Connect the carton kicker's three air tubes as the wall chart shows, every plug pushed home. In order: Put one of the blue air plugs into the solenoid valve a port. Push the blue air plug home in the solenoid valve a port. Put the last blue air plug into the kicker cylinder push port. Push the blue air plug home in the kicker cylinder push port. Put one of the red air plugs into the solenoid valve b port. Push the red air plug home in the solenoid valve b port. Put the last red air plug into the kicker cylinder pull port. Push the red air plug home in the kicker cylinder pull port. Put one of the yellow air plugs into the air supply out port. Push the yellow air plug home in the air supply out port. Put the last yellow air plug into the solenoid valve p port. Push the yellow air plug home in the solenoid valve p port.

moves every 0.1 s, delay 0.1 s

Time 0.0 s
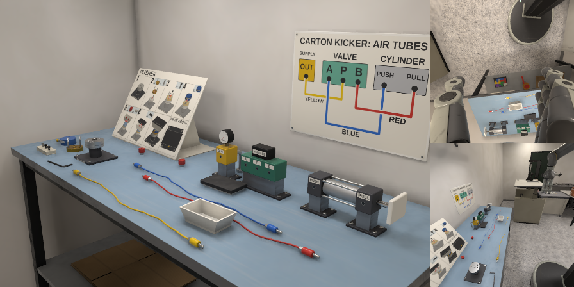C517 R416518393500600500449500586152t500408676i530590678m500590678r470590678e324417411

hold
B503500499
B512500496
B525500491
B536500487
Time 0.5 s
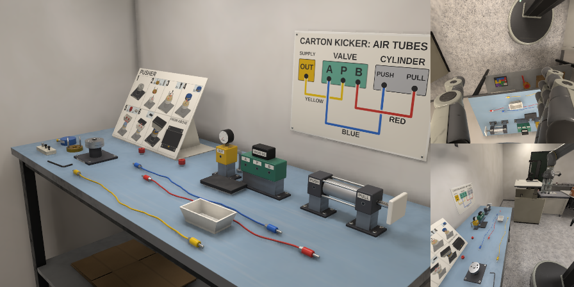C517 R417518393500600500449500586152t500408676i530590678m500590678r470590678e326417412

B546499483
B554499480
B559499480
B563499479
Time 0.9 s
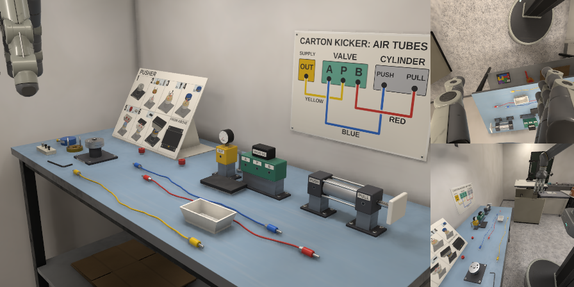C517 R435518398500600500454500589152t500408676i530590678m500590678r470590678e342417420

R500500500 B564499477
B562499478
B558499479
B552499481
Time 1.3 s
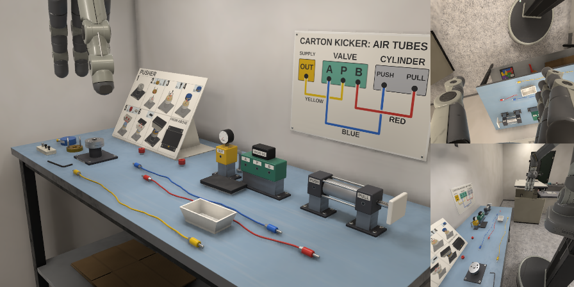C517 R458519402500600500460500592152t500408676i530590678m500590678r470590678e366417430

B544499485
B533499489
B521500493
B509500498
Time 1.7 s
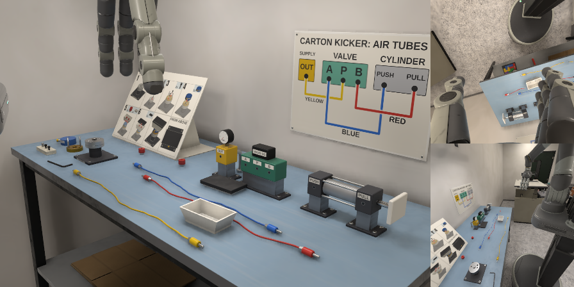C517 R471519403500600500464500593152t500408676i530590678m500590678r470590678e384417436

hold
hold
hold
hold
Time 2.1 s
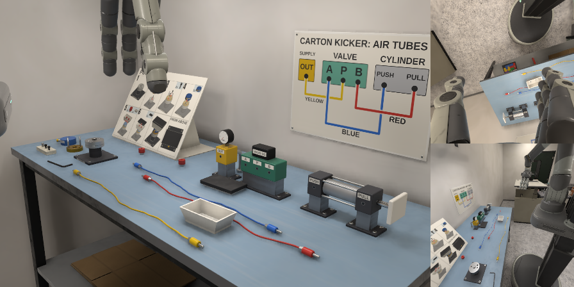C517 R473518403500600500464500593152t500408676i530590678m500590678r470590678e386417437

hold
hold
Ri500502499r500502499
Ri500510495r500510495
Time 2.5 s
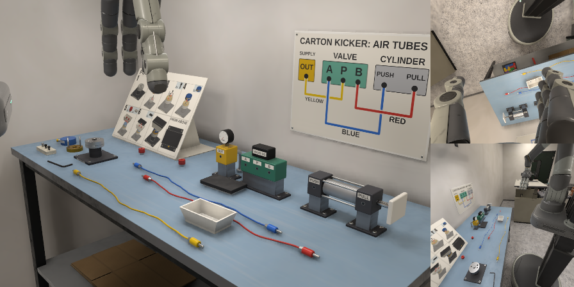C517 R473518403500600500464500593152t500408676i530590678m500590678r470590678e386417437

Ri500520490r500520490
Ri500523487r500523487
Ri500525484r500525484
Ri500516489r500516489
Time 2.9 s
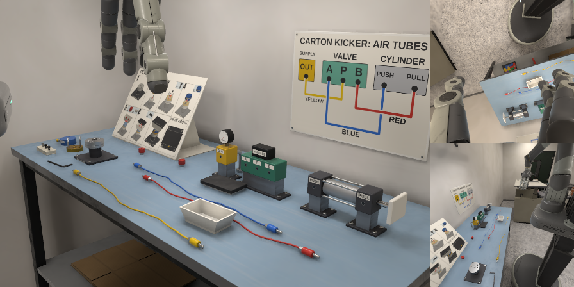C517 R473518403500600500464500593152t500407676i530611668m500590678r470611668e386417437

Ri500511491r500511491
hold
hold
R500501512500497500500t500508500m500493500
R501503524500494500500t500512500i500503497m500488500r500503497
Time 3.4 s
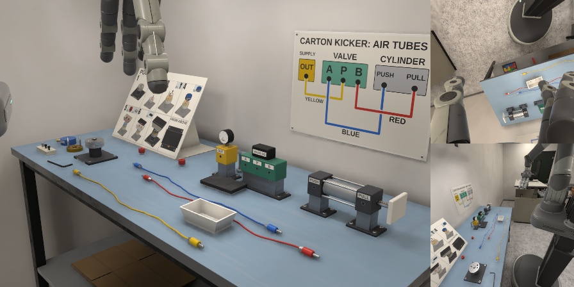C517 R473518403500600500464500593152t500407676i530622660m500590678r470622660e386417437

R501503534500491500500t500511500m500489500
R501503540500489500500t500509499m500490499
R501505547500487499500t500508499m500490499
R501506552501486499500t500507500m500489500
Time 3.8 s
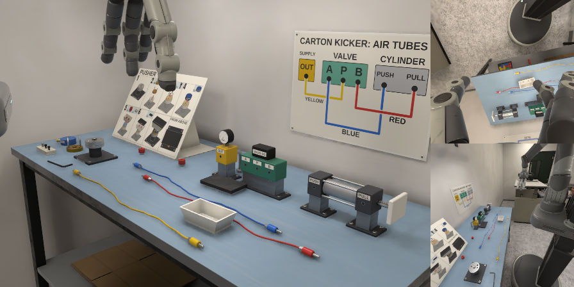C517 R473520417500600500453500588134t500420676i530621660m500577678r470621660e384416442

R501507556501485500500t500507500m500488500
R501508556501485500500t500507500m500488500
R499510554501485499500t500507500m500488500
R498512555501485499500t500508500m500488500
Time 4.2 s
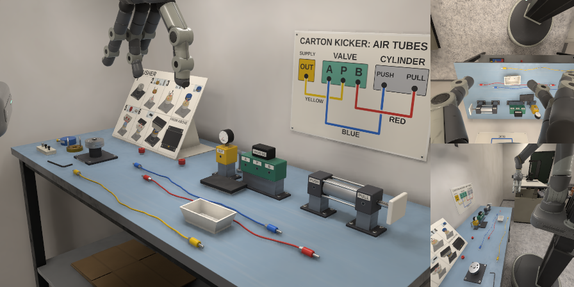C517 R474523441501600500434500575111t500428676i530621660m500563678r470621660e383415449

R497514555501485500500t500508499m500488500
R496516553501485500500t500509500m500488496
R495518553502485499500t500509500m500488491e510502494
R493519553502485499500t500510500m500487484e514504491
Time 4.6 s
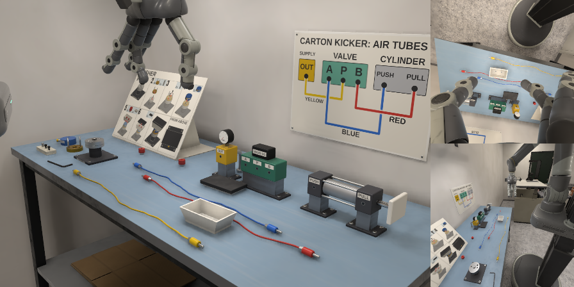C517 R473529465501600501419500558089t500436676i530621660m500548677r470621660e385415451

R490520550502485500500t500510500m500488486
R488522550502485500500t500510500m500489491
R486524549502485499500t500511494m500490496
R482525548501485499500t500512489m500494499
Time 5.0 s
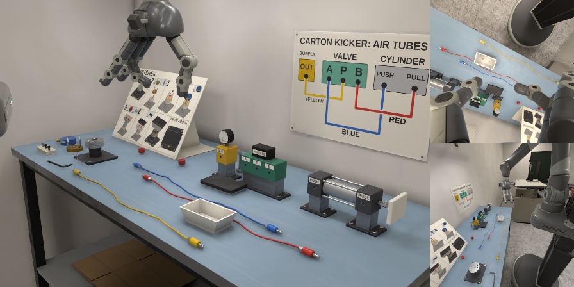C517 R469538487501600503407499538062t500447676i530621660m500532661r470621660e393417448

R480526546501485500500t500512485m500495500
R479527545502484500500t500513486m500496500
R479528543502485500500t500510491
R480527543502485500500t500508496
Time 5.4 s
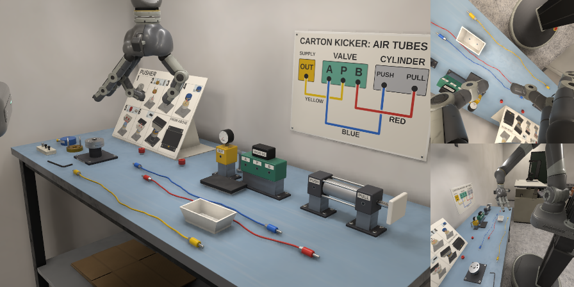C517 R461549506500600504402499518042t500461664i530621660m500526660r470621660e406421449

R481527545502485500500t500505499
R482528546502485500500t500505500
R484528547502485500500
R485527547501485500500t500504499i500503498m500496498r500502498
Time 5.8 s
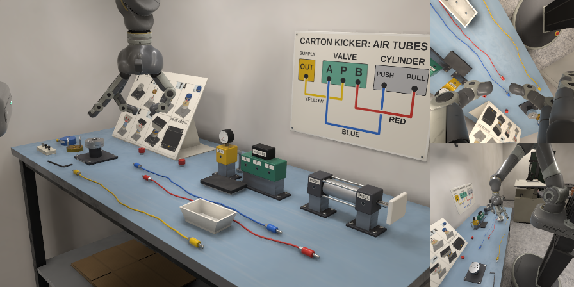C517 R452563528498600506400499492029t500471657i530621660m500523660r470621660e421428457

R486527547501485499500t500503500i500504497m500499500r500504497
R487527547502485499500t500501500i500502498m500496499r500503497
R488527547502485500500t500504499i500498502m500493498r500499500
R488528547501485500500t500501501i500501499m500502501r500502498
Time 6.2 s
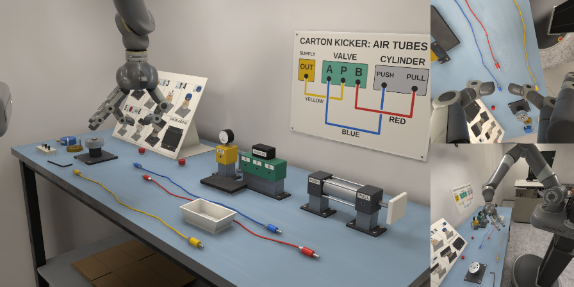C517 R445575549497600506405499469024t500474657i530624658m500521659r470623659e434440473

R489529546501485500500
R489531544501485500500t500499501
R490534538501486500500
R493536530502487499500m500501500
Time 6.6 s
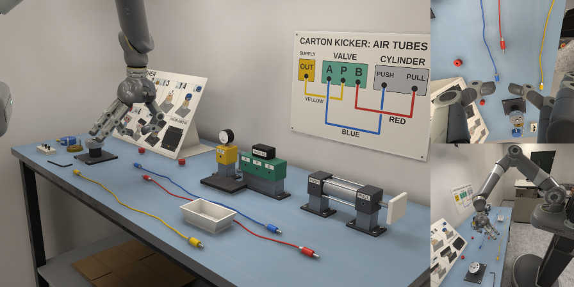C517 R440588570494600506415498448024t500475658i530623659m500522660r470624657e441455491

R496534520502491499500
R498530511501494499500
R500525505
R501520501
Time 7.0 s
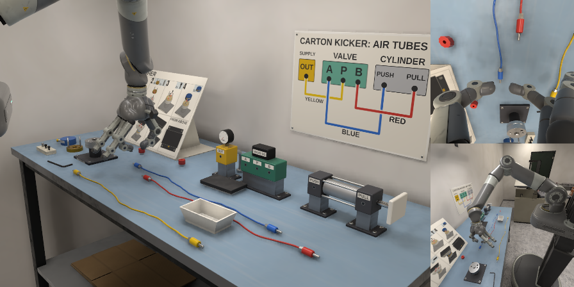C517 R437603579493600505424498435025t500475658i530623659m500523660r470624657e444468502

R500511499501500500500
hold
hold
hold
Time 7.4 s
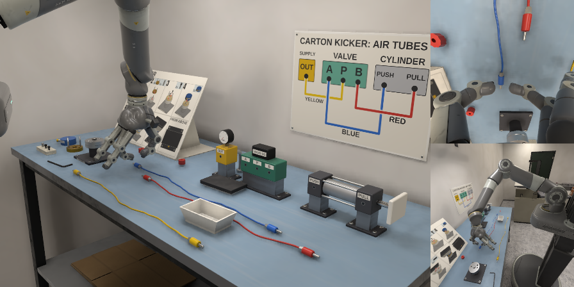C517 R437609580494600506424499435025t500475658i530623659m500523660r470624657e445472504

hold
R500500500
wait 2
R500501500
R501504500
R501505500
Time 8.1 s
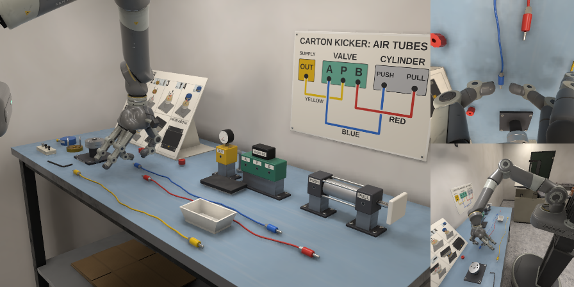C517 R437609580494600506424499435025t500475658i530623659m500523660r470624657e445472504

R500506500
R500505500
R501505499
R501505500
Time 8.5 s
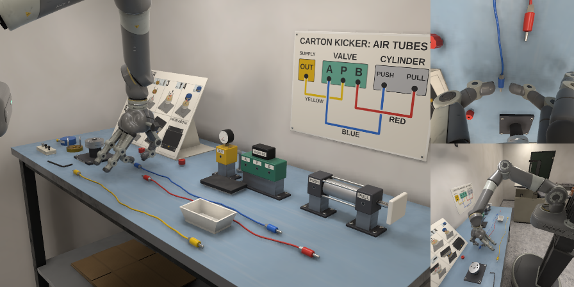C517 R438612580494600506424499435025t500475658i530623659m500523660r470624657e445473505

R500506500
R500506500
R500505500
R500505500
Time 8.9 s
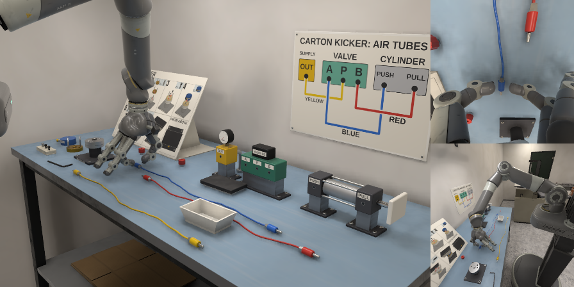C517 R438614580494600506424499435025t500475658i530623659m500523660r470624657e446475506

R500505500
R500505500
R500506499
R500506499
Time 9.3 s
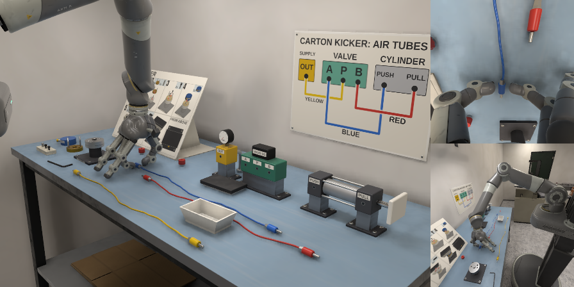C517 R438617580494600506424499435025t500475658i530623659m500523660r470624657e446477507

R500505500
R500507500
R500500500i500502498
Ri500502498
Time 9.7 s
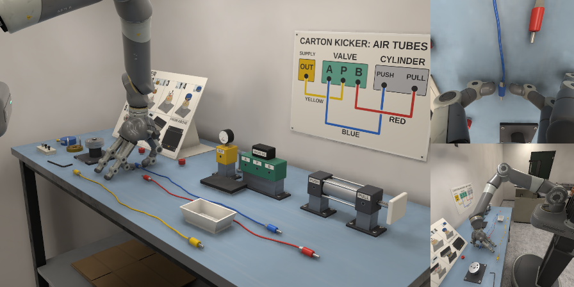C517 R438618580494600506424499435025t500475657i530623658m500523659r470624657e446478507

hold
hold
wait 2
R499501499t500505500i500502498m500495500
hold
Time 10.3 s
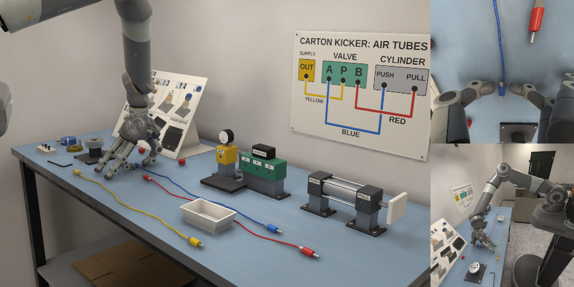C517 R438617580494600506424499435025t500475658i530623658m500523660r470624657e446477507

hold
R500501500t500503500i500502498m500496500
Rt500503500m500496500
Rm500496500
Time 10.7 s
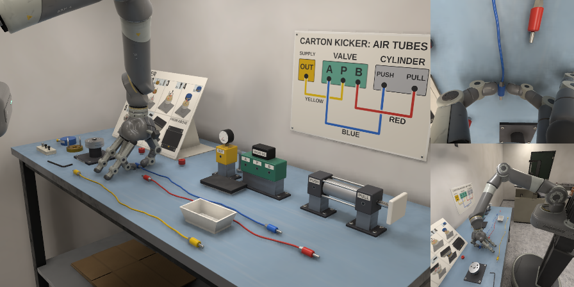C517 R438618580494600506424499435015t500479657i530623659m500518660r470624657e446477507

Rt500503500m500496500
R500500499t500500499m500497499
R501495498t500505497i500499501m500490495r500495505
R503487498t500510494i500495504m500483489r500493506
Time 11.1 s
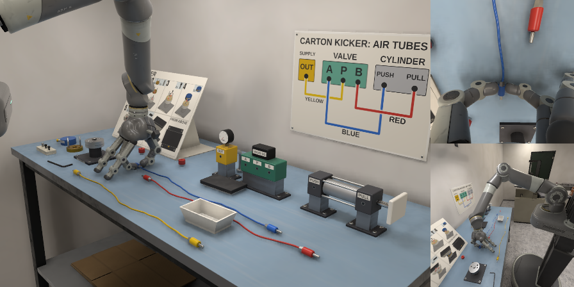C517 R438617580494600506424499435011t500481658i530623659m500515660r470624657e446477507

R505477497500501500500t500512493i500492507m500481488r500493506
R506470495500502500500t500513494i500491507m500481489r500492506
R507464493499506502500i500492506r500492506
R509459490497511503500i500492506r500492506
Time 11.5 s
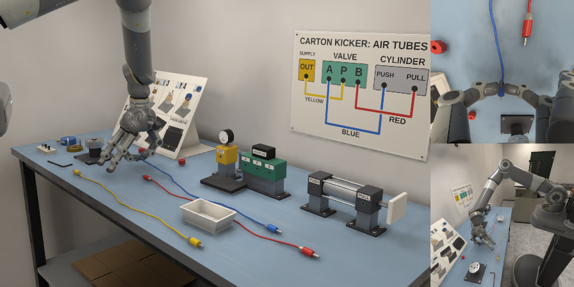C517 R440609578494600506423500436007t500482656i530615665m500513658r470617663e445471503

R516457485496516505500i500493504r500492505
R522458480496519507500r500492505
R531467472496522508500
R537478465496524509500i500495503r500493504
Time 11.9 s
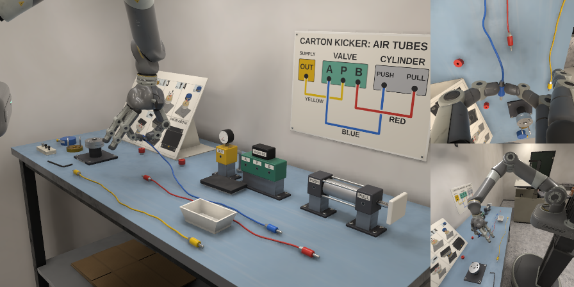C517 R446590572489599504411492455007t500483657i530606671m500513659r470607670e445460492

R540489462497526510500i500493504
R541497461498526510500
R541502460499527511500r500496502
R540503460500527511500
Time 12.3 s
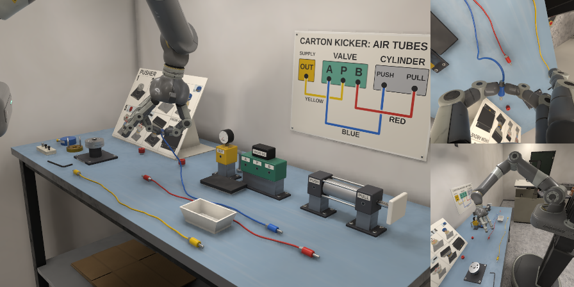C517 R462584556477597507403477492007t500483657i530600674m500513659r470601674e449459476

R541503459501527510500i500498501
R541502459502527510500
R540503459503525509500
R540504460504524508500
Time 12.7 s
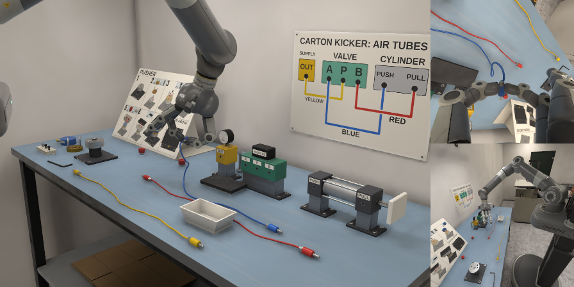C517 R480585538467592520413462531007t500483657i530598675m500513659r470598675e455465459

R540509463505522507500
R539515469505519506500
R532526483504515504500
R524533499502511503500
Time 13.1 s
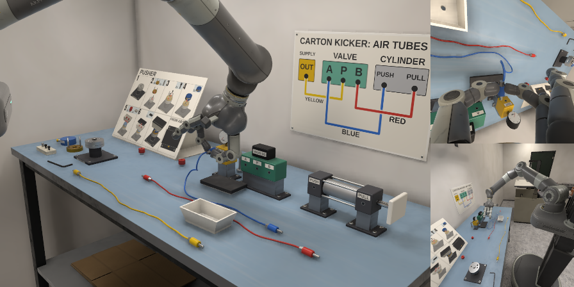C517 R495588524466587536430451552007t500483657i530598675m500513659r470598675e458474444

R519529511501506501500
R517520516i500499500r500498500
R515511515
R512505512500500499500
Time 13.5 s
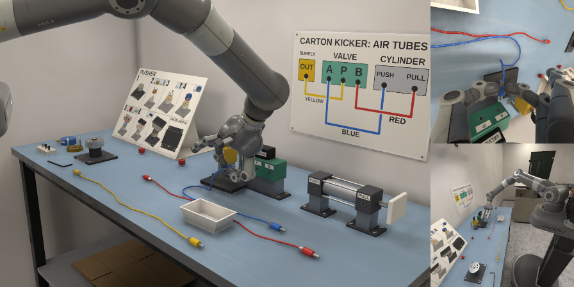C517 R507600525468584543440447560007t500483657i530597676m500513659r470597676e463488447

R507501507i500498501r500499501
R503500503
hold
hold
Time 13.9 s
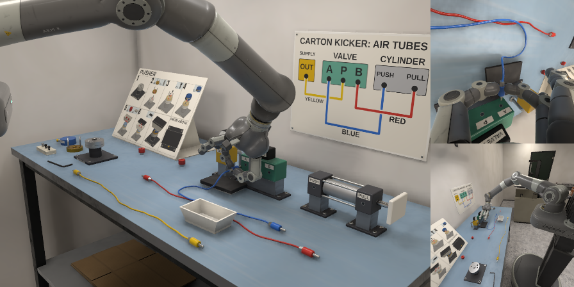C517 R511602528468584543440447560007t500483657i530595676m500513659r470596676e464491451

hold
hold
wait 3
R501500501
R502499502
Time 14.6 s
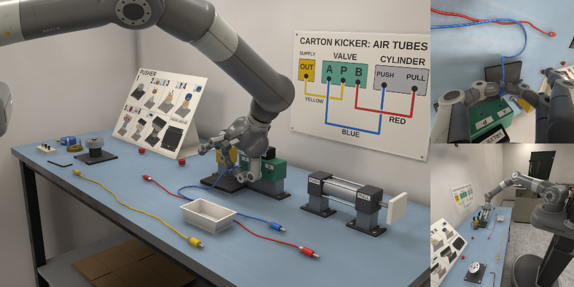C517 R511602528468585543440447560007t500483657i530595677m500513659r470595677e464491451

R503499503
R503500504
R504500504
R504500504
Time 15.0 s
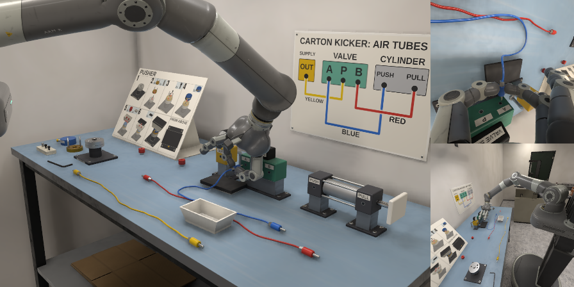C517 R512602530468585543440447560007t500483657i530595677m500513659r470595677e464492452

R504500503
R504500503
R504499504
R504499504
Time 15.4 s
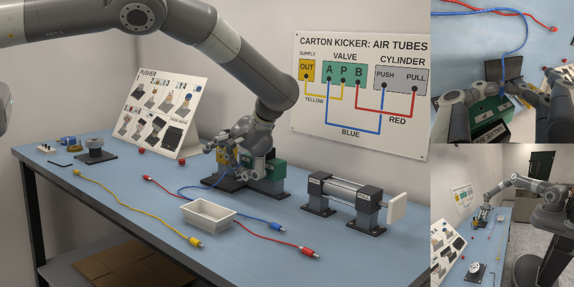C517 R514602531468584543440447560007t500483657i530595677m500513659r470595677e464494454

R504500504
R504500504
R504500504
R505500505
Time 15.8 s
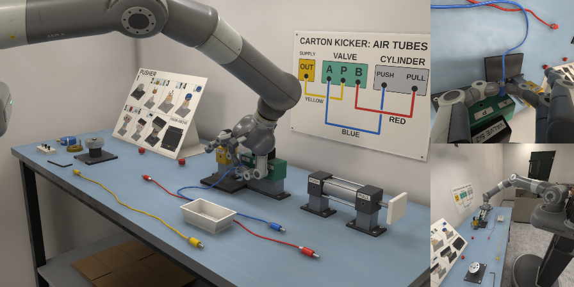C517 R515602533468585543440447560007t500483657i530595677m500513659r470595677e465495456

R504500504
R500500500
hold
hold
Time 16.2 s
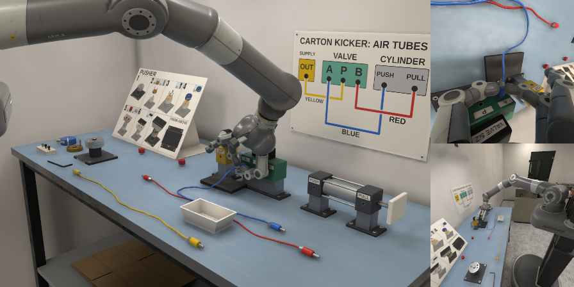C517 R516602533468585543440447560007t500483657i530595677m500513659r470595677e465496457

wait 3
R501499501t500510495m500483491
Rt500504498m500492497
Rt500499500m500500501
R499500500t500498500m500501500
R497501499t500497499m500503499
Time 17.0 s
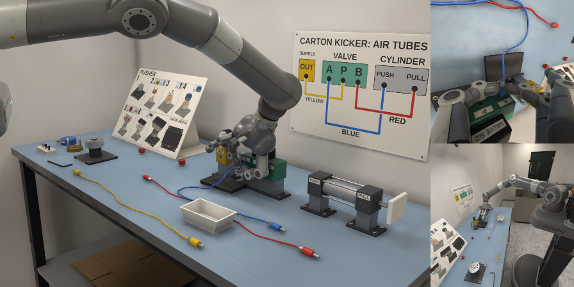C517 R516602533468585543440447560008t500482657i530595677m500514660r470595677e465496457

R495502498m500503499
R493502497t500498499
R494501497t500498500
R496500498
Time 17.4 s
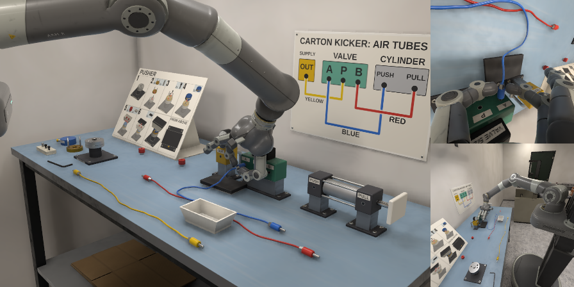C517 R514602532468585543440447560014t500479657i530595677m500517659r470595677e465494455

Rt500500501i500504498m500501500r500504498
Ri500516491r500516491
Ri500522486r500517491
Ri500522486m500501501r500516490
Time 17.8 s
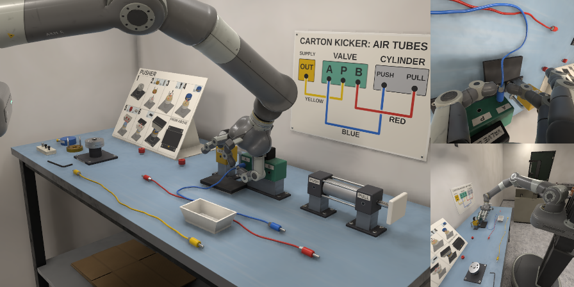C517 R513602532468585543440447560016t500478657i530599674m500518659r470599674e464494454

Ri500514490r500514490
Ri500509493r500511491
Ri500504496r500512490
Rt500504501m500496500r500507494
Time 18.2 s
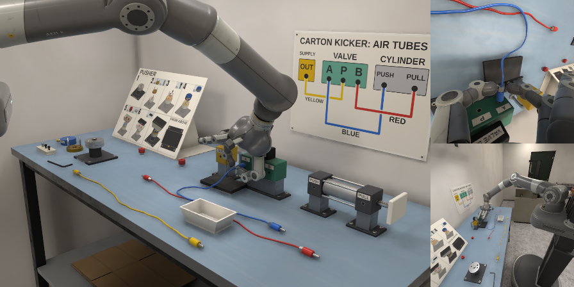C517 R513602532468585543440447560017t500479657i530620661m500519660r470618663e464494454

Rt500505501m500495500r500503497
Rm500495500
Rt500499500m500495500
Rm500495500
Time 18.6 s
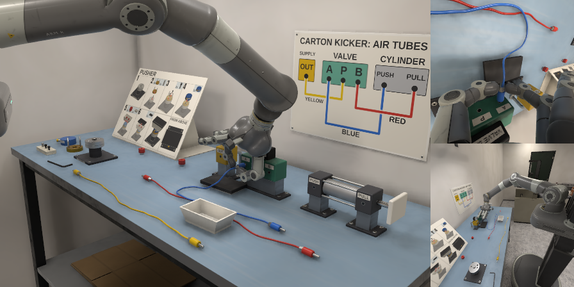C517 R513602532468585543440447560009t500482658i530620661m500515660r470623659e464494454

Rt500502498m500496498
Rt500506496i500501499m500493495r500499500
Rt500508496i500496503m500493494r500495504
Rt500508497i500493505m500492495r500492506
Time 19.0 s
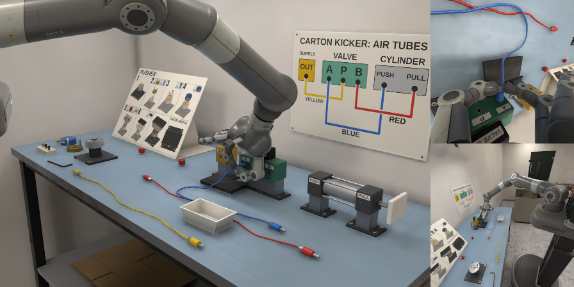C517 R513602532468585543440447560007t500481658i530620661m500512660r470621660e464494454

R502499503i500493505m500492496r500494505
R505499505i500496503m500491496r500496503
R507498507t500507497m500489495r500499501
R508498508t500509496i500501499m500487493r500498501
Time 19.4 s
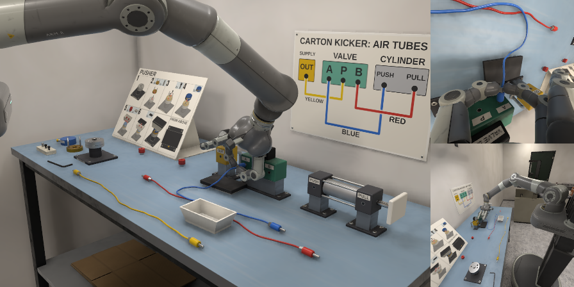C517 R513602532468585543440447560005t500483657i530607671m500512659r470610669e464494455

R508498509t500510495m500485492
R507498508t500511494m500483490
R507498508t500512493i500497502m500481488
Ri500495503m500480488
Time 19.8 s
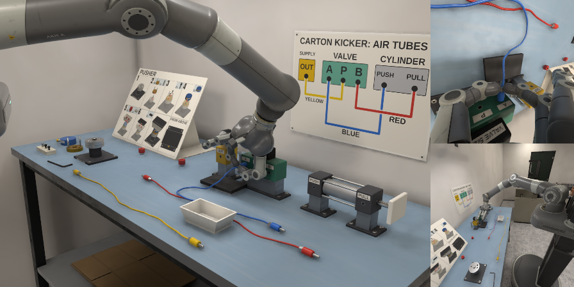C517 R515602533468584543440447560005t500484657i530607670m500512660r470605672e465496457

R504498505
R500499502i500498501
R499500500i500498501
R498500499t500513493m500480488
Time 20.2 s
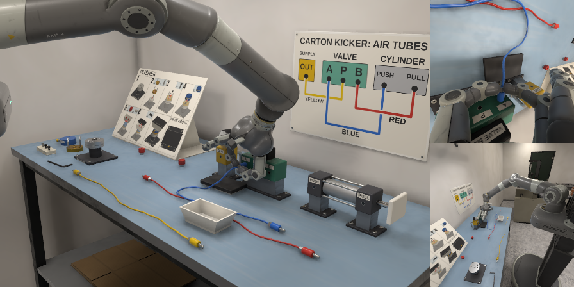C517 R514602533469585543440447560004t500484657i530603673m500511659r470603673e465495456

R498500499
hold
R498500500i500498501
R498500499
Ri500499500r500506496
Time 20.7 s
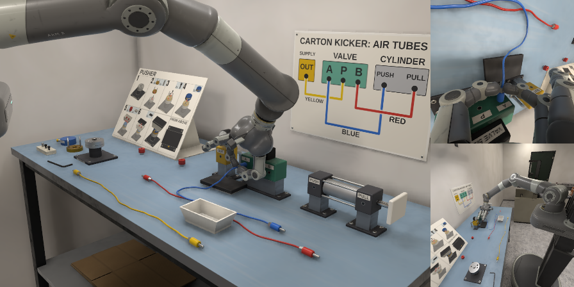C517 R514602533469585543440447560004t500484657i530602674m500511659r470603673e465494455

Rt500508496i500506496m500487492
R497500499t500498500i500514491m500501498r500512492
R496500498t500492501i500516490m500511501r500519486
R496499497t500491501i500516489m500513501
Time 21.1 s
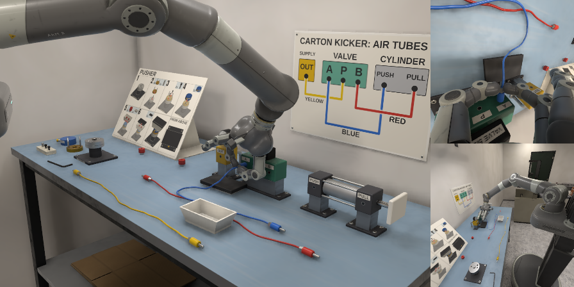C517 R514602533468585543440447560004t500484657i530603672m500511659r470605672e464494455

R497498495t500491501i500513490m500512502r500510492
R498496494t500496500m500505500r500505496
R500489489m500501500r500504496
R503482484500502500500
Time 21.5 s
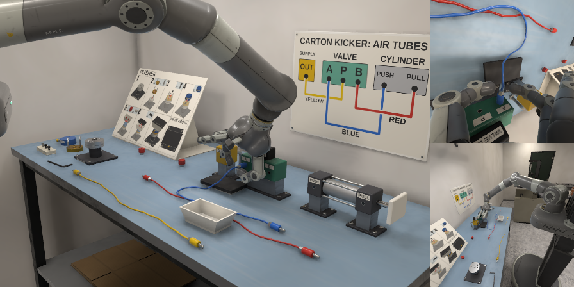C517 R512602531468585543440447560026t500475658i530622659m500524660r470621660e464492453

R505480477499508500500r500504497
R507482472498516500500r500505496
R507487472496529499500r500504496
R505491476495540499500r500501499
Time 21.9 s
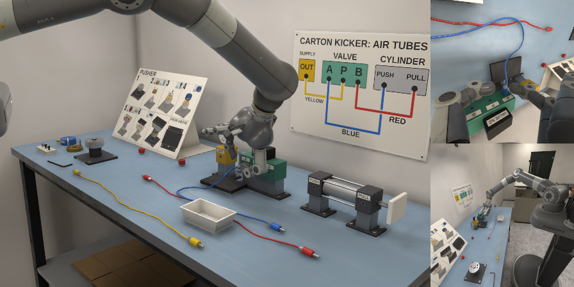C517 R515594521475585545448448568026t500474658i530623659m500524660r470624658e461483445

R503494479495546500500
R503496481494548501500r500503498
R504498483494548502500
R504498485495547502500r500501498
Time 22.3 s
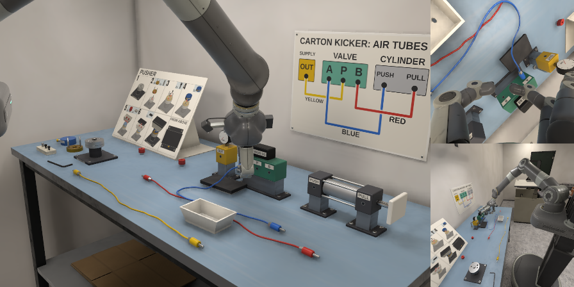C517 R517591513501589546494454589026t500474658i530623659m500523660r470623659e452464441

R504499487495543503500
R504499489496538503500
R504499491496536503500r500501500
R504500491497535504500r500500501
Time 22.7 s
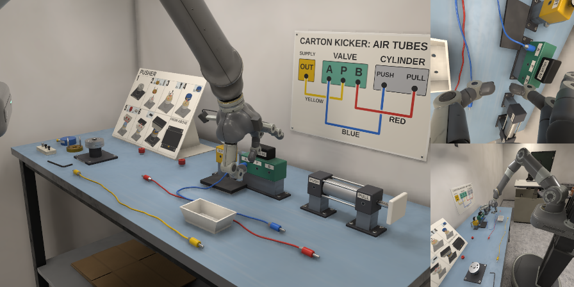C517 R520591505525592529560462571026t500474658i530623659m500523660r470624657e445451458

R504500492497535504500r500500501
R505500492498537504500
R505499492499539504500
R505500490499541505500
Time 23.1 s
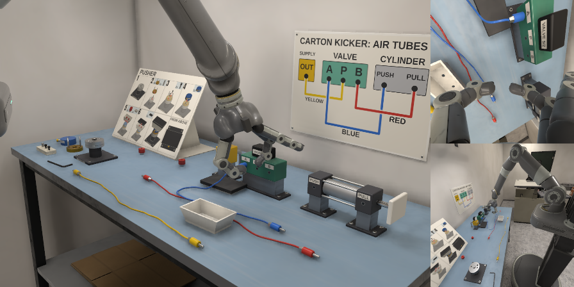C517 R521591500530595511590468529026t500474658i530623659m500523660r470624657e440448481

R506500490500544506500r500501499
R507501489501546505500
R507501488502547505500
R507502488503547504500r500502498
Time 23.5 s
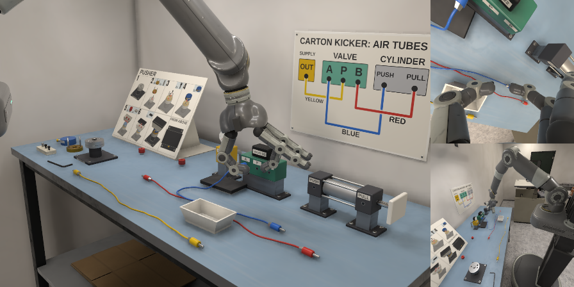C517 R524591494523597495591477464026t500474658i530623659m500523660r470623658e436455501

R507503487504548503500
R507503486505547502500e507528515
R507504485505547501500e509526509
R507505485506547500500e510523504
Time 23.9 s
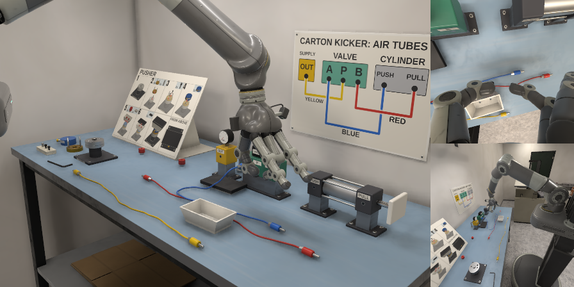C517 R526592489512599489551484416026t500474658i530623659m500523660r470623659e439467510

R507507483506547498500e510521502
R506509483505547498500
R506513484504547497500
R506517485504544496500
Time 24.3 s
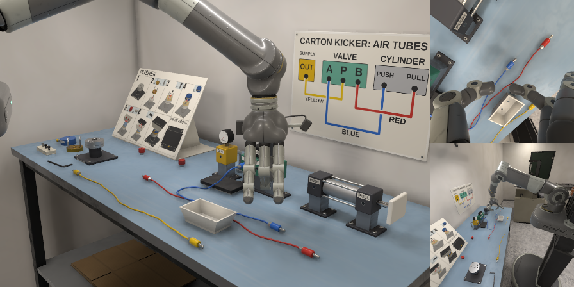C517 R529595481505600492472493404026t500474658i530623659m500523660r470623659e443477511

R505523487503536497500
R504525489501525498500
R502523494500511499500
R500518498
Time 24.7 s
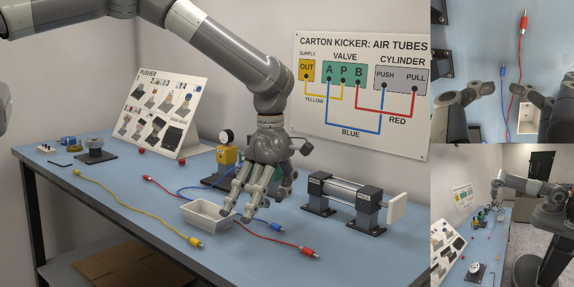C517 R531604476504600493426499433026t500474658i530623659m500523660r470623659e447488511

R500509500500500499500
R500503500
hold
hold
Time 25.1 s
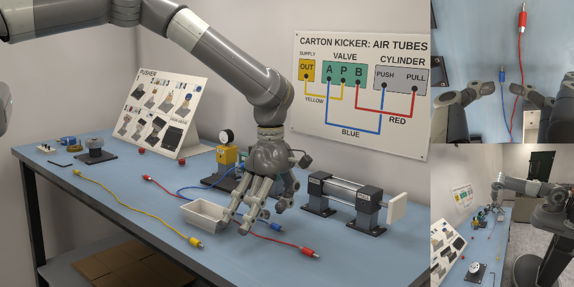C517 R532609475505600493424499435026t500474658i530623659m500523660r470623659e448492511

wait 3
R500509499500499500500
R500518498
R501520498500499500500
R501516499
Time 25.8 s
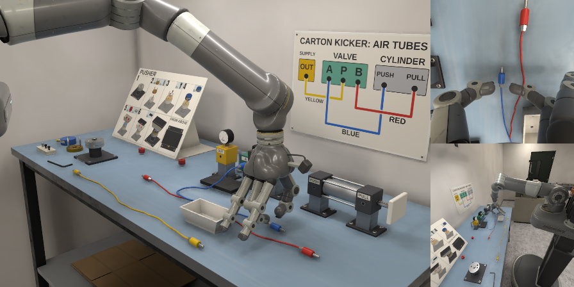C517 R531613475505600493425499434026t500474658i530623659m500523660r470623659e449494511

R500510500
hold
hold
hold
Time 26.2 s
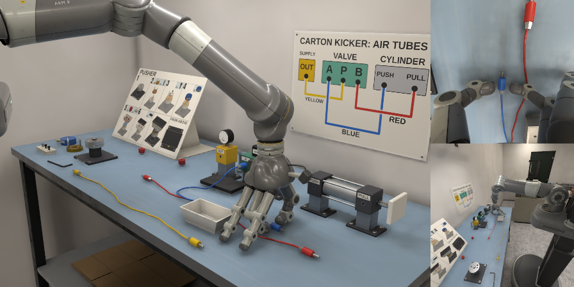C517 R532617475505600493425499434025t500475658i530623659m500523660r470623659e450497510

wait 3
Rt500505500m500495500r500502498
hold
hold
Rt500503500m500495500
Rt500503500
Rm500496500
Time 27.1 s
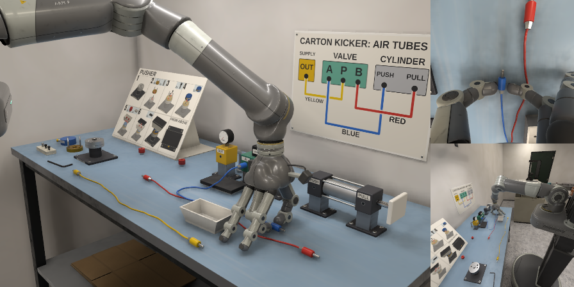C517 R532618475505600493425499434016t500479657i530623659m500518660r470623659e450497510

Rt500503500m500495500
Rt500500499m500497499
Rt500505497i500498501m500490495r500499501
Rt500510494i500495504m500483489r500495504
R500497500t500512493i500492507m500481488r500491507
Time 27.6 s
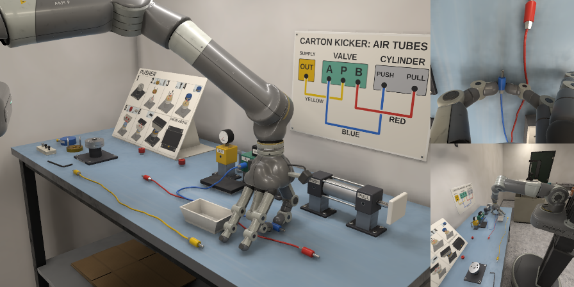C517 R532618475505600493425499434010t500481657i530622659m500514660r470622659e450497510

R500489500t500513494i500493505m500481489
R501480500500499500500i500494504r500492506
R502472500500496500500i500495503r500492505
R502469500499488501500i500493505r500492505
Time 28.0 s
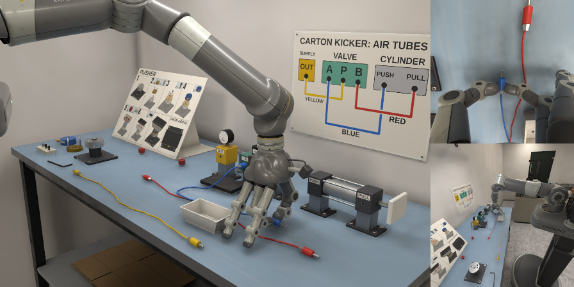C517 R532615475505600493425499433007t500482657i530612667m500513659r470615665e449494510

R502469500496479504500i500492505r500492505
R502471501493473506500i500494504r500492505
R502474501491471505500i500499500r500492505
R502477501491471504500i500500499r500493504
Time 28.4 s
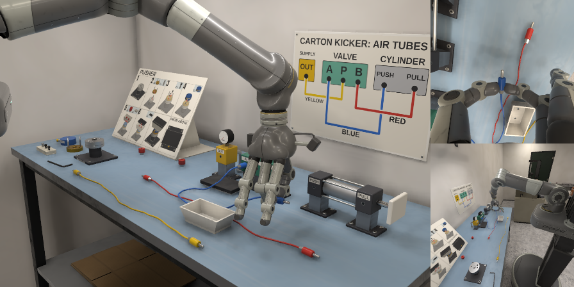C517 R533601475504599490443494418007t500483657i530605672m500513659r470606671e447485510

R502479502490472504500
R503480502489472503500t500512493i500496502e488493512
R503480501489472501500i500493503r500498501e486491514
R505484502489472500500
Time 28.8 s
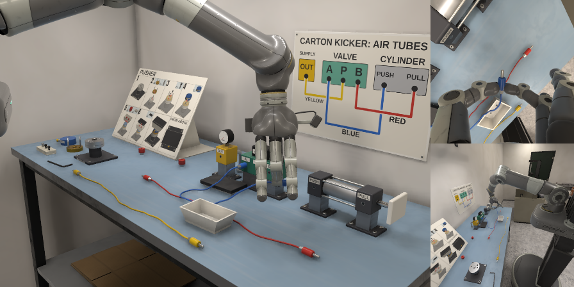C517 R534590475506597476490476403007t500483657i530603672m500513659r470599675e443481513

R510492502489472499500
R513504503490473497500i500497501
R512513505490473496500
R510520507490472495500
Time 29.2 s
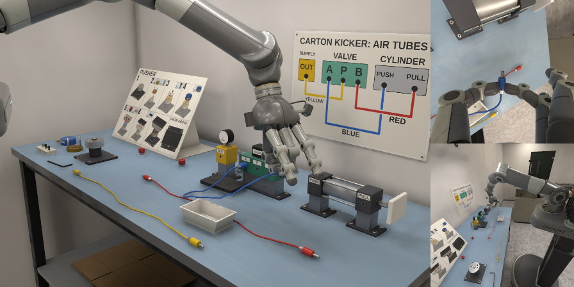C517 R538587476520592466530461413007t500483657i530596675m500513659r470598676e438478518

R510527509491472493500
R512528511494479494500
R515524514497490497500
R516517515
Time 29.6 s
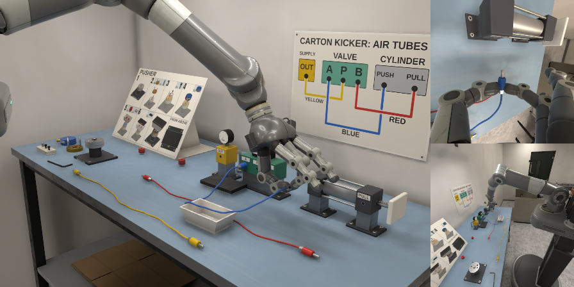C517 R543597480540585466556448436007t500483657i530595676m500513659r470597676e437481520

R514509513
R510502509
R505500504
hold
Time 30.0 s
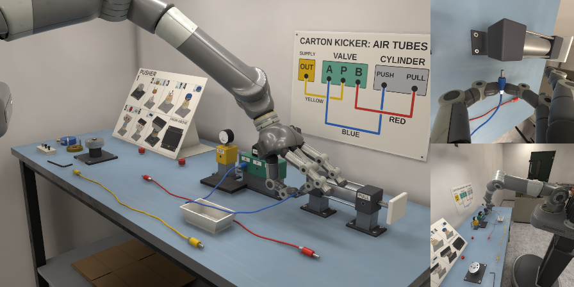C517 R550601485541584466557447438007t500483657i530595676m500513659r470597676e439489521

hold
hold
hold
R500500501
hold
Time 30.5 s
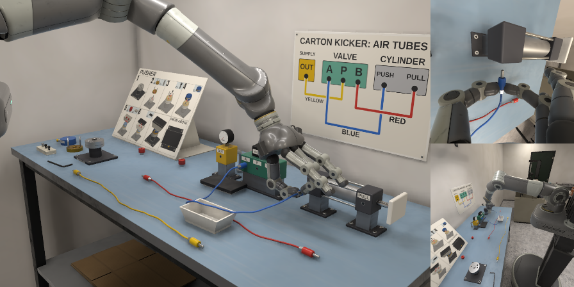C517 R550602485542584466557447437007t500483657i530595676m500513659r470597676e439489521

hold
hold
R501500500
R502500501
R503499503
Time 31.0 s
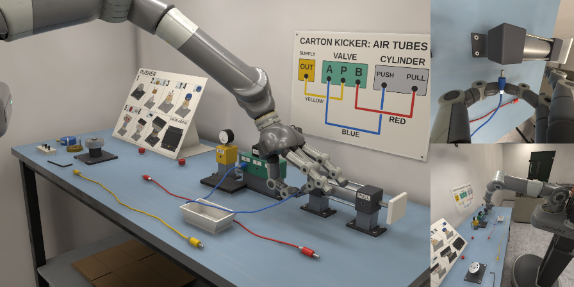C517 R550602486542584466557447437007t500483657i530595676m500513659r470597676e439489521

R504499504
R504500504
R503500503
R503500503
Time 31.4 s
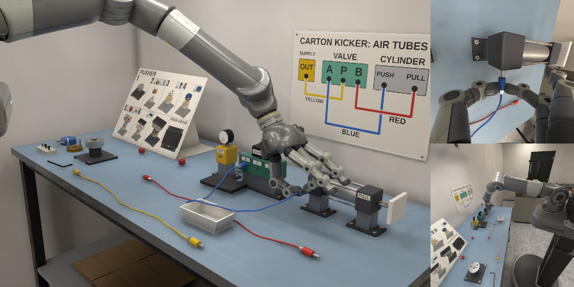C517 R552602487542585466557447437007t500483657i530595676m500513659r470597676e440491521

R504500503
R504500503
R504500503
R504499503
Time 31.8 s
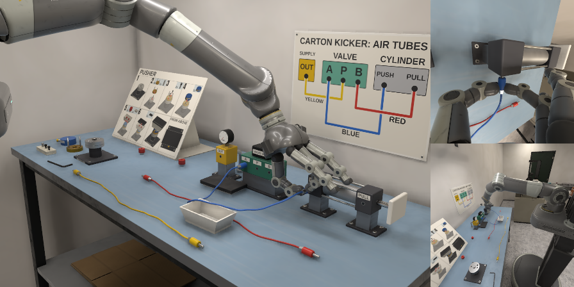C517 R553602489542585466557447437007t500483657i530595676m500513659r470597676e440492521

R504499504
R505499505
R506499505
R504500504
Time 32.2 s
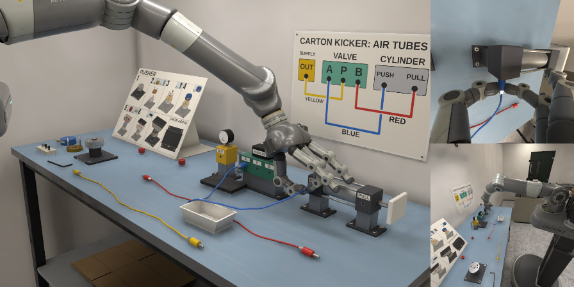C517 R555602490542585466557447437007t500483657i530595676m500513659r470597676e441494521

hold
R500500500
hold
hold
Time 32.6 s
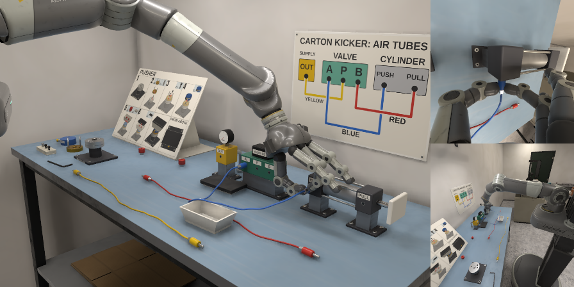C517 R555602490542584467557447437007t500483657i530595676m500513659r470597676e441494521

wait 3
R501499501t500507497m500489495
R501499502t500501500m500499500
R501499501t500499500m500501500
R500500500t500497499m500502499
R499501498t500496499m500503499
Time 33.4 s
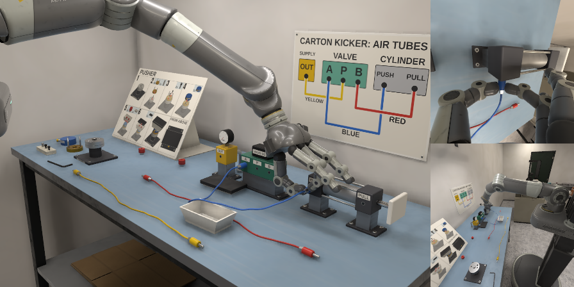C517 R555601490542584466557447437009t500482658i530595676m500514660r470597676e441494521

R497502497
R496502495i500502499m500503500r500502499
R497501496t500500501m500501500
R498500497i500508496m500501500r500508496
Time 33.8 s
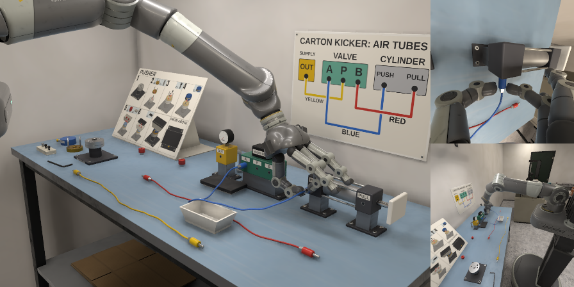C517 R554602489542584466557447437015t500478657i530595676m500517659r470597676e441493521

R499500499i500515492m500501501r500515491
Ri500517490r500519487
Ri500519488r500517488
Ri500515489r500512490
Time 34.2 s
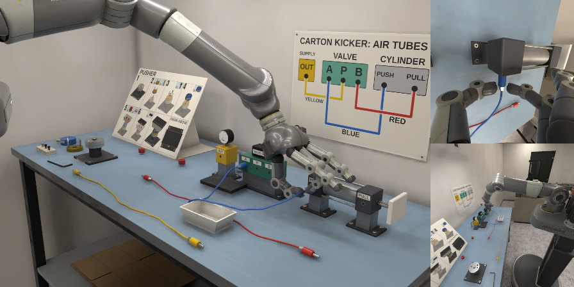C517 R553602488542584467557447437016t500478658i530605671m500518659r470608670e441492521

Rr500507494
Ri500505495r500504496
hold
Rt500504500i500502498m500496500
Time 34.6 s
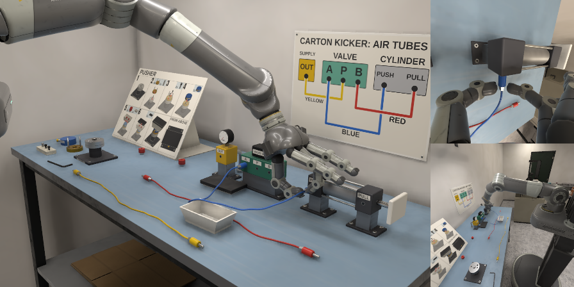C517 R553602488542584466557447437017t500479658i530622658m500519660r470623658e441492521

Rt500505500m500495500r500501499
Rt500505500m500495500
Rt500504500m500495500
Rt500498500m500498500
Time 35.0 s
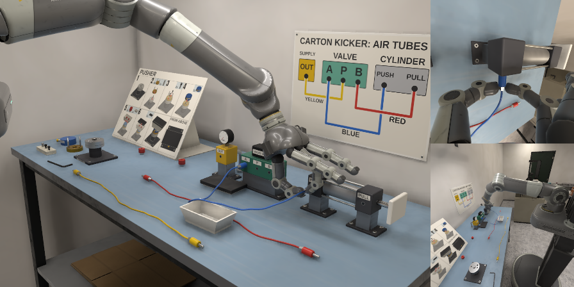C517 R553602488542584466557447437010t500482658i530624657m500515660r470624657e441492521

Rt500502498i500499501m500494497r500498502
Rt500506496i500497503m500489493r500495504
Rt500510495i500494505m500485491r500493506
Rt500509495i500492506r500492506
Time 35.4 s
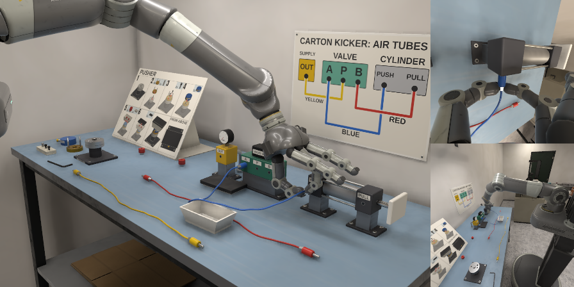C517 R553602488542584466557447437006t500483657i530623658m500512659r470622659e441492521

R502499503t500510495i500492506m500486492r500492506
R504499505t500506497i500492506m500491495r500492506
R506498508i500492505m500491496r500492505
R508498510t500507497i500492505m500489495r500492505
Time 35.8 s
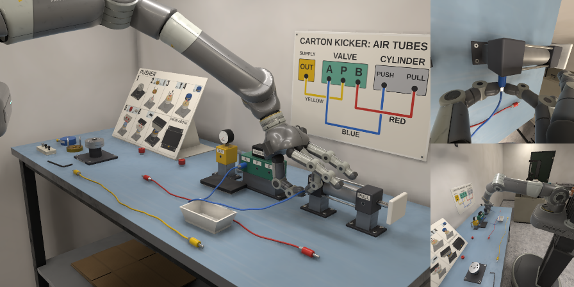C517 R553602488541585466557447437005t500484657i530614664m500512659r470614665e441493521

R509498510t500509496i500492505m500486493r500492505
R508499509t500510495i500494504m500484491r500492505
R508498509t500511494i500494504m500482489r500492504
Rt500512493i500493504m500480488r500492504
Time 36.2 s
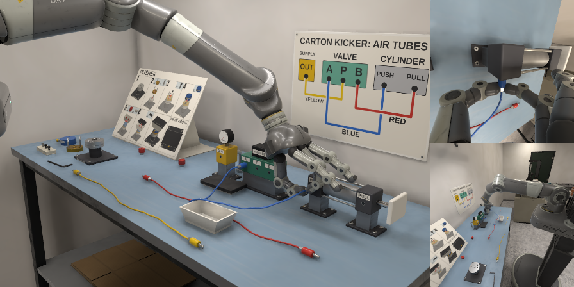C517 R555602489541585466557447437005t500484657i530605670m500512659r470604671e441494521

R505499506i500493504r500493504
R502499502i500493504
R500499500
R499500499
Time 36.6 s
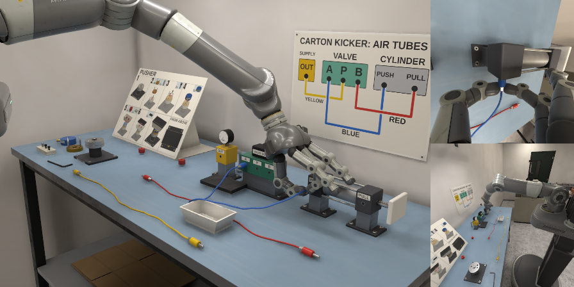C517 R554602489542584467557447437004t500484657i530597675m500511659r470596676e441494521

R499500500
hold
R499499499t500509495i500498500m500485491r500499500
Rt500507496m500487493r500498500
Rt500504498i500498501m500492496
Rt500502499i500501500m500497499r500501500
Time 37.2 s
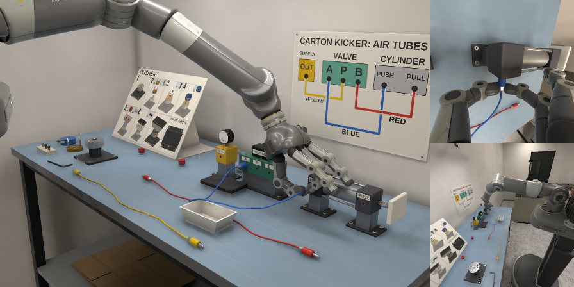C517 R554602489542584467557447437004t500484657i530593677m500512659r470593677e441493521

R499500498t500499500i500502500m500500499
R498500497t500498500m500501500
R497500498t500497499m500503499
R496498498t500496500m500504500
R493495499t500492500i500514492m500509500r500515492
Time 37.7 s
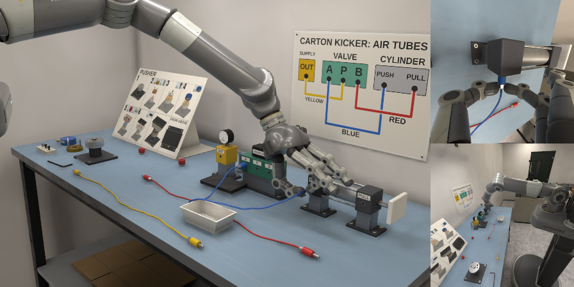C517 R553602488542584466557447437008t500482657i530595676m500513660r470595677e441492521

R488489501t500494501i500521488m500508501r500517491
R483483505500499500500i500522486r500517490
R475479510500495501500i500515489r500514490
R469480514501488502500r500511492
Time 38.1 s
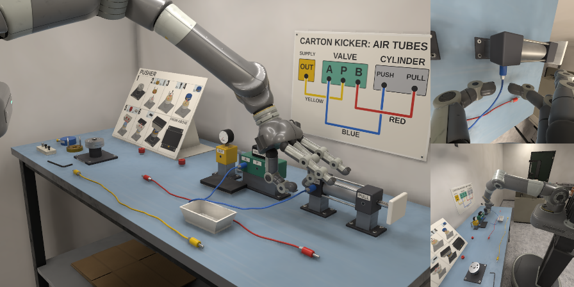C517 R550599488542584467557447437022t500476657i530611668m500521660r470608670e437486523

R467486514501480503500m500501500r500511491
R467492514501473504500i500505495
R469495515501469504500
R472496515501469504500r500502498
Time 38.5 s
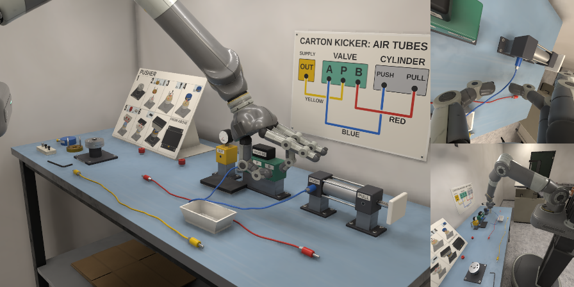C517 R536592494546586478572449452024t500475658i530616664m500522660r470622660e431464517

R475498515500469505500i500506495
R477499514500469505500
R479500513500468505500
R480500512499468505500i500505496e514488444
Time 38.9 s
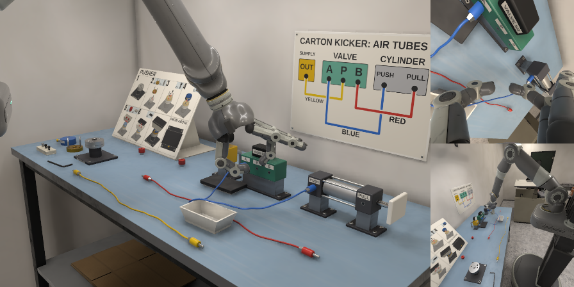C517 R523591503546589502589454497025t500475658i530618663m500523660r470624657e434448494

R480500512499467505500i500505496e512494448
R478500514499463505500i500505496
R476501515498459504500
R476500515497456504500
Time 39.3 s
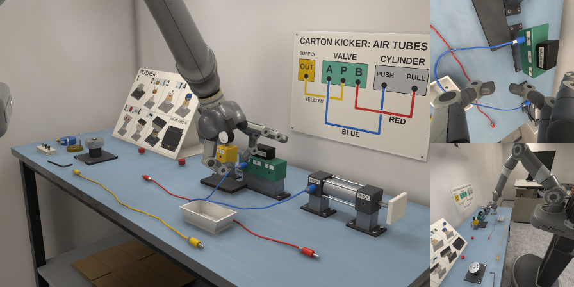C517 R514591508536592518583460538025t500475658i530622659m500523660r470625657e439445473

R475501517495454504500
R474501518494452503500
R473502518494451502500
R473502518495451501500
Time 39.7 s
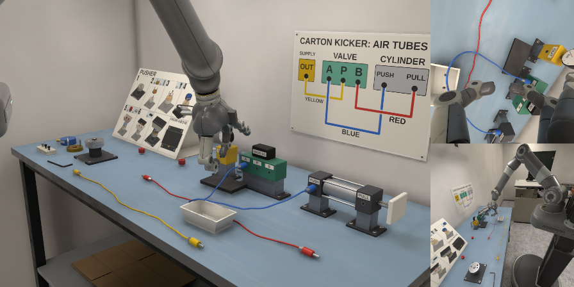C517 R502590516515595529541468585025t500475658i530625657m500523660r470625657e443448459

R474501518495451499500
R473502518494452498500
R472502520495451497500
R471501521496451496500
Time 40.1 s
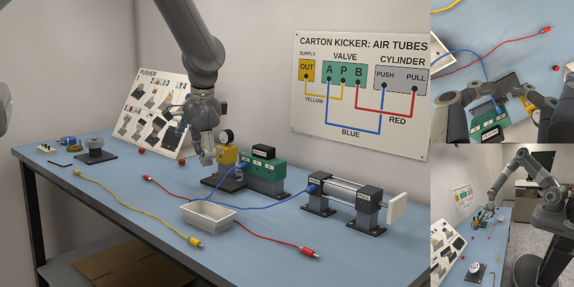C517 R488591525495597522461478589025t500475658i530625657m500523660r470625657e446452459

R470501520496452495500
R468501521497452495500
R467501523499452495500
R466502523500452494500
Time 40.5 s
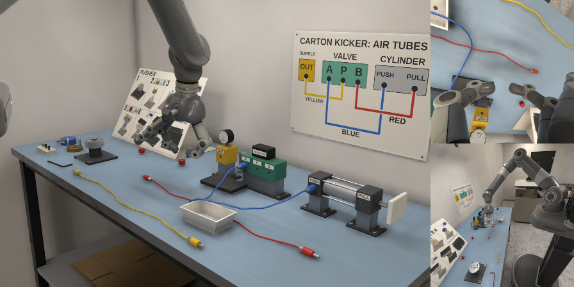C517 R475591534490599510409487539025t500475658i530625657m500523660r470625657e447454466

R463504523501452494500
R462509525503454495500
R463517524503456496500
R470525519502466497500
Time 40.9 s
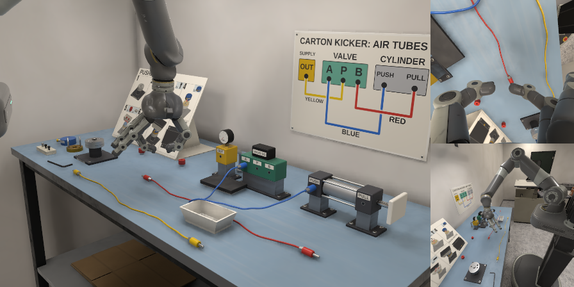C517 R461593543493600506403494475025t500475658i530625657m500523660r470625657e446454474

R481529512502478498500
R490527506501489500500
R496522502501496500500
R499515500
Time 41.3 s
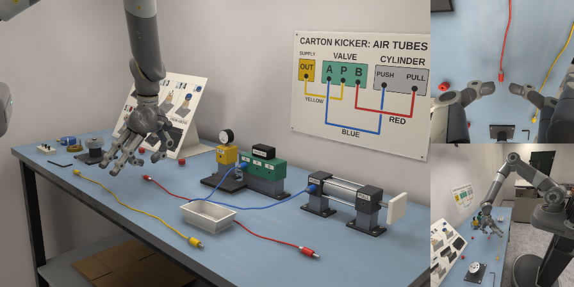C517 R450605551494600505425499434025t500475658i530625657m500523660r470625657e449462482

R500506500
R501501500500501500500
R501500499
hold
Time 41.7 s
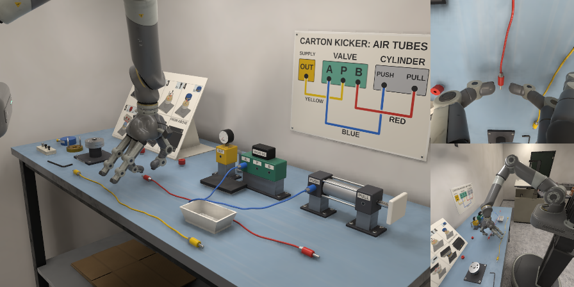C517 R449609551494600506426500433025t500475658i530625657m500523660r470625657e450464484

R500500500
hold
hold
R500509500
R501518500500499500500
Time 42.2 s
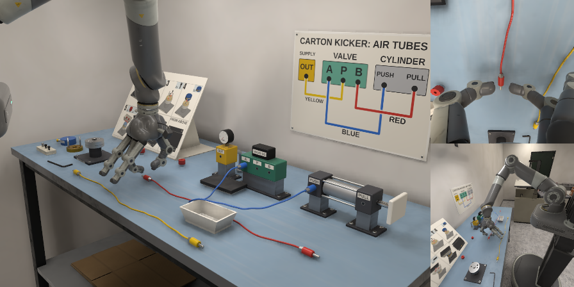C517 R450609551494600506425499434025t500475658i530625657m500523660r470625657e450464484

R501520501
R500515500
R500509500
hold
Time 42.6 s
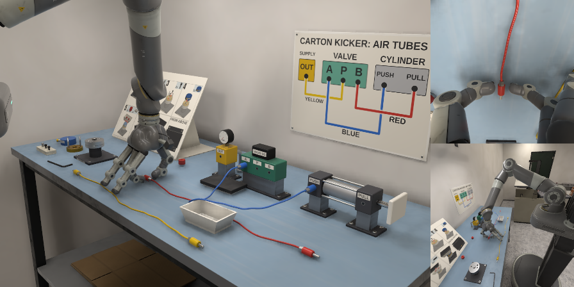C517 R450617551493600506426499433025t500475658i530625657m500523660r470625657e452469487

R500501500
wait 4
Rt500504501m500496501
hold
Rt500504500m500495500
Rt500504500m500495500
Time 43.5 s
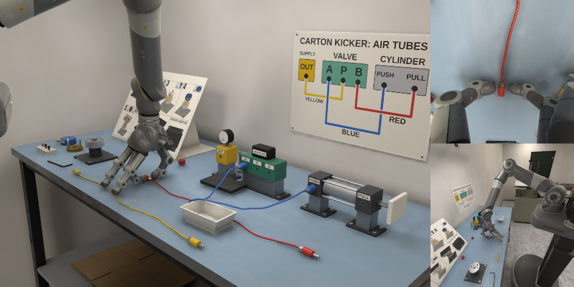C517 R450617551494600506426499433020t500477658i530625657m500520660r470625657e452470487

Rm500495500
Rt500503500m500495500
Rt500503500m500495500
Rt500501499i500499501m500496498r500499501
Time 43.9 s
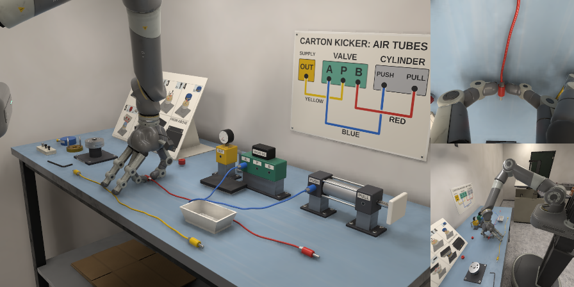C517 R450618551494600506426499433012t500480658i530625656m500516660r470625657e452470487

Rt500507497i500495504m500488494r500494505
Rt500512494i500493506m500481489r500493506
R500497499t500513493i500493506m500479487r500492506
R502490498t500513493i500492506m500480488r500492506
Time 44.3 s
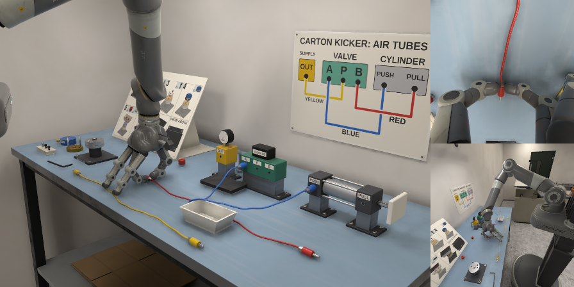C517 R450618551494600506426499433007t500482657i530622659m500513659r470620661e452470488

R504480497i500492506m500480488r500492506
R506472496500502500500i500492506r500492505
R508465494499506501500i500492505r500492505
R510458493498511503500i500492505r500492505
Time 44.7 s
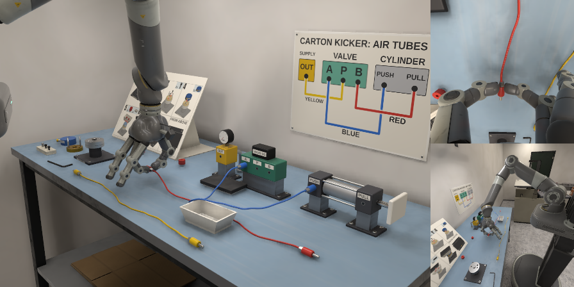C517 R451610550494600506425499434007t500482657i530614666m500513659r470612667e450465483

R517455488497516505500i500492505r500492505
R526456482496521506500i500492505r500492505
R535464475496525508500i500492505r500491504
R542477470496527510500i500493504r500493503
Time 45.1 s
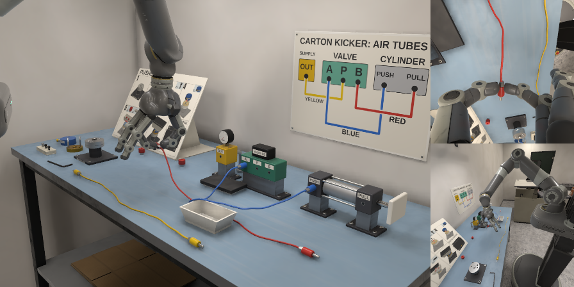C517 R460589543488599504410491458007t500482657i530603673m500513659r470601673e447455472

R547489467497528511500
R548498466498529511500
R547502465500529511500
R546503466501529510500
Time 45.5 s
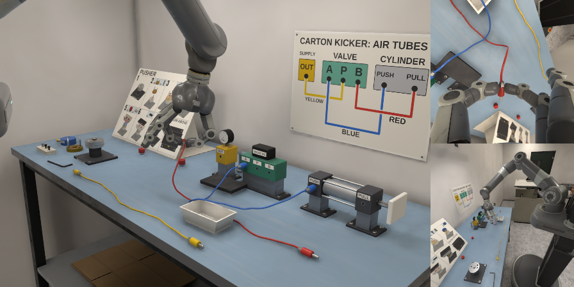C517 R480584529475596508403475499007t500482657i530598676m500513659r470596675e450458460

R547503465502529510500
R547503464503528510500
R548505465503527509500
R549509467504525507500
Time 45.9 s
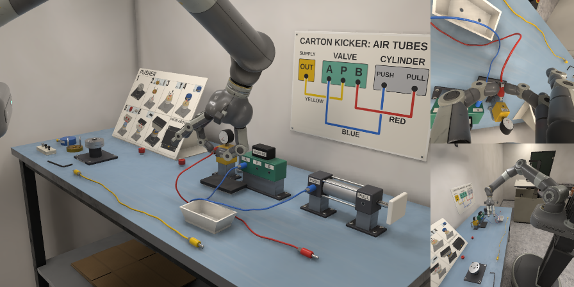C517 R501585514467591525417460538007t500482657i530598676m500513659r470596675e456468448

R543518477504521506500
R534530490504517504500
R526533504503511502500
R521528514501505500500
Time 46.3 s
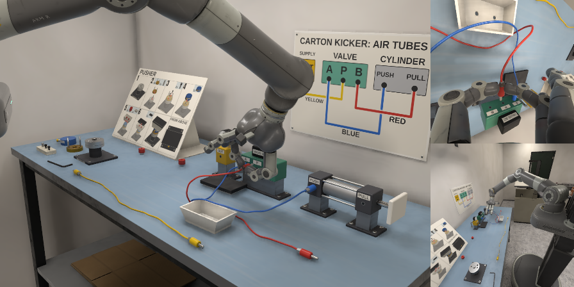C517 R518595506469586540436450558007t500482657i530597676m500513659r470596675e461484442

R517518517
R514509516
R511503511500500499500
R505501505
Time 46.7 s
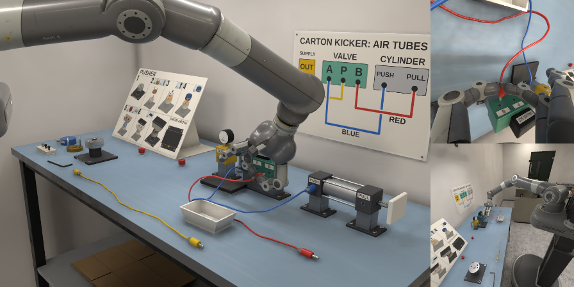C517 R526601512469586541437450559007t500482657i530597676m500513659r470596675e465497450

R501500502
hold
hold
hold
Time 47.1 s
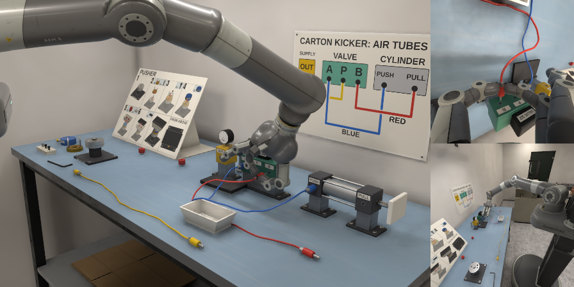C517 R526601513470586541437450559007t500482657i530597676m500513659r470596675e465499452

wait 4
R501500501
R502500502
R503500503
R503500504
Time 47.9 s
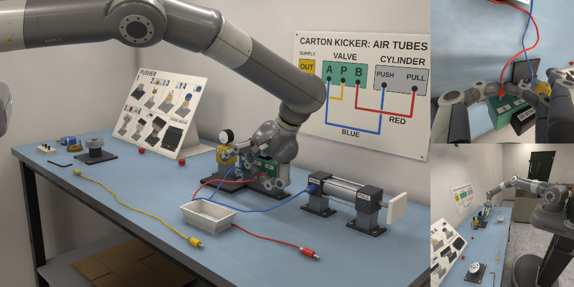C517 R527602514470586541437450559007t500482657i530597676m500513659r470596675e465499452

R503500504
R503500504
R504500503
R504500503
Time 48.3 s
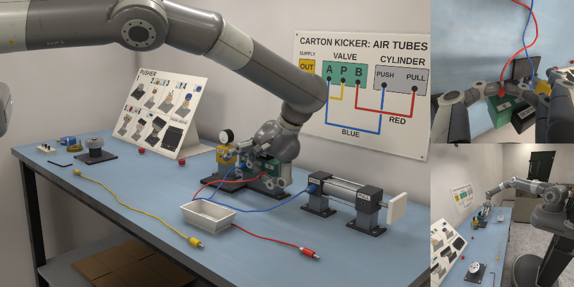C517 R528602515470586541437450559007t500482657i530597676m500513659r470596675e465501454

R503500503
R504500503
R504500504
R505499505
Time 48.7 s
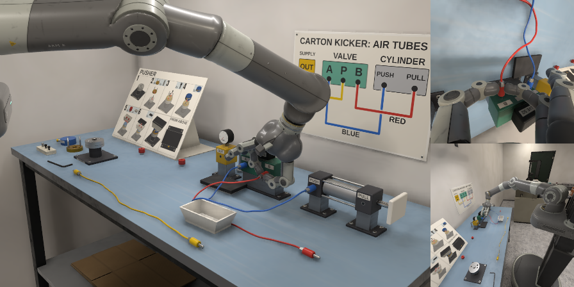C517 R530602516470586541437450559007t500483657i530597676m500513659r470596675e466503457

R500500499
R498500498
hold
hold
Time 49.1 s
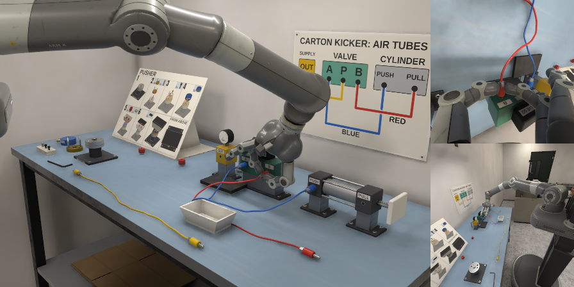C517 R530602517470586541437450559007t500483657i530597676m500513659r470596676e466503457

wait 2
R500499500t500508496m500486493
R501499500t500502499m500496498
R500500500t500499500m500501500
R499500499t500498500m500502500
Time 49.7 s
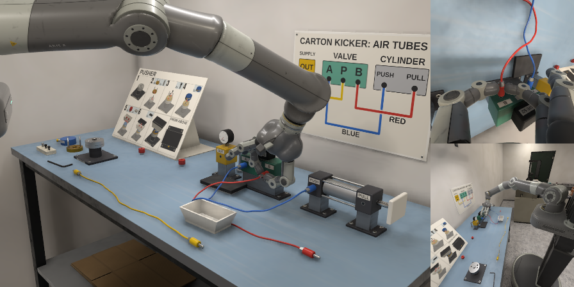C517 R530602516470586541437450559008t500482658i530597676m500514660r470596676e466503457

R497500498t500496499m500503499
R495501498
R493502498
R494502498t500500501i500512493m500503500r500513493
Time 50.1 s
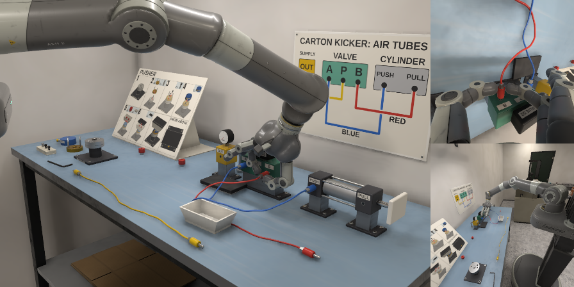C517 R528602516470586541437450560015t500479657i530597676m500517659r470596676e465502455

Ri500519488r500520488
Ri500520487m500502501r500520488
Ri500515489r500517489
Ri500510492r500511492
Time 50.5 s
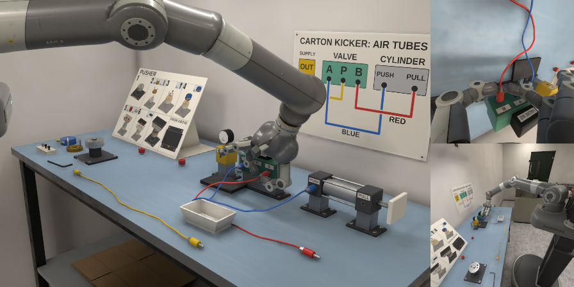C517 R527602515470586541437450559017t500479658i530613666m500519660r470612666e465500454

R499500500i500507494r500507494
hold
Rr500502498
hold
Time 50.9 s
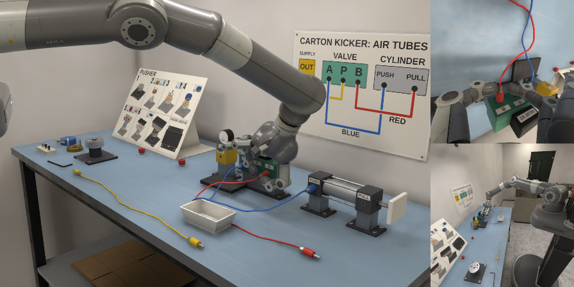C517 R527602515470586541437450559017t500479658i530624658m500519660r470623658e465500454

Rt500504500m500496500
R500501501t500505500m500495500
Rm500495500
R499501501t500504500m500495500
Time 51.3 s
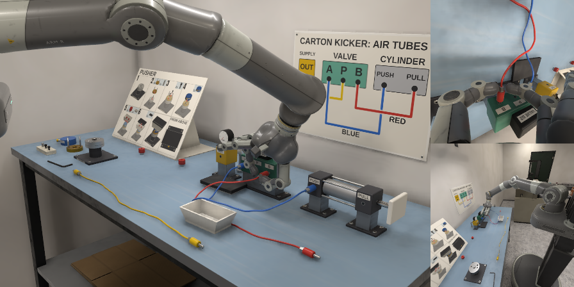C517 R527603516470586541437450559012t500481658i530624657m500517660r470624657e465500454

Rt500498500m500495500
Rt500500499m500497498
R500500500t500505496i500495504m500491494r500495504
Rt500510494i500493506m500486490r500493506
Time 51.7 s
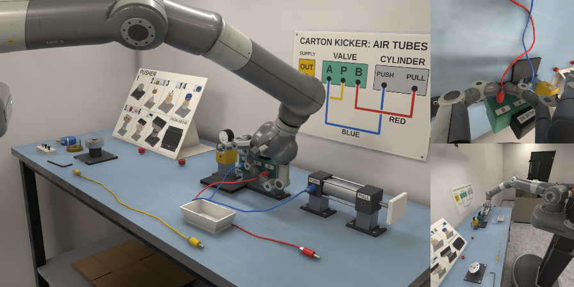C517 R527603516470586541437450559007t500482658i530624657m500513660r470624657e465500454

Rt500511494i500492506m500484490r500492506
R501499500t500511494i500492506m500484491r500492506
R502498501t500507497i500492506m500489495r500492506
R503497503t500506498i500492505m500491496r500492505
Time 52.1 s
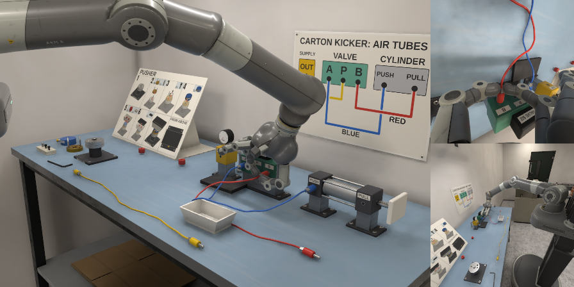C517 R527603515470586541437450560004t500484656i530615665m500511658r470615664e465501454

R505498505t500507497i500492505m500488494r500492505
R506498507t500509496i500492505m500486492r500492505
R507498509t500510495i500492505m500484491r500492505
R507498510t500511494i500492505m500482489r500492504
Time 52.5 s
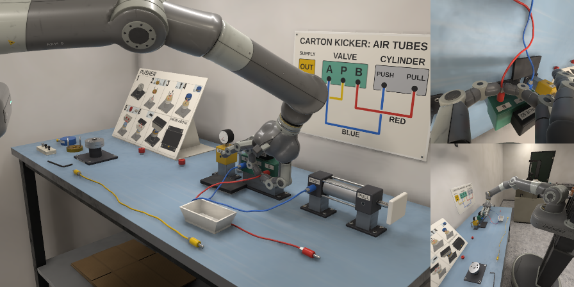C517 R528602516470586541438450560004t500484657i530606671m500512659r470606670e465502456

R507498509t500512493i500492504m500480488r500492504
R507498509r500493504
Ri500496502
R504498505i500497501
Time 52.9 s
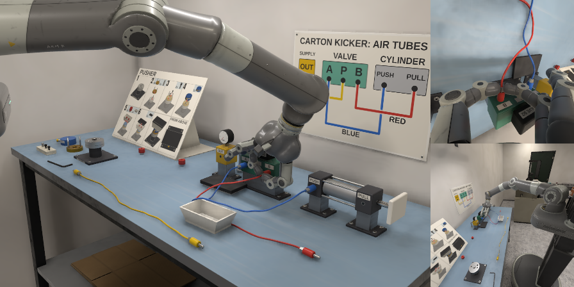C517 R529602517470586541438450560004t500484657i530597675m500512659r470598675e466504457

R501499502
R499499500
R498499499
R498500500
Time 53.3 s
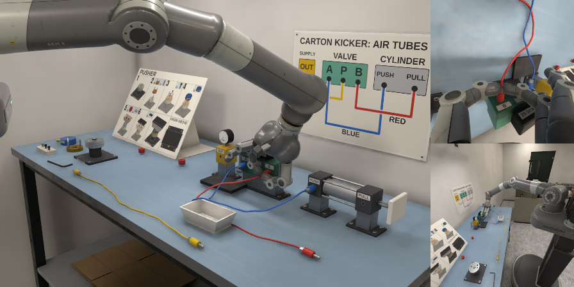C517 R529602517470586541437450560003t500484657i530594676m500511659r470595676e465502456

hold
R499500499
hold
Ri500501500
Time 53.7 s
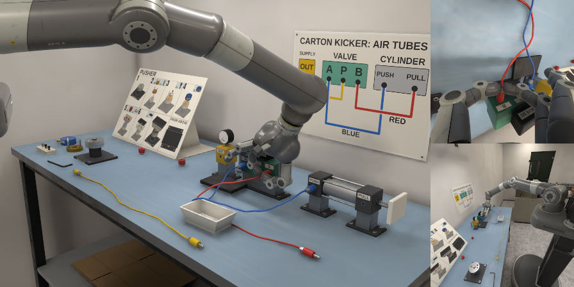C517 R529602517470586541437450560003t500484657i530594676m500511659r470595676e466502456

Rt500507496i500508496m500487492r500507496
R498499499t500498500i500517491m500501498r500520488
R497499498t500491501i500526484m500511501r500521487
R496500497t500490501i500521486m500513501r500516490
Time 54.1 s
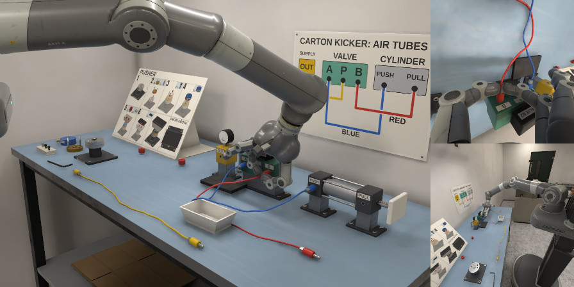C517 R528602517470586541437450560006t500483657i530605671m500512659r470606670e465502456

R497498496t500491501i500514489m500512502r500513490
R498495494t500496501i500506495m500505501r500510492
R500488489t500499500i500505496m500501500
R502482483500501500500
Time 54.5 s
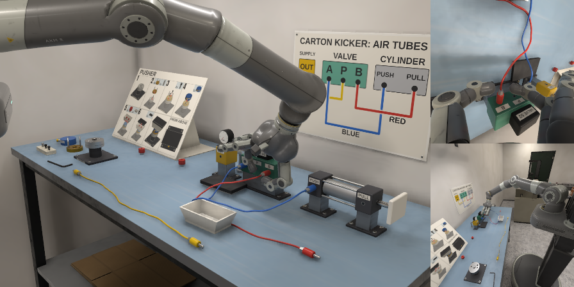C517 R527601514470586541437450559026t500474658i530621660m500524660r470623658e465499453

R504480475499508500500m500499500
R506481470498517499500i500501499
R506486469497529499500
R505490472496539499500
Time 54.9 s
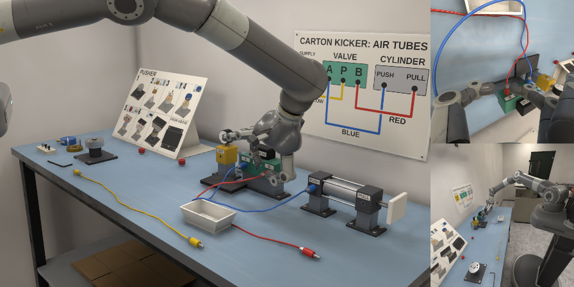C517 R529593503479587544449452571025t500474658i530625657m500523660r470625657e462489444

R504494475495544500500
R503496478495546501500
R503498480495546502500
R503499481495546502500
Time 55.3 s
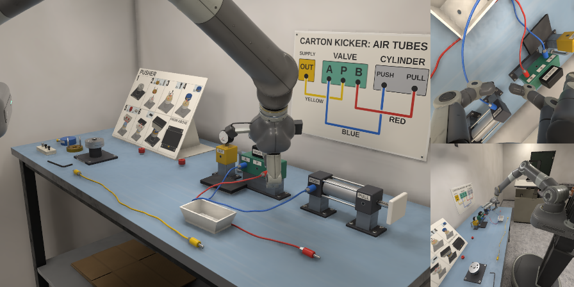C517 R532591493507591542507458591025t500474658i530625657m500523660r470625657e454470435

R504499482495546503500
R504499483496547504500
R505500484496547504500
R505501484497546505500
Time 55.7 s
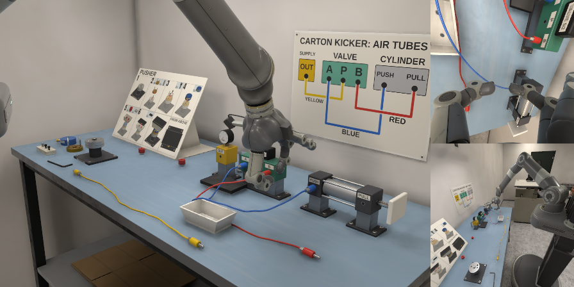C517 R534591484526594524568465565025t500475658i530625657m500523660r470625657e449457448

R506500485498546505500
R506500485498547505500
R506500485499548505500
R506500486501548505500
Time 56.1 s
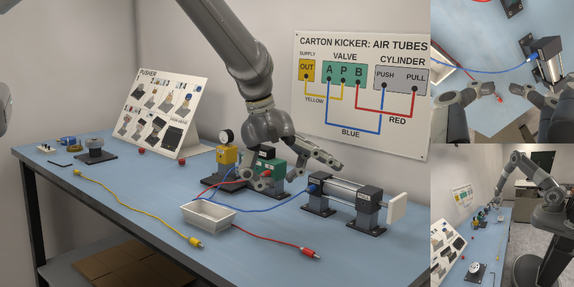C517 R536591476527596503596473503025t500475658i530625657m500523660r470625657e447454471

R507501484502548505500
R507501484503547505500
R507501484503547504500
R506501483504548503500
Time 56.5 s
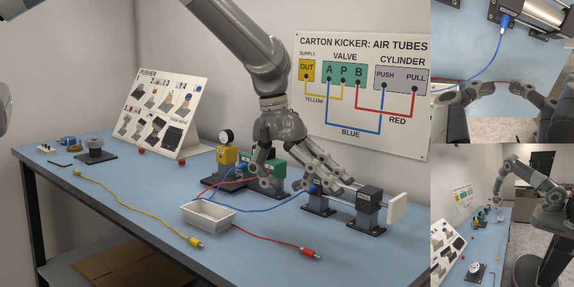C517 R538591468516598491575482436025t500475658i530625657m500523660r470625657e448463487

R506502482505548501500
R506504480505548500500
R507506479505548500500
R507507479505547499500
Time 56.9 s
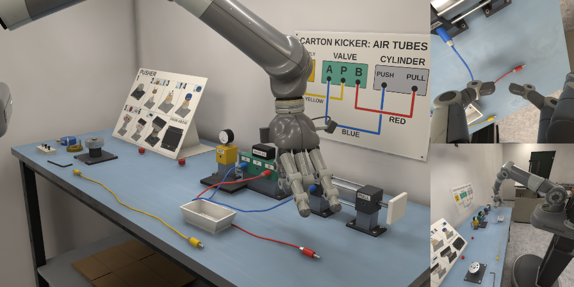C517 R541592460507599490511489401025t500475658i530625657m500523660r470625657e452473490

R506510478504547497500
R506514478504548496500
R505520481503542496500
R505526484502532497500
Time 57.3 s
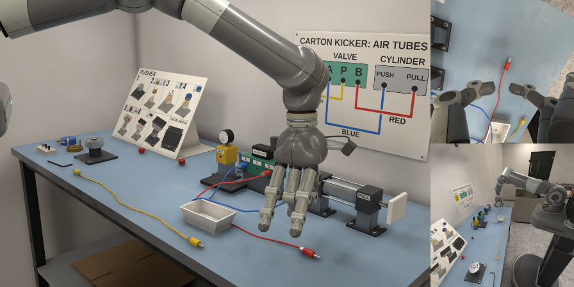C517 R544597451505600493442497419025t500475658i530625657m500523660r470625657e457484488

R503527490501520498500
R501523496
R500515499
R500507500
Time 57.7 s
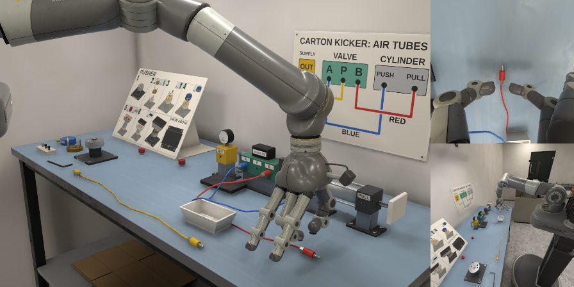C517 R545608447505600493424499435025t500475658i530625657m500523660r470625657e460494486

hold
hold
R499500500
hold
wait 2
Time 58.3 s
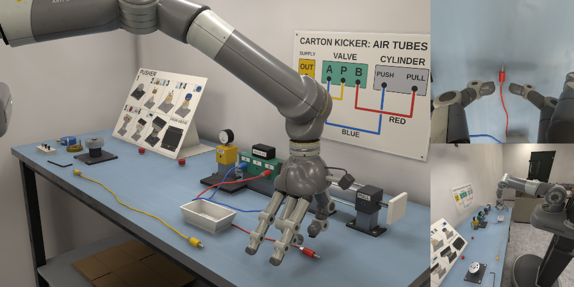C517 R544609447505600493424499435025t500475658i530625657m500523660r470625657e460495486

R500509499
R500518498
R500520498
R500516499
R499509500
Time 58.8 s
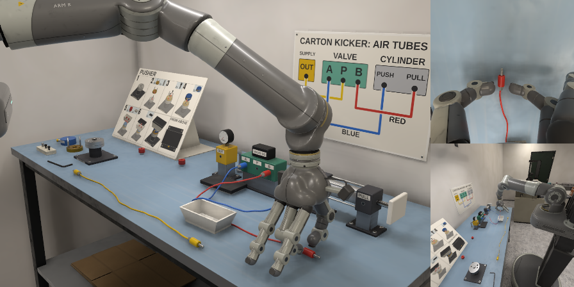C517 R545615446505600493424499435025t500475658i530625657m500523660r470625657e461499485

R500503500
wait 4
Rt500500501
Rm500501501
hold
hold
R500502500t500505500m500495500
hold
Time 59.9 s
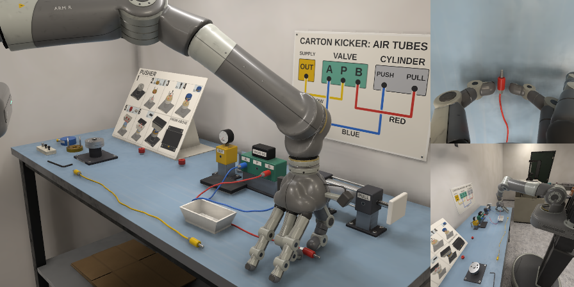C517 R544617446505600493424499435024t500475658i530625657m500523660r470625657e462500485

hold
Rt500503500m500496500
Rm500496501
Rt500503501m500496501
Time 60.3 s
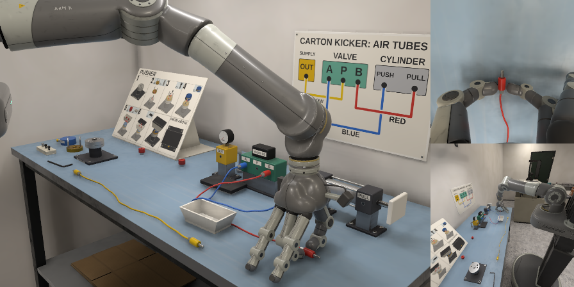C517 R545618446505600493424499435015t500480657i530625657m500518659r470625657e462500485

Rm500496501
Rt500501500m500497499r500499500
Rt500505497i500496504m500489494r500494505
Rt500510494i500493506m500482489r500493506
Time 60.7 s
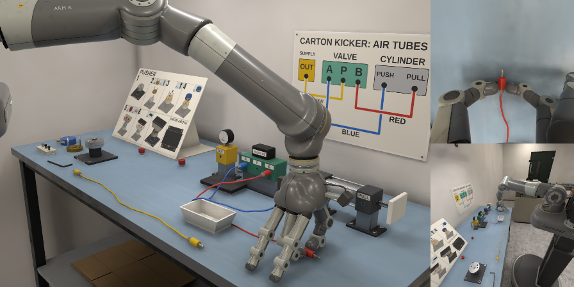C517 R545617446505600493424499435011t500481658i530625657m500515660r470624657e462500485

R500498500t500511493i500493506m500481488r500492506
R501490500t500513493i500492506m500480488r500492506
R502480501500499500500i500492506r500492506e497490505
R502472501500496500500i500492506r500492505
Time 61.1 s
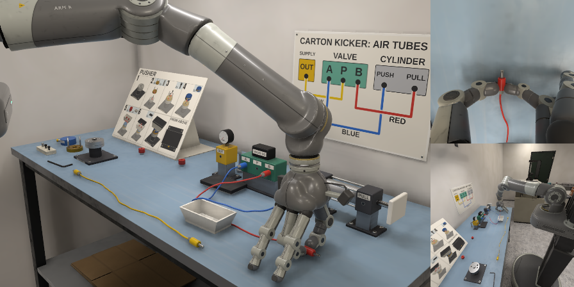C517 R545616446505600493424499435007t500482657i530617663m500513659r470617663e461499485

R503467501499489501500i500492505r500492505
R504465501496479503500i500492505r500492505
R505467502494473505500i500493504r500492505
R505471503493471505500i500492504r500493504
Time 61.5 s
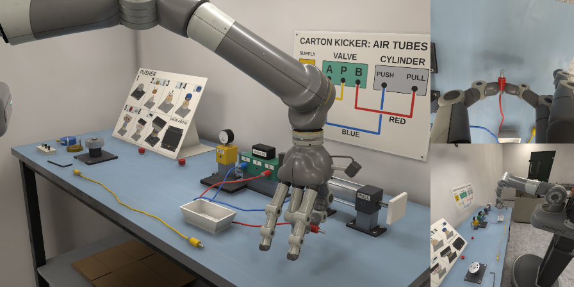C517 R546604447505600492433497426007t500483657i530609669m500513659r470609668e460491486

R506474502492471504500i500493504r500492504
R507476503491472504500i500494503r500493504
R509479505491472503500i500495502r500494503
R513482506491471501500
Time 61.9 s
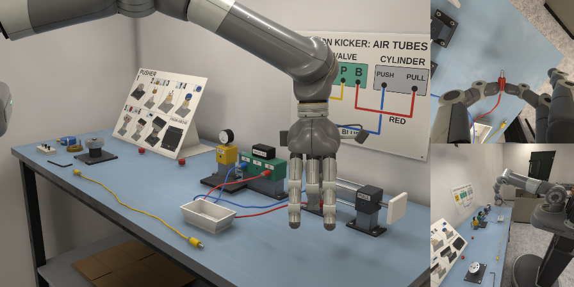C517 R549590448505598481477483404007t500483657i530599674m500513659r470599674e458486488

R516489506490471500500i500497501r500497502
R519497507490472499500
R520507509491472498500
R519514509491471496500
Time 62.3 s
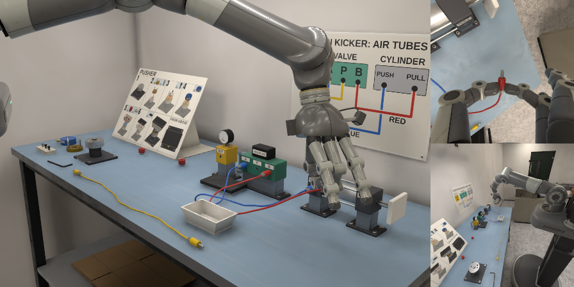C517 R556585450514595471520469407007t500483657i530595676m500513659r470595676e456484491

R517521510492472495500
R515528511493473494500
R514530513495479495500
R516525515498490497500
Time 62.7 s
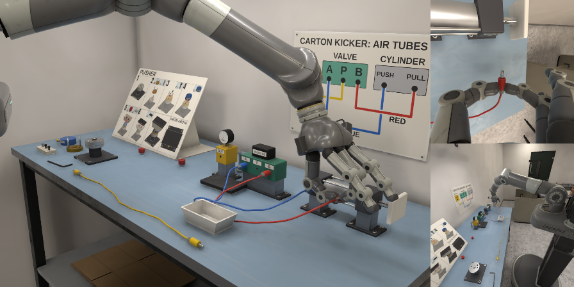C517 R563592454530590469551457425007t500483657i530595676m500513659r470595677e456486493

R516517515
R514509513
R510503509
R505500504
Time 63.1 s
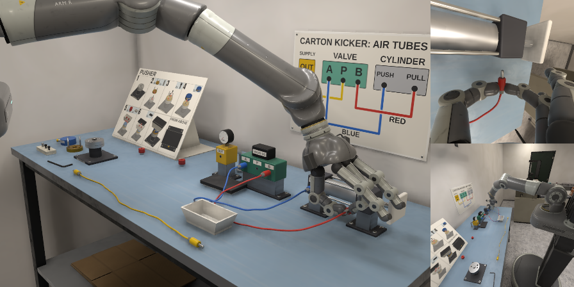C517 R570602460537588471559453435007t500483657i530595676m500513659r470594677e458495493

R502500501500500499500
hold
hold
hold
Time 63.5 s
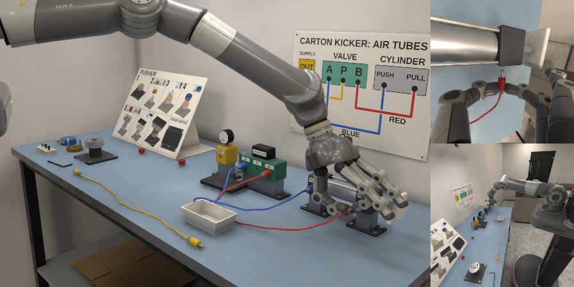C517 R572602462538588471559453434007t500483657i530595676m500513659r470594677e458497493

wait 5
R502499502
R503499503
R504499503
R504500503
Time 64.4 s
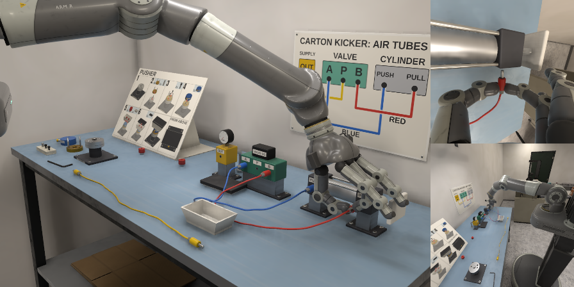C517 R573602463538588471559453434007t500483657i530595676m500513659r470594677e458498493

R503500504
R503500504
R504500504
R504500504
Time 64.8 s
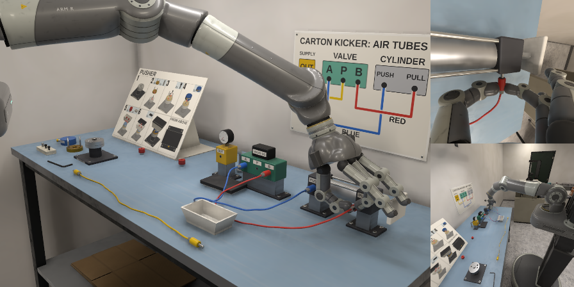C517 R575602464538588471559453434007t500483657i530595676m500513659r470594677e459500493

R504500504
R504499505
R505499505
R505500505
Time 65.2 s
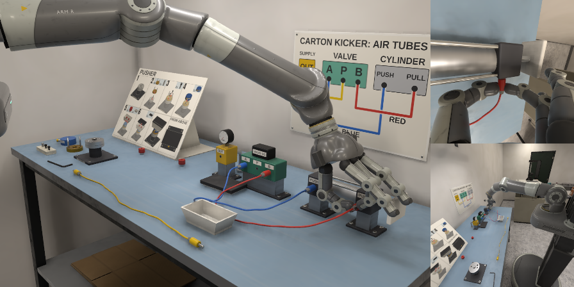C517 R576602465538588471559453434007t500483657i530595676m500513659r470594677e459502492

hold
R499499500
hold
hold
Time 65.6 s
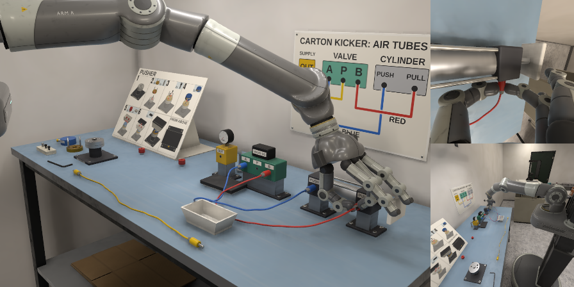C517 R577602466538588471559453434007t500483657i530595676m500513659r470594677e459502492

hold
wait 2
R501499501t500507497m500488494
Rt500501500m500498500
Rt500499500m500501500
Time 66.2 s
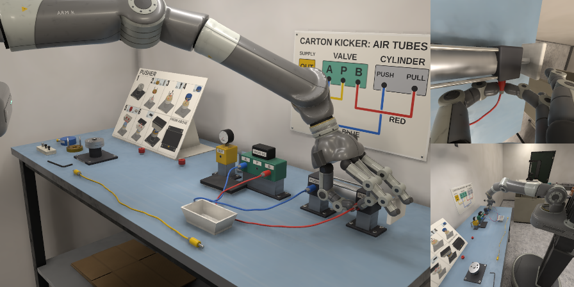C517 R577602466538588471559453434007t500482657i530595676m500513659r470594677e460502492

R499500500t500497499m500502499
R498501498t500497499m500503499
R497502496
R497502495t500498500
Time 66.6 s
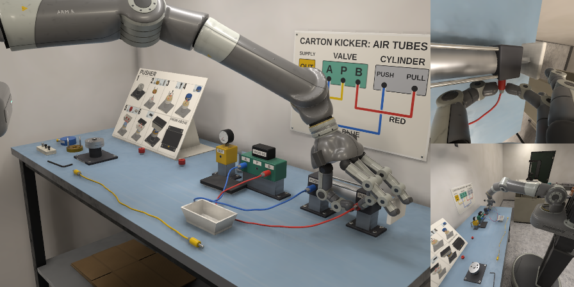C517 R576602465538588471559453434013t500480657i530595676m500516659r470594677e459502492

R497501496t500500501i500510495m500502500r500510495
R498501497t500500501i500519489r500517491
Ri500520488m500502501r500519489
Ri500518487r500516490
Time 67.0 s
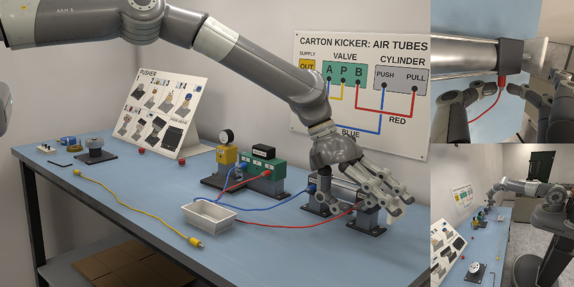C517 R575602464538588471559453434016t500479657i530603672m500518659r470603673e459501492

Ri500512492r500512491
Ri500508494r500509493
Ri500505496
Rr500505496
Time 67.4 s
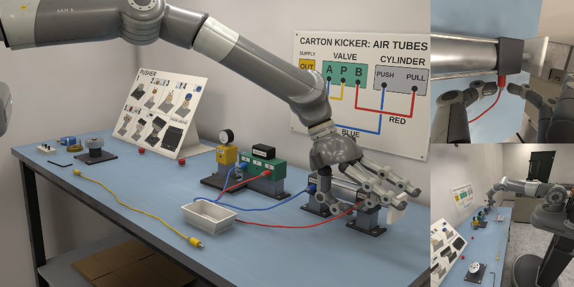C517 R575602464538588471559453434017t500479658i530622659m500519660r470620661e459501492

Rr500504497
Rt500504500i500501499m500496500
Rt500505500m500495500
Rm500495500
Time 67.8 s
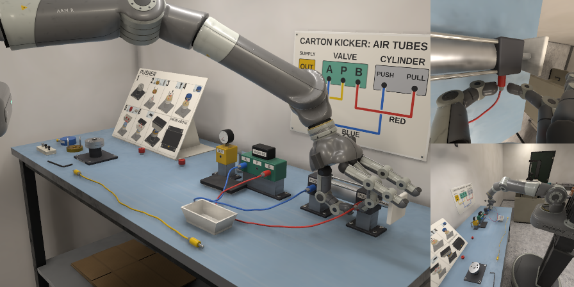C517 R575602464538588471559453434014t500480658i530624657m500518660r470624658e459501492

R500499500t500499500m500495500
R500499500m500495500
Rt500499500m500499499
Rt500505498i500497503m500495496r500497503
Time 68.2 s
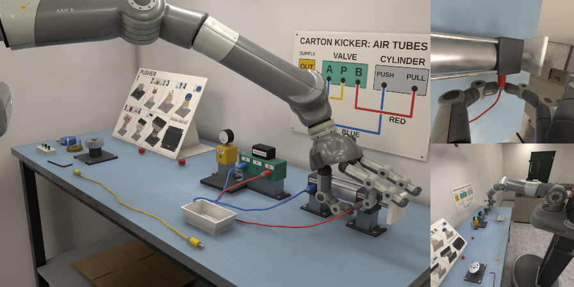C517 R575602464538588471559453434009t500481658i530624657m500513661r470624657e459500492

Rt500508496i500493506m500492494r500493506
R500500501i500493506m500492496
R502499503t500506497i500492506r500492506
R504499505i500492506m500492497r500492506
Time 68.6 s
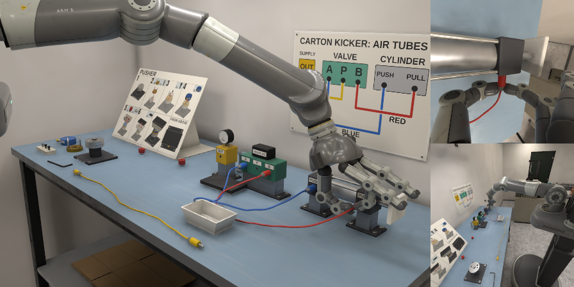C517 R575602464538588471559453434006t500483657i530619662m500512659r470619662e459501492

R506499507t500507497i500492506m500490495r500492506
R508498509t500508496i500492505m500488494r500492505
R508498510t500510495i500492505m500486492r500492505
R508498511t500511494i500492505m500484491r500492505
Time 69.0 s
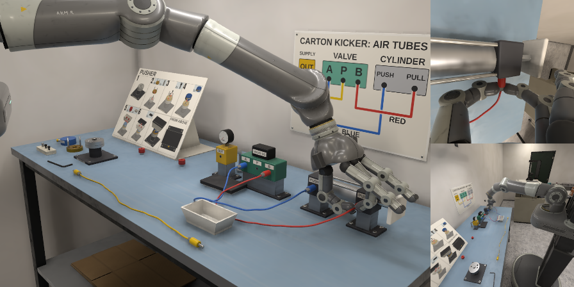C517 R576602465538588471559453434005t500483657i530609669m500511659r470609669e460503491

R507498509500500500500t500512494i500492505m500483490r500492505
Rt500512493i500492504m500481488r500493504
R505498505
R502499502i500496502
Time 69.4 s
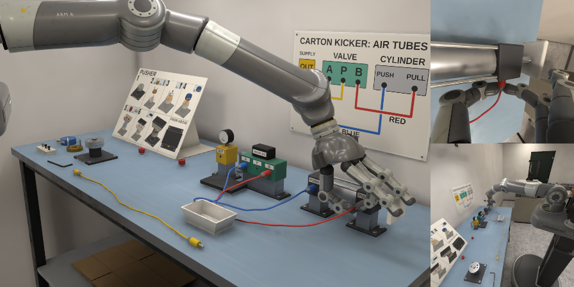C517 R576602465537588471559453434004t500483657i530599674m500511659r470600674e460504491

R500499500i500496501r500498501
R498499499
hold
R499499499
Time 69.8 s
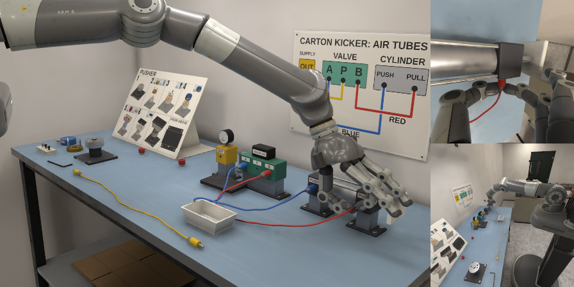C517 R576602465538588471559453435004t500484657i530594676m500511659r470598675e460502492

hold
hold
hold
R499499498t500512494i500501500m500481489r500499500
R498499498t500508496i500508497m500488493r500506496
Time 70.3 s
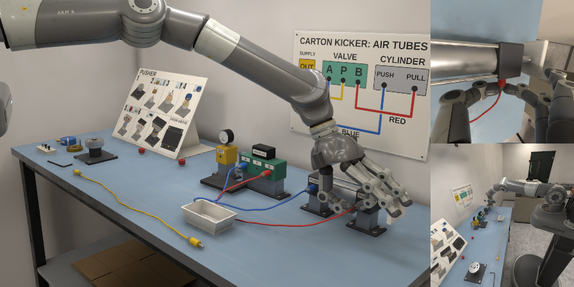C517 R576602465538588471559453435004t500484657i530594676m500511659r470598675e460502491

R497500497t500498500i500519490m500501499r500516491
R496500496t500492501i500523486m500511501r500517490
R495498496t500490501i500519487m500513501r500516489
R494495499t500491501i500514489r500509493
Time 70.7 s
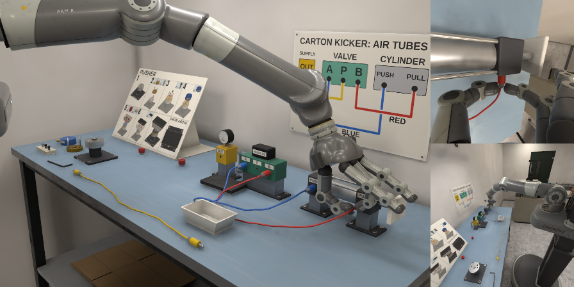C517 R575602463538588471559453434012t500480657i530614666m500516659r470613667e459501492

R490489502t500496501i500508493m500505501r500509493
R485482504t500499500i500505496m500501500
R477478507500498500500r500505496
R469479511500494501500r500505496
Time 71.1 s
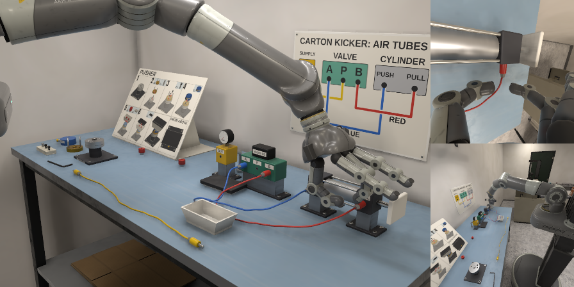C517 R570596464538588471559453435026t500474658i530625657m500524660r470620661e457493495

R461483516501487502500
R455488520501481503500
R452493523500476504500r500502498
R451498525500472504500
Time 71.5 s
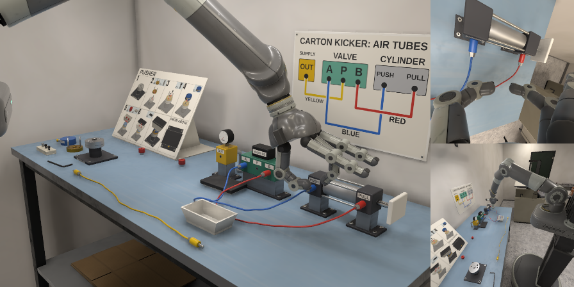C517 R552590472542589481574454450025t500475658i530625657m500523660r470623659e448470498

R451501526501469504500
R452501525501467505500r500503497
R453500525500465505500
R453500526499463505500
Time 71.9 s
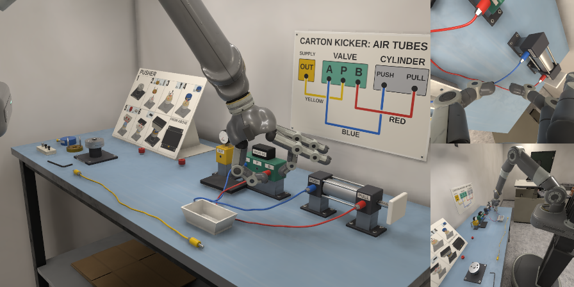C517 R530590484541591501591459491025t500475658i530625657m500523660r470622659e441451483

R454500527499461505500
R454500526498459505500
R454500525498458505500
R454501526497457505500
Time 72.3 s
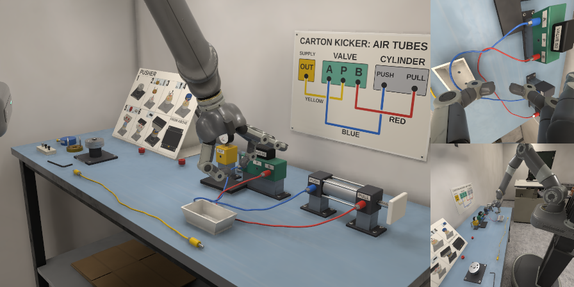C517 R509590497530594519581465547025t500475658i530625657m500523660r470622659e439443464

R454501526496456504500
R454501527496455503500
R454501527496454502500
R454502527495454501500
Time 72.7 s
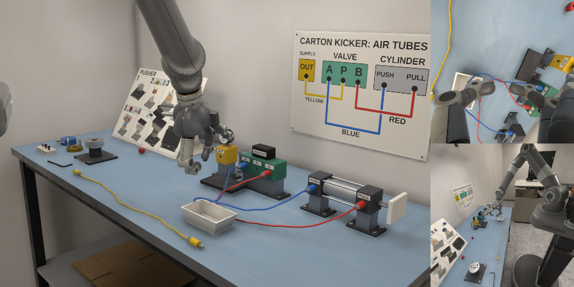C517 R490590508513596526541471586025t500475658i530625657m500523660r470622659e438443454

R454502527495454500500
R453501529496454499500
R453501528496455498500
R453501528496456498500
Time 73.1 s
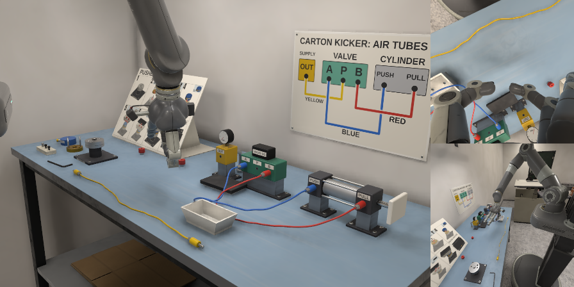C517 R467590522496598520466479592025t500475658i530625657m500523660r470622659e439443456

R452501529497457497500
R452501529498457496500
R451500528499458496500
R452500528499460496500
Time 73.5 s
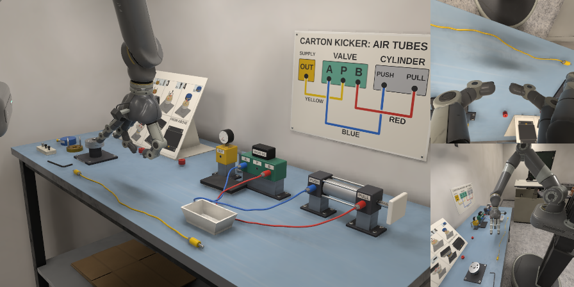C517 R445591534491599511415486550025t500475658i530625657m500523660r470622659e438443467

R452501528500461496500
R451500528501463496500
R451500527501465497500
R451501527502467497500
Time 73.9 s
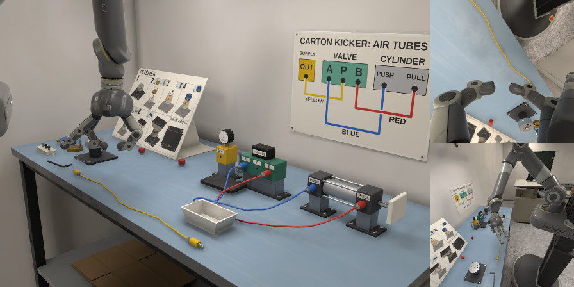C517 R427591545492599506400492500025t500475658i530625657m500523660r470622659e435443481

R452503528502469498500
R453506527502472498500
R458513524503476498500
R464520520502480499500
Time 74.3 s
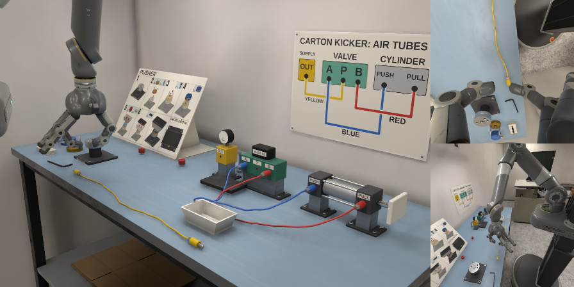C517 R403593558494600505414497449025t500475658i530625657m500523660r470622659e430446496

R476526513501487500500
R486528507501492500500
R494524503
R498518501
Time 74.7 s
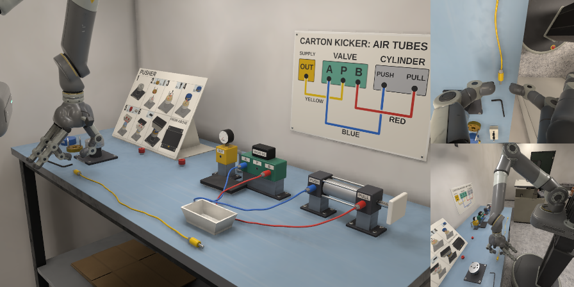C517 R394605564493600505425498434025t500475658i530625657m500523660r470622659e428454511

R501510500
R501504499
hold
R500500500
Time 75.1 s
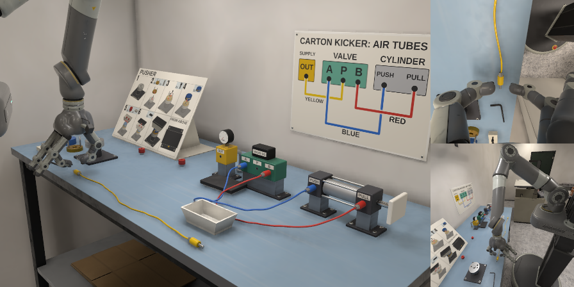C517 R394609563493600506425499434025t500475658i530625657m500523660r470622659e427457514

hold
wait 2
R501505500500499500500
R502512500
R502515500501499500500
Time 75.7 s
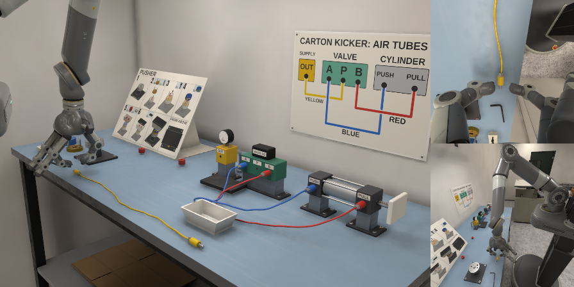C517 R394610564493600506425499434025t500475658i530625657m500523660r470622659e427458515

R501515500
R500512499
R500509499
R500506500
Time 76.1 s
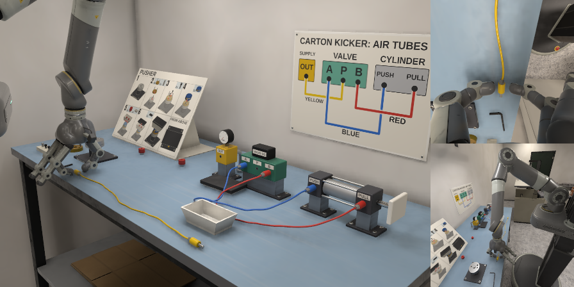C517 R394616564493600506425499433025t500475658i530625657m500523660r470622659e427462518

hold
R500501500
hold
hold
Rm500500501
Rt500500501
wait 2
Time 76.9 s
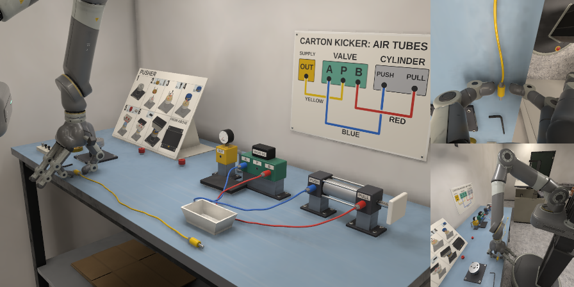C517 R394617564493600507425499433025t500475658i530625657m500523660r470622659e427462519

Rt500505500m500495500r500502498
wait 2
Rt500503500m500496500
Rm500496501
Rt500503501m500496501
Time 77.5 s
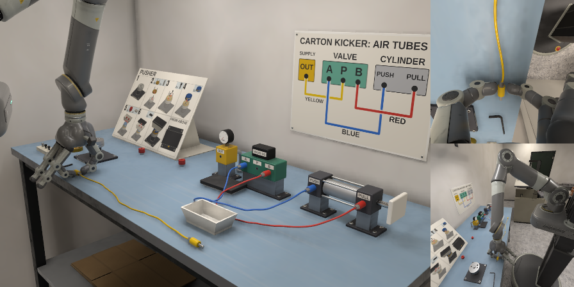C517 R394618564493600507425499433015t500479657i530625657m500518659r470621660e427463520

Rt500503501m500496501
Rt500501500m500497499
Rt500505497i500495504m500489494r500500499
Rt500509494i500493506m500482489r500496503
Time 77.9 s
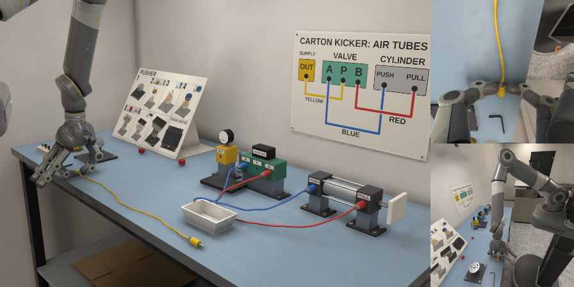C517 R394617564493600507425499433011t500481658i530625657m500515660r470621660e427462519

R500497501t500511493i500493506m500481488r500493505
R501490502t500513493i500492506m500480488r500494505
R501481504i500492506r500496503
R501474505i500492506r500498501
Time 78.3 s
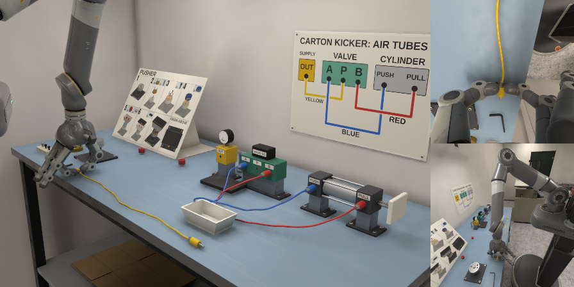C517 R394616564493600507425499433007t500482657i530617663m500513659r470611668e427461518

R501466508499502500500i500492505
R501460509499505501500i500492505
R502457516499507502500i500492505r500496503
R504456525498509502500i500492505r500494503e505491484
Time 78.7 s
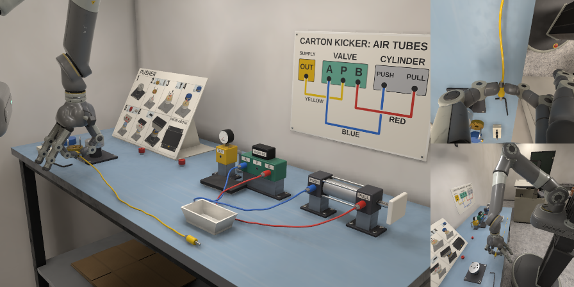C517 R395601567493600506423499436007t500483657i530607670m500513659r470608670e427453510

R506462536497511503500
R508472546497512503500r500501499
R508484553498512504500
R508493556498513504500
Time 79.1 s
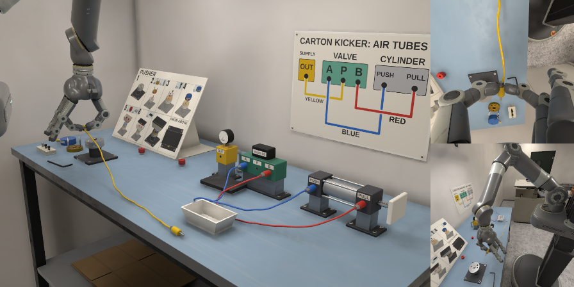C517 R398585582491599504414494449007t500483657i530600675m500513659r470599676e429452508

R509499554498514504500
R509500552499514503500
R509500545500512503500
R511500536500511503500
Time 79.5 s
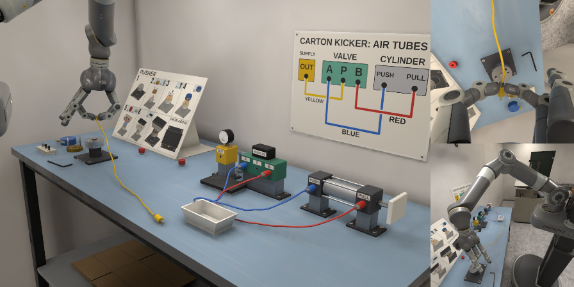C517 R401583606485599503406487468007t500483657i530599675m500513659r470603673e428464520

R514500524500509502500
R517500512501507501500
R520500499501507502500
R525500486500509503500
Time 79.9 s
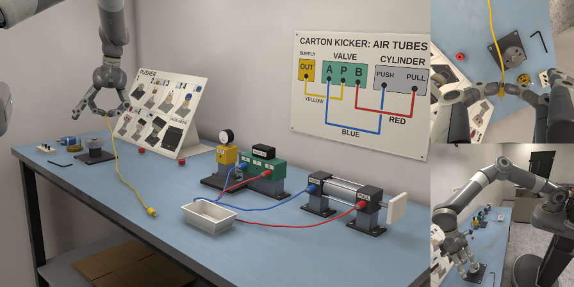C517 R407583617482598505403483481007t500483657i530599675m500513659r470603673e427472525

R530501475500511503500
R535501467501513504500
R536501461501515505500
R538501459500516505500e527492457
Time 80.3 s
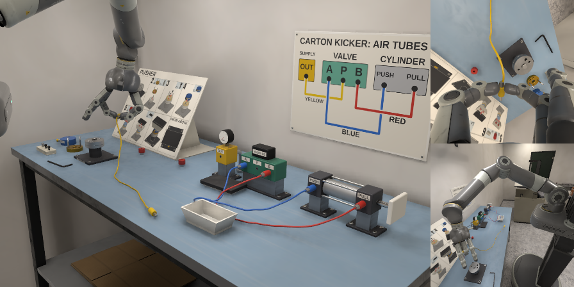C517 R417584610479597508402479495007t500483657i530599675m500513659r470603673e436469515

R539501458500517506500e525494456
R539501458501517506500e521494455
R539501458501516505500e519495455
R539502458501515505500
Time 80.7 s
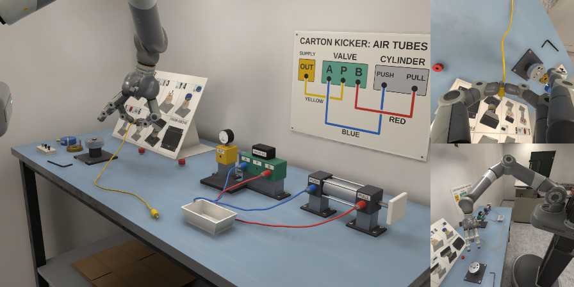C517 R436584590474595516407470522007t500483657i530599675m500513659r470603673e446465496

R539502458501515505500
R539502457501515505500
R538501458502515504500
R538501458502514504500
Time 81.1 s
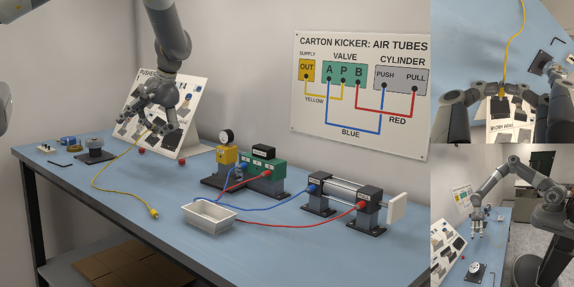C517 R451585573472593523415464540007t500483657i530599675m500513659r470603673e452464476

R538502458502513504500
R539502458502512503500
R539505460502511503500
R540510463502510503500
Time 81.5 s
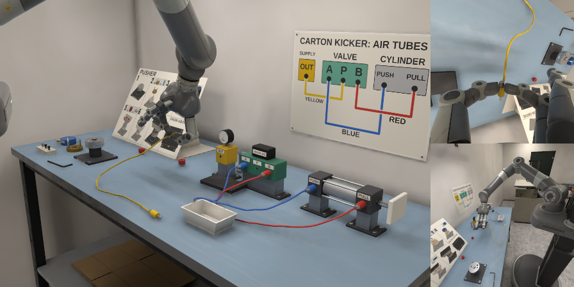C517 R468585555472590533428458555007t500483657i530599675m500513659r470603673e455465457

R536519474502509502500
R529529490502508501500
R522531505501505501500
R519526514
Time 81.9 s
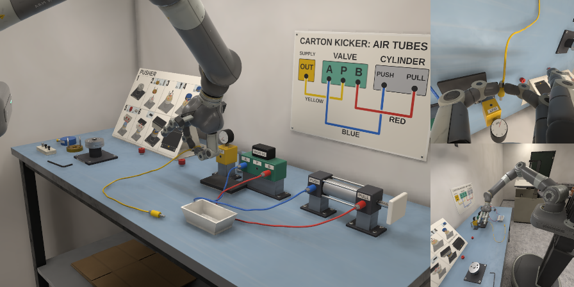C517 R486593541474588541440453564007t500483657i530599675m500513659r470603673e458475447

R516516516
R513507514
R510502509
R505500504
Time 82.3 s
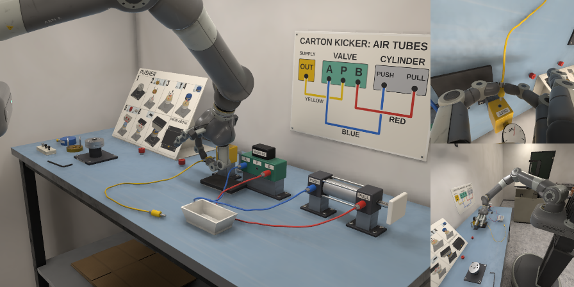C517 R493601548474588541441452565007t500483657i530599675m500513659r470603673e462484454

hold
hold
R500500500
hold
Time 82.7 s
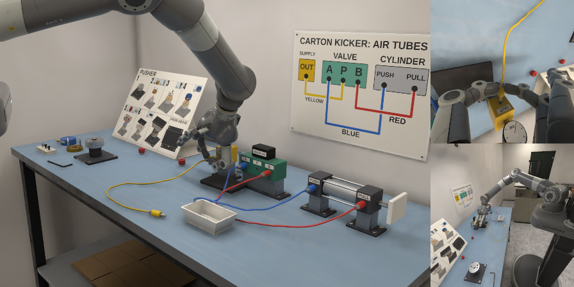C517 R494601549475588541441453565007t500483657i530599675m500513659r470603673e462485455

hold
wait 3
R501500501
R502500502
R502501503
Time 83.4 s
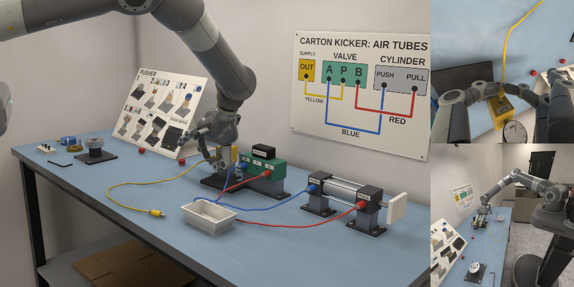C517 R495601549475588541441453565007t500483657i530599675m500513659r470603673e463485455

R503501504
R504500503
R504500503
R503500503
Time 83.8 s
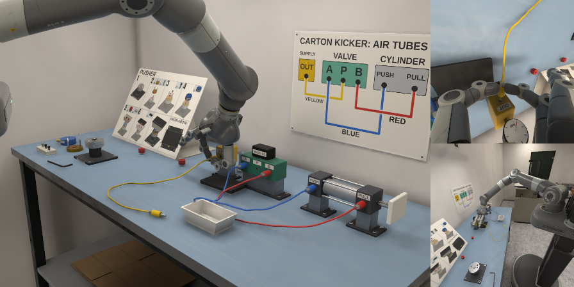C517 R496602550475588541441453565007t500483657i530599675m500513659r470603673e463486457

R503500503
R504499503
R504500504
R504500504
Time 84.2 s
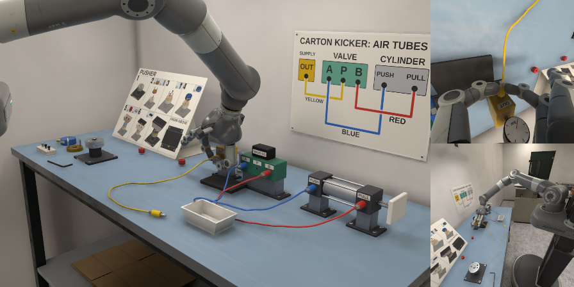C517 R497602551475588541441453565007t500483657i530599675m500513659r470603673e463487458

R505500505
R504500504
R500500500
hold
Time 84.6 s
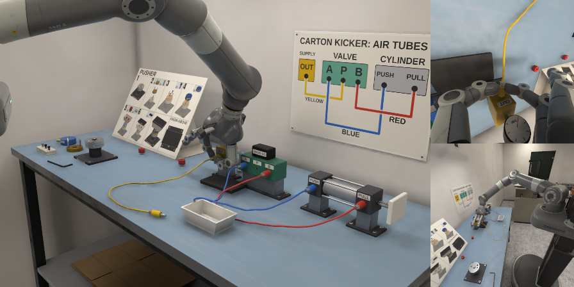C517 R498602552475588541441453565007t500483657i530599675m500513659r470603673e463488460

R500500500
hold
hold
hold
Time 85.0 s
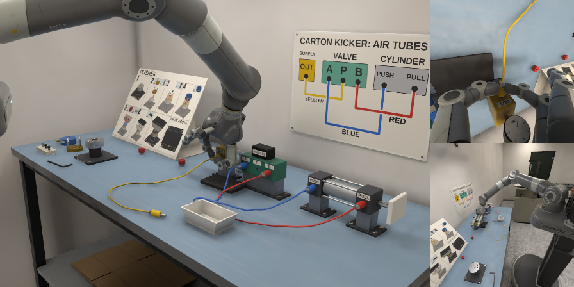C517 R498602552475588541441453565007t500483657i530599675m500513659r470603673e463488459

Rt500510495m500484491
R501500501t500504498m500493497r500502499
R500500501t500499500m500501500r500501500
R499500500t500498500m500502500
R498501499t500497500m500503500
R496501497t500497500r500499500
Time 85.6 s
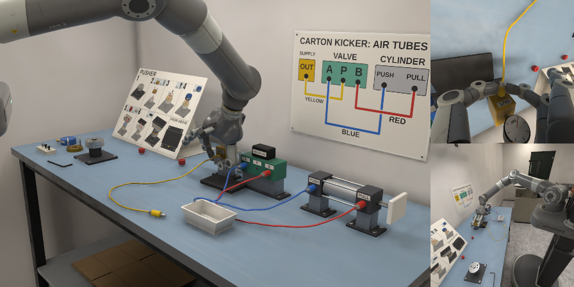C517 R498602552475588541441453565011t500481657i530599675m500515660r470603673e463488459

R495502496i500503498m500503500r500502499
R495502497r500501500
Ri500513492r500511493
Ri500516490r500510493
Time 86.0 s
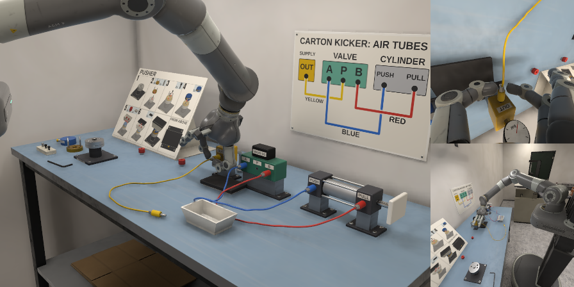C517 R496603551475588541441453565016t500479657i530601674m500518660r470605672e463487458

Rt500500501i500516489m500501500r500516488
Ri500512491
Ri500506495r500509493
Rr500505495
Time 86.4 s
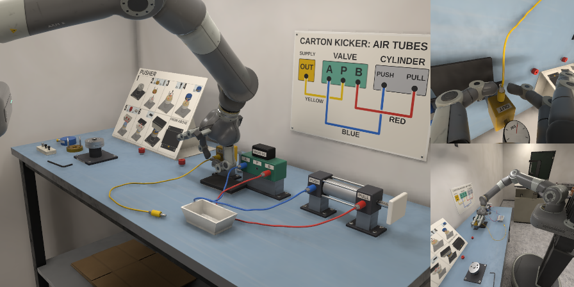C517 R496603551475588541441453565017t500478658i530618663m500519660r470620662e463487458

Ri500505496r500504496
Rr500505496
Rt500504500i500503497m500496500r500505495
Rt500505500m500495500
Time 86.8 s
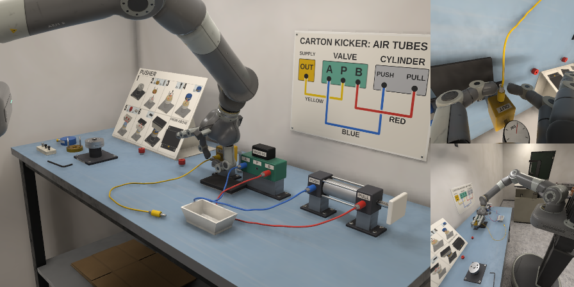C517 R496603551475588541441453565017t500479658i530622659m500519660r470622660e463487458

Rt500505500r500502498
Rt500504500m500495500
Rt500498500m500495500
R499499500t500499500m500499500
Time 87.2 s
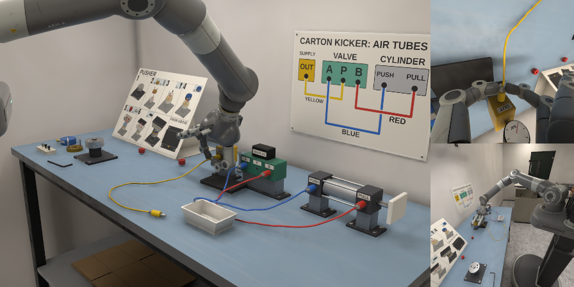C517 R496603551475588541441453565008t500483658i530621660m500514660r470625656e463487458

Rt500504497i500502498m500493496r500496503
Rt500511494i500498502m500486491r500493506
R501500500t500514492i500494505m500481488r500493506
R503499502i500492506m500483489r500492506
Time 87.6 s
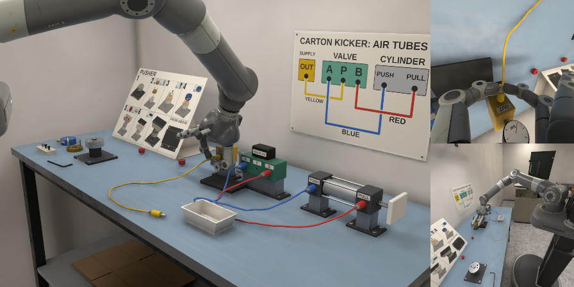C517 R496602551475588541441453565004t500484657i530619662m500511659r470621660e463487458

R505499504t500510495i500491507m500485492r500492506
R507498506i500493505r500492506
R509498507t500511494i500494504m500483490r500492505
R509498508500500499500t500513493i500497502m500480488r500492505
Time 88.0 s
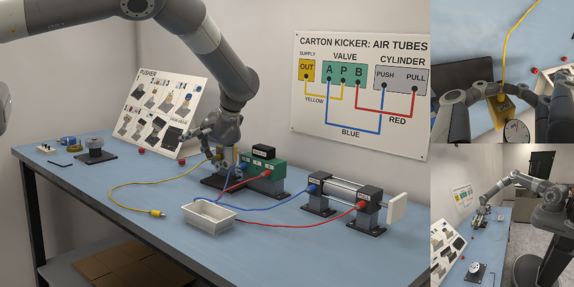C517 R497602551475588541441452565004t500484657i530610669m500511659r470612667e463488458

R508498507i500497502r500492505
R508498507i500497502r500492505
Rr500492504
R505499504
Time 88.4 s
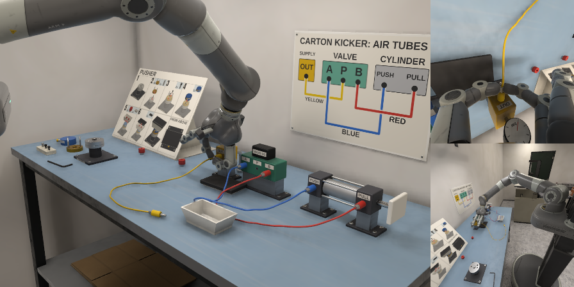C517 R497602552475588541441453566004t500484657i530606671m500511659r470602673e463488459

R501499501r500495502
R499500500r500496502
R498500499
R498499499
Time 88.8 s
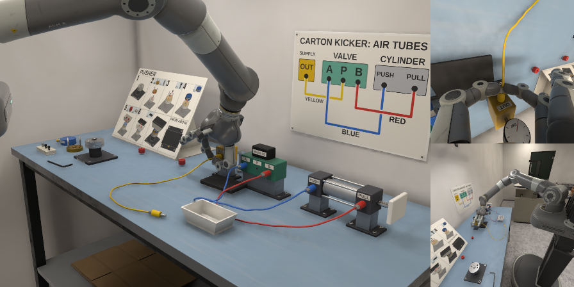C517 R497603552476588541441453565003t500485657i530605672m500511659r470596676e463487458

Rt500510495m500485492r500498501
Rm500484491r500499500
Rt500512494m500482490
R498500499t500512493m500481488r500501499
Rt500507495i500505497m500488492r500509496
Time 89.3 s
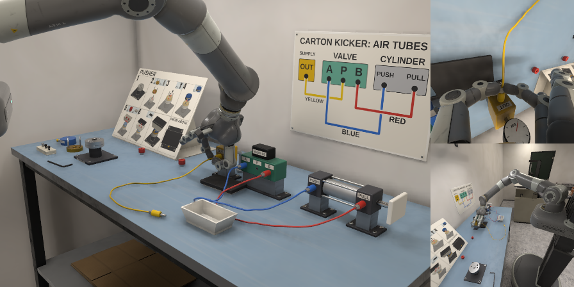C517 R497602552475588541441453565004t500484657i530605672m500511659r470593677e463487458

R497500498t500498499i500509493m500501498r500517491
R496500497t500491501i500517487m500511501r500523487
R496500496t500490501m500512501r500520487
R497498496t500491501i500511491m500512502r500515488
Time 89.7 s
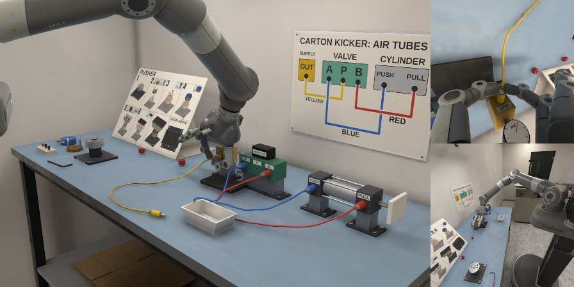C517 R497603551475588541441453565006t500483657i530611668m500512658r470605671e463487458

R497495495t500496501m500505501
R498488490t500499500m500501500r500505496
R498481483500501500500
R494478474499503500500i500501499
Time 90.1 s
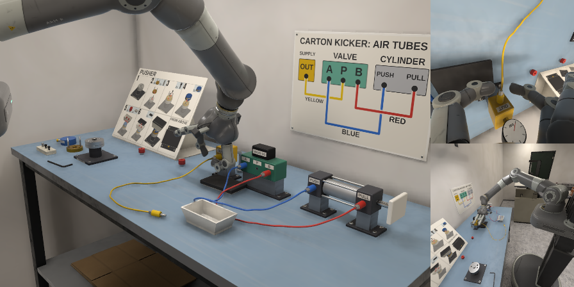C517 R495601549475588541440453565026t500474658i530624658m500524660r470619662e462484455

R488480467498507499500r500505496
R480485462495515497500
R474490458492522495500r500502498
R471495459489527495500
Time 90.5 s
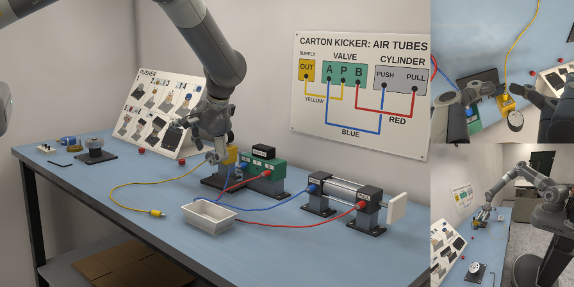C517 R490592535483590540448457574025t500475658i530625657m500523660r470624658e455468445

R471499462488529496500
R474501466488528497500
R476501469489526498500
R477502469489526500500e470472544
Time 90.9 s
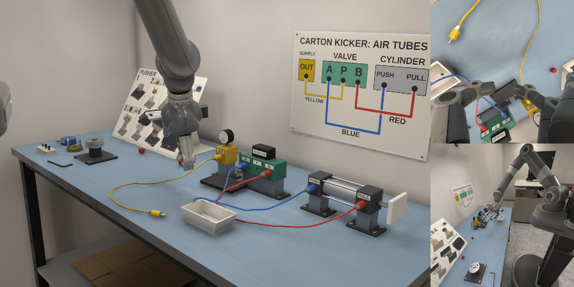C517 R478591517504596527483474595025t500475658i530625657m500523660r470625657e440444454

R476504467488528501500e473480543
R475510467487527501500e480489543
R475517467488526502500e488499544
R480524472491521503500e498509542
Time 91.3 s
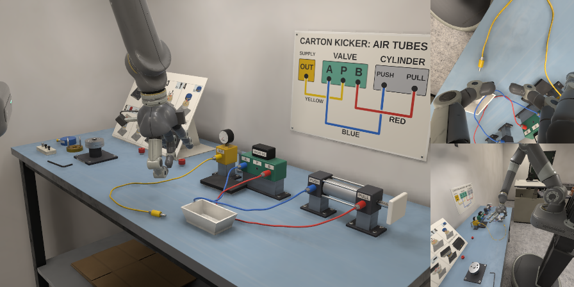C517 R467593502511599508524489597025t500475658i530625657m500523660r470625657e428435471

R487530481494513502500e508518536
R493530490496507501500
R498525496
R500516499
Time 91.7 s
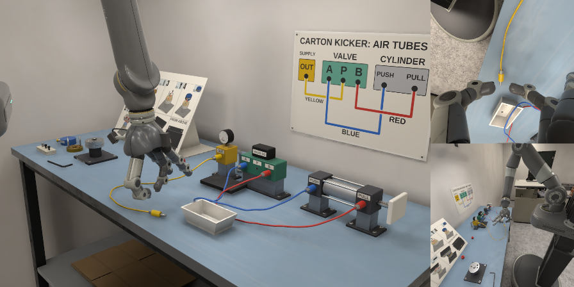C517 R461605493508600498546498589025t500475658i530625657m500523660r470625657e431441485

R499508500
hold
R500500500
hold
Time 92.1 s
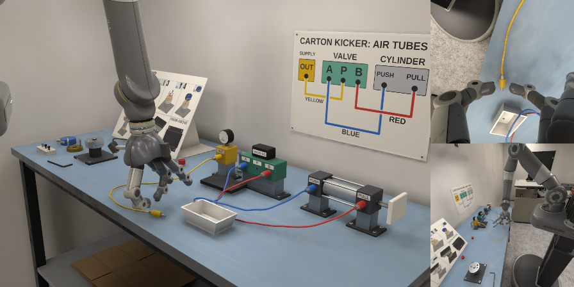C517 R461610493508600497546499589025t500475658i530625657m500523660r470625657e433444489

hold
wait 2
R501509501500499500500
R503517501
R503519501500499501500
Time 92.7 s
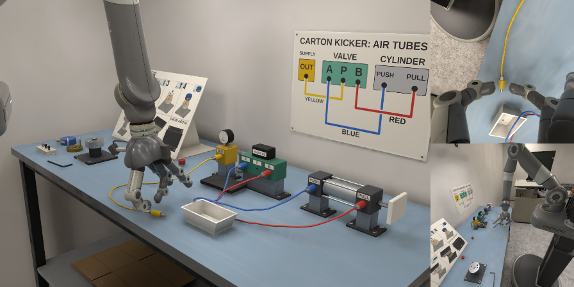C517 R461612493508600497545499589025t500475658i530625657m500523660r470625657e434446490

R501516500
R500509499
R499503500500500499500
hold
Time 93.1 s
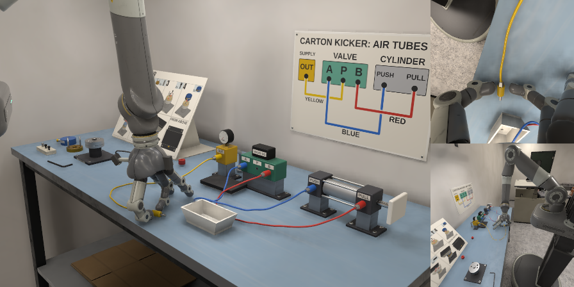C517 R462618493508600497544499590025t500475658i530625657m500523660r470625657e438451492

R500501500
hold
Rm500500501
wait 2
Rt500504501m500496501
hold
Rt500504500m500495500
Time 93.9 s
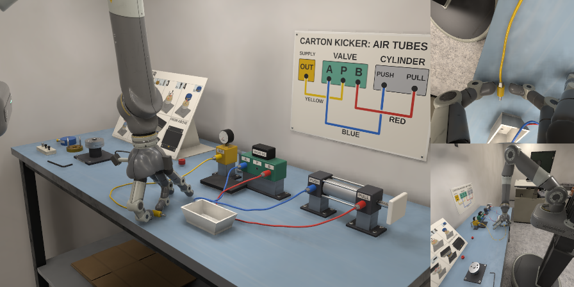C517 R462617493508600497544499590022t500476658i530625657m500521660r470625657e438452493

Rt500504500m500495500
Rm500495500
Rm500496500
Rt500503500m500495500
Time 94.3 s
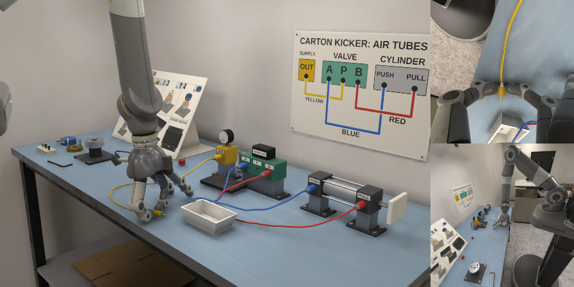C517 R462618493508600497544499590012t500480657i530625657m500516660r470625657e438452493

Rt500501499i500499501m500497498r500499501
Rt500506497i500494505m500489494r500494505
Rt500510494i500493506m500482489r500493506
R501497500t500511494i500493506m500481489r500493506
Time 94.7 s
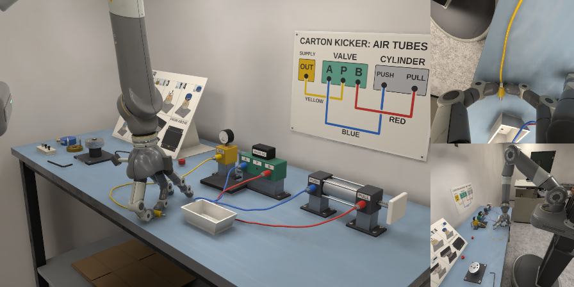C517 R462618493508600497544499590009t500481657i530623658m500513659r470622659e438452493

R502490500t500513494i500492506m500481489r500492506
R504482501i500492506r500492506
R506476503500499500500i500492506m500481489r500492506
R507469503502495500500i500492505r500492505
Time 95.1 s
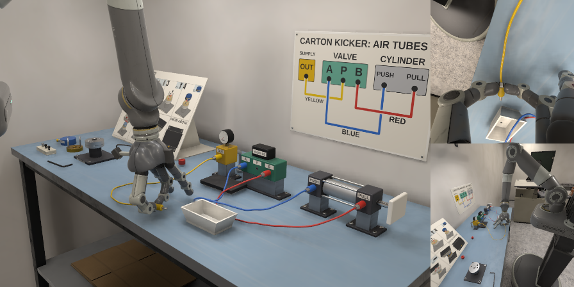C517 R463612494509600497544499590007t500482657i530614665m500513659r470613667e436448491

R509463503505489499500i500492505r500492505
R511464503508486498500t500512493i500492505
R512472503508487498500i500492505r500493504e494484451
R513478504508488498500i500492505e498492454
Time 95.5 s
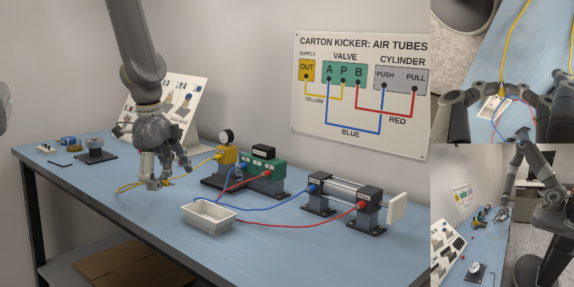C517 R467597495511599506529491595007t500483657i530605671m500513659r470605672e431437474

R513480505509487499500e500496452
R515482505510487499500e502502450
R518487506510487500500r500498501e507510449
R520490507510486500500e511516449
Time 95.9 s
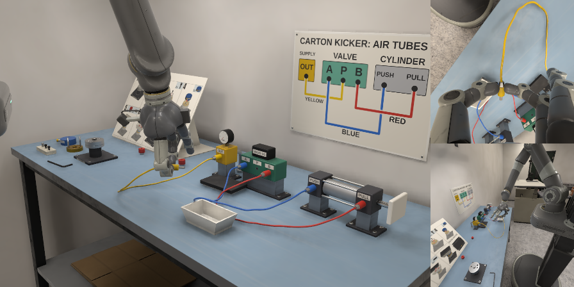C517 R473589498510597521510478597007t500483657i530598675m500513659r470600674e430435455

R522490508511485500500e512520451
R526493509513483501500
R531497511515481503500
R536501511515480504500e528556452
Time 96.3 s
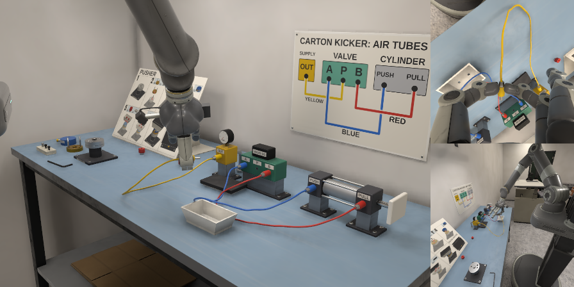C517 R483585502502593538486463592007t500483657i530598675m500513659r470599675e435443434

R537503513515480504500e529558471
R535505515515480505500e531561485
R532508514513482505500e530560497
R530511513511484505500
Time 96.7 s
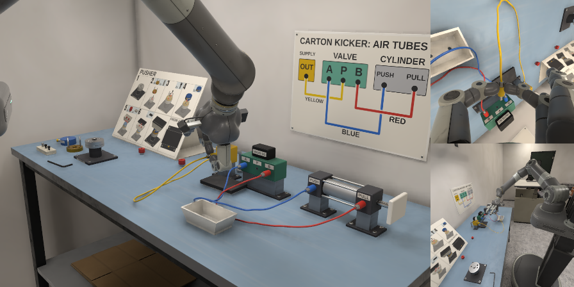C517 R498586508481582554464443574007t500483657i530598675m500513659r470599675e448468420

R527513514509485505500
R523520514508487505500
R520527513507489505500
R518527513504492504500
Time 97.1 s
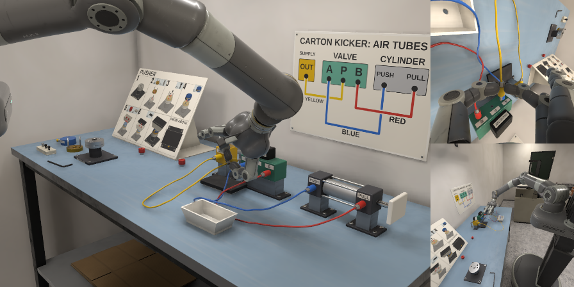C517 R509593514463572559454431556007t500483657i530598675m500513659r470599675e459492428

R517521515
R516513516500500499500t500513493m500479488r500499500
R514506513
R511502509
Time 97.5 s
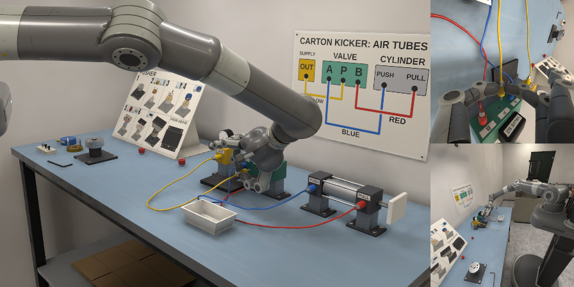C517 R516601520458569559454428551007t500483657i530598675m500513659r470598675e465509442

R506500505r500497501
hold
hold
hold
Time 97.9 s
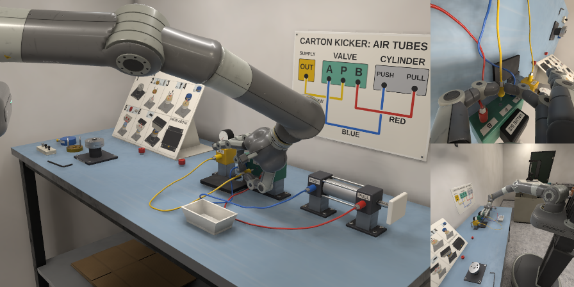C517 R518602522458569559454428552007t500483657i530598675m500513660r470595676e465512446

hold
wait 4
R502498501
R504498502
R505498503
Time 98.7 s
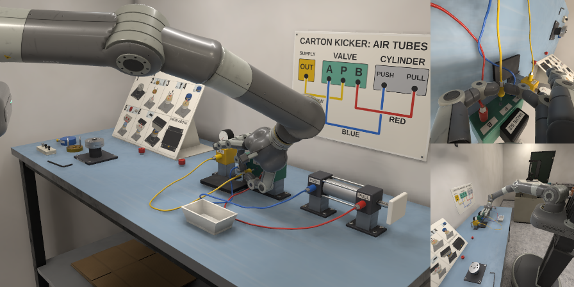C517 R519602522458569559454428552007t500483657i530598675m500513660r470595676e465512446

R505497503
R505497503
R505498504
R505498505
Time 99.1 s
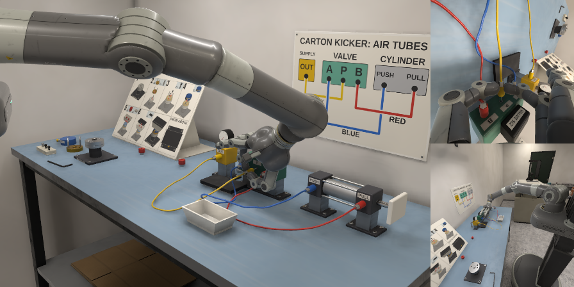C517 R520601523458569559454428552007t500482657i530598675m500513660r470595676e465513448

R505498505
R505498505
R505498505
R500500500500500500500
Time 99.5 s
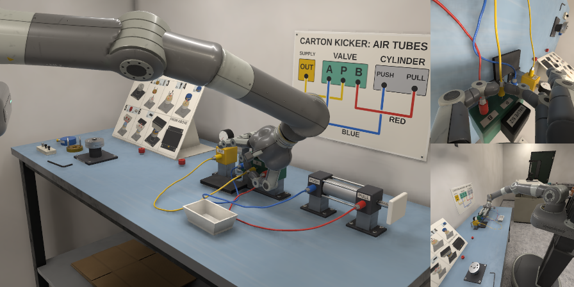C517 R522601524459569559454428552007t500483657i530598675m500513660r470595676e465515451

R499500500500499500500
hold
hold
hold
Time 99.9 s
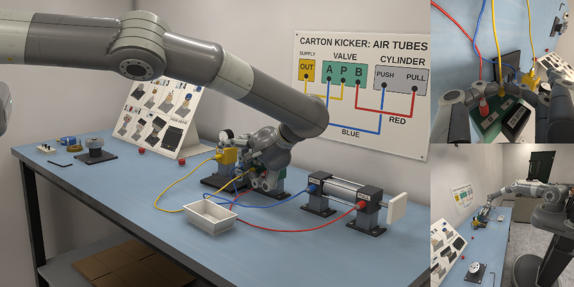C517 R521602524459569559455428552007t500483657i530598675m500513660r470595676e465514450

hold
R500497500500498499500
R497497499
R496498497
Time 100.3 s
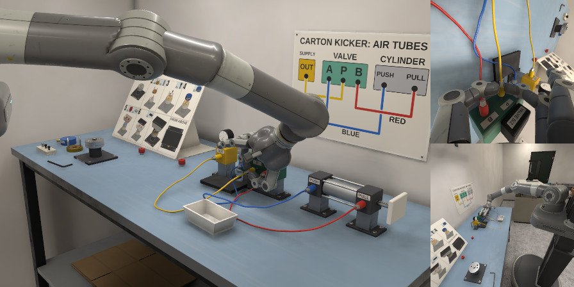C517 R521601524458569559454428552007t500483657i530598675m500513660r470595676e465514450

R496498496
R497497497
hold
hold
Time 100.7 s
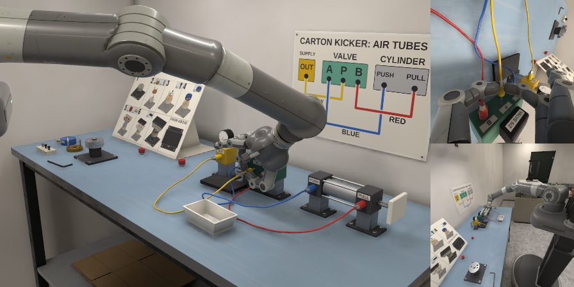C517 R519601523458569559454428551007t500483657i530598675m500513660r470595676e465512447

hold
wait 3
R502499500
R503499501
R504499502
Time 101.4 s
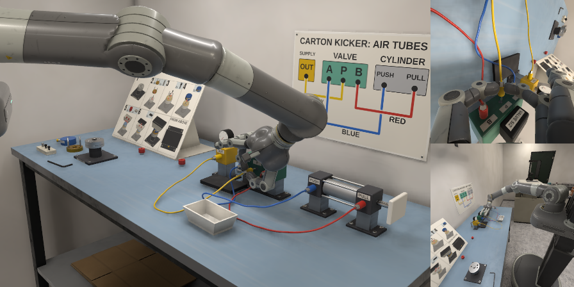C517 R520601523458569559454428551007t500483657i530598675m500513660r470595676e465512448

R504499503
R505499504
R505499504
R505500504
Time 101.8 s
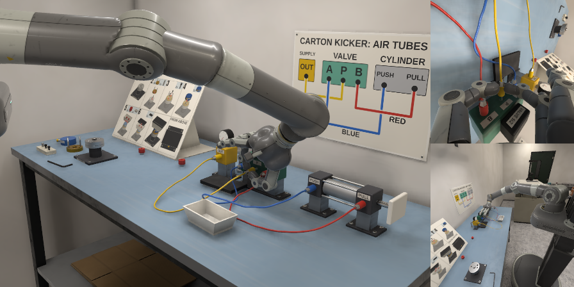C517 R521601524458569559454428552007t500483657i530598675m500513660r470595676e465514450

R500500500500500500500
hold
R500499500
hold
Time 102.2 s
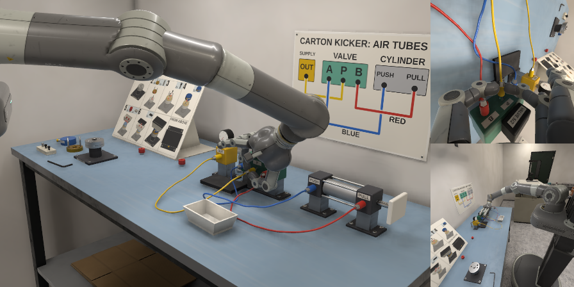C517 R521601523458569559455428552007t500483657i530598675m500513660r470595676e465514450

hold
hold
R502499502500499499500
R503499504
R504499504
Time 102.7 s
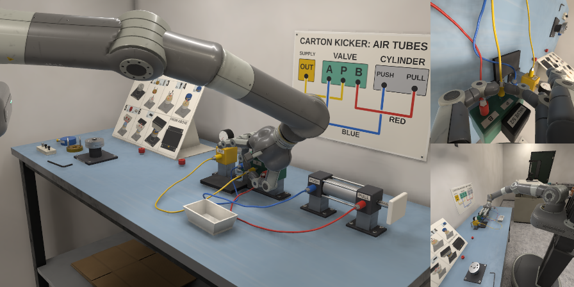C517 R521601524459569559454428552007t500483657i530598675m500513660r470595676e465514450

R504499504
hold
hold
R501499501
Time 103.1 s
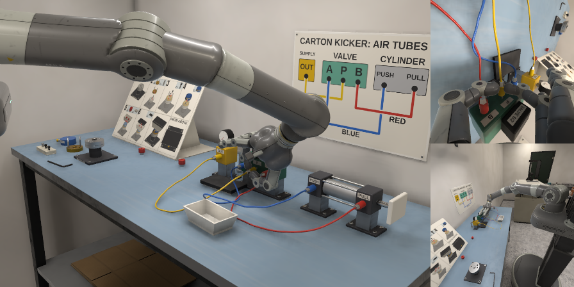C517 R522601524459569560455428552007t500483657i530598675m500513660r470595676e465515451

R498499499
R495499497
R494499495
hold
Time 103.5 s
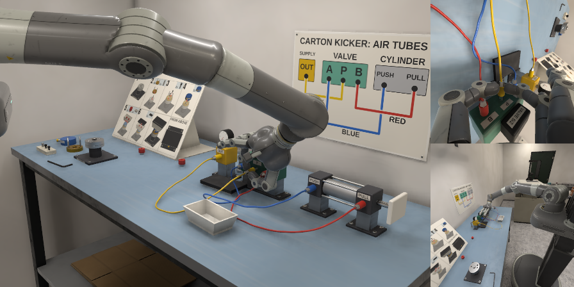C517 R521601523459569560454428552007t500483657i530598675m500513660r470595676e465513449

hold
R499499499
hold
hold
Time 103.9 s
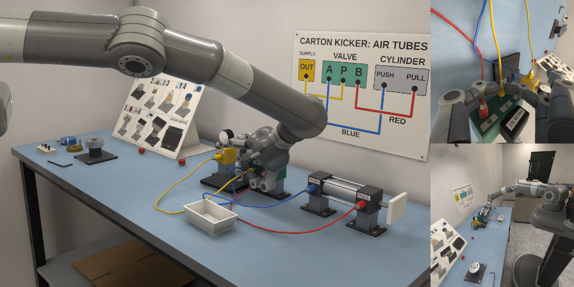C517 R520601523458569559454428551007t500483657i530598675m500513660r470595676e465513448

hold
hold
R501499500
R502499501
R503499502
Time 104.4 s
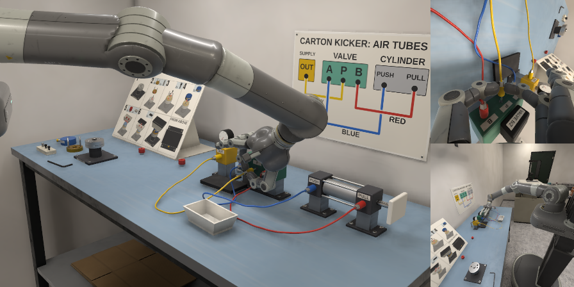C517 R520601523458569559454428551007t500483657i530598675m500513660r470595676e465513448

R503499502
hold
hold
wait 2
R501499501
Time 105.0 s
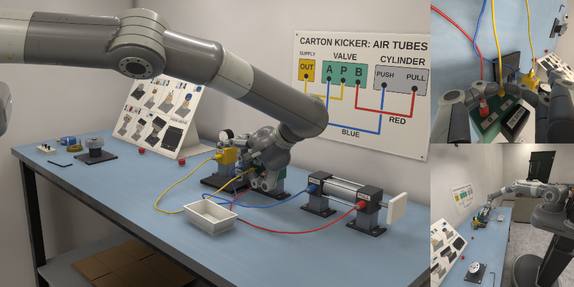C517 R521601523459569559454428552007t500483657i530598675m500513660r470595676e465513449

R502499501
hold
R501499501
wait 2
R500500500
hold
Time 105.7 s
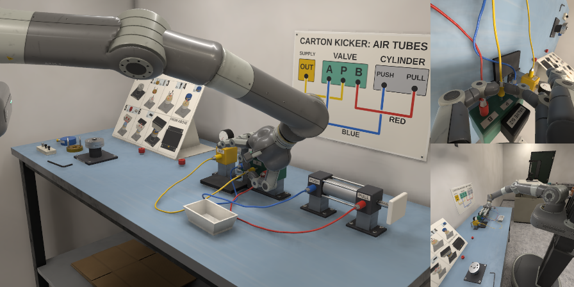C517 R521601524459569559454428552007t500483657i530598675m500513660r470595676e465514450

R499499500
R499497500
hold
R501499500
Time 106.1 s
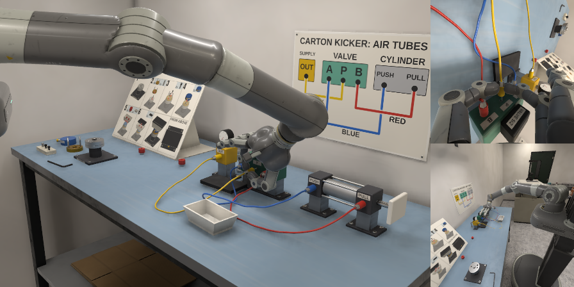C517 R521601523459569559454428552007t500483657i530598675m500513660r470595676e465513449

R502500501
hold
R501499501
hold
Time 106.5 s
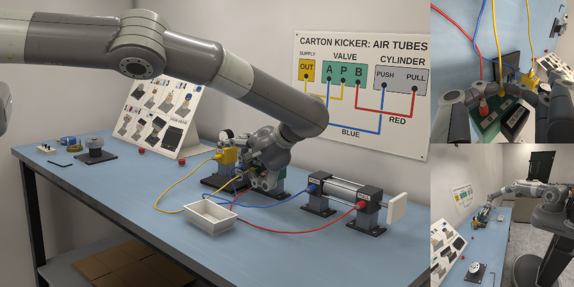C517 R521601524458569559454428552007t500483657i530598675m500513660r470595676e465514450

hold
R500499499
R501499498
hold
R500501499
hold
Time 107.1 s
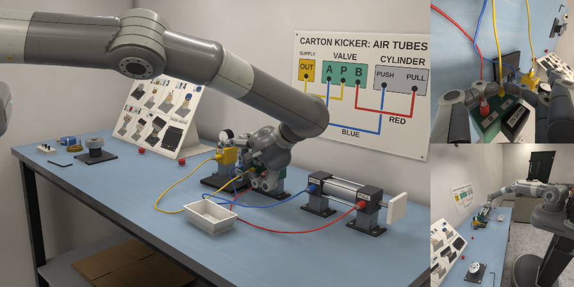C517 R521601523458569559454428552007t500483657i530598675m500513660r470595676e465514449

R501500500
hold
R501500501
hold
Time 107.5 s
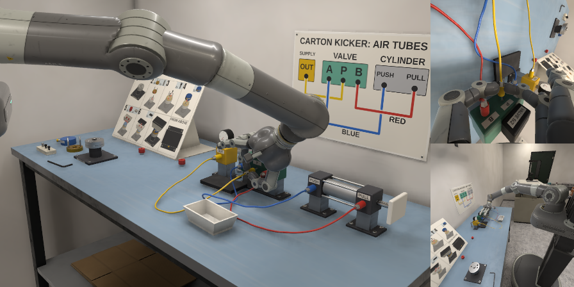C517 R521601523459569559454428552007t500483657i530598675m500513660r470595676e465514449

hold
R501500501
R502500501
R501500500
R499500500
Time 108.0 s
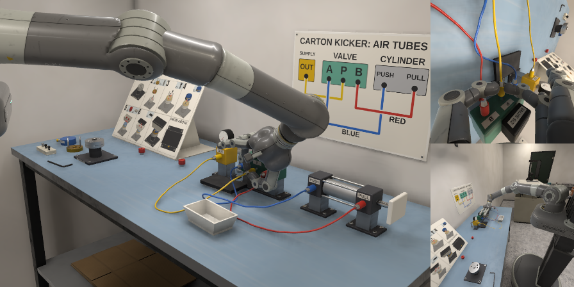C517 R521602523459569559454428552007t500483657i530598675m500513660r470595676e465514450

hold
hold
R501500501
hold
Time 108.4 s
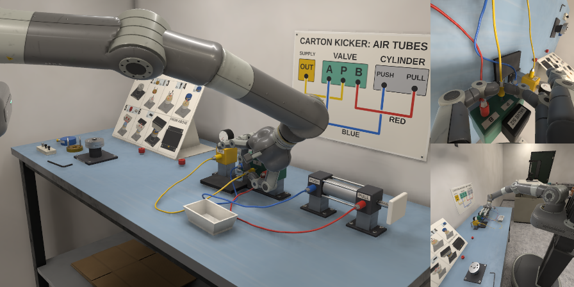C517 R521602523459569559454428552007t500483657i530598675m500513660r470595676e465514449

R501500502
hold
R500499501
R499499501
hold
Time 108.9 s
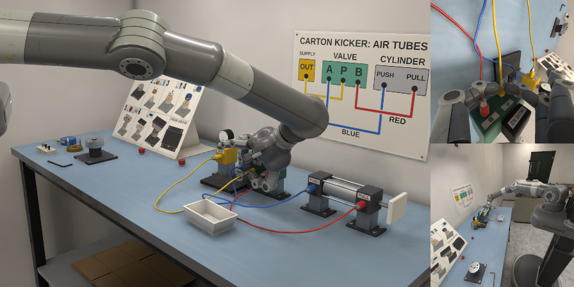C517 R521602524459569559454428552007t500483657i530598675m500513660r470595676e465514450

R500500502
R501500502
R501500502
hold
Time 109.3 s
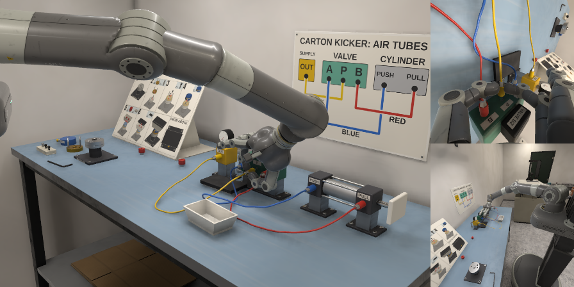C517 R521602524459569559454428552007t500483657i530598675m500513660r470595676e465514450

R502500502
hold
R501500502500500499500
R500500501499501499500
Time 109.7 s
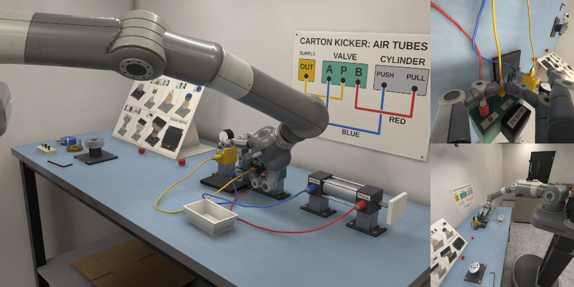C517 R521602524459569559454428552007t500483657i530598675m500513660r470595676e465514450

R501499501499501499500
R501500501500501499500
R499501501
R499500499
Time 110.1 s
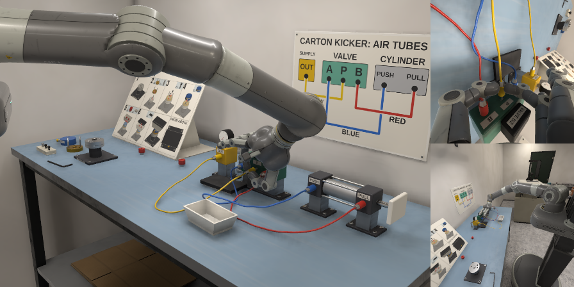C517 R521602524461570560454429553007t500483657i530598675m500513660r470595676e465512448

R501499500
hold
R501500501
R502500501
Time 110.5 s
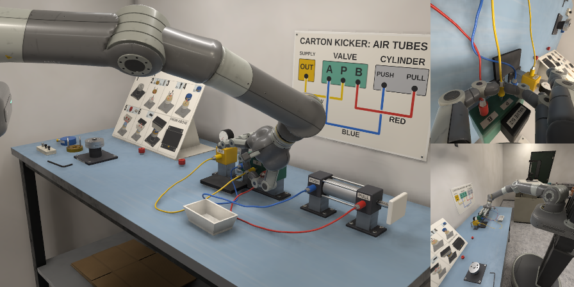C517 R521601524461570560454429553007t500483657i530598675m500513660r470595676e465512447

hold
R500500501
R500499500
hold
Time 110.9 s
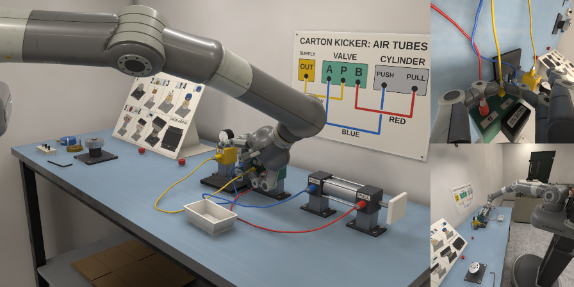C517 R521601524462570560455429553007t500483657i530598675m500513660r470595676e465512448

R501500500
R502500501
hold
hold
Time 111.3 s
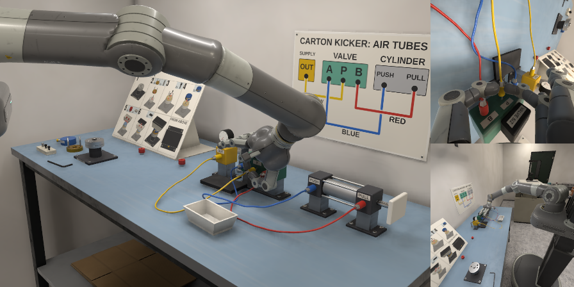C517 R521601524461570560455429553007t500483657i530598675m500513660r470595676e465512448

R501500499
hold
R501500500
R502500501
hold
R502500502
R502501500
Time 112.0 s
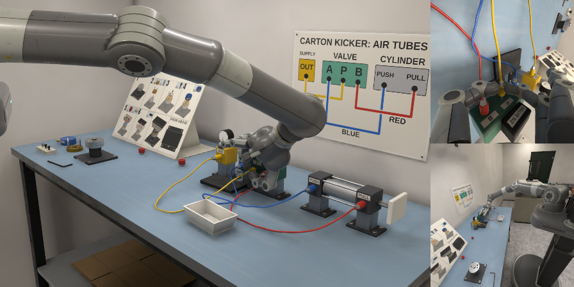C517 R522601524461570560455429553007t500483657i530598675m500513660r470595676e465512448

R501501500
hold
R500500501
R501500501
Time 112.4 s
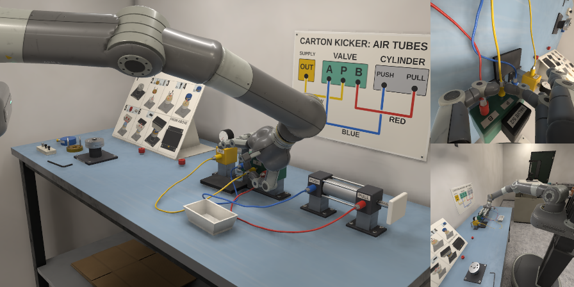C517 R522602524462570561455429553007t500483657i530598675m500513660r470595676e465512448

hold
hold
R501502501
R500501501
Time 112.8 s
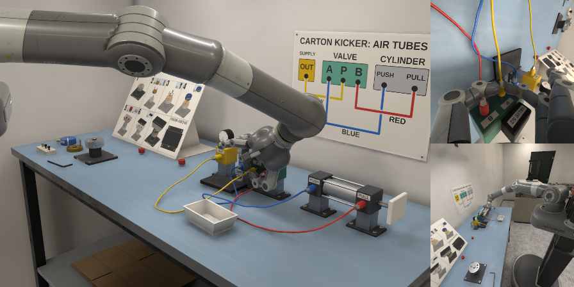C517 R522602524462570561455429553007t500483657i530598675m500513660r470595676e465512448

R500500501
hold
R501500501
R502500501
R501500502
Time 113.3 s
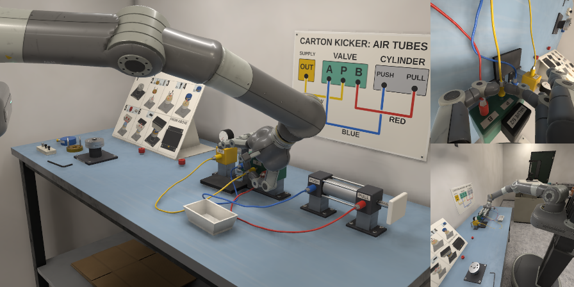C517 R521602524462570560455429553007t500483657i530598675m500513660r470595676e465512448

R499501502
R500500500
R501500500
R501500501
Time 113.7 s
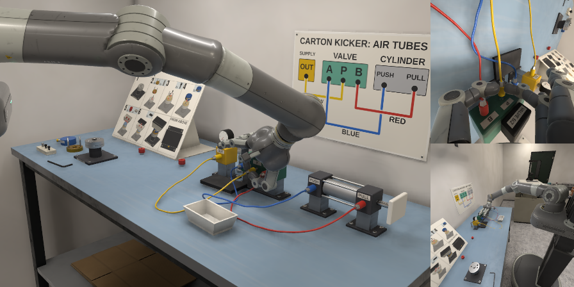C517 R521602524462570561455429553007t500483657i530598675m500513660r470595676e465512448

R502500502
hold
R500501502
R499499502
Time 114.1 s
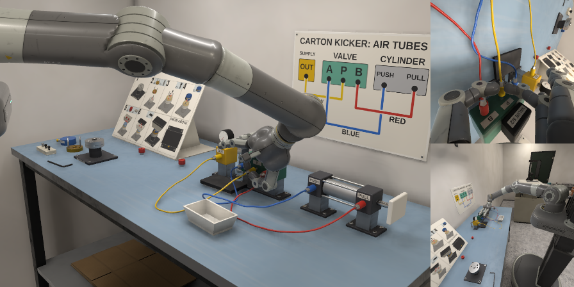C517 R522602525462570561455429553007t500483657i530598675m500513660r470595676e465513448

R500498501
R501499501
hold
R502499502
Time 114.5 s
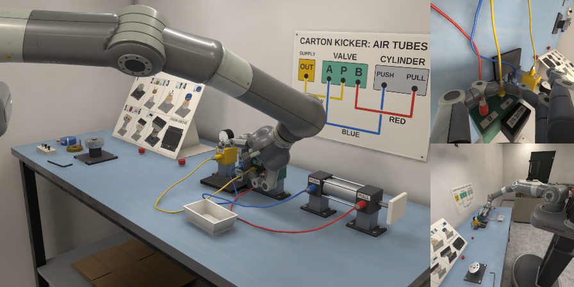C517 R521602525462570561455429553007t500483657i530598675m500513660r470595676e465512448

R501500502
R500499501
R500498501
hold
hold
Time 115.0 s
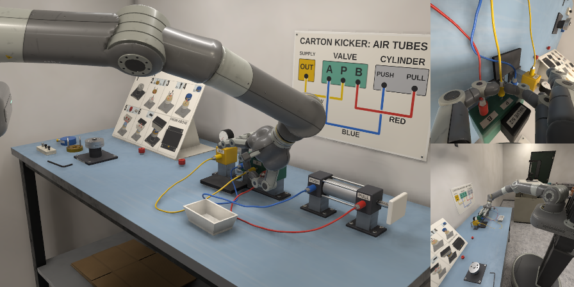C517 R521601525462570561455429553007t500483657i530598675m500513660r470595676e465512448

R501499502
R502500502
R502499502
R501498501
R500499501
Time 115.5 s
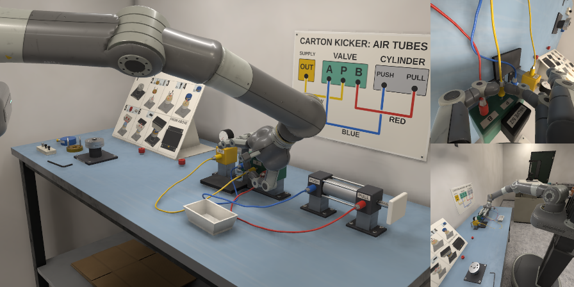C517 R521601525462570561455429553007t500483657i530598675m500513660r470595676e465512448

hold
R501499501
hold
R502500502
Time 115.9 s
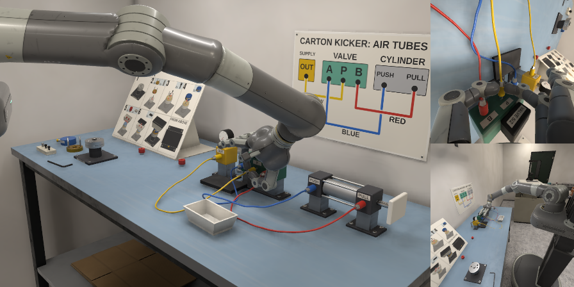C517 R521601525462570561455429553007t500483657i530598675m500513660r470595676e465512448

R502499502
R501498500
R501499500
hold
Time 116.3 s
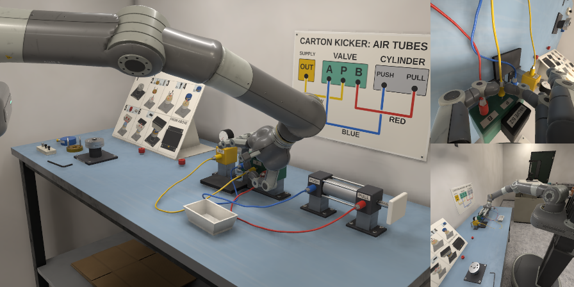C517 R522601524462570561455429553007t500483657i530598675m500513660r470595676e465512448

R502500501
hold
hold
hold
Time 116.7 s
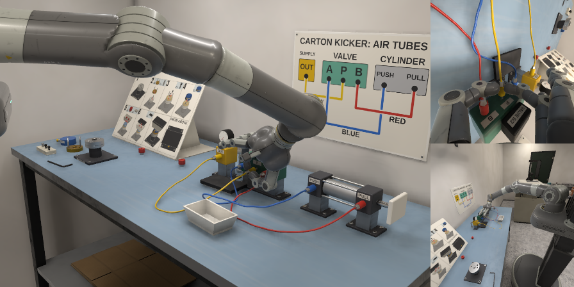C517 R522602524461570561455428553007t500483657i530598675m500513660r470595676e465512448

R501500499
R501500500
hold
R502500501
hold
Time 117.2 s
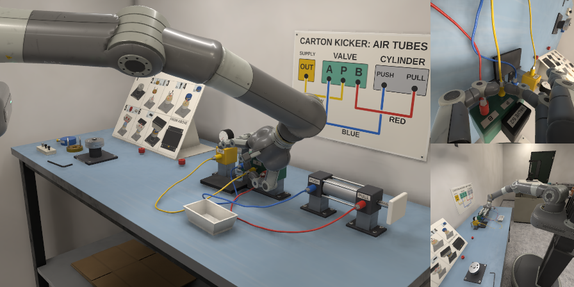C517 R522602524461570561455429553007t500483657i530598675m500513660r470595676e465512448

hold
R502500500
R502501499
hold
R500502498
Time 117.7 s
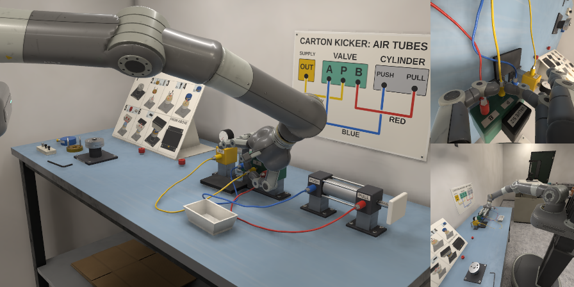C517 R522602524461570561455429553007t500483657i530598675m500513660r470595676e465513448

R500503499
R501502499
R500502499
hold
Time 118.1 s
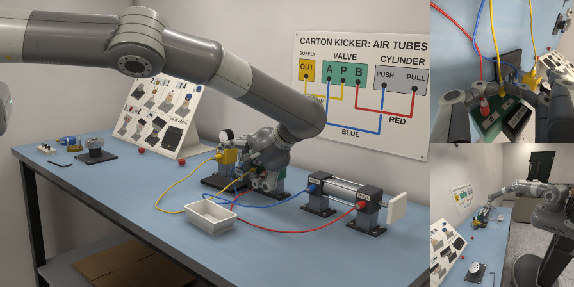C517 R522602524461570561454429553007t500483657i530598675m500513660r470595676e465513448

R500501500
R501500501
hold
R502501501
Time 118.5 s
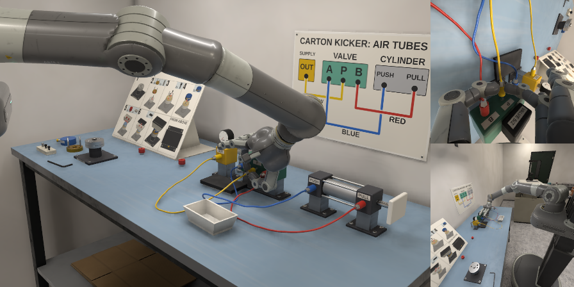C517 R521602524462570560454429553007t500483657i530598675m500513660r470595676e465512448

R501502501
R499502500
R499502501
R499502501
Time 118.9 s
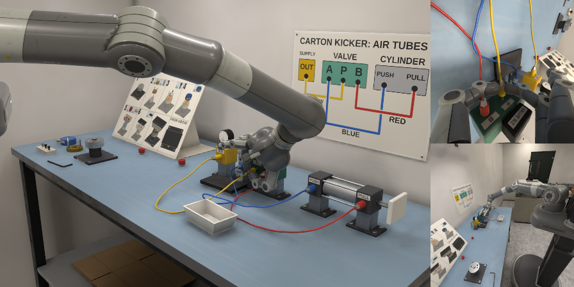C517 R521602524462570560454429553007t500483657i530598675m500513660r470595676e465512448

R498501500
R498501501
R499501502
R500501502
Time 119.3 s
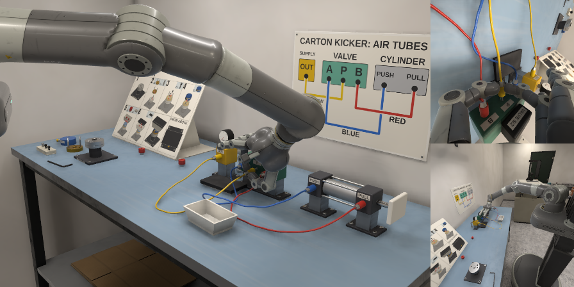C517 R521602524462570560454429553007t500483657i530598675m500513660r470595676e465512447

hold
R500501502
hold
R499500502
R498499502
hold
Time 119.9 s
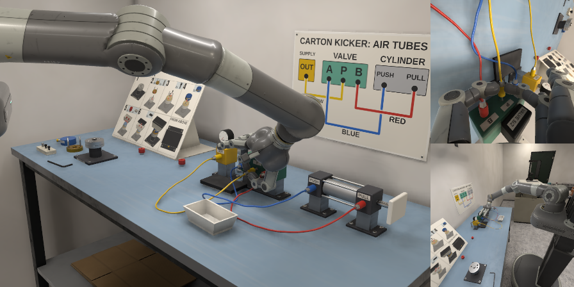C517 R521602525462570560454429553007t500483657i530598675m500513660r470595676e465512448

R498499501
R498498501
hold
R500498502
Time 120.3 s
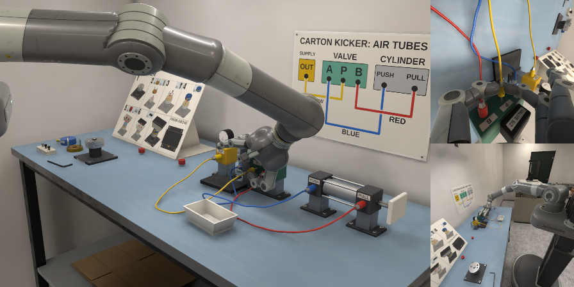C517 R521602525462570560454429553007t500483657i530598675m500513660r470595676e465511447

R501499502
R501500502
R501500503
R501500503
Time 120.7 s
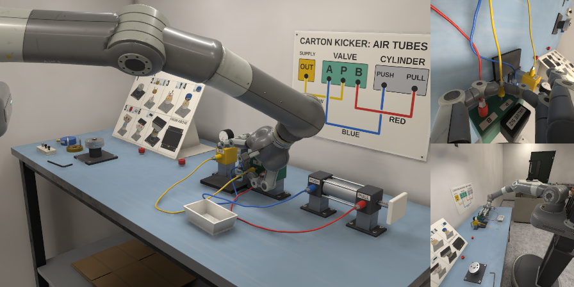C517 R521602525461570560455429553007t500483657i530598675m500513660r470595676e465512448

R501500503
R501499503
R500498502
hold
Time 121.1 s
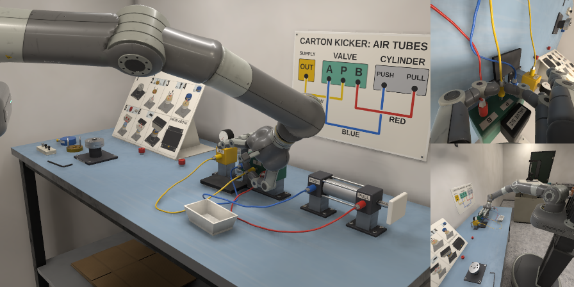C517 R521602525462570560455429554007t500483657i530598675m500513660r470595676e465512448

hold
R501499502
hold
hold
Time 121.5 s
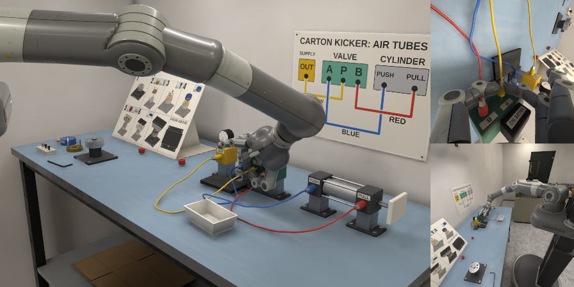C517 R521602525462570561455429554007t500483657i530598675m500513660r470595676e465512448

hold
R503499504
R504499505
R504499506
R505499507
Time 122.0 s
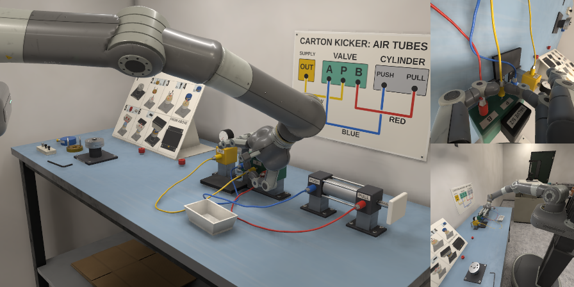C517 R522602525462570561455429554007t500483657i530598675m500513660r470595676e465513449

hold
hold
R502499504500496500500t500513493i500500499
R502499504500494501500t500509495i500507496m500485491r500508496
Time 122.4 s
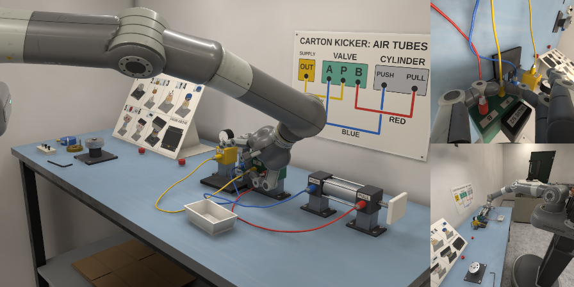C517 R522602525461570561455428554007t500483657i530598675m500513660r470595676e465513450

R501500504t500502499i500515491m500497497r500517491
R500500503t500496501i500516490m500505500r500522487
R498500502t500496501i500516489m500506500r500520487
R496501501t500496501i500514489m500506501r500515489
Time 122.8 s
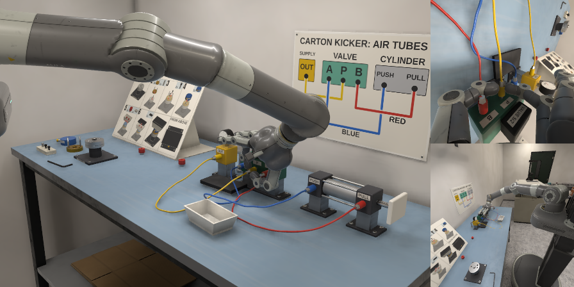C517 R522602525459569559454428552011t500481657i530612667m500516660r470613667e466515453

R495501500t500497500i500511491m500504500r500509492
R495501499m500501500r500504496
R496501499r500503497
Rr500503497
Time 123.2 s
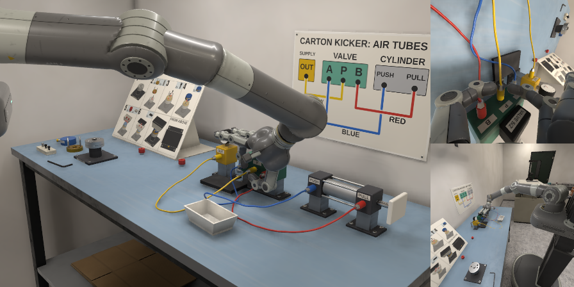C517 R520602525458569559453428552019t500478657i530624657m500520660r470621660e466514451

Rt500499501r500503497
Rt500500501r500503497
Rr500503497
Rr500503497
Rt500501500
Rr500503497
Rt500504500m500496500r500506494
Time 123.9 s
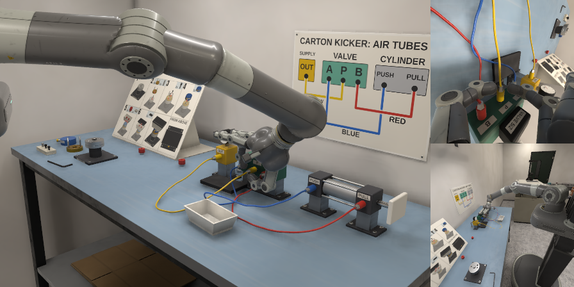C517 R520602525458569559453428551018t500478658i530625657m500520660r470618663e466513451

R499500499t500505500m500495500
R498500498t500505500m500495500
R498499498t500499500m500495500
Rm500495500
Rm500495500r500506495
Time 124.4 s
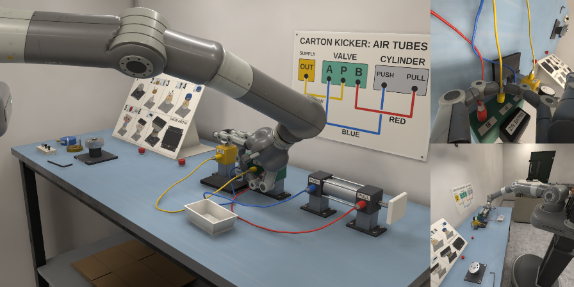C517 R519602524458569559453428551009t500482658i530625657m500514660r470619662e465513449

R500500501m500495500
R502500503m500495500
R505499505t500506497i500497502m500493496r500501499
R506499506t500511495i500493506m500488492r500495504
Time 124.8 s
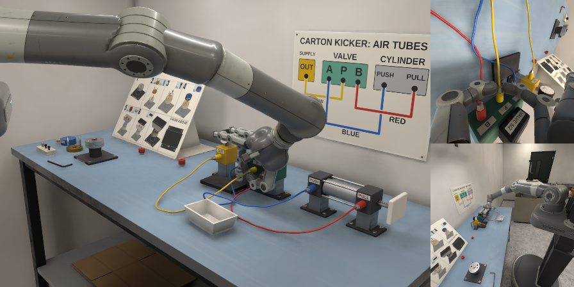C517 R520602525458569559453428551008t500479658i530625657m500510661r470624658e465513450

R507499507t500515493i500493506m500482488r500491507
R508498508t500515493i500492506m500480487
R508498509t500515492i500492506m500479486r500492506
Ri500492506r500492505
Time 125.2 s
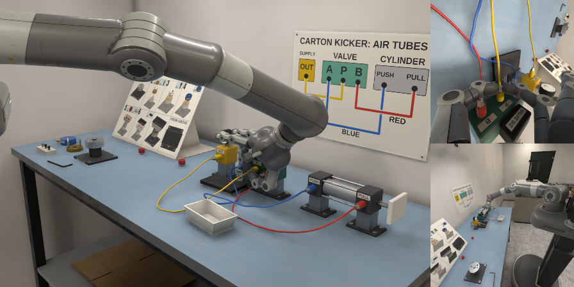C517 R521602526458569559454428552005t500481658i530618662m500510660r470618663e466515453

Ri500492505r500492505
R503499504i500492505r500492505
R500499501t500514493i500492505r500492505
R498500499i500492505r500492505
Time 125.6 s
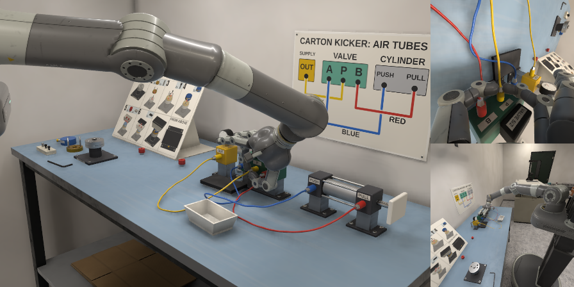C517 R521602526459569559454428552005t500482657i530607670m500510660r470608669e466515453

R496500498i500492504r500492504
Ri500494503r500493503
Rt500513493i500495502m500479486r500495502
R499499499i500496502r500496502
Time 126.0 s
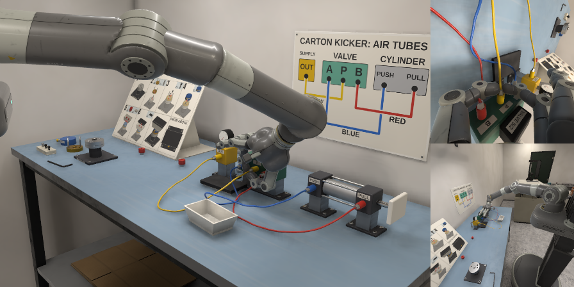C517 R520603526458569559453428552002t500483657i530599674m500509660r470599674e466514451

hold
Rm500480487r500499501
R500498498t500504499i500507496m500491495r500507496
R500498499t500488507i500518490m500514506r500519489
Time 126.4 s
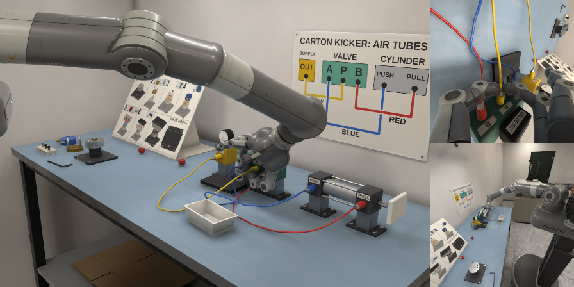C517 R520603525458569559453428551001t500484656i530595676m500508660r470595676e466514451

R499497498t500478509i500523486m500528509r500522486
R498498497t500474509i500519487m500532509r500517489
R498499496t500476505i500515489m500524505r500512491
R498497493t500482502m500512501r500508494
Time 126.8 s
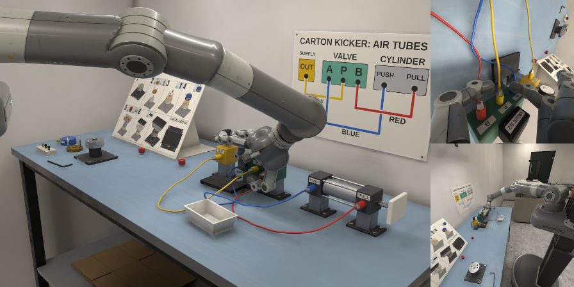C517 R520602525458569559453428551028t500472663i530613666m500524666r470613666e465513450

R500491487t500487500m500504500r500507495
R502483481t500493499
R499475476499500499500t500501500i500501499
R493471474497500497500t500506500
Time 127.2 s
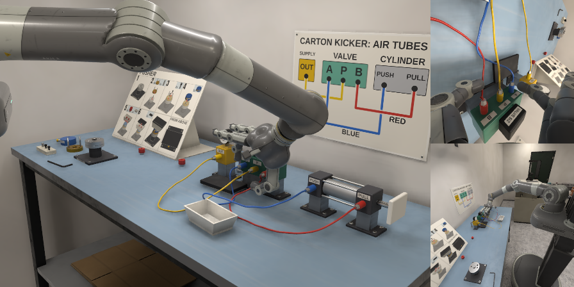C517 R519599520458569559453428551066t500452666i530624658m500541669r470624658e465509445

R486472478493501494500t500507500
R480476483489501491500
R478479486488501490500e481445480
R476479486486501489500e477448481
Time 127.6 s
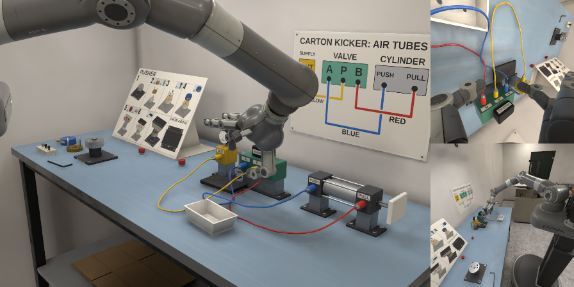C517 R514587510466579552448439559062t500456667i530623658m500541669r470625657e460487433

R472478486484501487500e472446485
R468477488483502486500e469444492
R467478490484502487500e468445503
R469479490486501489500e467446514
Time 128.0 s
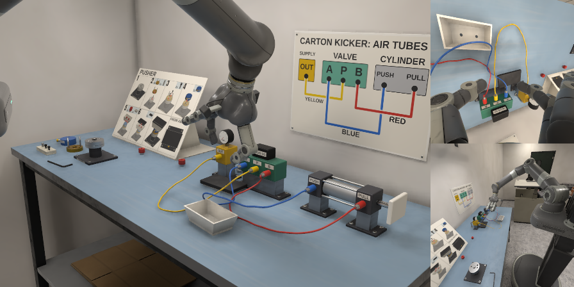C517 R505579504482592535441461570060t500457667i530623658m500541669r470625657e448463426

R474483490490500492500
R480487492493500495500
R489493495
R497498499499500500500
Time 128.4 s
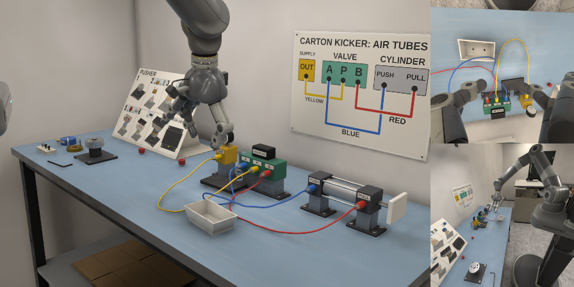C517 R491570499499599517438486577060t500457667i530623658m500541669r470625657e435444432

hold
hold
hold
hold
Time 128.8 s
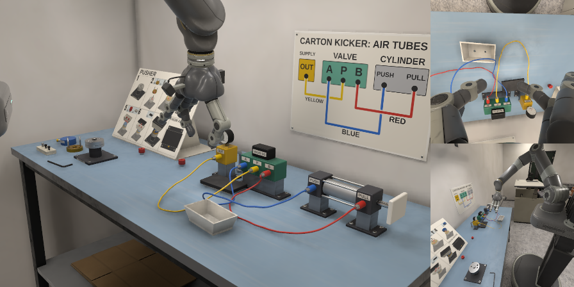C517 R491570498499599516438487577060t500457667i530623658m500541669r470625657e434443432

hold
hold
hold
hold
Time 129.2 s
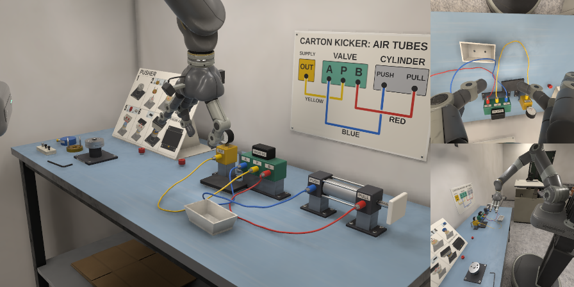C517 R491570498499599516438487577060t500457667i530623658m500541669r470625657e434443432

hold
hold
hold
hold
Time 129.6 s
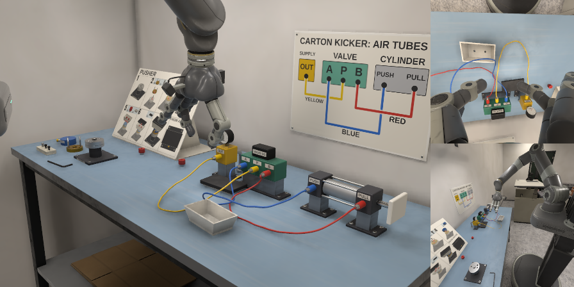C517 R491570498499599516438487577060t500457667i530623658m500541669r470625657e434443432

done
